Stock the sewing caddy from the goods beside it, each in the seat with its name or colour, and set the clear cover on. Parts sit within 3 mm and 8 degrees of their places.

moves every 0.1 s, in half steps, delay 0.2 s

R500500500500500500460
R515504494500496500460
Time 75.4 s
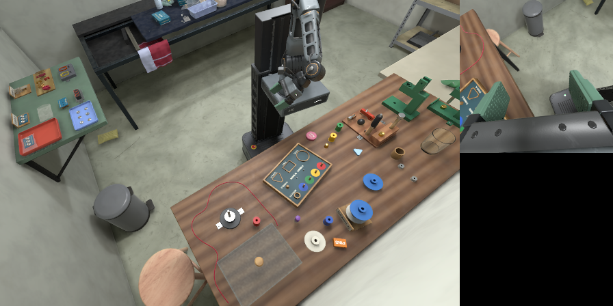C557 R534688437424565491486497599094e567618517

R537510483500490498460
R563516468501482496460
R585522457501474494462
R598526451501470494500
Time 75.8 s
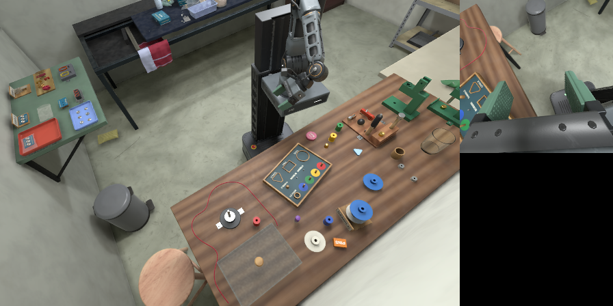C557 R539690435425565488481497598077e566618516

R602528450501470492500
R602528450501470492500
R602528450501470492500
R602528450503470494500
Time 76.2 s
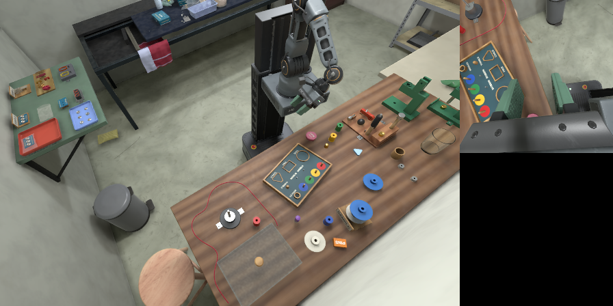C557 R559695425432568474462498592043e567617508

R602528450503470494500
R604528452503470492500
R604528452503470492500
R604530450503470494500
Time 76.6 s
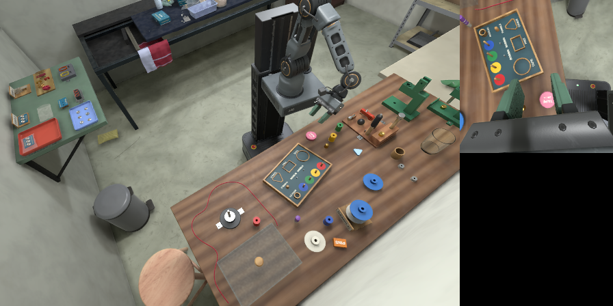C557 R580701415442572462443498582044e573618497

R602530450503470494500
R602530452505468495500
R601530454505468495500
R604530452505470495500
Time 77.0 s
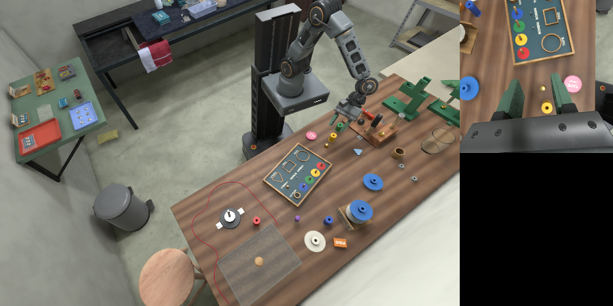C557 R601707406453575453427498569044e582622487

R604530452505470495500
R604532452505470495500
R601532454505470495500
R601532454505470495500
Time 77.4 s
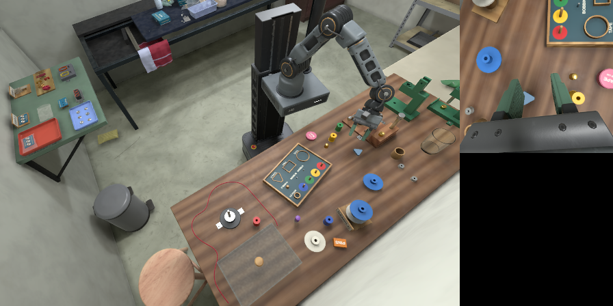C557 R623713396467578447414498551044e592628478

R601532454505470497500
R601534454505470497500
R601536454505468497500
R599538453505470497500
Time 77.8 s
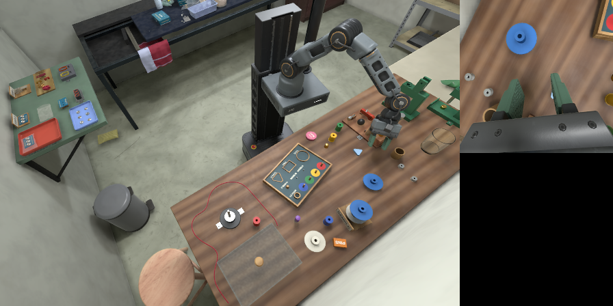C557 R644720387480581445405499533044e602637470

R599540455505470497500
R593540458505472497500
R582540461504474499500
R563540468504480499500
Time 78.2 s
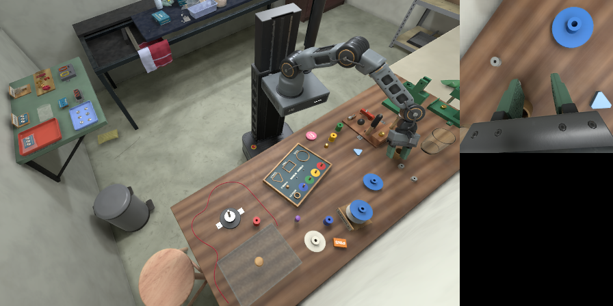C557 R665728378493583445401499512044e612651462

R543538480502486498500
R522524489
hold
R500500498
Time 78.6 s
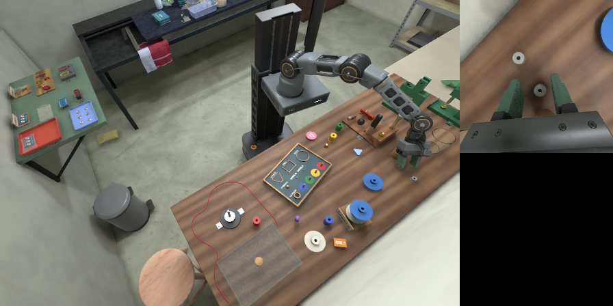C557 R677736373500585447400500500044e619667456

hold
hold
R498506502
R493516507500498502500
R493522507
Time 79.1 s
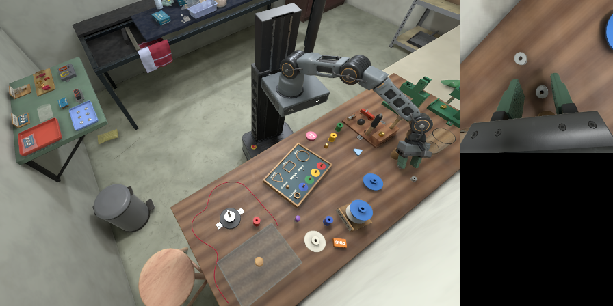C557 R677736373501585447400500499044e619669456

R495522503502500500471
R498518500
R500510500500500500500
R500504500
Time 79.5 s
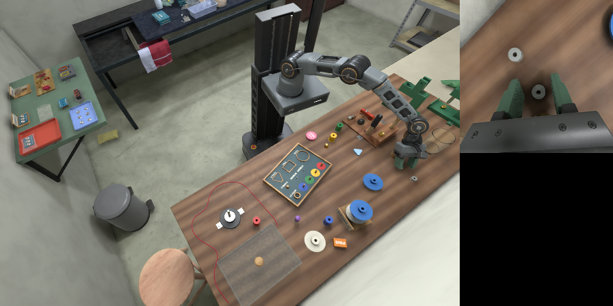C557 R676741374500585447400500499044e619669456

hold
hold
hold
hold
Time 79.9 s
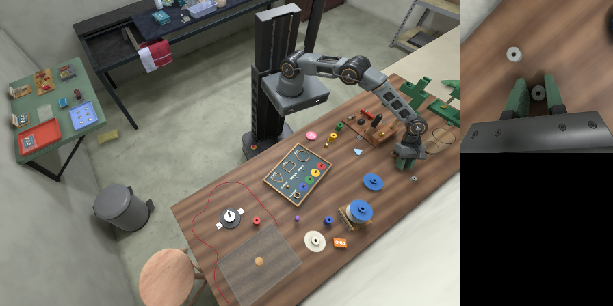C557 R676742374500585447400499499027e620670456

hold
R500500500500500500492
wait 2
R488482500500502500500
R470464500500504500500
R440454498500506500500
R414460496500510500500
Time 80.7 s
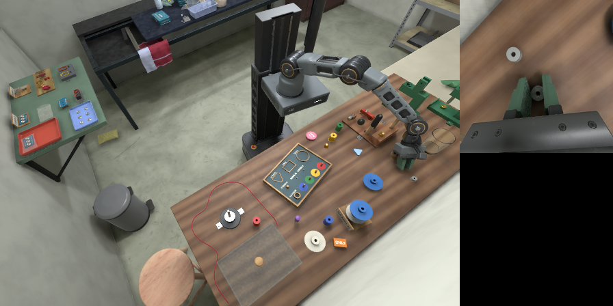C557 R676741374500585447400499499020e619668456

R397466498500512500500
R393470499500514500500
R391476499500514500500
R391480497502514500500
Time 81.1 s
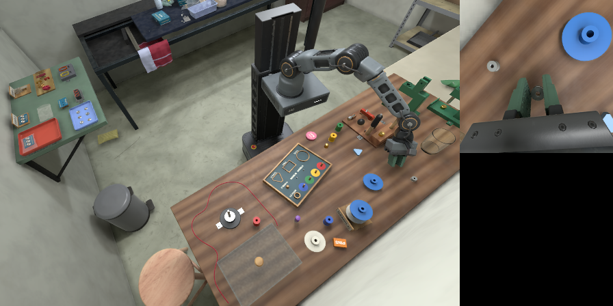C557 R660732373497585447400500505021e611654458

R391482497502514502500
R391484497500514502500
R391486499500514500500
R389488499500516500500
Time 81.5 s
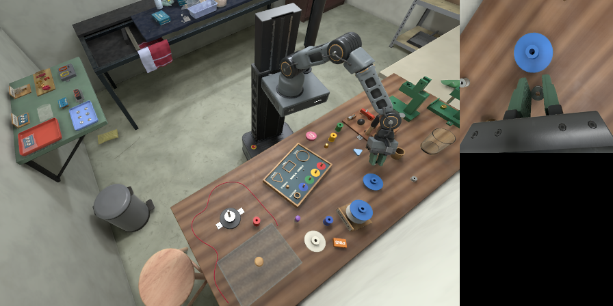C557 R637728373492585448401500515020e600643460

R389488499500516500500
R389490497500514502500
R389492499500514502500
R389496499500514500500
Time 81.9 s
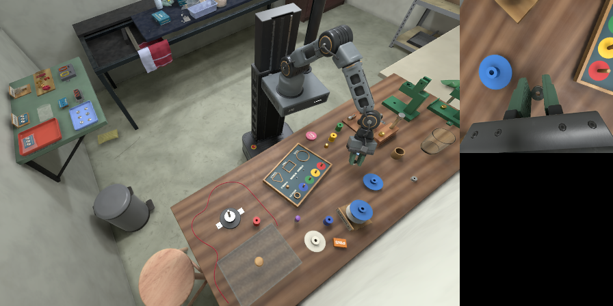C557 R614725372487585449403500526020e589637462

R389498499500514500500
R389500499502514500500
R391504499500514500500
R395510500500514500500
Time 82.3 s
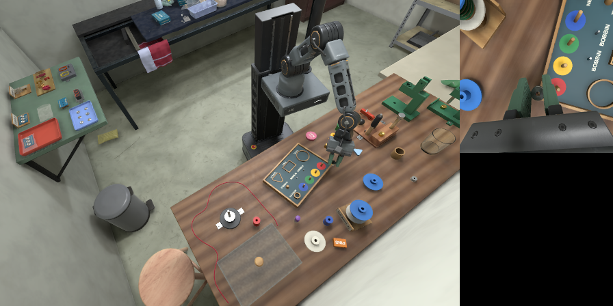C557 R591724372481585450406500535020e580633463

R409518498500512502500
R430526498500508502500
R460534500
R486534500500502500500
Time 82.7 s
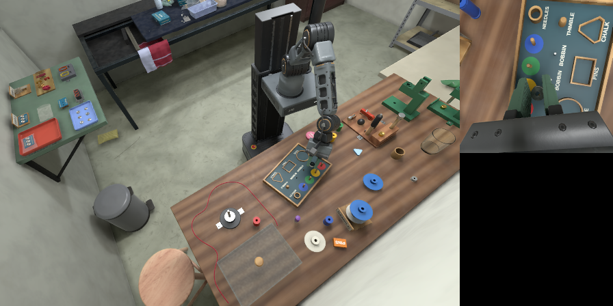C557 R569726371477585452410500544020e573633462

R500522500
hold
R500500500
hold
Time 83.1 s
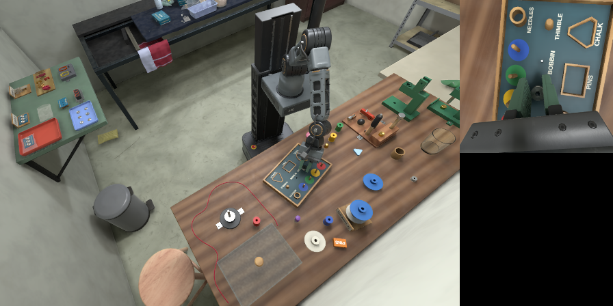C557 R564732371476585453411500546020e571635459

hold
R502504500
R502508500
R502512500
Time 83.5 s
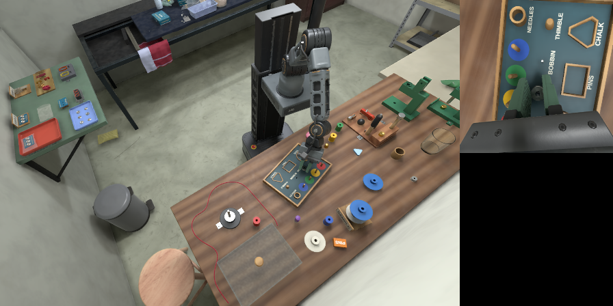C557 R564732371476585453411500546020e571635459

R500512500
R500512500
R500512500
R500512500
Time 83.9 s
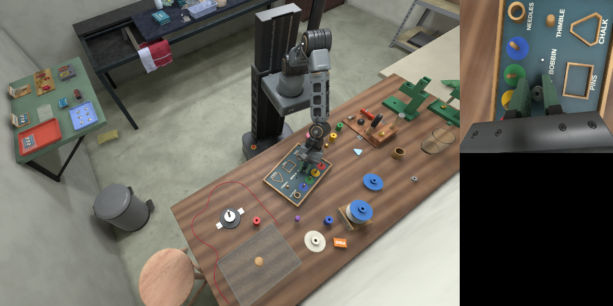C557 R564734371476585453411500546020e571636458

R500512500
hold
hold
hold
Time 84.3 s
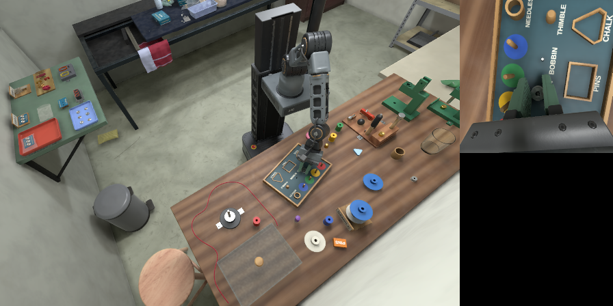C557 R564737371476585453411500546020e571637456

R500502500500500500513
hold
hold
R500500500
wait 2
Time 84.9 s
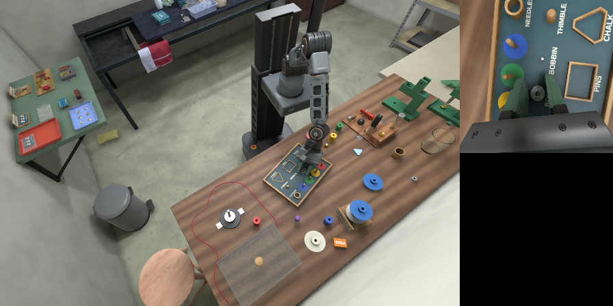C557 R564737371476585453411500546033e571637456

R502488500
R504466499
R521448497500496500510
R551442493498488500500
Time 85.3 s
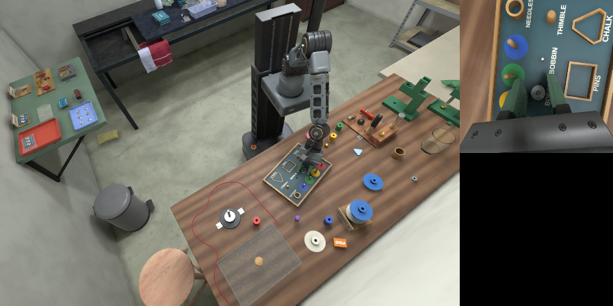C557 R564736371476585453411500546033e571637457

R584452490498482502500
R605466488498478502500
R613476485498474502500
R615484486496474501500
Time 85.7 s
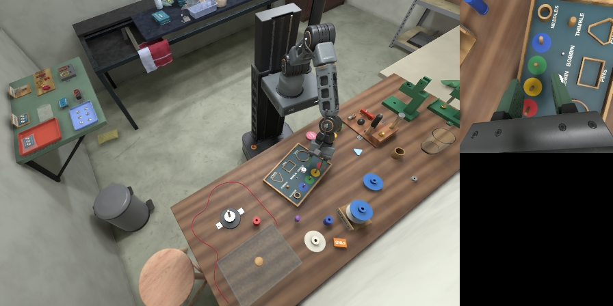C557 R577725370480584450407500537043e574633461

R617490486496474501500
R617494486496474499500
R615498486496474499500
R615500486496474499500
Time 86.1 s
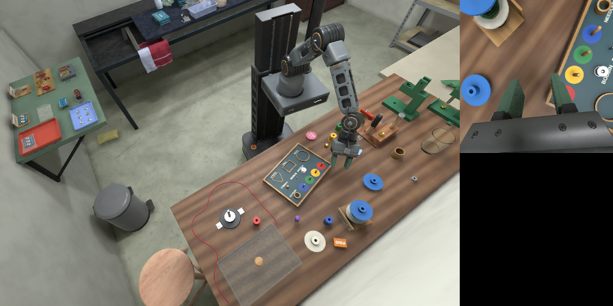C557 R601722367488582445402499519043e582634462

R617502486496474499500
R617504486496476499500
R617506488496476499500
R617508488496474499500
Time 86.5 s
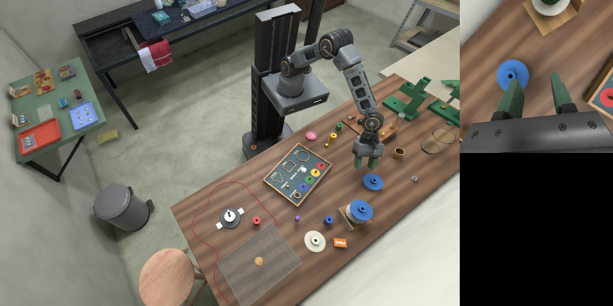C557 R626722364499581441400499501043e591639459

R617510486496474499500
R617514486496474497500
R615516488496474497500
R613518487494474497500
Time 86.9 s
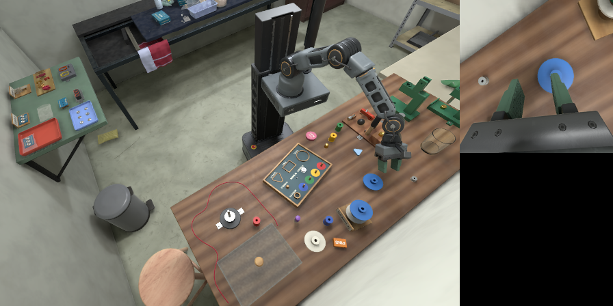C557 R650724362510579440401499483043e601648456

R611522487494476497500
R603530488496478497500
R582532491498482500500
R553532493498488500500
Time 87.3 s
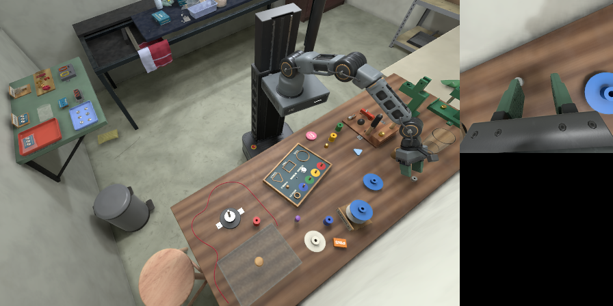C557 R674728360521578441406500466043e611662452

R529526496498492498500
R510514497
R502502498
hold
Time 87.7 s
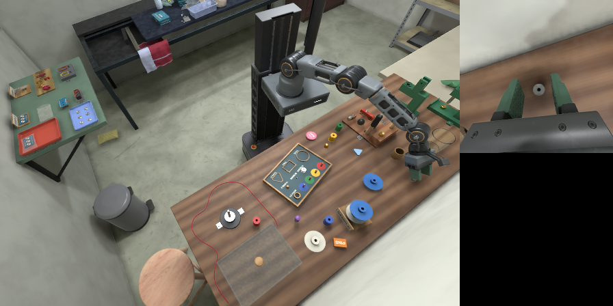C557 R684734359527577442409500458043e617677450

hold
R500516498
R500530498
R498534500
R498526500500500500469
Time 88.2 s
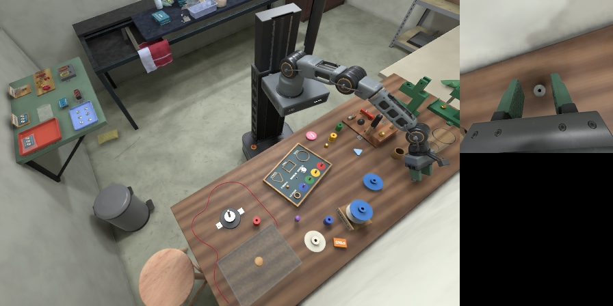C557 R685735358527577442409500458043e617678450

R500516500
R500510500
hold
hold
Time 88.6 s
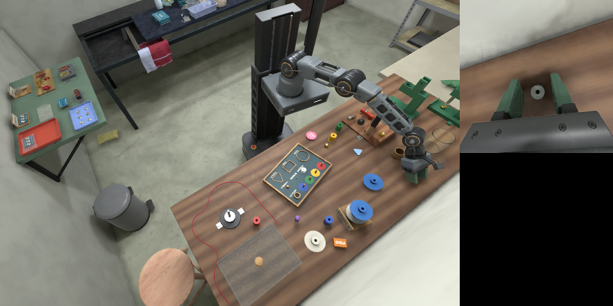C557 R684741358527577442409500458043e617681449

hold
hold
hold
hold
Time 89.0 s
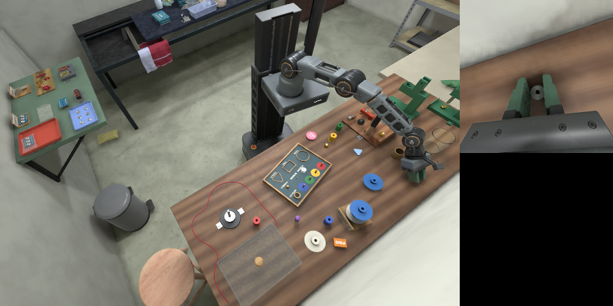C557 R684741358527577442409500458020e617681449

hold
R488482500500502500490
R470464500500506500500
R437454499500514500500
R411460502500520500500
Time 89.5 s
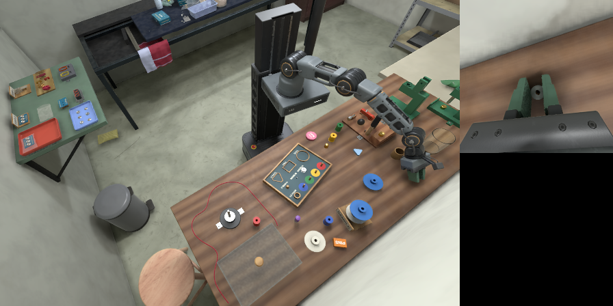C557 R683739358526577442409500459020e617680449

R395464504500524500500
R390470505500526500500
R389476503502526500500
R389478501502526500500
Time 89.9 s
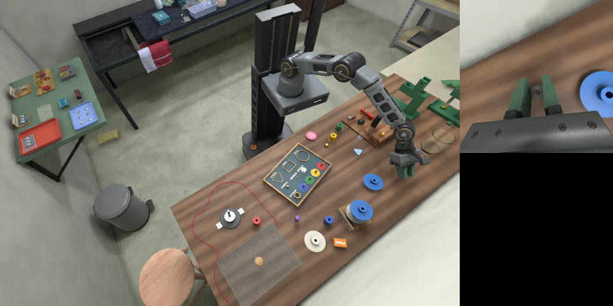C557 R664731359518576438404500472020e610662452

R389480503500526502500
R388482505500526502500
R387484502500526500500
R385486502500526500500
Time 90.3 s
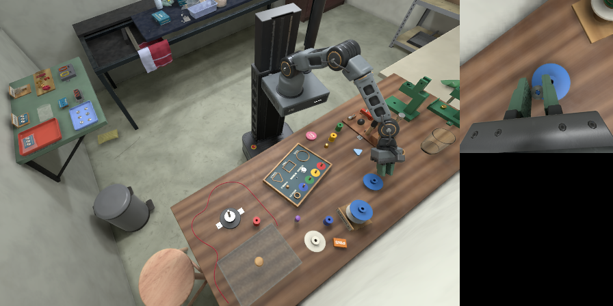C557 R641726359506577436400500490020e600649454

R387488502500526500500
R388488505502526502500
R386490504502526502500
R386492504500526500500
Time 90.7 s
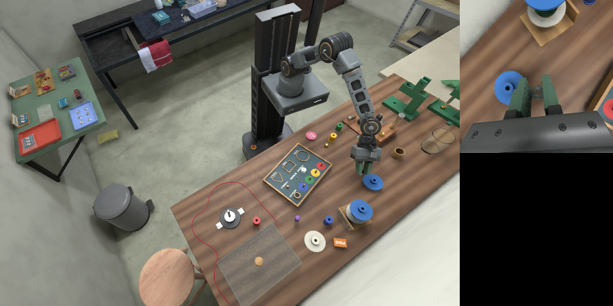C557 R618723360495577436400501509020e591641457

R386496504500526500500
R388496505500526500500
R388500505500526500500
R386502504500526502500
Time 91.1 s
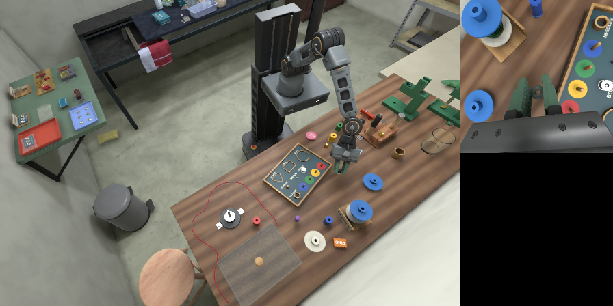C557 R594722361483577438404500527020e583637459

R386508506500526502500
R390514505500524500500
R402524505500522500500
R417534505500520500500
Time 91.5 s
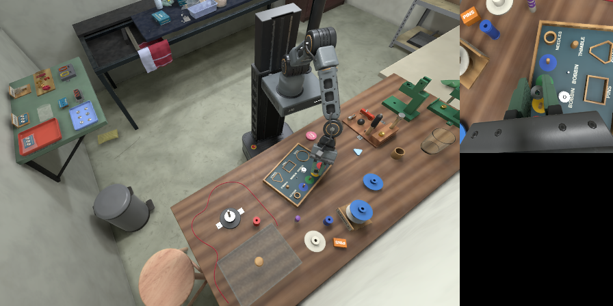C557 R570723362472577442410500544020e575636459

R447538503500514502500
R478536501
R496522499
R500508500
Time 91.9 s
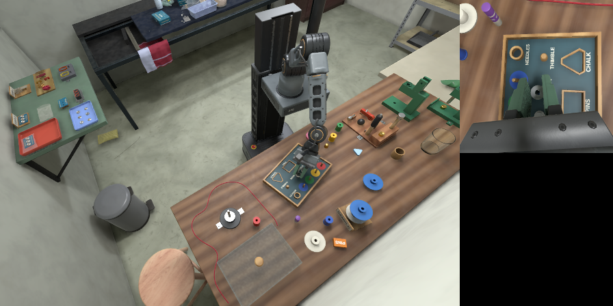C557 R555730362465577446416500555020e570638455

hold
hold
R500500500
R500504500
R500510500500500498500
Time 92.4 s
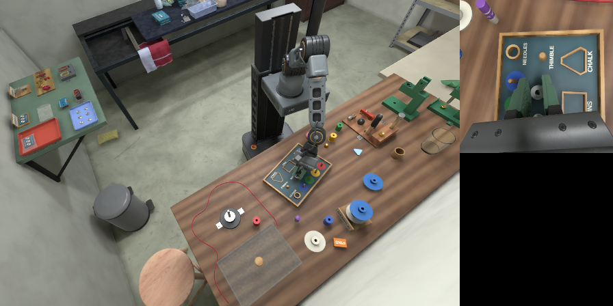C557 R555732362465577446416500555020e570639454

R500512500
R500512500
R500512500
R500512500
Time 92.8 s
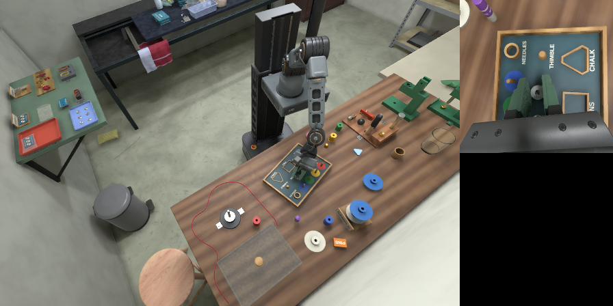C557 R555734362465577446416501555020e569640453

R500512500
R500512500
hold
hold
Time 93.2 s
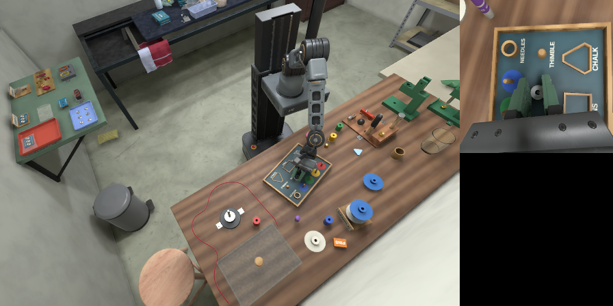C557 R555736362465577446416501555020e569641452

R500502500500500500513
hold
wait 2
R500500500
hold
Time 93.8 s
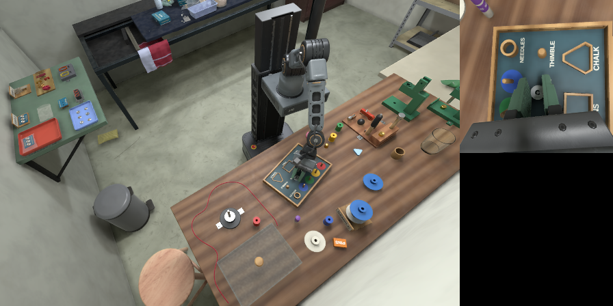C557 R555737362465577446416500555024e570642451

R502494500
R506476501500498500500
R513454506502496498525
R538442515505488497500
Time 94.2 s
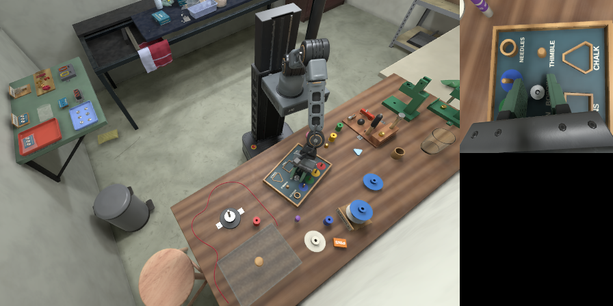C557 R555737362465577446416500555033e570641452

R565442525506480497500
R586454532509474495500
R596468536511470495500
R602482538513468496500
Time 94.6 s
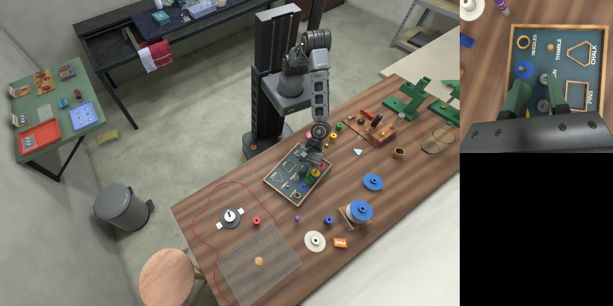C557 R563726365471579446412500548033e571635459

R604492539513468496500
R605498541513466496500
R605502541512466498500
R603506541512468498500
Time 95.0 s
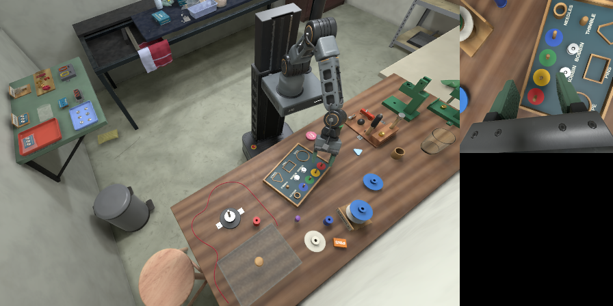C557 R583721373485584447404500527058e576630467

R603512541514468498500
R601516540514468500500
R601520540512468500500
R601524540512468500500
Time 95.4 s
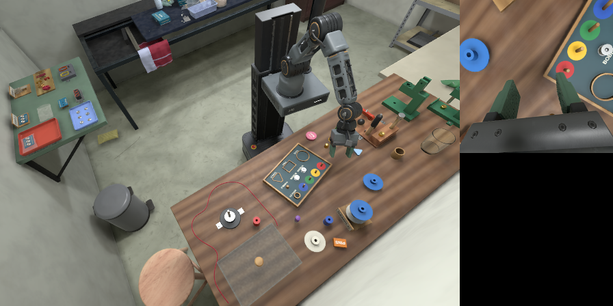C557 R605722382498588453400500504058e581629470

R597528540512468500500
R588534536512472502500
R573538530510476501500
R550538521506484501500
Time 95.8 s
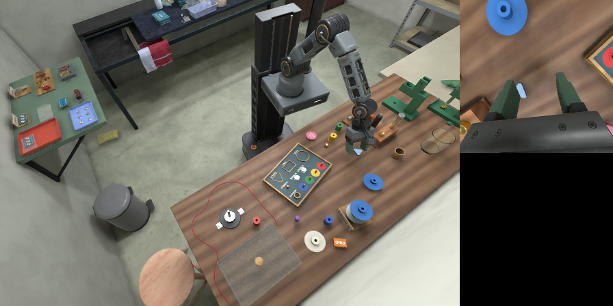C557 R623726390506592460401500484058e588631470

R529532512504490501500
R512518504
R504506501
hold
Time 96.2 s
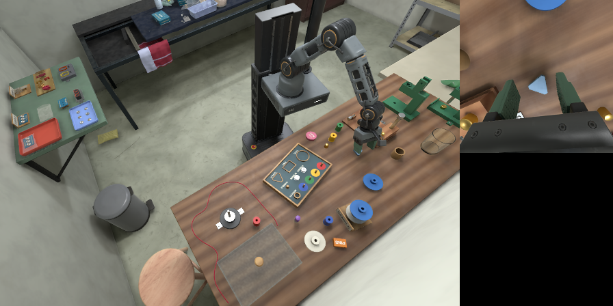C557 R637734396510594467405500469058e594635467

hold
R498516500
R498530500
R498534500
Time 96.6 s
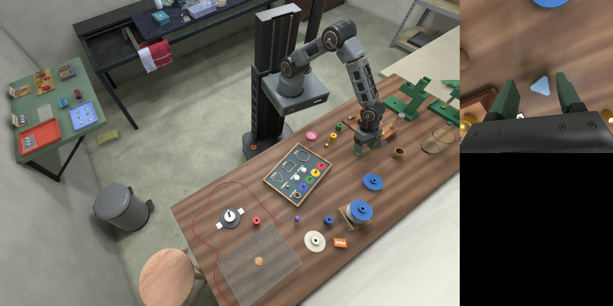C557 R637735396511594468405500468058e595635467

R500526500500500500469
R500516502
R500508500
hold
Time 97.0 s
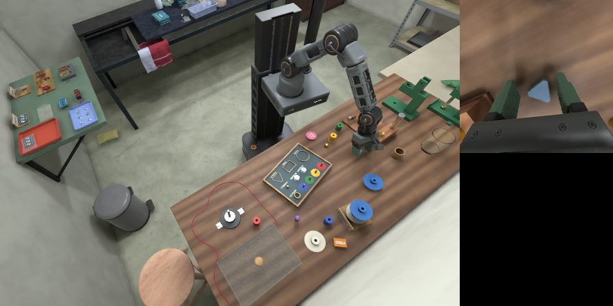C557 R637741396511594468405500468058e596638464

R500500500
R500500500
hold
hold
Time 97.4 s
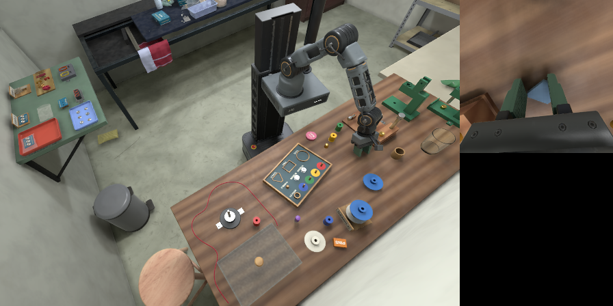C557 R637742396511594468405500468035e597638464

R490478497500502500500
R475454492500508500490
R444442482500516500500
R417448474500524500500
R399458468500530500500
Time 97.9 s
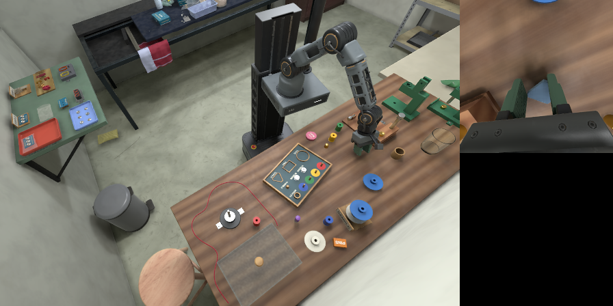C557 R635737395510594468404500470034e594636465

R394466465500532500500
R392472465500532500500
R390478464500534502500
R390482464500534502500
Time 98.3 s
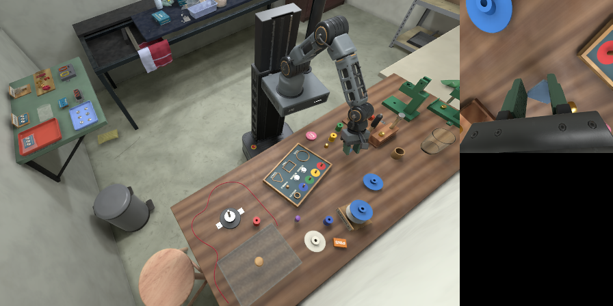C557 R616728389504594466401500490034e585631468

R390486464500532500500
R388490464500532500500
R388492464500534502500
R390496464500534502500
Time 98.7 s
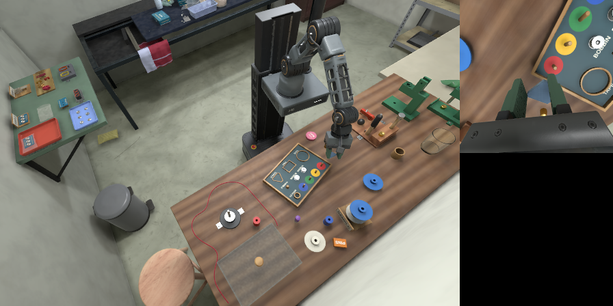C557 R593724381496594467401500514034e578630466

R390498464500534500500
R388502464500534500500
R388506466500534502500
R390512466500532502500
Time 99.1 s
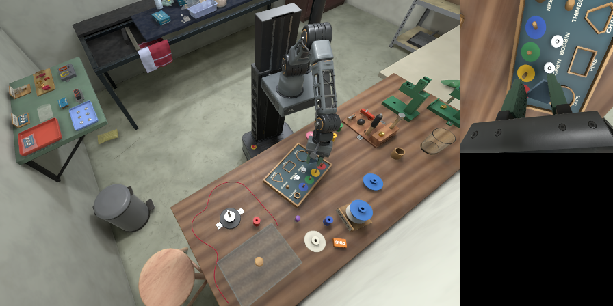C557 R570723373488594469407500537034e570633461

R394518467500532500500
R401528468500530500500
R417536472500524502500
R444540482498516502500
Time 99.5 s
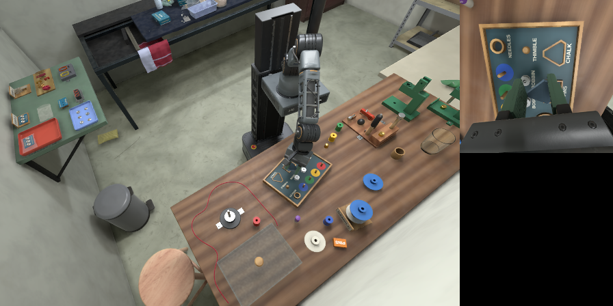C557 R547725366481594473419500558034e562639454

R469536492498510500500
R488522496
hold
hold
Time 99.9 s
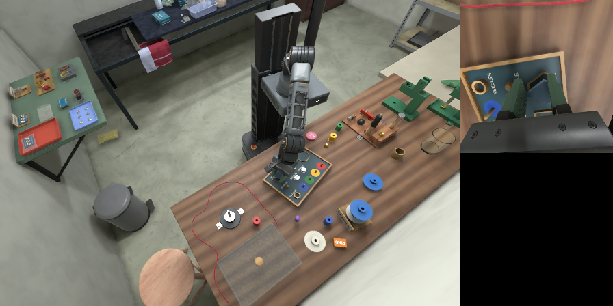C557 R534733362477594475427500569034e557646448

hold
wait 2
R500504500
R500510500
R500512500
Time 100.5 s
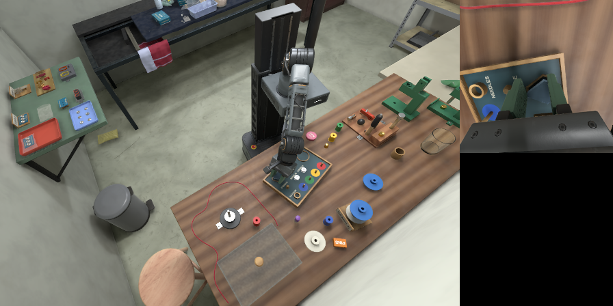C557 R533734361477594475427501569034e557647447

R500512500
R500512500
R500510500
R500506500
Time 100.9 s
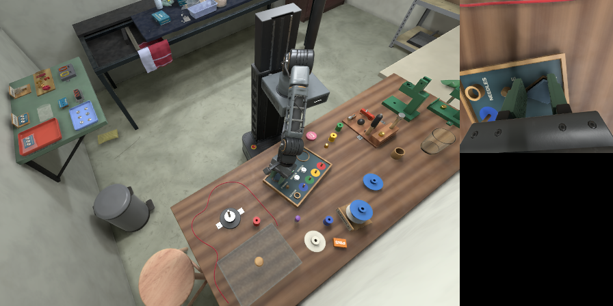C557 R533736361477594475427501569034e557648447

hold
hold
R500500500500500500510
R500500500500500500509
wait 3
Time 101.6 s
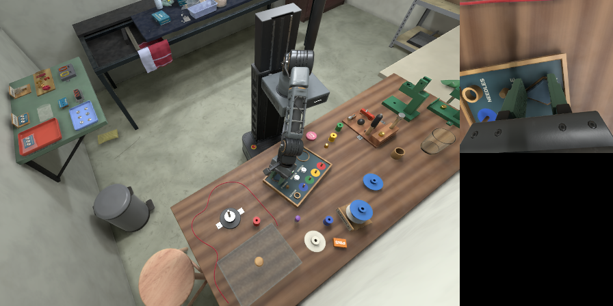C557 R533737361477594475427500569034e557649446

hold
R504494503500500500531
R509476511
R520460527
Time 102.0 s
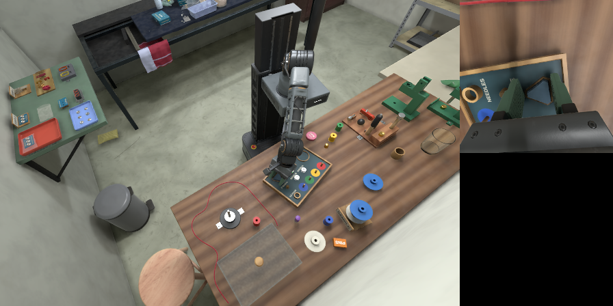C557 R533737361477594475427500569043e557649446

R540456550498500502500
R555464566
R564474576498500502500
R566482580500500502500
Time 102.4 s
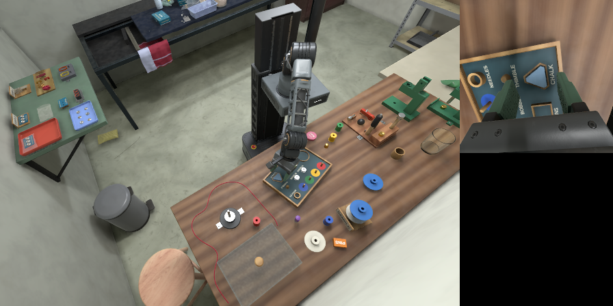C557 R538731367477594475427501569064e559641452

R568488580500500502500
R568492580500500502500
R567494582
R567498582498500502500
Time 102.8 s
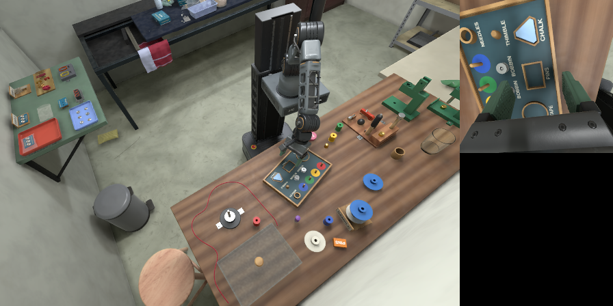C557 R551726383475593473427500569074e566630465

R567502582
R568506580500500502500
R568510580500500502500
R564516578
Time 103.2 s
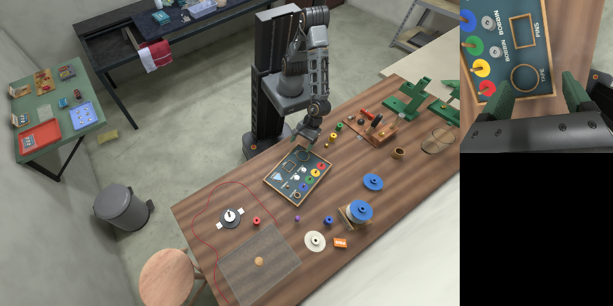C557 R565726401474592472427501569074e571623478

R557524570500500500500
R545528555500500500500
R532532535
R518528519500500500500
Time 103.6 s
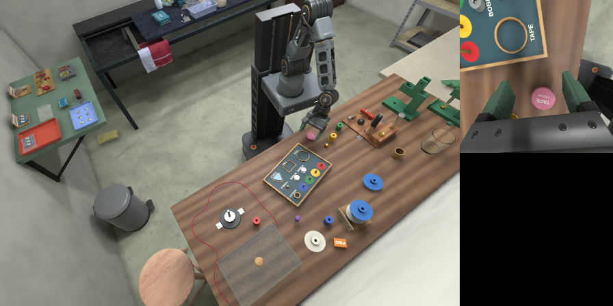C557 R576728415473592471427500569074e574621486

R507516507
hold
hold
R500500500
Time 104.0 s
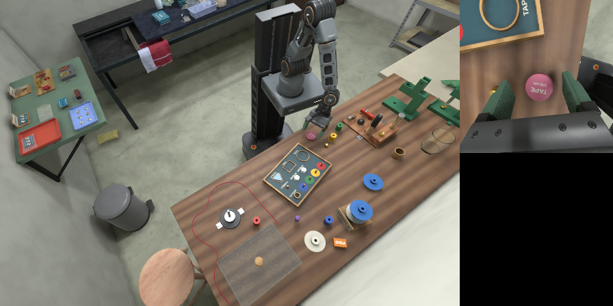C557 R582734422472591471427500568074e576621485

R500506500
R500520500
R500530500
R500530500
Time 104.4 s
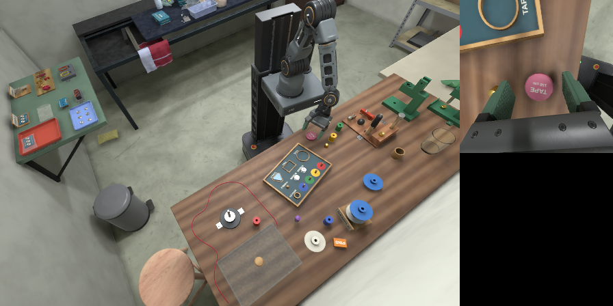C557 R582734422472592471427500569074e576621485

R500524502500500500469
R500514500
R500506500
hold
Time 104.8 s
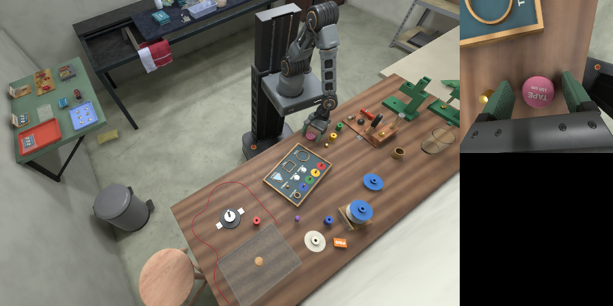C557 R582740422472592471427500568074e578623480

hold
hold
hold
hold
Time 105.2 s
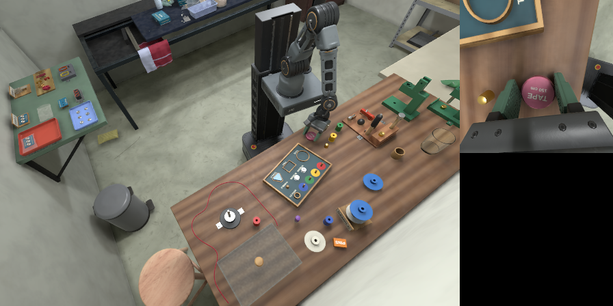C557 R582741422472592471427500568052e579624479

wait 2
R495476491500498500500
R491452481500496500500
R476438456500494500500
R463442430500490500500
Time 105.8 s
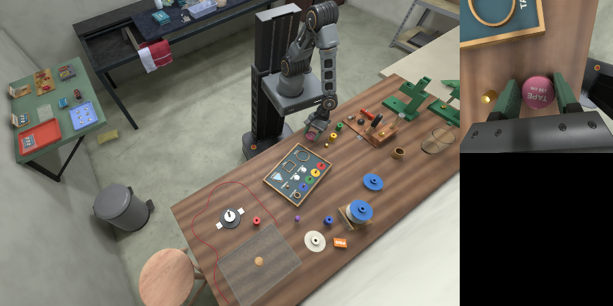C557 R581739422473592471427500568051e578623481

R454456409500486500500
R451472404500484500500
R452494407500484502500
R457512417500486502500
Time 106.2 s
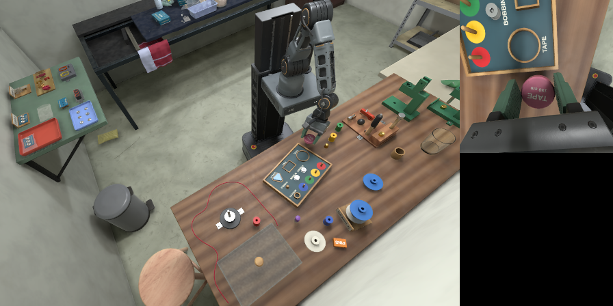C557 R574727406476592469421500562051e573622482

R472528444
R486534470498496500500
R495524489
hold
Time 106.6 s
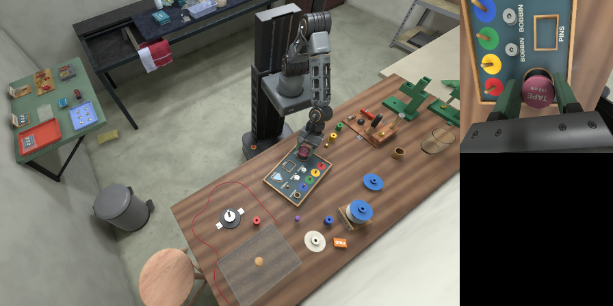C557 R566730391478592467417500556051e571627471

hold
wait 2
R500506502
R500510502
R500512500
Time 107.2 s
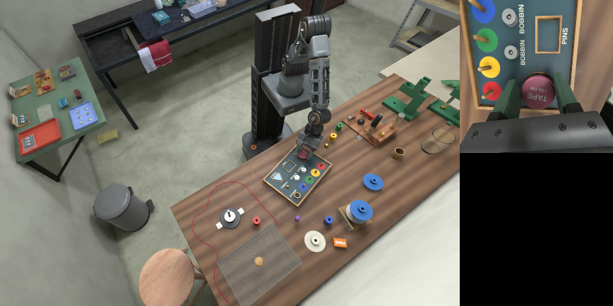C557 R566732390478592466417500555051e571628469

R502512500
R502512500
R500512500
R500510500
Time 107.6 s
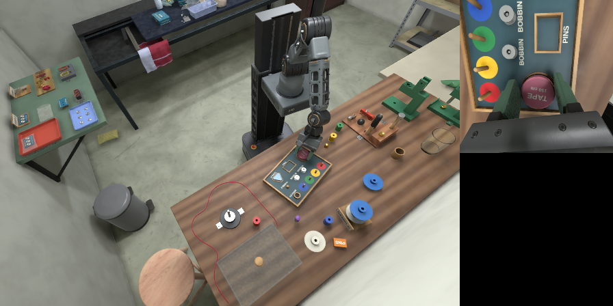C557 R566734391478592466417500555051e571629467

R500506500
hold
hold
R500500500500500500513
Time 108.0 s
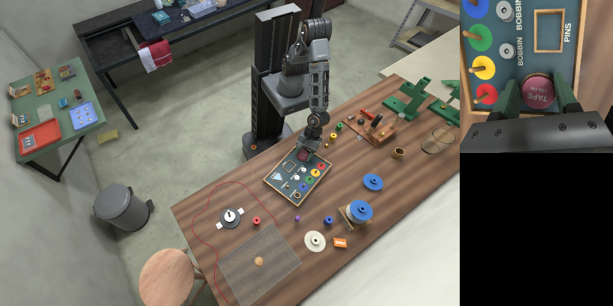C557 R566736391478592466417500555051e571630466

hold
hold
hold
hold
hold
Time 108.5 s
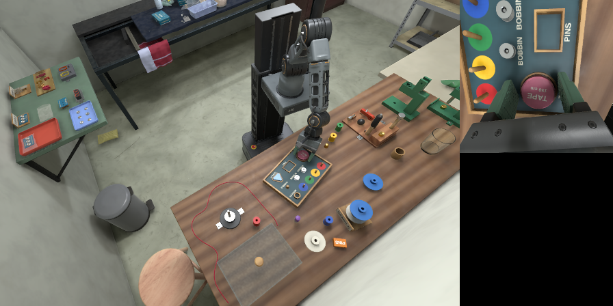C557 R566736391478592466417500555063e571630466

R502496500500500500487
R509474505500498500500
R524454515500494500500
R552446533498486502500
R576450547498480502500
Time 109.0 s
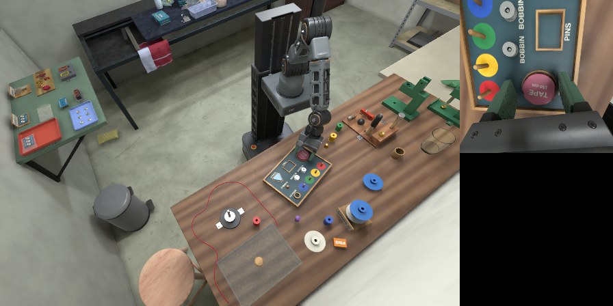C557 R568733391478592466416500554063e571629467

R591462555500476502500
R597474558500474500500
R599486558498474500500
R597496560498474500500
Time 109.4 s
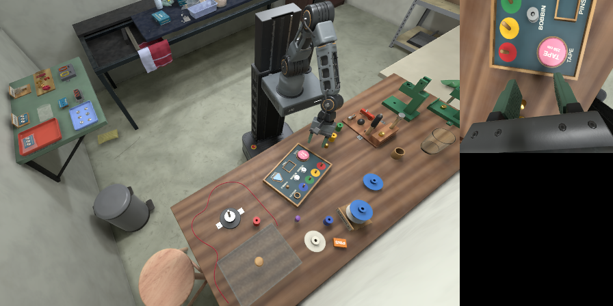C557 R583724402482591462409500541051e574623480

R591512557498476500500
R580524547500480500500
R554532532500486500500
R530534516500492500500
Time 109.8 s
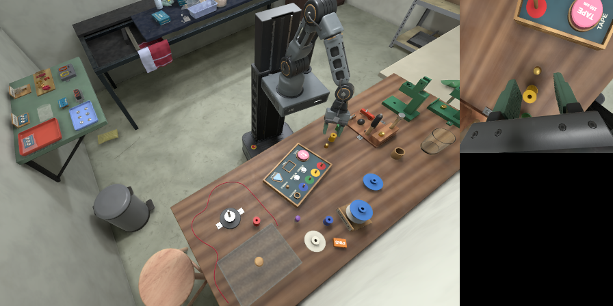C557 R602724414489590458403500525051e577621488

R511522508
hold
hold
hold
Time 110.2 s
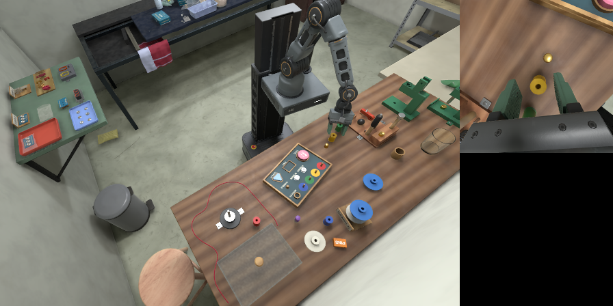C557 R608729417491590457402499520051e581622486

R500512500
R500524500
R500530500
R500528498
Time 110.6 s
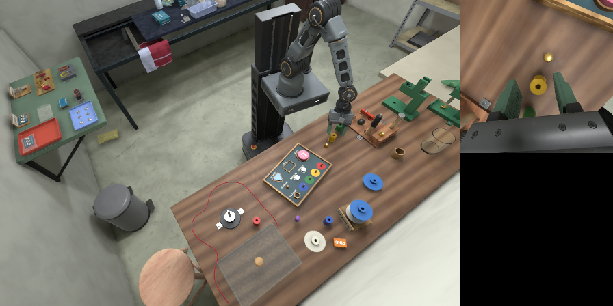C557 R608730417491590457402500520051e581622486

R500524500
R500518500500500500468
R500512500
R500508500
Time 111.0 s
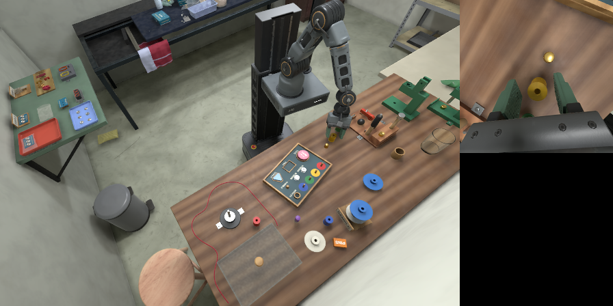C557 R608736417491590457402499520051e584624482

hold
hold
hold
hold
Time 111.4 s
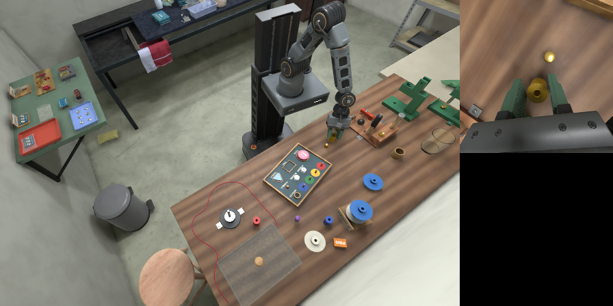C557 R608737417491590457402500520031e585624481

R497476495
R492454487
R475440462
R458442436500498500500
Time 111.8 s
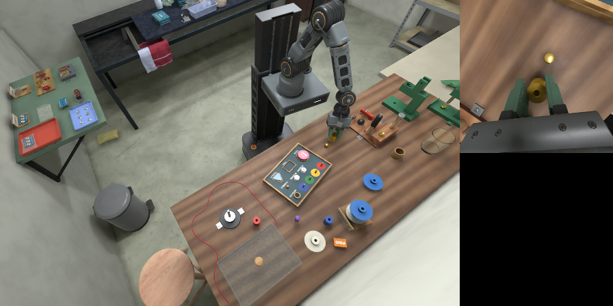C557 R608734416491590457402500520028e584624482

R449450418
R444460411
R442468409500498502500
R440474407
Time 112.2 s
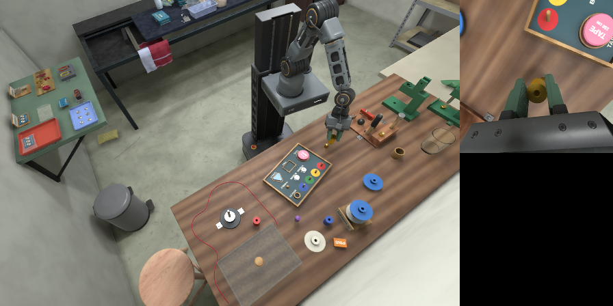C557 R601724405492590457402500519028e579622483

R440482407500496500500
R440492409
R445502414
R452514425498498502500
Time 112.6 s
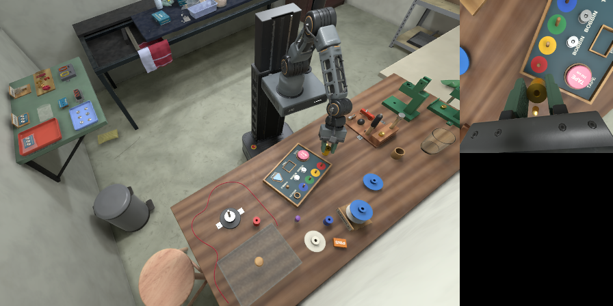C557 R587718383493590458401500517028e576626474

R467524447
R480528471
R493520489
R498508498
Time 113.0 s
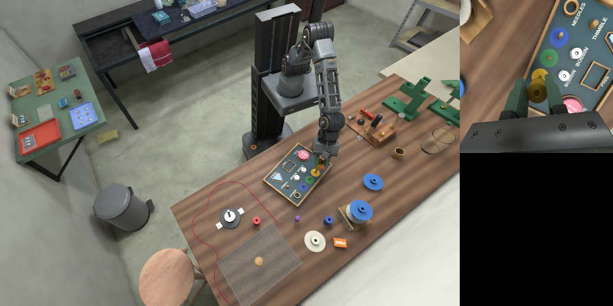C557 R579722369493590457401500516028e573632463

hold
hold
R500502500
R500508500
R500512500
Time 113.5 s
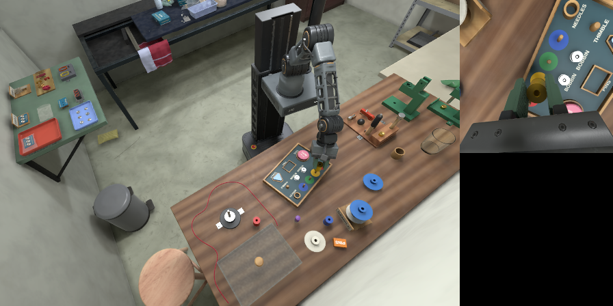C557 R578723369493590457401500516028e573633461

R500512500
R502512500
R500512500
R500512500
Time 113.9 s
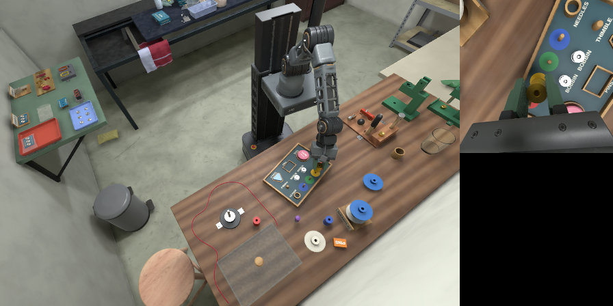C557 R578726368493590457401500516028e573634460

R500512500
R500512500
R500512500
R500512500
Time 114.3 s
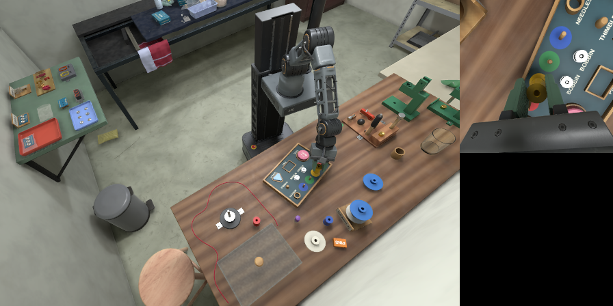C557 R578728369493590457401500516028e573635459

R500512500
R500512500
R500512500
R500510500
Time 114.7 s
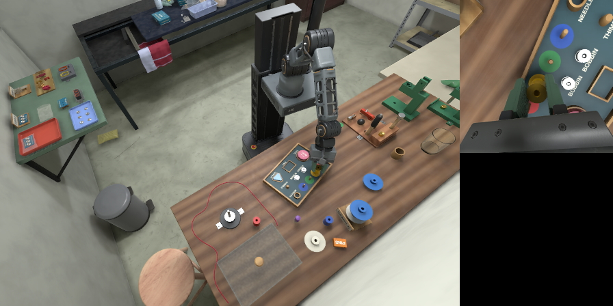C557 R578731369493590457401500516028e573636458

R500508500
hold
R500502500
hold
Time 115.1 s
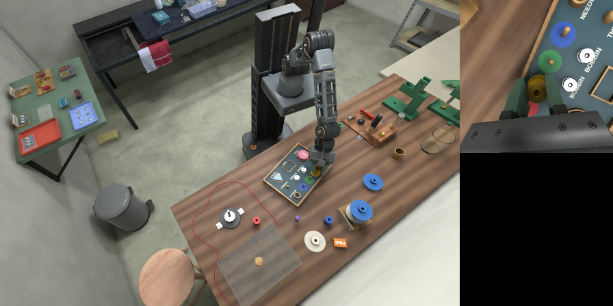C557 R578733369493590457401500516028e573637457

hold
R500500500500500500513
hold
hold
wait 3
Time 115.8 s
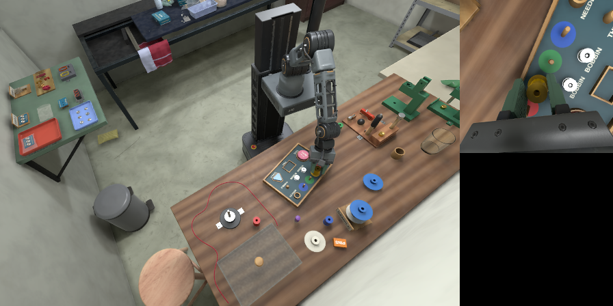C557 R578733369493590457401500516037e573637457

R502492502
R505474509
R515458526500504500500
R529456553498508500500
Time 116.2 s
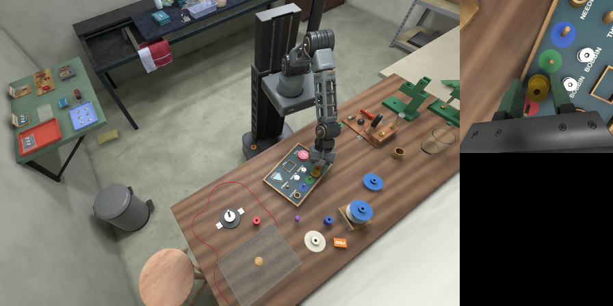C557 R579732369493590457401500516041e573637457

R544464575498510500500
R550480588498512500500
R552496590498512500500
R552508590500512502500
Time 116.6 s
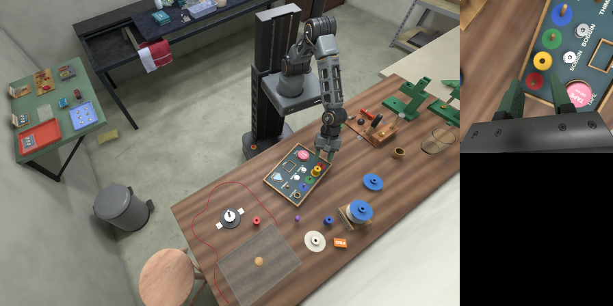C557 R585724381490589456402500522041e575629467

R550520588500512502500
R544532577498510500500
R532538559498508500500
R519540535
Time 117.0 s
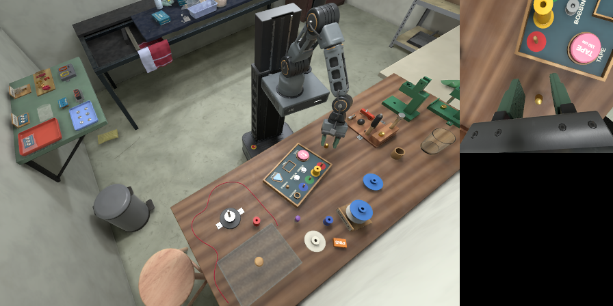C557 R595726399486589456405499530041e579624478

R510534518
R503518506502502498500
R502504502
R500500500500500500500
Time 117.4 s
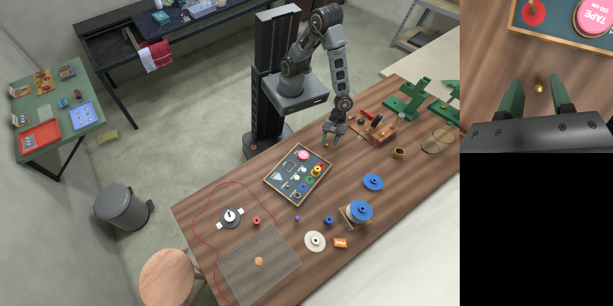C557 R599733406484588456405500533041e582625478

hold
hold
R500516500
R500532498
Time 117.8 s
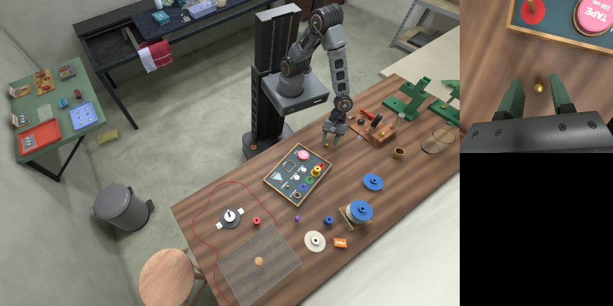C557 R599733406485588456406500533041e582625478

R500536498
R500528500500500500468
R500518502
R500510500
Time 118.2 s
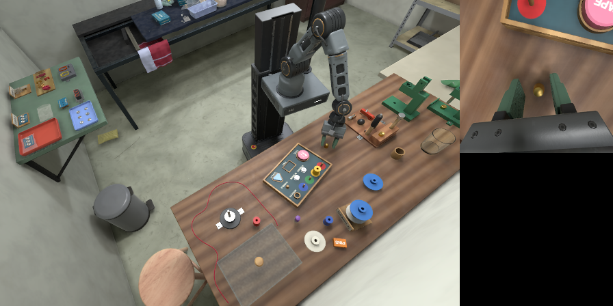C557 R599739406484589456406500533041e584627474

hold
hold
hold
hold
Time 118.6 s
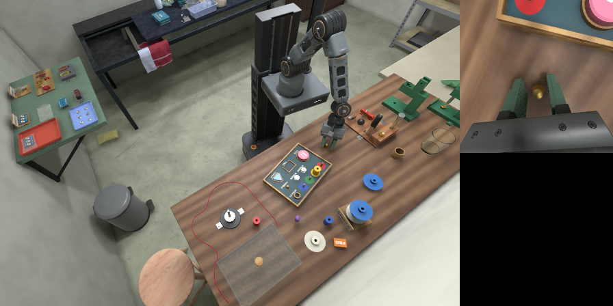C557 R599741406485589456406500533028e585628473

hold
hold
hold
R495478495
R486456486
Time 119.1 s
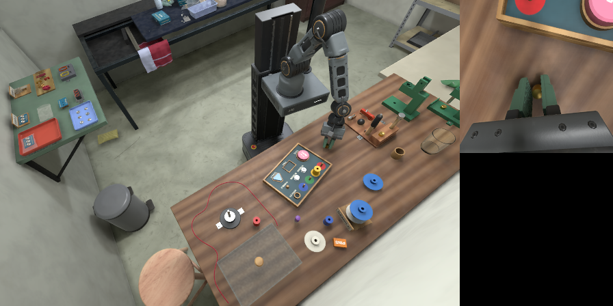C557 R599741406485589456406500533017e585628473

R466442467
R447444448
R432454434500502500500
R425464429
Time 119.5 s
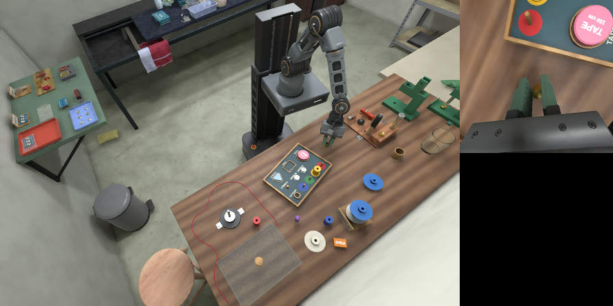C557 R594732401485589456406500533017e581626476

R423474427
R424480425
R424486425500502502500
R424490425
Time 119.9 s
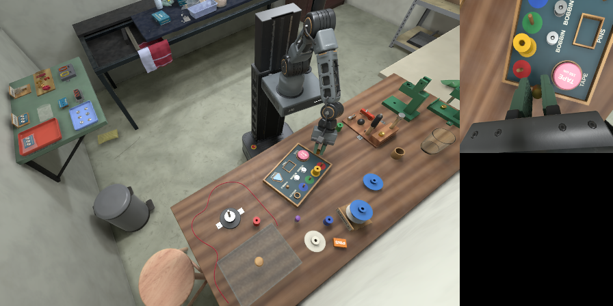C557 R579725386485589456406500534017e575626473

R422494424
R422498424
R422504424498502500500
R426510425
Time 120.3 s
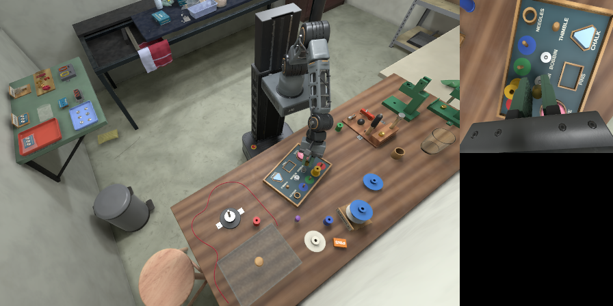C557 R563723370484589457406500535017e570631464

R431518432
R440526441
R459530460
R477530477500502500500
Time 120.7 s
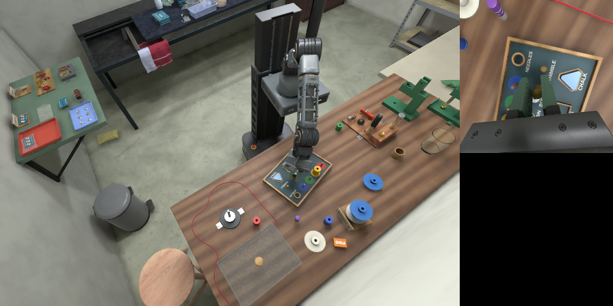C557 R548726355484588456407500536017e563641453

R491518491
hold
R502500500
hold
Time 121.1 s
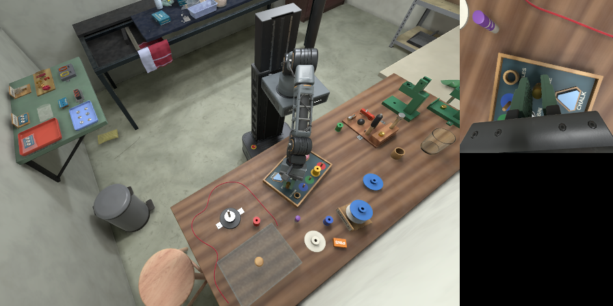C557 R544731350483588456407500536017e560647447

hold
hold
R500502500
R500508500
R500512500
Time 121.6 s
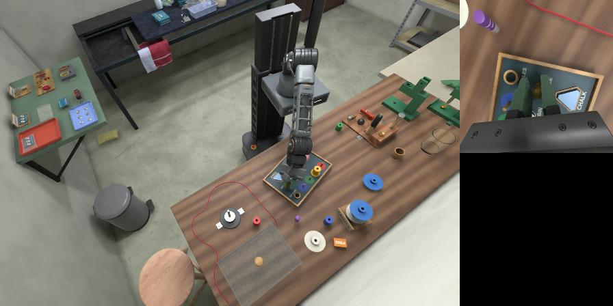C557 R544731350483588456407500536017e560647447

R500512500
R500512500
R500512500
R500512500
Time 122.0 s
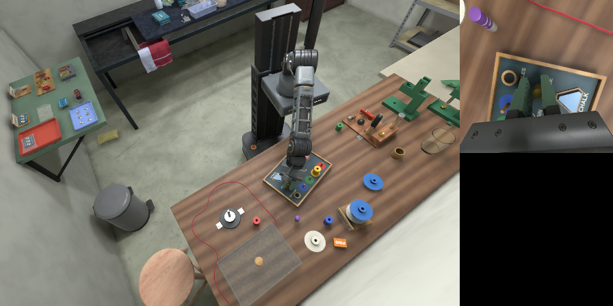C557 R544733350483588456407500536017e560648446

R500512500
R500512500
R500510500
R500506500
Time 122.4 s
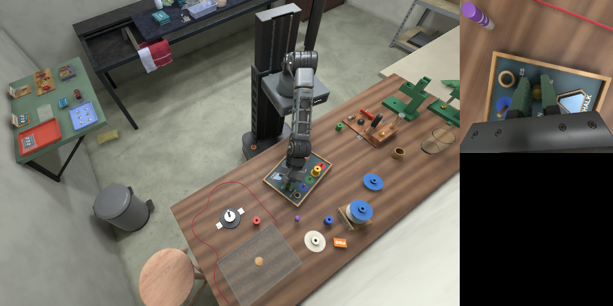C557 R544735350483588456407500536017e560649445

hold
hold
R500500500500500500513
hold
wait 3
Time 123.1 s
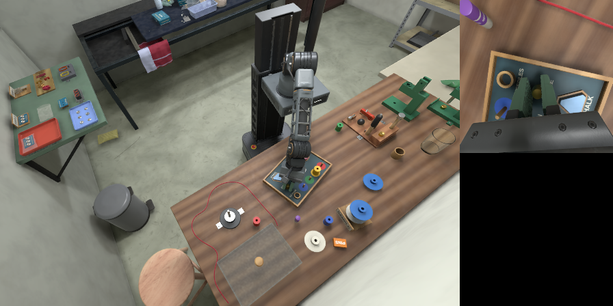C557 R544736350483588456407500536017e560650445

hold
R502496500
R503476505
R511454512500498500521
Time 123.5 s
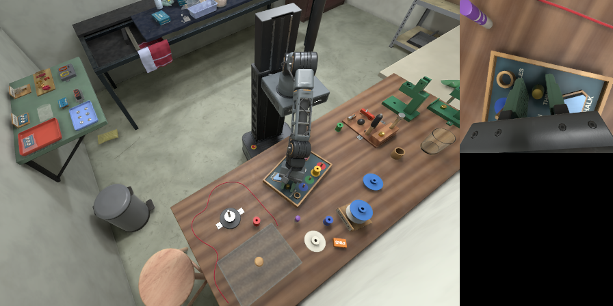C557 R544736350483588456407500536030e560650445

R532444533
R553450556502496500500
R567460570502496500500
R572470575502496500500
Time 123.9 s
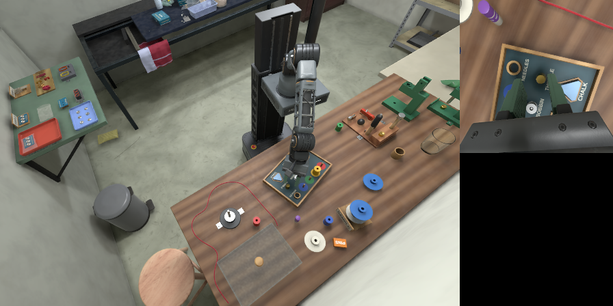C557 R548728355484588456406500535039e562644449

R574480577502496498500
R574484579502494498500
R574488581
R576492579502496500500
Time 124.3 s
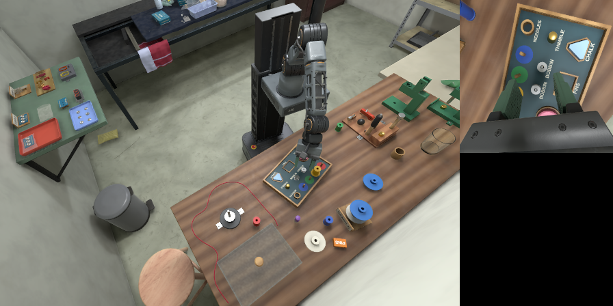C557 R561722369485589456405500533051e568632462

R576496579502494500500
R576498579
R576498579502496498500
R576500579502494498500
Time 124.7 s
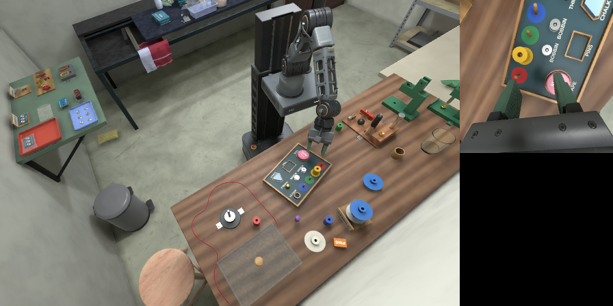C557 R578720388487589456404500529051e572625475

R576504579
R576506579502496500500
R576508579502494500500
R576510579502494500500
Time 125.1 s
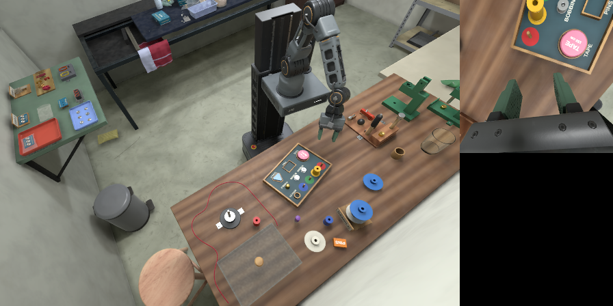C557 R593720405489589457403500526051e575621485

R576514579502494498500
R574518577
R569524570502496498500
R558528559502496500500
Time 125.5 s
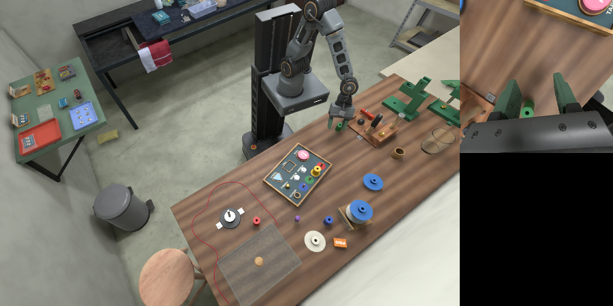C557 R609722421490590457402500522051e577620493

R541530542
R525528526
R511518512500498498500
hold
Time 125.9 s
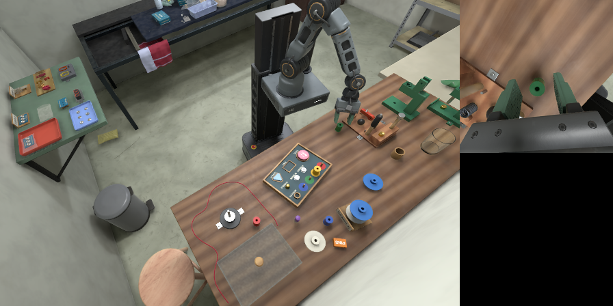C557 R619727432490590457402499520051e582620494

hold
hold
R500512498
R500524500
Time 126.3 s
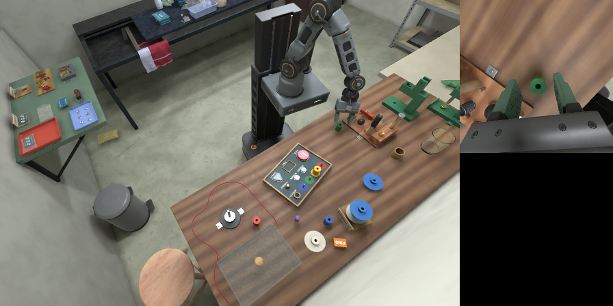C557 R620729433492590457402500519051e583621493

R500530500
R500528500
R498524500
R500518500500500500469
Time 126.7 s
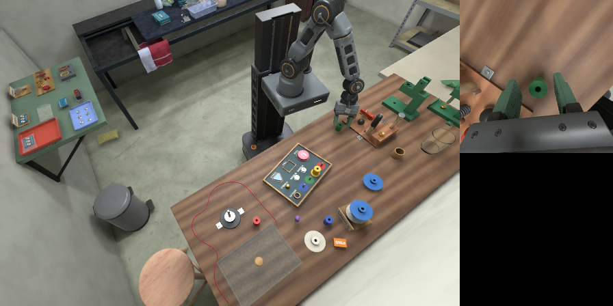C557 R620734433492590457402500519051e586622491

R500512500
R500506500
hold
hold
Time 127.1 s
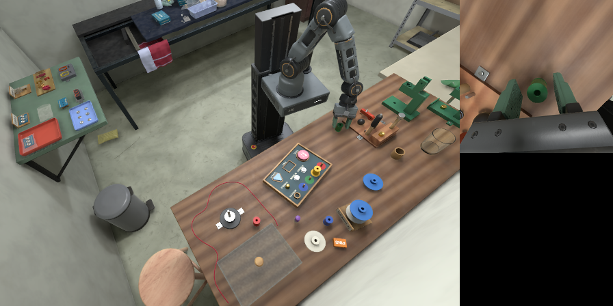C557 R620737433492590457402500519050e588623488

hold
hold
R493482491
R485462478
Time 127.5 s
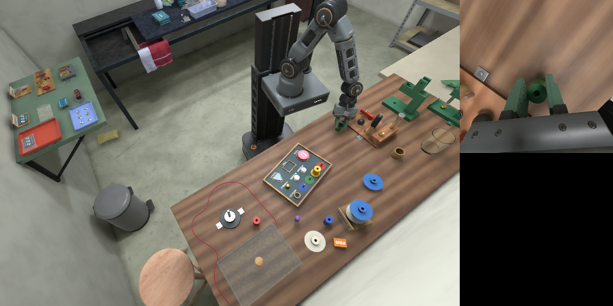C557 R619737433492590457402500519028e588623488

R468452455
R455454435500502500500
R445458420
R441464417500504500500
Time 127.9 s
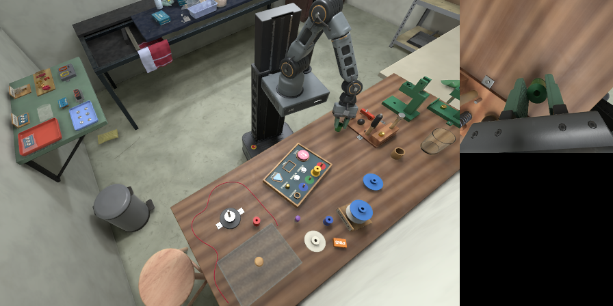C557 R615730426492590458402500519028e584621490

R439470415
R441474415
R439478415498502502500
R439480415
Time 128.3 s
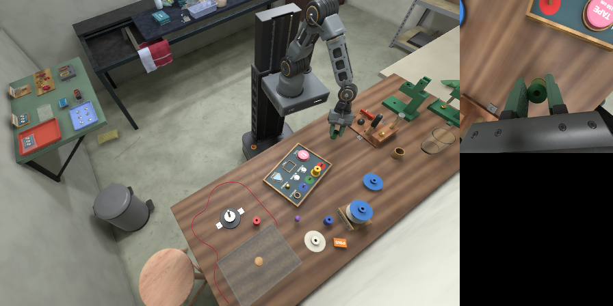C557 R603723409492590458402501521028e579621487

R439482413500502502500
R439484413500502500500
R439488413500504500500
R437492413
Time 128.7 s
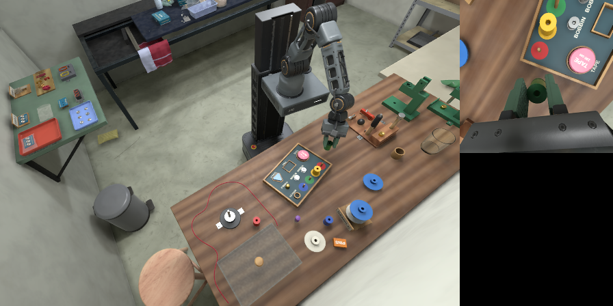C557 R591719391490590458403500523028e577624479

R439496413498502502500
R439500413498502502500
R445510420
R453520433500502500500
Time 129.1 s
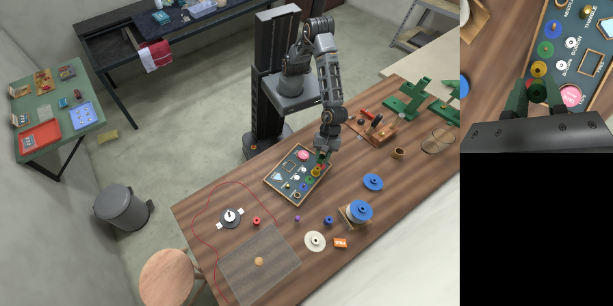C557 R578717372489590458403500525028e574629467

R472528458
R487530480
R497520494
R500508498
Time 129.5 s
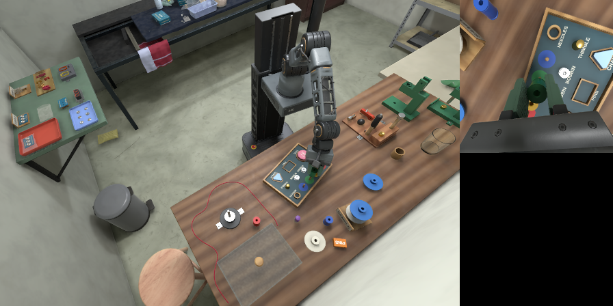C557 R570721360489590458403500526028e571637456

hold
hold
hold
R500502500
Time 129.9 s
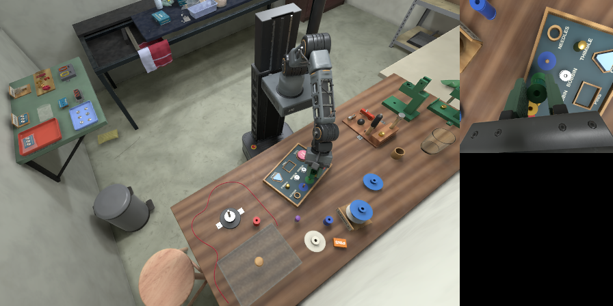C557 R570723360489590458403500526028e570638455

R500504500
R500510500
R500512500
R500512500
R500512500
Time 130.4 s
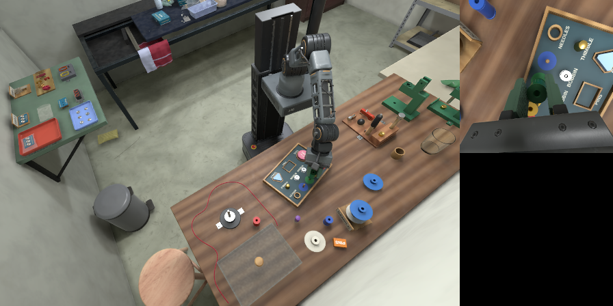C557 R570724360489590458403500526028e570639455

R500512502
R500512502
R500512500
R500512500
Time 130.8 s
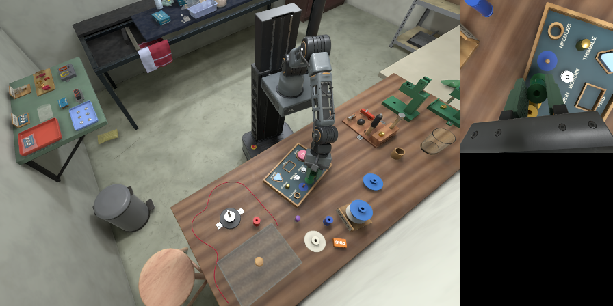C557 R570727360489590458403500526028e571639454

R500512500
R500512500
R500512500
R500512500
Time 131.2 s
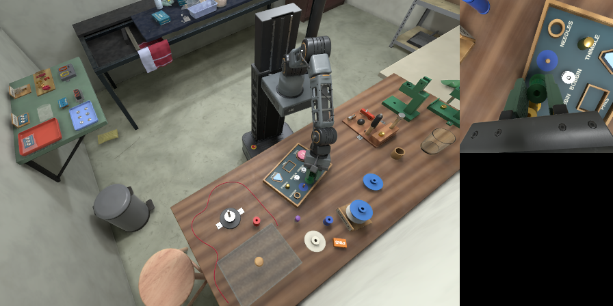C557 R570729360489590458403500526028e571640453

R500512500
R500510500
R500506500
hold
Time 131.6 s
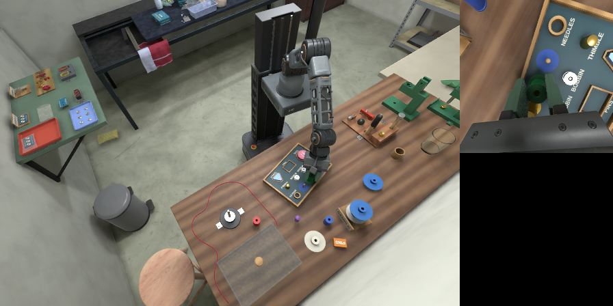C557 R570732360489590458403500526028e571641452

hold
R500500500500500500513
hold
hold
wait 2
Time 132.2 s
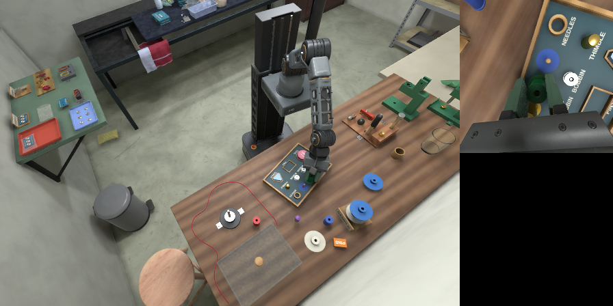C557 R570733360489590458403500526028e571642452

hold
R500492500
R500470500
R500454500
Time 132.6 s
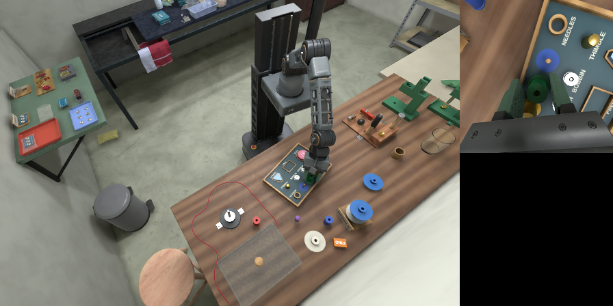C557 R570733360489590458403500526041e571642451

R500452500
R500464500
R500482500
R500494500
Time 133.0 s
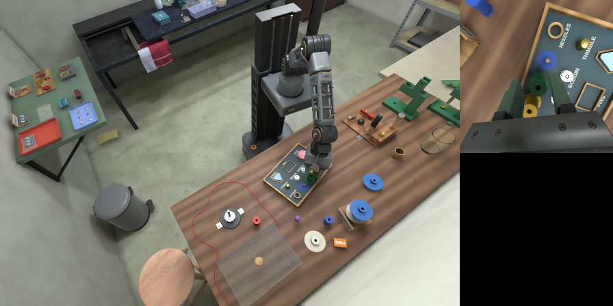C557 R570725360489590458403500526041e571639454

hold
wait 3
R500498500e499508504
Re499516508
Re499520510
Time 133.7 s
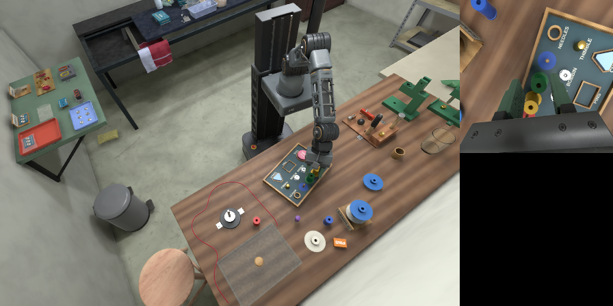C557 R570723360489590458403500526041e570638455

Re498522512
Re498526512
Re498530514
Re498532514
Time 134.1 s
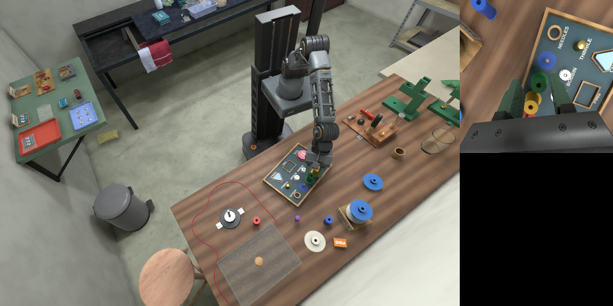C557 R570723360489590458403500526041e570642457

Re498534512
Re498532512
Re499532510
Re499530510
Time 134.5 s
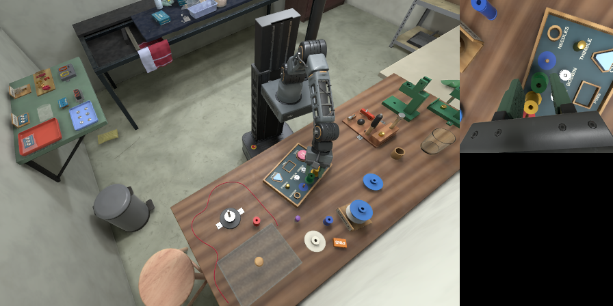C557 R570722360489590458403500526041e570648460

R500500500e499528508
Re499524506
Re499518504
R500502500
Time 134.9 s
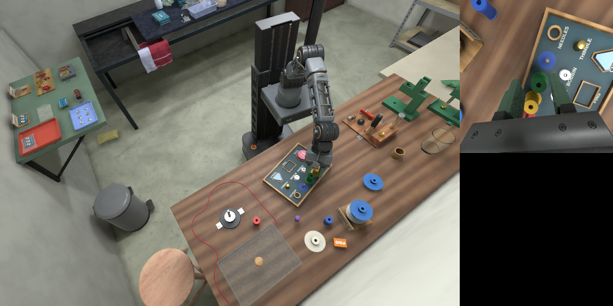C557 R570723360489590458403500526041e570655462

hold
hold
B500500499
B500500494
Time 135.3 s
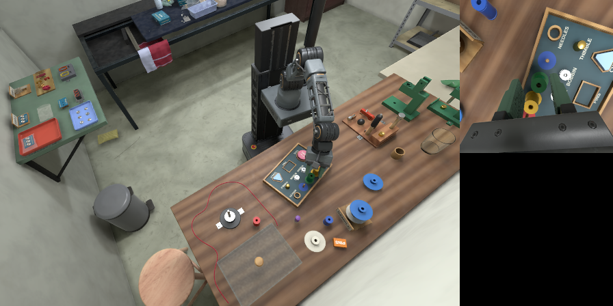C557 R570723360489590458403500526041e570657463

B500500485
B500500475
R498500500 B500500467
B500500461
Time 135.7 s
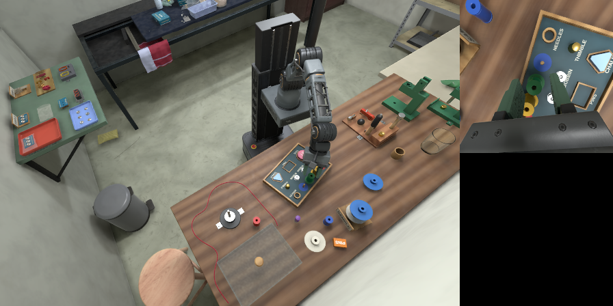C557 R566723360488590458404500528041e569657462

R498500502 B500500453
R498500502 B500500446
B500500440
R498500500 B500500435
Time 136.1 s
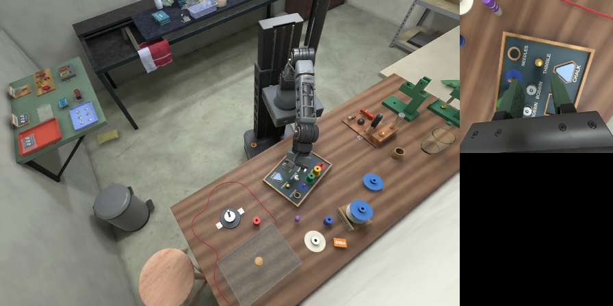C557 R546723360483590460408500540041e562657462

B500500429
R498500500 B500500424
B500500420
B500500417
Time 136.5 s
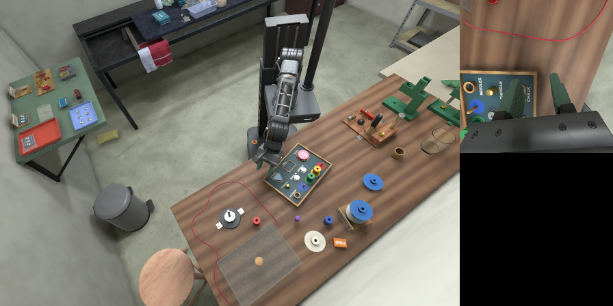C557 R515723367475590464418500557041e551657463

B500500415
B500500413
B500500413
B500500413
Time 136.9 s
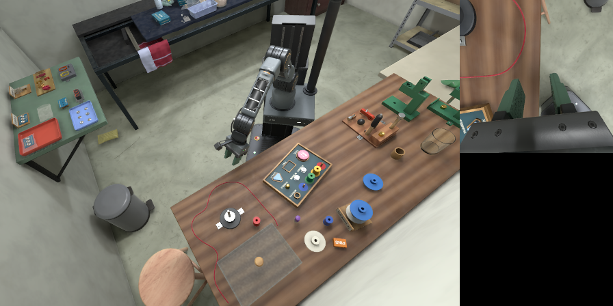C557 R479723382468590471434500575041e537657467

B500500414
B500500416
B500500418
B500500422
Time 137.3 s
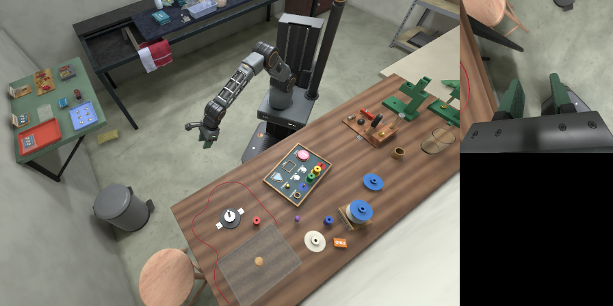C557 R450723404462590479452500587041e524657475

B500500426
B500500431
B500500437
B500500443
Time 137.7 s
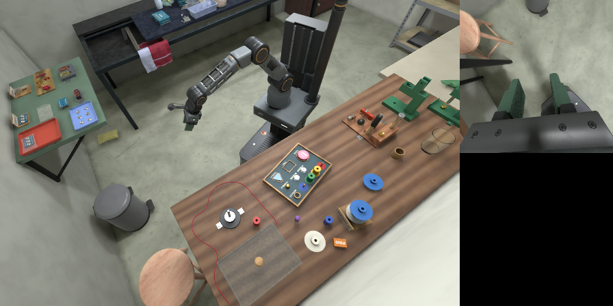C557 R424723436458590489475500597041e515657485

B500500449
B500500456
R500500498 B500500464
B500500473
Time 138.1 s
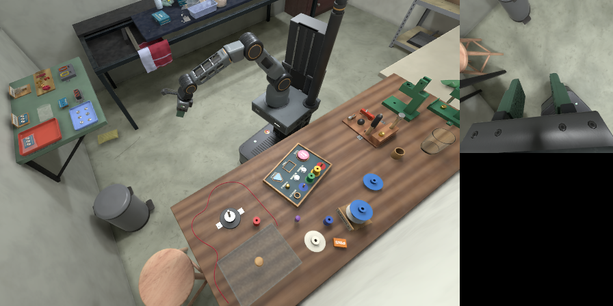C557 R412723460457590496491500600041e509657494

B500500481
R502500498 B500500489
B501500496
B507500500
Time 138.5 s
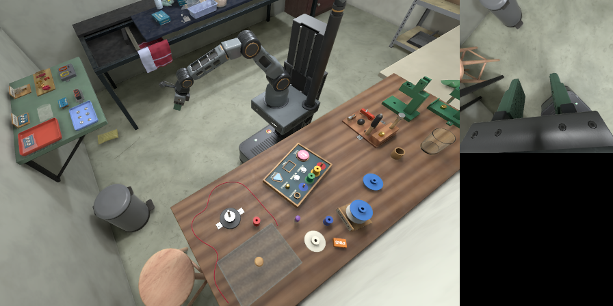C557 R408723471456590499499500600041e507657498

B517500501
R496502497 B528500501
B537500500
B545500500
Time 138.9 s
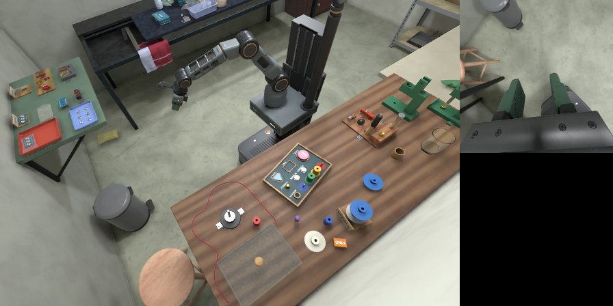C557 R404723468456590499499500600041e504657497

B553500500
B560500500
B565500500
B568500500
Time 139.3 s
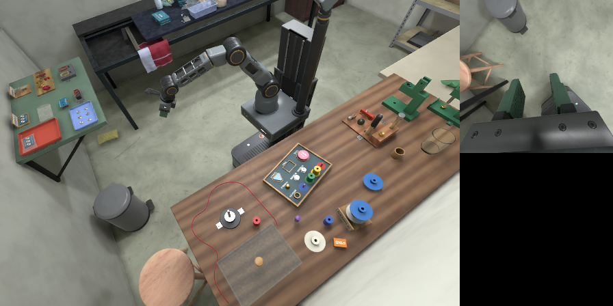C557 R388723457456590499499500600041e490657486

R500500500 B570500500
B572500500
B571500500
B568500500
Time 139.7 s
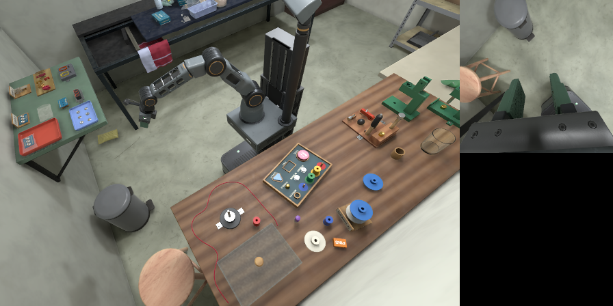C557 R368723442456590499499500600041e467657469

B563500500
B558500500
B551500500
B544500500
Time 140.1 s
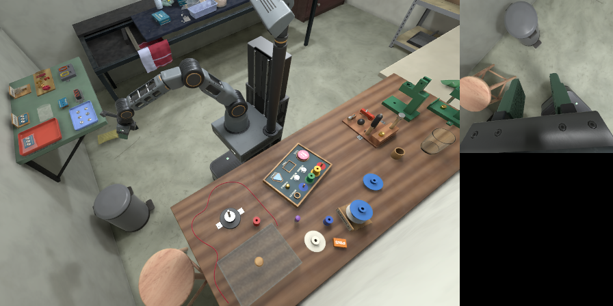C557 R345723425456590499499500600041e444657452

B535500500
B526500500
B515500500
B506500501
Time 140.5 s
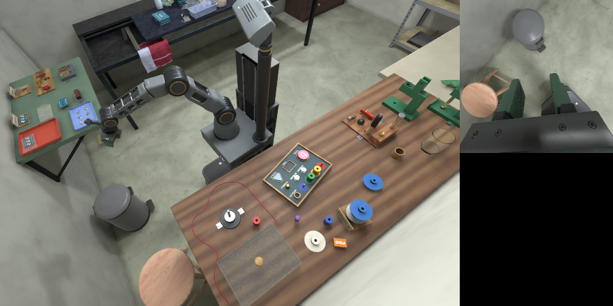C557 R328723413457590499499500600041e429657441

B501500505
B501500513
B503500523
R500500498 B505500532
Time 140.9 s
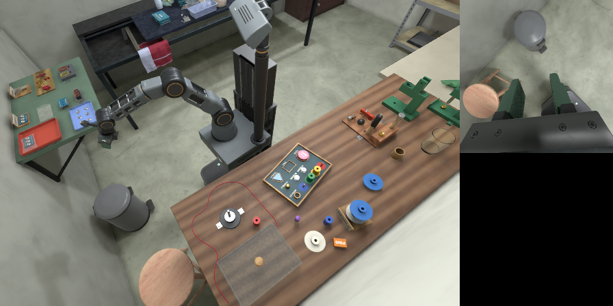C557 R327723410456590499498500600041e425657439

B506500539
R500500498 B507500546
R500500498 B508500552
B510501559
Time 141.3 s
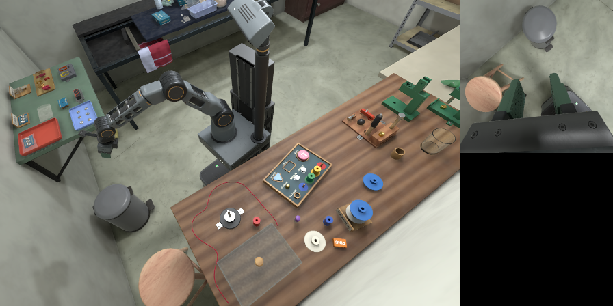C557 R331723394457590495489500599041e426657433

B511501565
R500500498 B511501570
B512501574
B513501579
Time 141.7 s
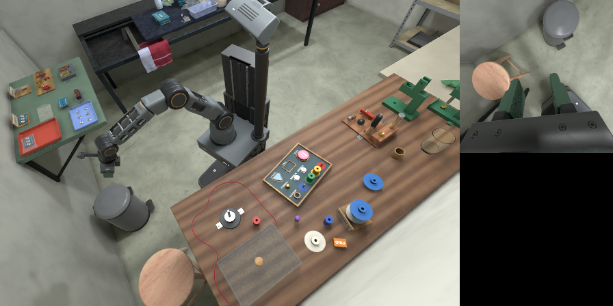C557 R342723366458590487471500596041e429657422

R502500498 B513501583
B513501585
B514501586
B514501586
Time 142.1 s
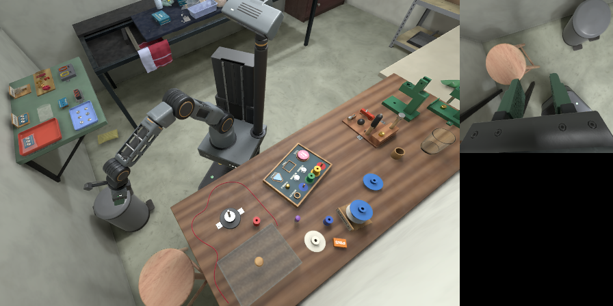C557 R365723333462590478450500587041e436657407

B514501587
B514501586
B513501584
B513501581
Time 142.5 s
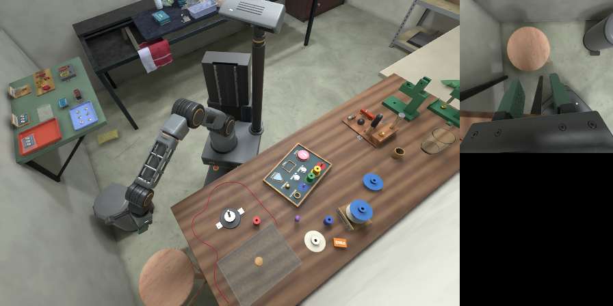C557 R396723304469590469430500572041e447657394

B512501578
B512501574
R498500500 B511501569
B510501563
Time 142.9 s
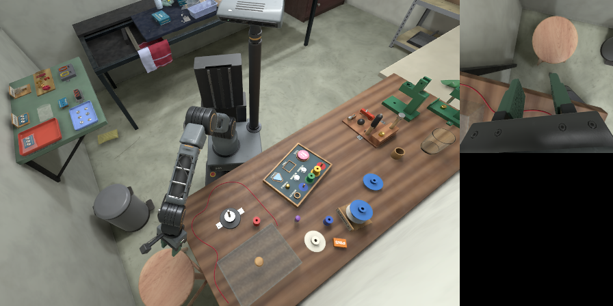C557 R431723285477590463415500553041e460657384

B509501556
B508501549
B507501542
R498500500 B506501535
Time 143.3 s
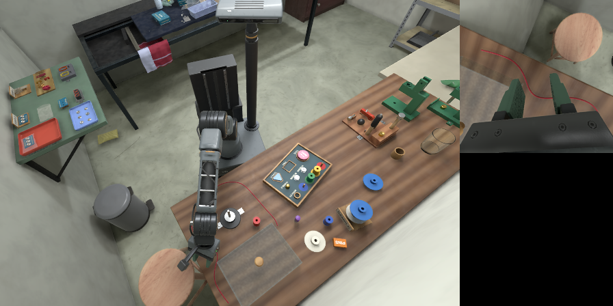C557 R461723276484590460407500537041e472657379

B505501527
R498500500 B503501519
R498500502 B501501510
R496500501
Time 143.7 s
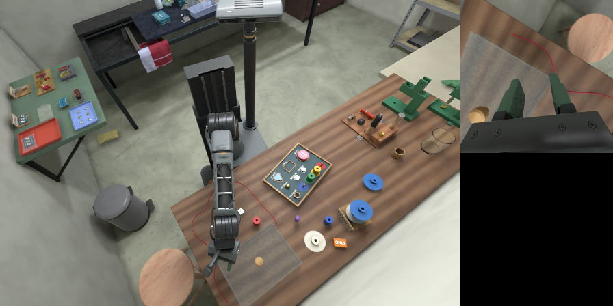C557 R477723274488590458404500528041e479657377

hold
hold
hold
R511480512500496500496 B500500500
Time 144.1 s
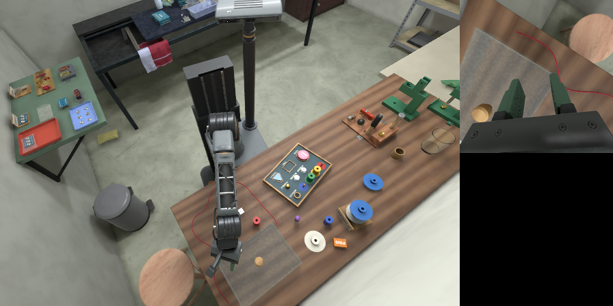C557 R478723274488590458404500527041e480657376

R522464527500492500500
R543462554500486500500
R558476577500480500500
R568492588500478500500
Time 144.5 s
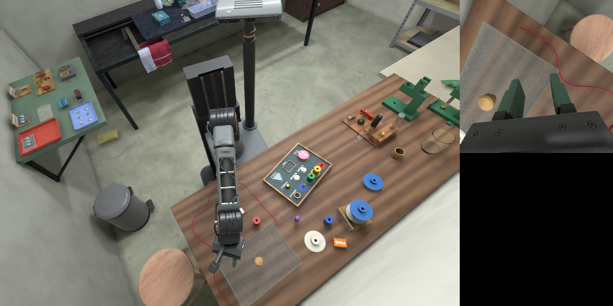C557 R481718278490590457403500524041e480655380

R570504591500476500500
R570518589502476500500
R567528586502478500500
R562538579502480500500
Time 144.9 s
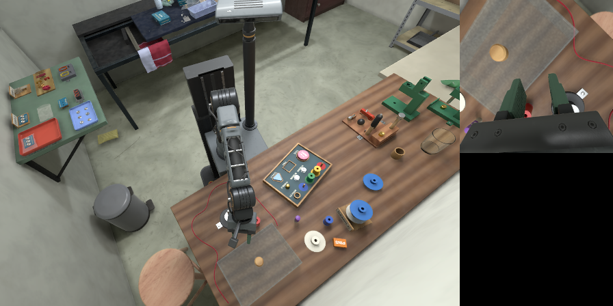C557 R495717296497590456400500507037e482647395

R551544568500482500500
R534544545500488498500
R519538525502492498500
R507524507
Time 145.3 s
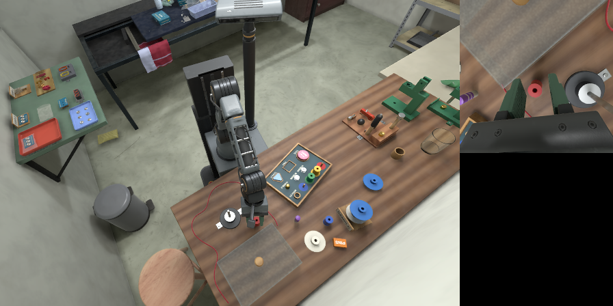C557 R506725312502590456400500494037e482644406

R502510502
hold
hold
R500510500
R502522502500502500500
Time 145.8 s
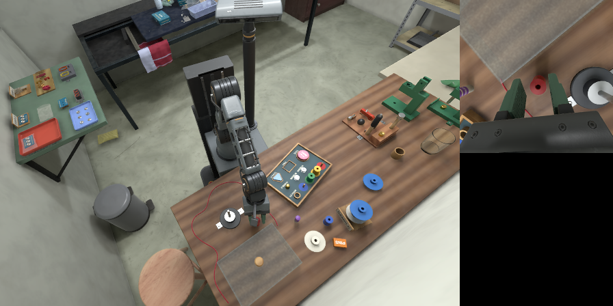C557 R508729313504590457400500491037e483644406

R502530502
R500528500
R500524500
R500518500498500500483
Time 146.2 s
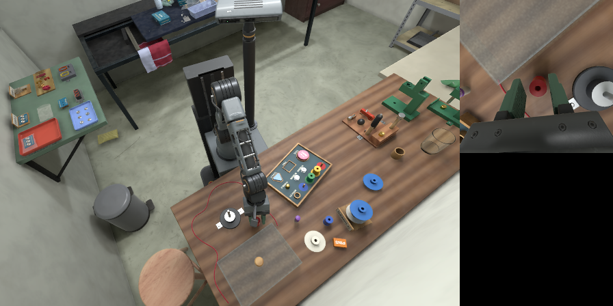C557 R508732314504590457400500492037e483644404

R500512500
R500506500500500500500
hold
hold
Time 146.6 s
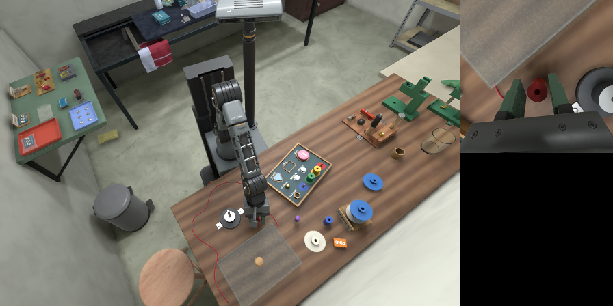C557 R508737314504590456400500492037e484645402

R500500500
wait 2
R509482507500498500500
R522462517500494500500
R546450535500488500500
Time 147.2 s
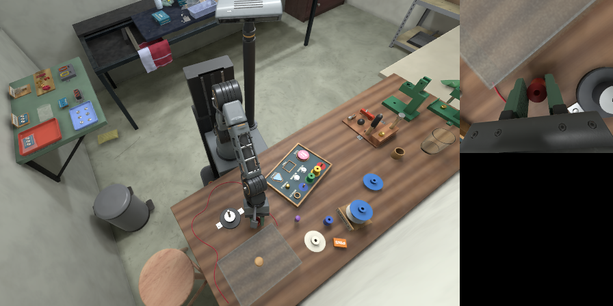C557 R508737314504590456400500492028e484645402

R566452550500482500500
R578460561500478500500
R582466564500476500500
R582470564502474500500
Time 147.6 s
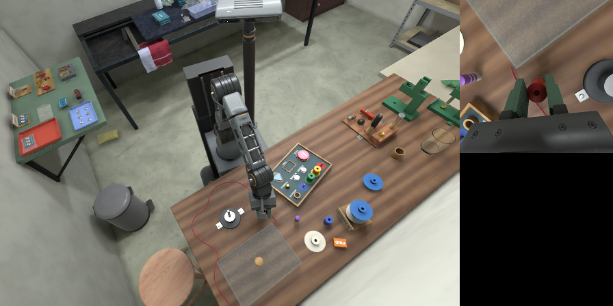C557 R517728320507590456401500484028e483643410

R584472564502474500500
R586476566500476498500
R587478569500476498500
R587482569500474498500
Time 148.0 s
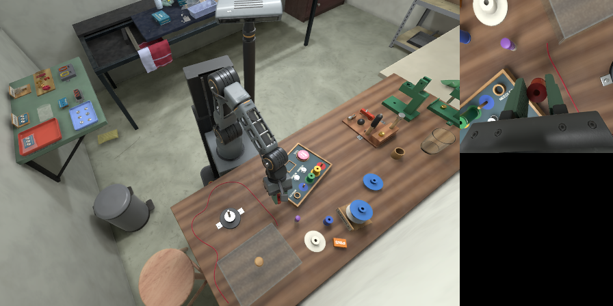C557 R531722332513590458405499469028e481642417

R588484567502474500500
R588486567502474500500
R586490566502476500500
R587494569500476498500
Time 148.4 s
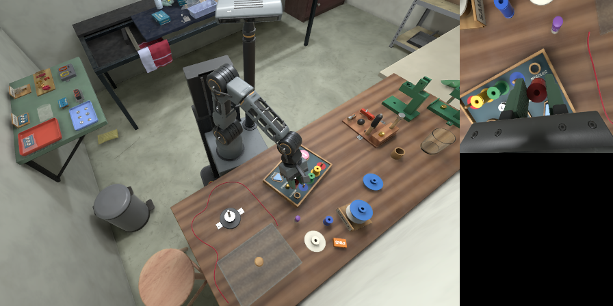C557 R549718346520590461412500453028e481642419

R587496569500474498500
R587502569500474500500
R586508566502474500500
R580518562502478498500
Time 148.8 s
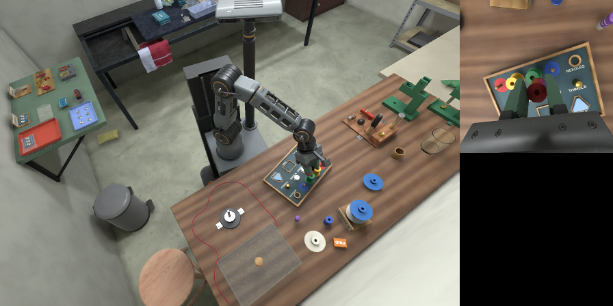C557 R569716362528590466423500437028e485643418

R568528552500480498500
R544534534500486500500
R524534519500492500500
R509522507
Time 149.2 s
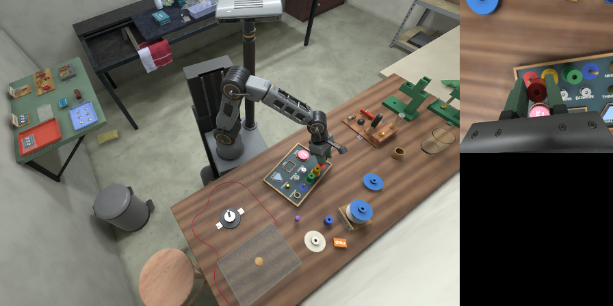C557 R584719375533590471434500425028e494644416

hold
hold
hold
R500502500
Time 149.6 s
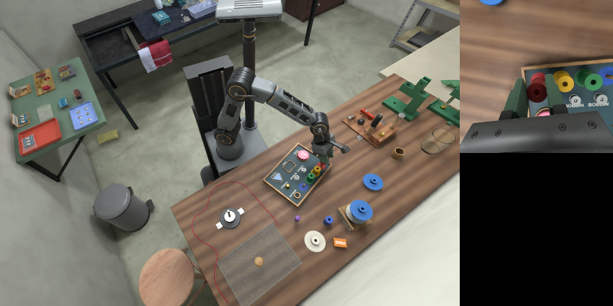C557 R588724378534590472437500423028e497645416

R500508500
R500512500
R500512500
R500512500
R500512500
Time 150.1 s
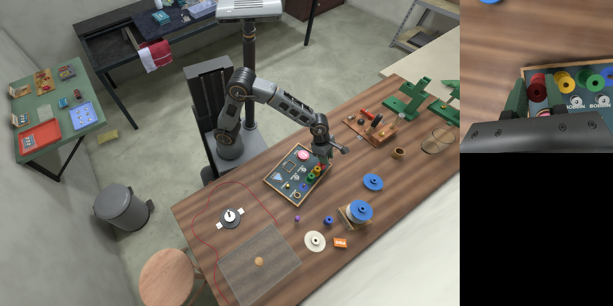C557 R588725378533590472437500423028e498645416

R500512500
R500512500
R500512500
R500512500
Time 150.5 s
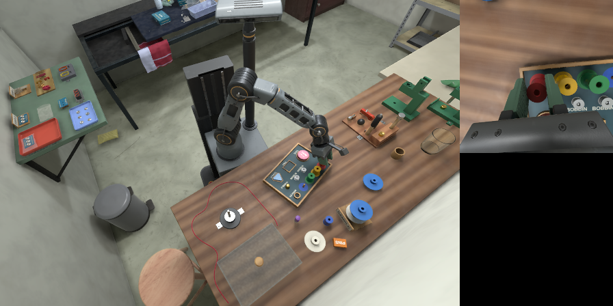C557 R588728378533590472437500423028e499645415

R500512500
R500512500
R500510500
R500510500
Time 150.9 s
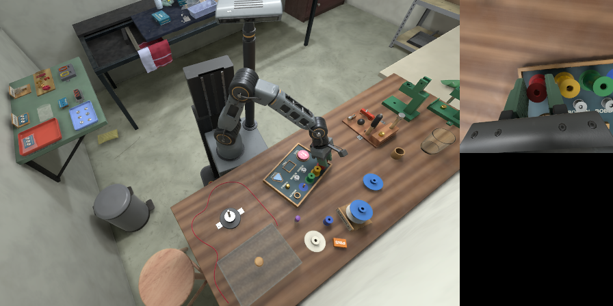C557 R588730378533590472437500423028e500646415

R500512500
hold
hold
R500502500500500500510
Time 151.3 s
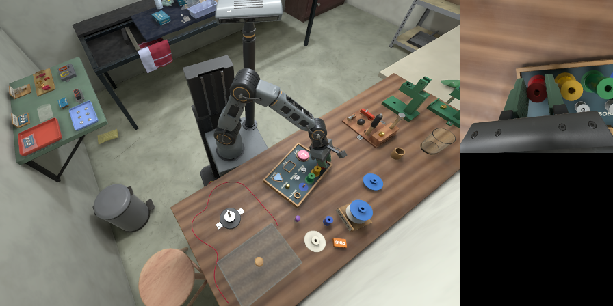C557 R588733378534590472437500423028e501646415

R500502500500500500509
hold
hold
hold
R498482498
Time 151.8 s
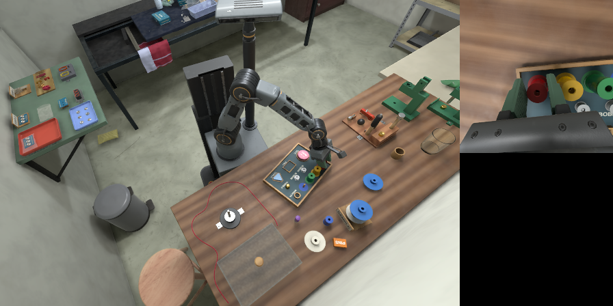C557 R588733378534590472437500423037e501646414

R499462496500502500531
R489452474500508500500
R477458446500518498500
R467470417498526498500
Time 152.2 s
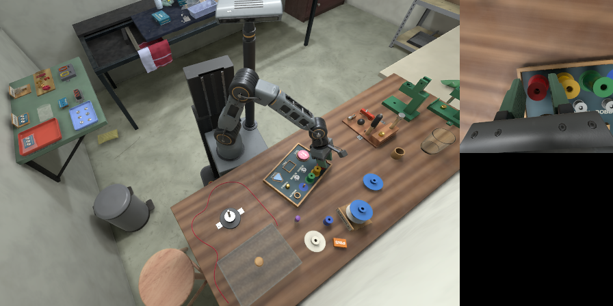C557 R587729378533590472436500423037e499646415

R465478402498532498500
R468486393498536500500
R473492389498538500500
R479498388496538499500
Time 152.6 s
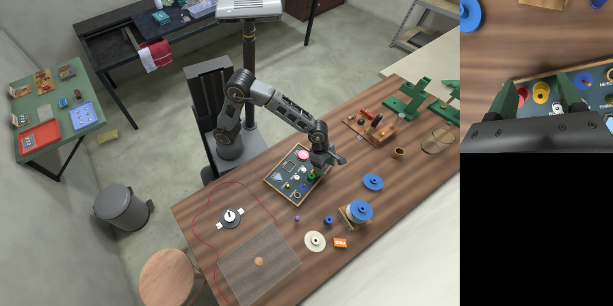C557 R582722363530589466424500435065e497645413

R483502389496538499500
R491506388496538499500
R500508387496538499500
R507510388496536499500
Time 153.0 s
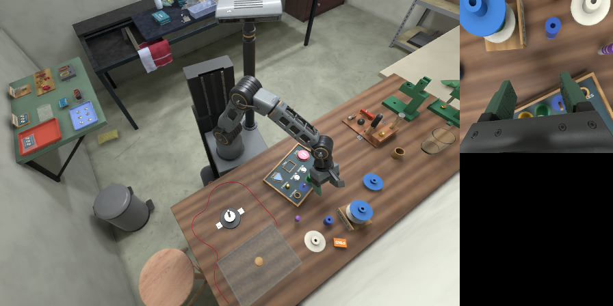C557 R578721339520589458409500458068e502648405

R511514389496536499500
R519518392496536499500
R525522394496536499500
R530528403498532500500
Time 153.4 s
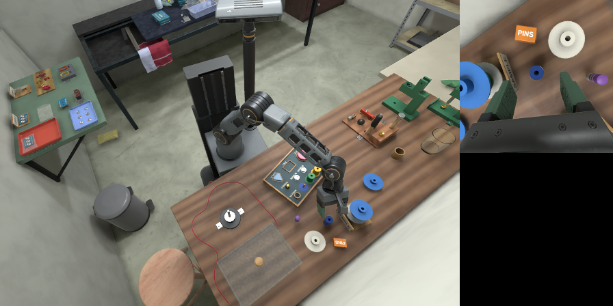C557 R579723316508588453401500483068e513657392

R530532415498528500500
R523534439498520500500
R515534464496512499500
R508522483498506500500
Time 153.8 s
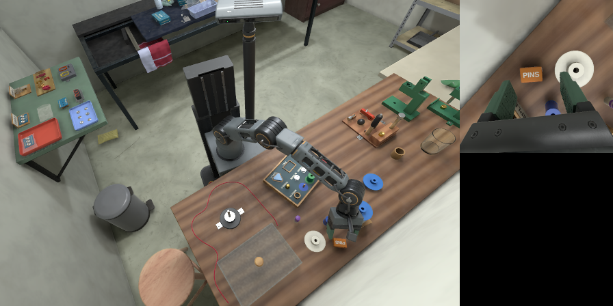C557 R585728296497587452400500506068e525676378

hold
hold
hold
R500516500
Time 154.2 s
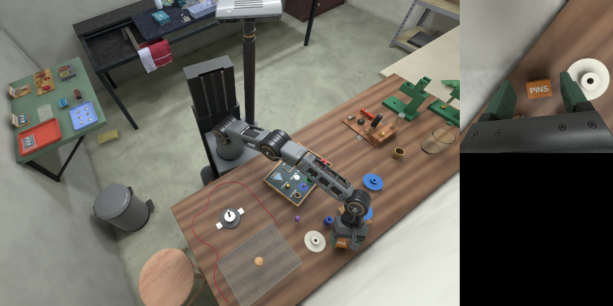C557 R587733291494587451401500512068e528686373

R500530500
R500534500
R500526500498500500469
R500518502
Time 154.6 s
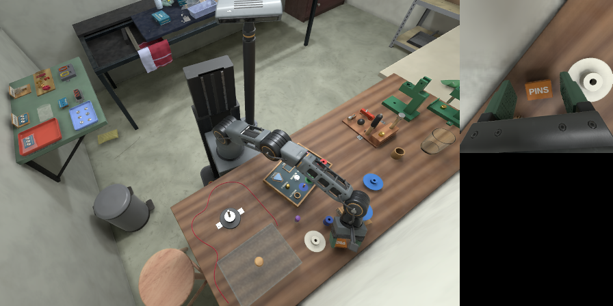C557 R587736291494587451401500512068e528686373

R500508500
R500502500
hold
hold
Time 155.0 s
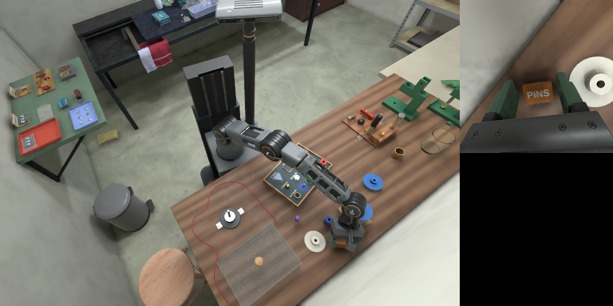C557 R587740291494587450401500512056e529686373

hold
R499474504500498500500
R496446512500496500500
R485426536500488500490
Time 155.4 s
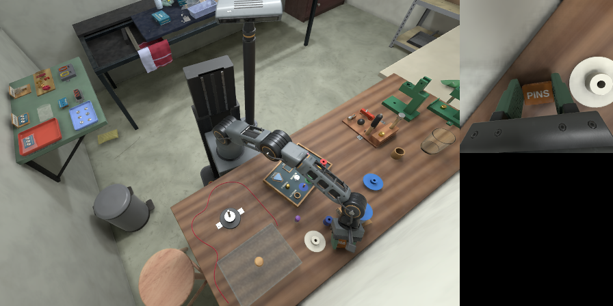C557 R587740291494587450401500512045e529686373

R475428565500480500500
R466438588500474500500
R462454600502470500500
R459470603502468500500
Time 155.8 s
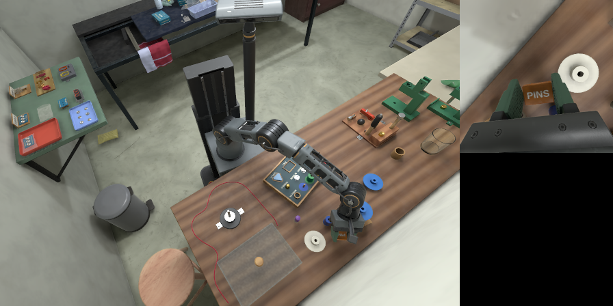C557 R584728298498586450400500504045e523672380

R457476605502466500500
R457484607500466500500
R457490607500466500500
R459496609502466502500
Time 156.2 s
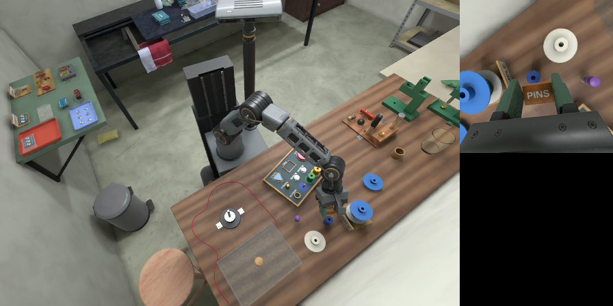C557 R575720319510586451402500481045e508653396

R459500609502466502500
R459506609502466500500
R459510609502468500500
R459518609502468500500
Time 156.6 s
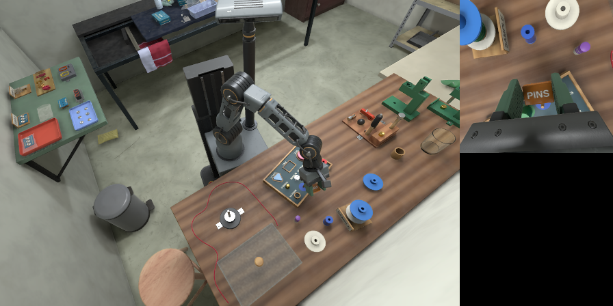C557 R566718342521586454409500458045e492644411

R461526606502466500500
R464536596500470500500
R469544580500474500500
R480546554502482502500
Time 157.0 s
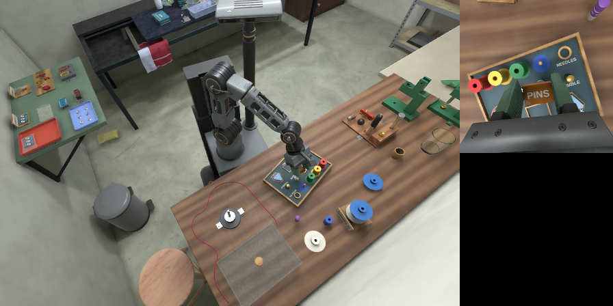C557 R557722365532586461422500438045e476642423

R490540529502490502500
R498526512
R499510504
hold
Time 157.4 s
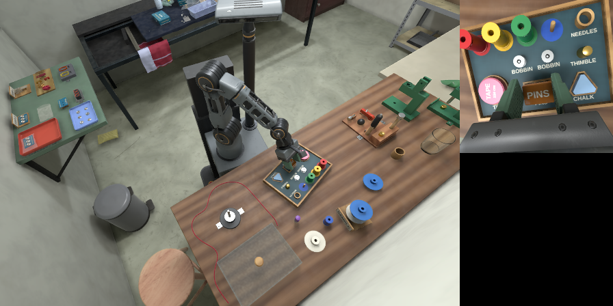C557 R552731377536587465431500428045e470643426

hold
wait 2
R500504500
R500510500
R500512500
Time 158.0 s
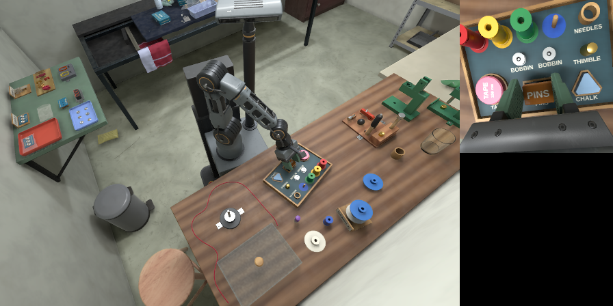C557 R552732377536587465431500428045e470643426

R500512500
R500512500
R500512500
R500510500
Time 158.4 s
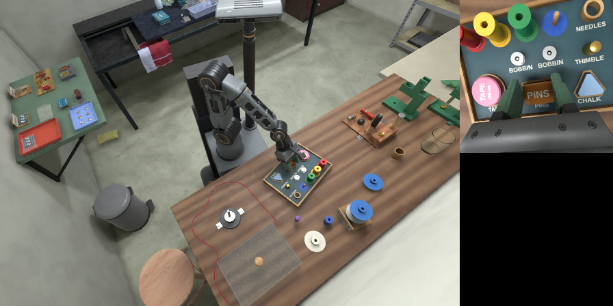C557 R552734377536587465431500428045e472642425

hold
hold
R500502500500500500513
hold
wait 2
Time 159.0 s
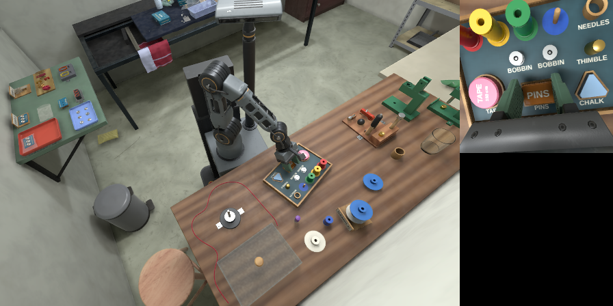C557 R552736377536587466431500427045e473642425

hold
hold
R500492498500500500493
R503470490
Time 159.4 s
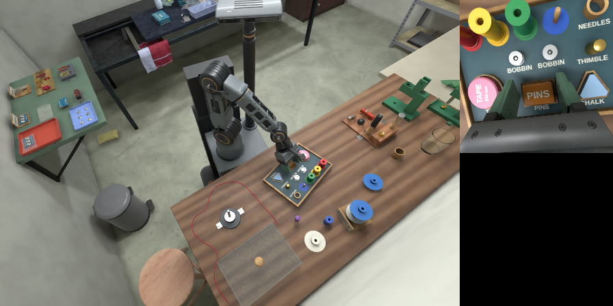C557 R552736377536587466431500428058e473642424

R509450477500502500500
R523442449500508500500
R535446424500512500500
R541460407500512500500
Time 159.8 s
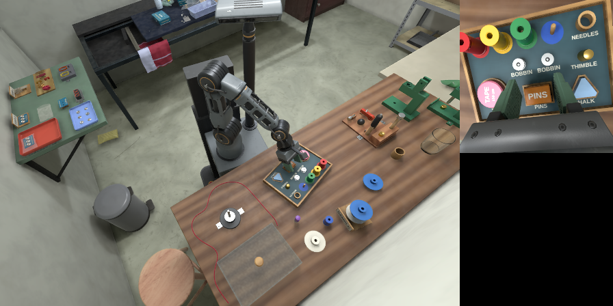C557 R553729374536587465430500428051e471642426

R542470401500514500500
R543480397500514500500
R545488397498514500500
R545496397498514500500
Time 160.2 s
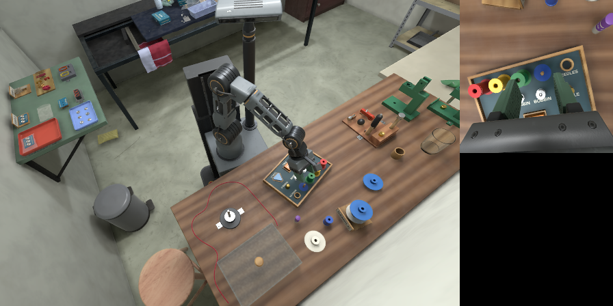C557 R562721355532587463424500435051e482642419

R545502395498516500500
R545508395500516500500
R542514401500514500500
R539524408498512500500
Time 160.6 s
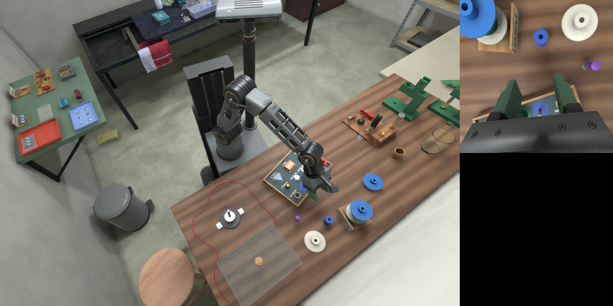C557 R572720333528587459417500444051e496646407

R533530424498510498500
R523534449498508498500
R512530473
R505518491498502500500
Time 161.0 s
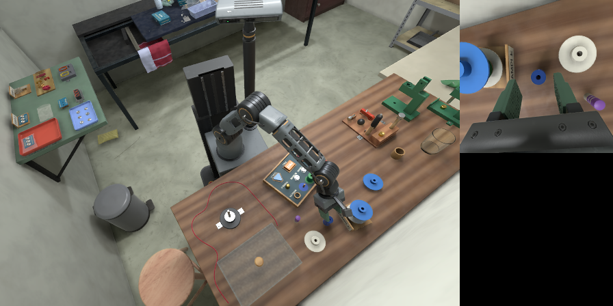C557 R580725316525587457413500451051e508654393

hold
hold
R500512500
R500524500
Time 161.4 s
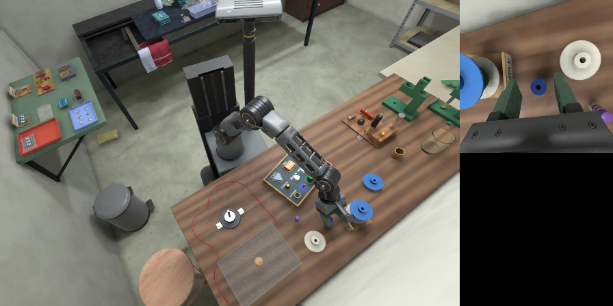C557 R581729314524587456412500452051e511657390

R500530500
R500528500
R500524500
R500518500500500500469
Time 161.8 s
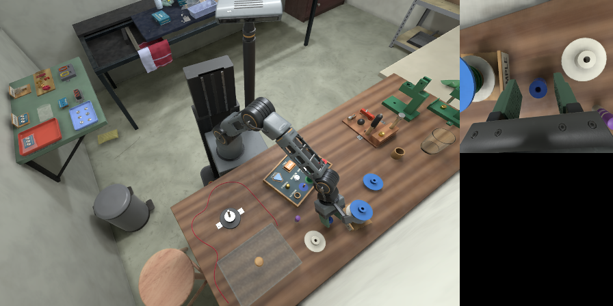C557 R581733314524587456412500452051e512658389

R500512500
R500508500
hold
hold
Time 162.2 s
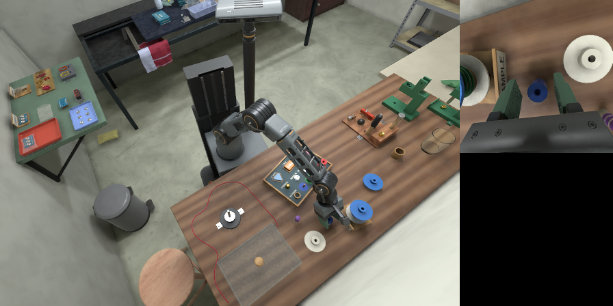C557 R581737314524587456412500452051e513659389

hold
hold
hold
hold
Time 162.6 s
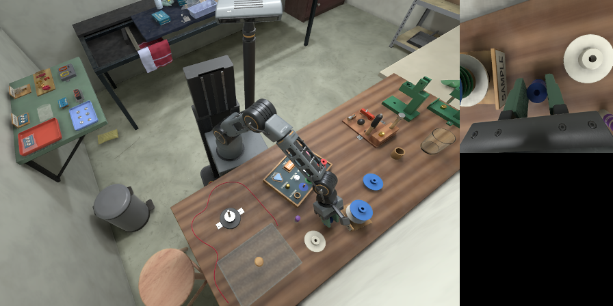C557 R581737314524587456412500452029e513659388

hold
R495476507500504500500
R491452519500510500500
R480438540500522500500
R472444557500534500500
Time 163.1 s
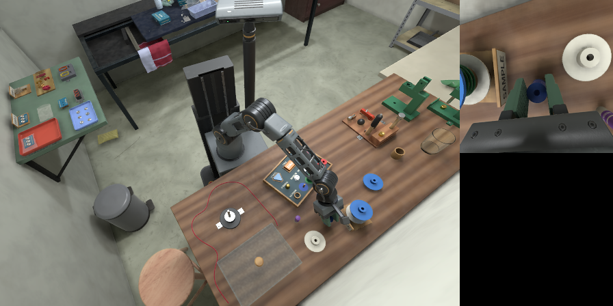C557 R580734314523587456411500454028e512658389

R467452564500538500500
R464462568500540500500
R464472568502540500500
R464478568502540500500
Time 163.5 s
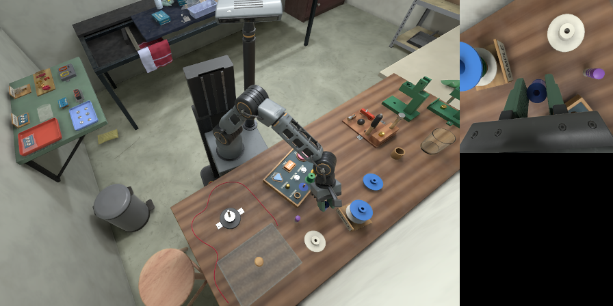C557 R574723326513586451403501475028e506652398

R464484568502540502500
R466490568500540502500
R469500564500538500500
R472512559500534500500
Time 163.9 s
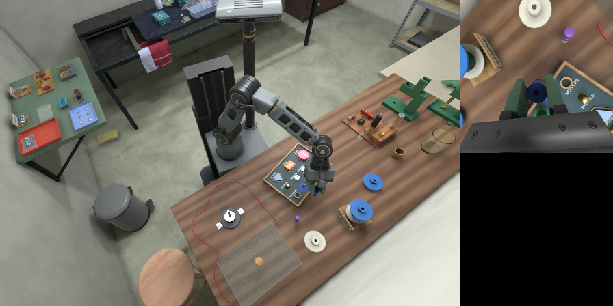C557 R567719340498587450400500503028e501647407

R478524541502524500500
R486528526502516500500
R494520511
R497508504
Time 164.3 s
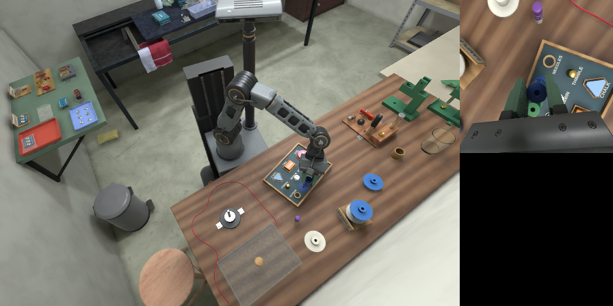C557 R561722350488587452403500524028e498646411

hold
hold
hold
R500504500
R500510500
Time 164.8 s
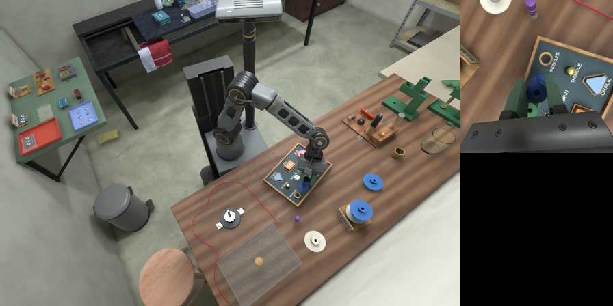C557 R561723351487587452404500526028e499646411

R500512500
R502512498
R500512500
R500512500
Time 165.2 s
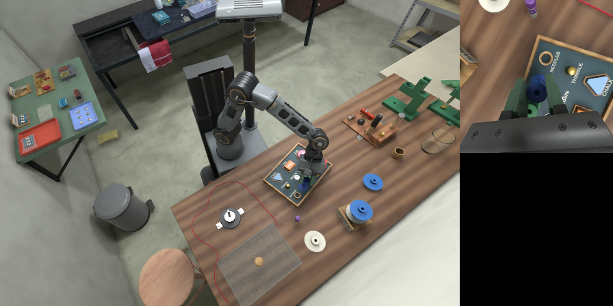C557 R561725351487587452403500526028e499646411

R500512500
R500512500
R500512500
R500512500
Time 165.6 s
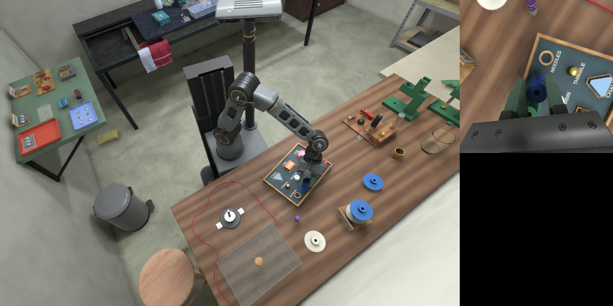C557 R561727351487587452404500526028e500646410

R500512500
R500512500
R498510500
R500510500
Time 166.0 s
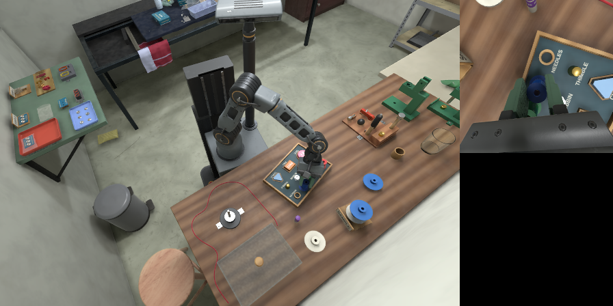C557 R561730351487587452404500526028e501647410

R500512500
hold
hold
R500502500500500500513
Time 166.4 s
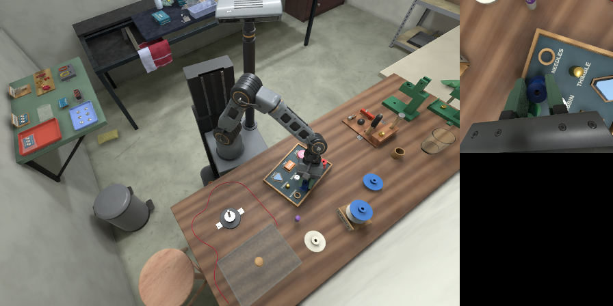C557 R561732351487587452403500526028e502647409

hold
hold
hold
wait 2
R498498500
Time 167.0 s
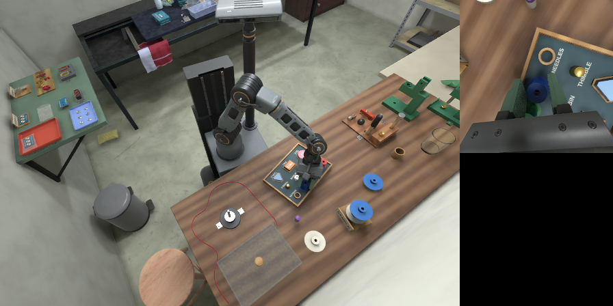C557 R561733351487587452403500526040e502647409

R499482496500498500500
R496462487500496500500
R489450466502492500500
R480448441502484500500
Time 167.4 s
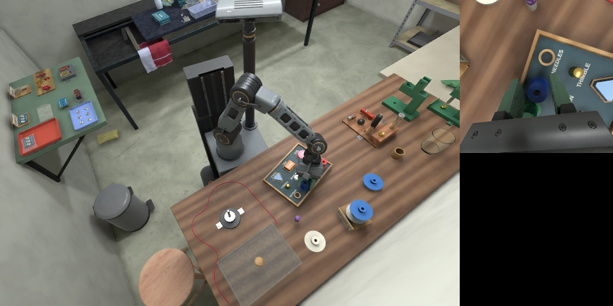C557 R561730351487587452403500525041e502647409

R475458422502478500500
R470470413502476498500
R469484407502476500500
R469496407502476500500
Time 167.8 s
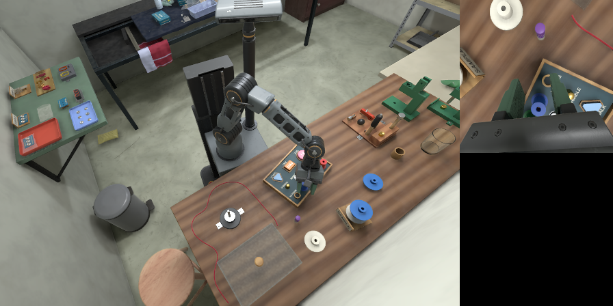C557 R557721338493588452401500513041e497646409

R473512418502476500500
R477524430500480500500
R484532453500486500500
R491532475
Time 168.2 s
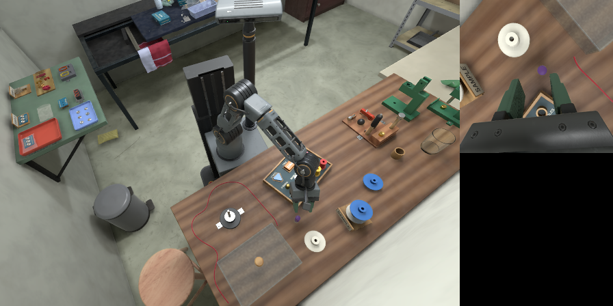C557 R551721320502589454400500496041e496647402

R495522491
hold
hold
hold
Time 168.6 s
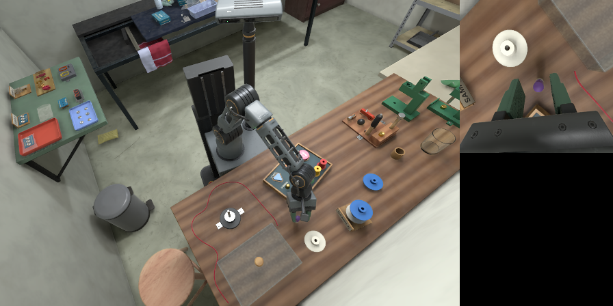C557 R549727315504589454400500492041e498649398

R502512500
R500524500
R500532500
R500530500
R500524500
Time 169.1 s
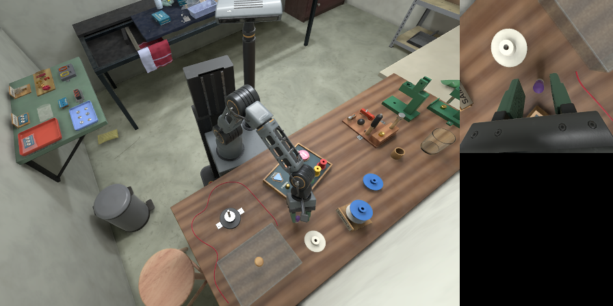C557 R549729315504588454400500492041e498649397

R500518500500498500469
R500512500
R500508500500500500500
hold
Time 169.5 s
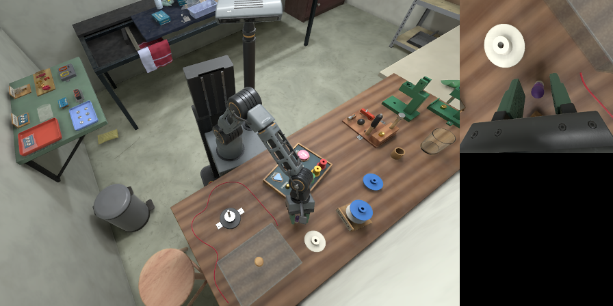C557 R549734315504588454400500492041e500650395

hold
hold
hold
hold
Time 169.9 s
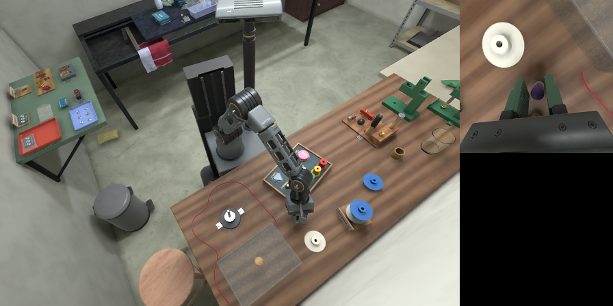C557 R549735315504588454400500492023e500650395

hold
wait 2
R500482502
R501464510
R506450531500498500500
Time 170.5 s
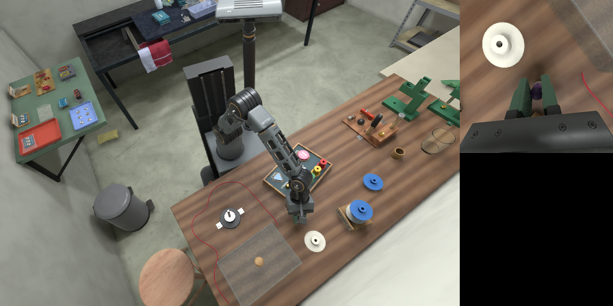C557 R549735315504589454400500492018e500650395

R511450554500496500500
R512458574500494500500
R513468583500494500500
R513484579502494500500
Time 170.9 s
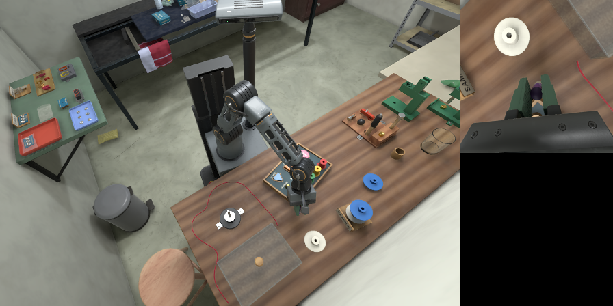C557 R551725323505588453401500490018e496647401

R511496568502494500500
R508512547
R504518527500498500500
R503514510
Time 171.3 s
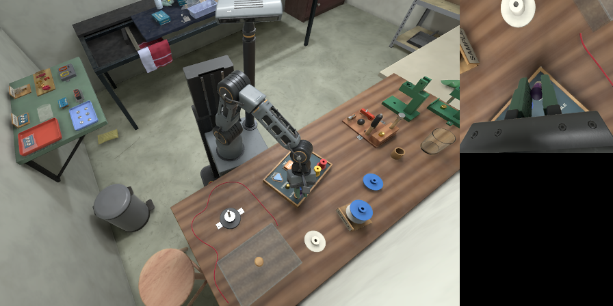C557 R553722338507588454401500485018e491644411

R501506504
hold
hold
hold
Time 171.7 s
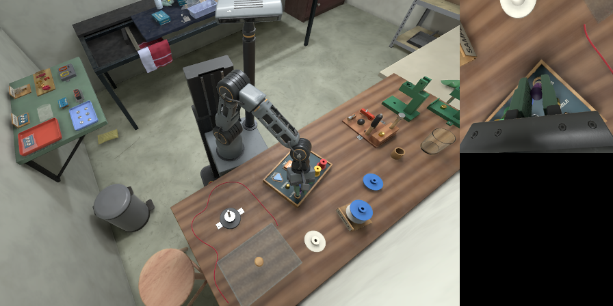C557 R553725341507588454401500485018e490644412

R500504500
R500508500
R500512500
R500512500
R500512498
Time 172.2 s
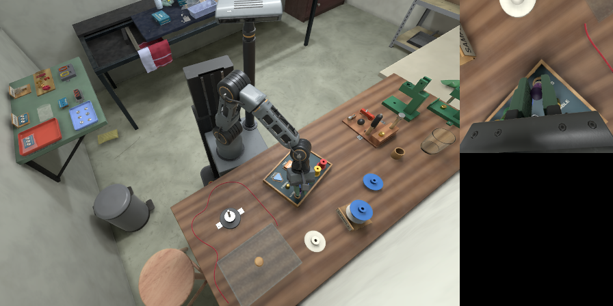C557 R553726341507588454401500485018e491644411

R498512498
R498512500
R500512500
R500512500
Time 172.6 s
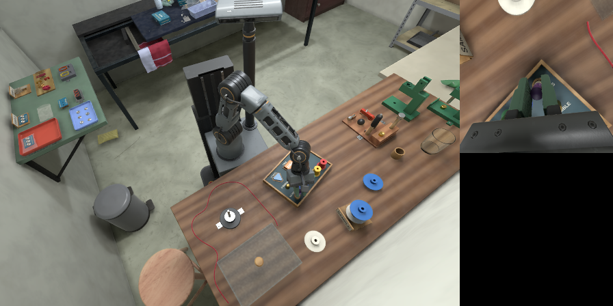C557 R553728340507588454401500485018e492644411

R500512500
hold
hold
R500502500500500500513
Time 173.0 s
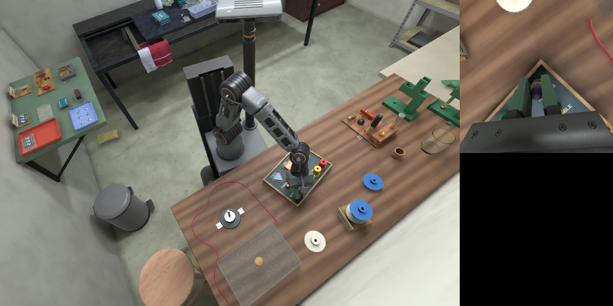C557 R553731340507588454401500485018e493645410

hold
hold
hold
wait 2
R500496500
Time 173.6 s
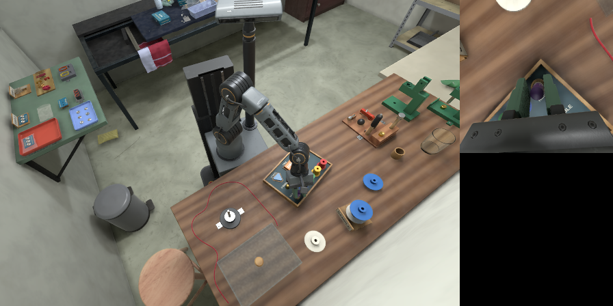C557 R553731341507588454401500485028e493645410

R498478498
R497458494500500500523
R480446473500502500500
R463446448500504500500
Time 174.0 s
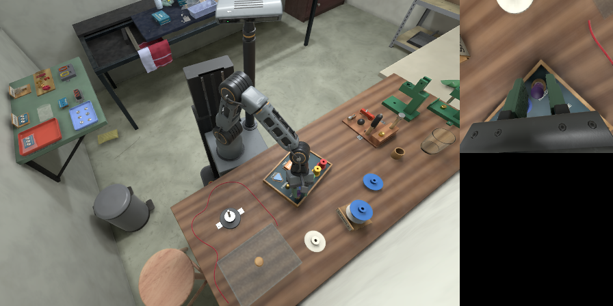C557 R553728340507588454401500485035e492644410

R448454426500508500500
R439462415498508500500
R436472408498508500500
R434478408498508500500
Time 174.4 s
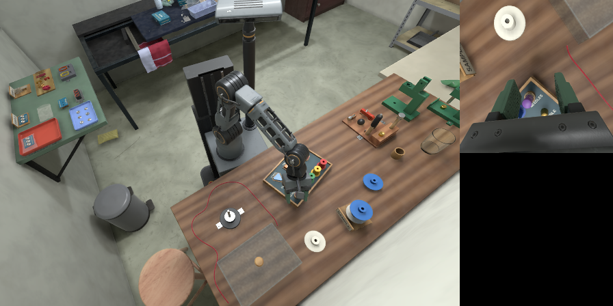C557 R546719331506588454401500488054e489644410

R434482408498510502500
R434484408498510502500
R434490408498508500500
R434494408498508500500
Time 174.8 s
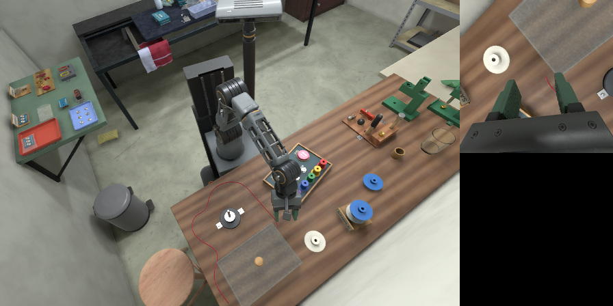C557 R532713309503588452400500495054e489645404

R434498406498508502500
R434502408496508501500
R437510413496508499500
R446518424498508500500
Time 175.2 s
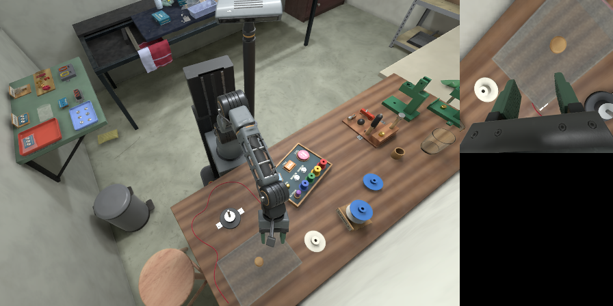C557 R518712290500588452400500500054e489649393

R461526444
R478530467498504500500
R490520484
hold
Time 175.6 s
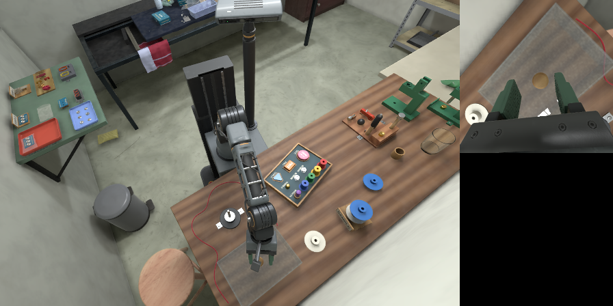C557 R509715276498587451400500505054e488655381

hold
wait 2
R500512500
R500524500
R500534500
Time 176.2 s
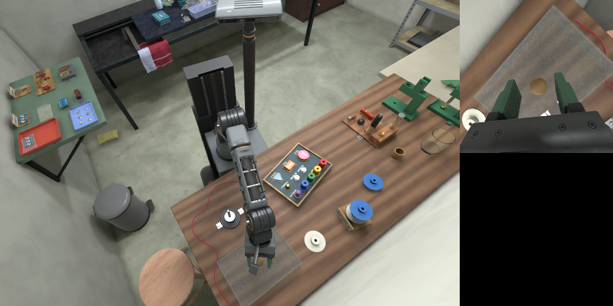C557 R507718274498587450400501506054e488656379

R500532500
R500526500
R500520500500500502469
R500514500
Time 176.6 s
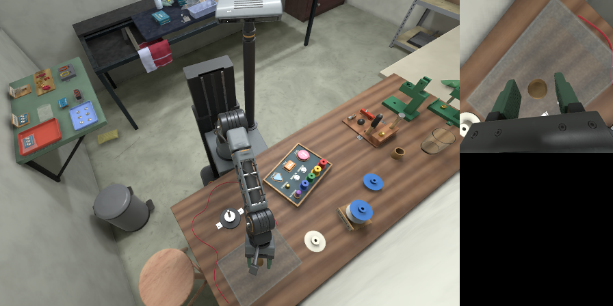C557 R508724274498587450400501506054e489657378

R500508500
R500504500
hold
hold
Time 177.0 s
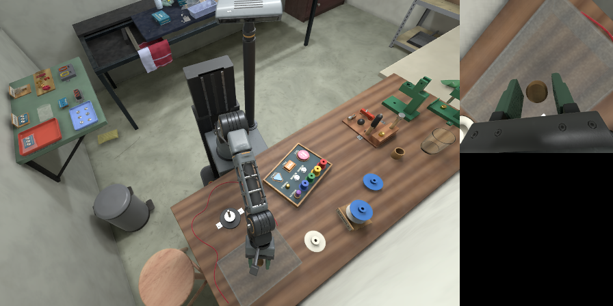C557 R507727274497587450400500506042e489657377

hold
R505478509
R511454520500498500500
R524436542500496500490
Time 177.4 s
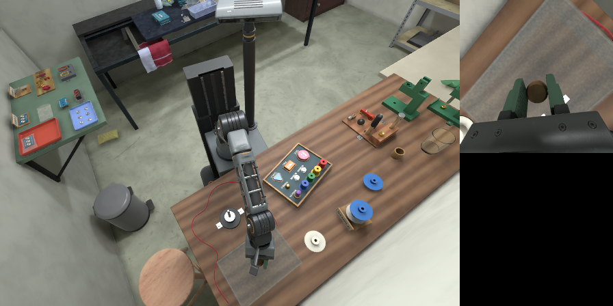C557 R507727274497587450400500506031e489657377

R535434565500496500500
R543442583500494500500
R548450589500494500500
R550460592500494500500
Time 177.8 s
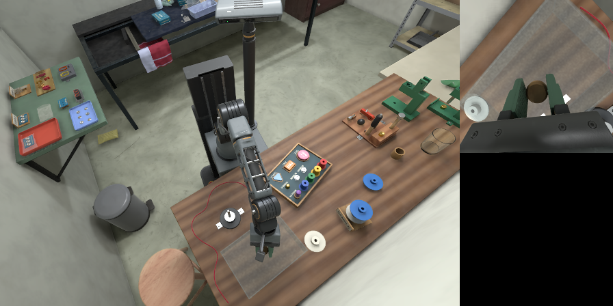C557 R513715284498587450400500503031e489652385

R552466592500494500500
R554470594500494500500
R553474596502494500500
R553478596500492500500
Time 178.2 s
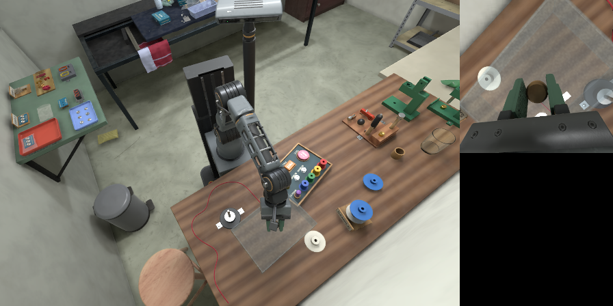C557 R523707304500586450400499499031e487646401

R553480596500492498500
R553484596500494498500
R553488596502494500500
R553494596502492500500
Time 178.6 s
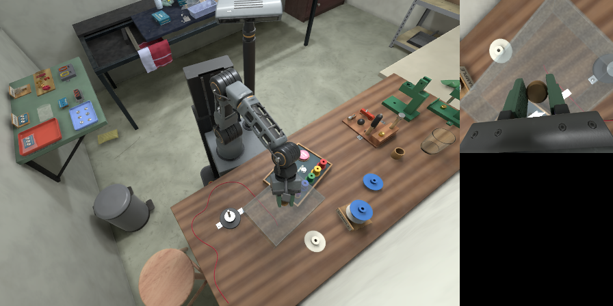C557 R534703324503586450400500494031e484643414

R555498599500492500500
R555504599500494500500
R553510598500494500500
R552522594502492500500
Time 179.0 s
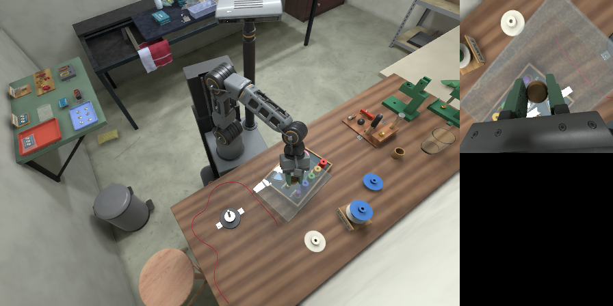C557 R545702344505586450401499489031e479642421

R550534590502492500500
R542550575
R532560557500496498500
R519556535
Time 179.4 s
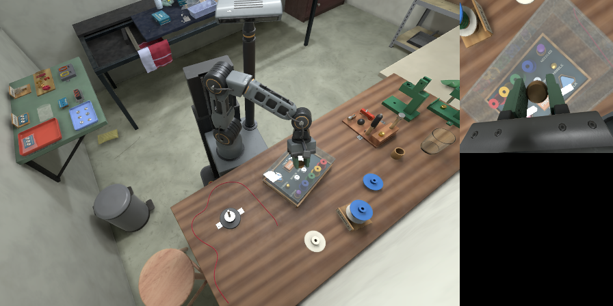C557 R555707363507587451401499485031e477642422

R508544515
R501524504
hold
hold
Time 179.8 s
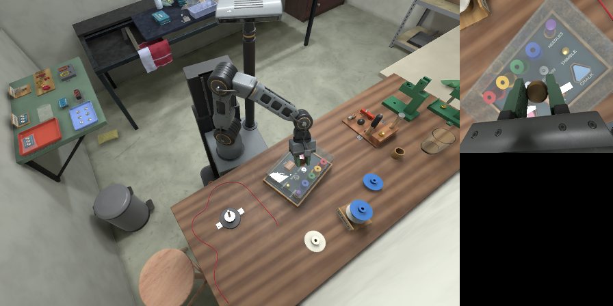C557 R558718369508587451401500483031e481642421

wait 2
R500502500
R500508500
R500512500
R498510502
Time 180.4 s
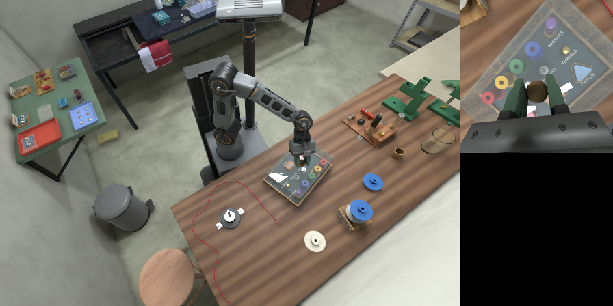C557 R558719369508587451401500483031e481642421

R498510502
R500510500
R500510500
R500504500
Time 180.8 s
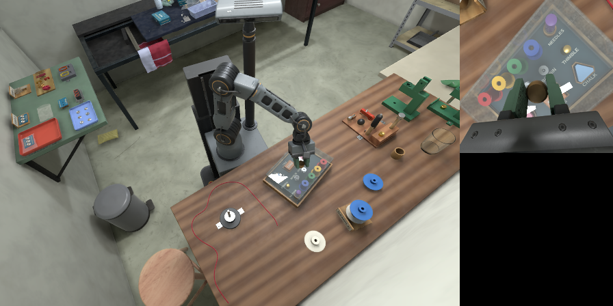C557 R558721369508587451401500483031e482642420

hold
hold
R500502500500500500513
hold
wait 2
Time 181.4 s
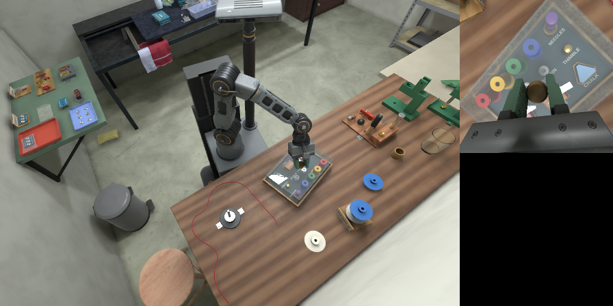C557 R558723369508587451401500483031e483642420

hold
hold
R500494500500500500540
R500476500500500500540
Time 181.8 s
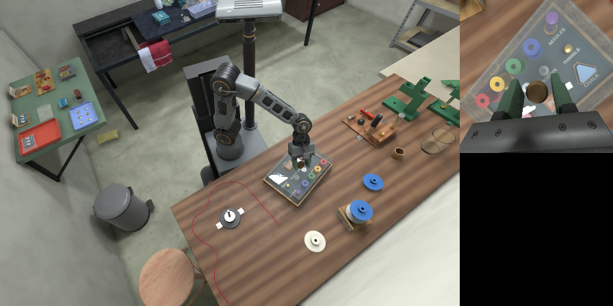C557 R558723369508587451401500483044e483642420

R498454502500500500540
R491432507500500500532
R482422512
R471426516
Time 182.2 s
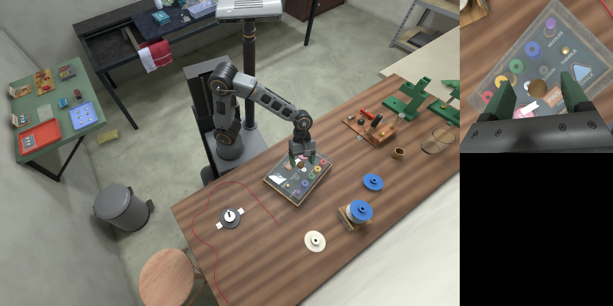C557 R558717370508587451401500483075e481642421

R467442522
R471460520
R478474515
R487488506
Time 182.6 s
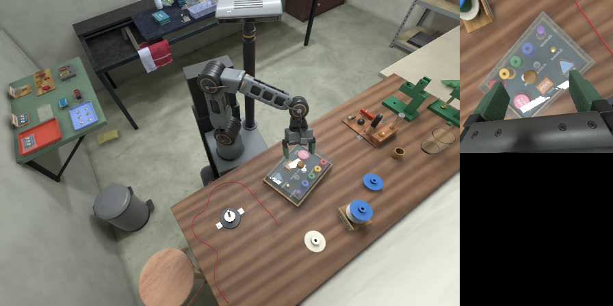C557 R553704373508587451401500483093e471642425

hold
hold
hold
hold
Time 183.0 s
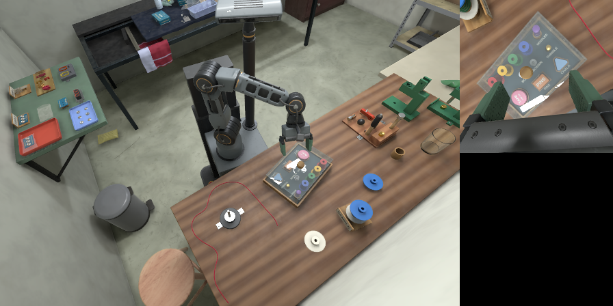C557 R550700375508587451401499483093e467643426

hold
hold
hold
hold
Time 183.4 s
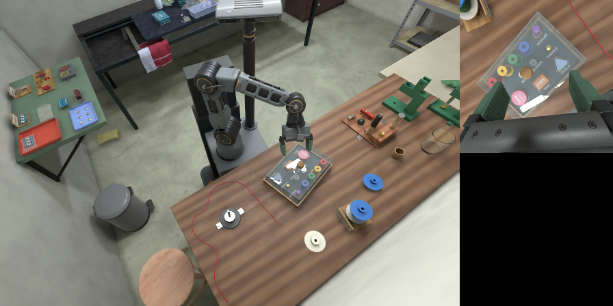C557 R550700375508587451401499483093e467643426

hold
hold
hold
hold
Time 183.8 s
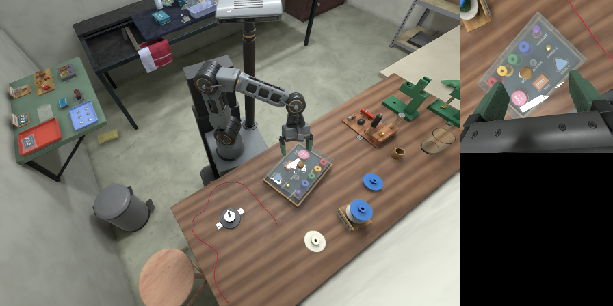C557 R550700375508587451401499483093e467643426

done
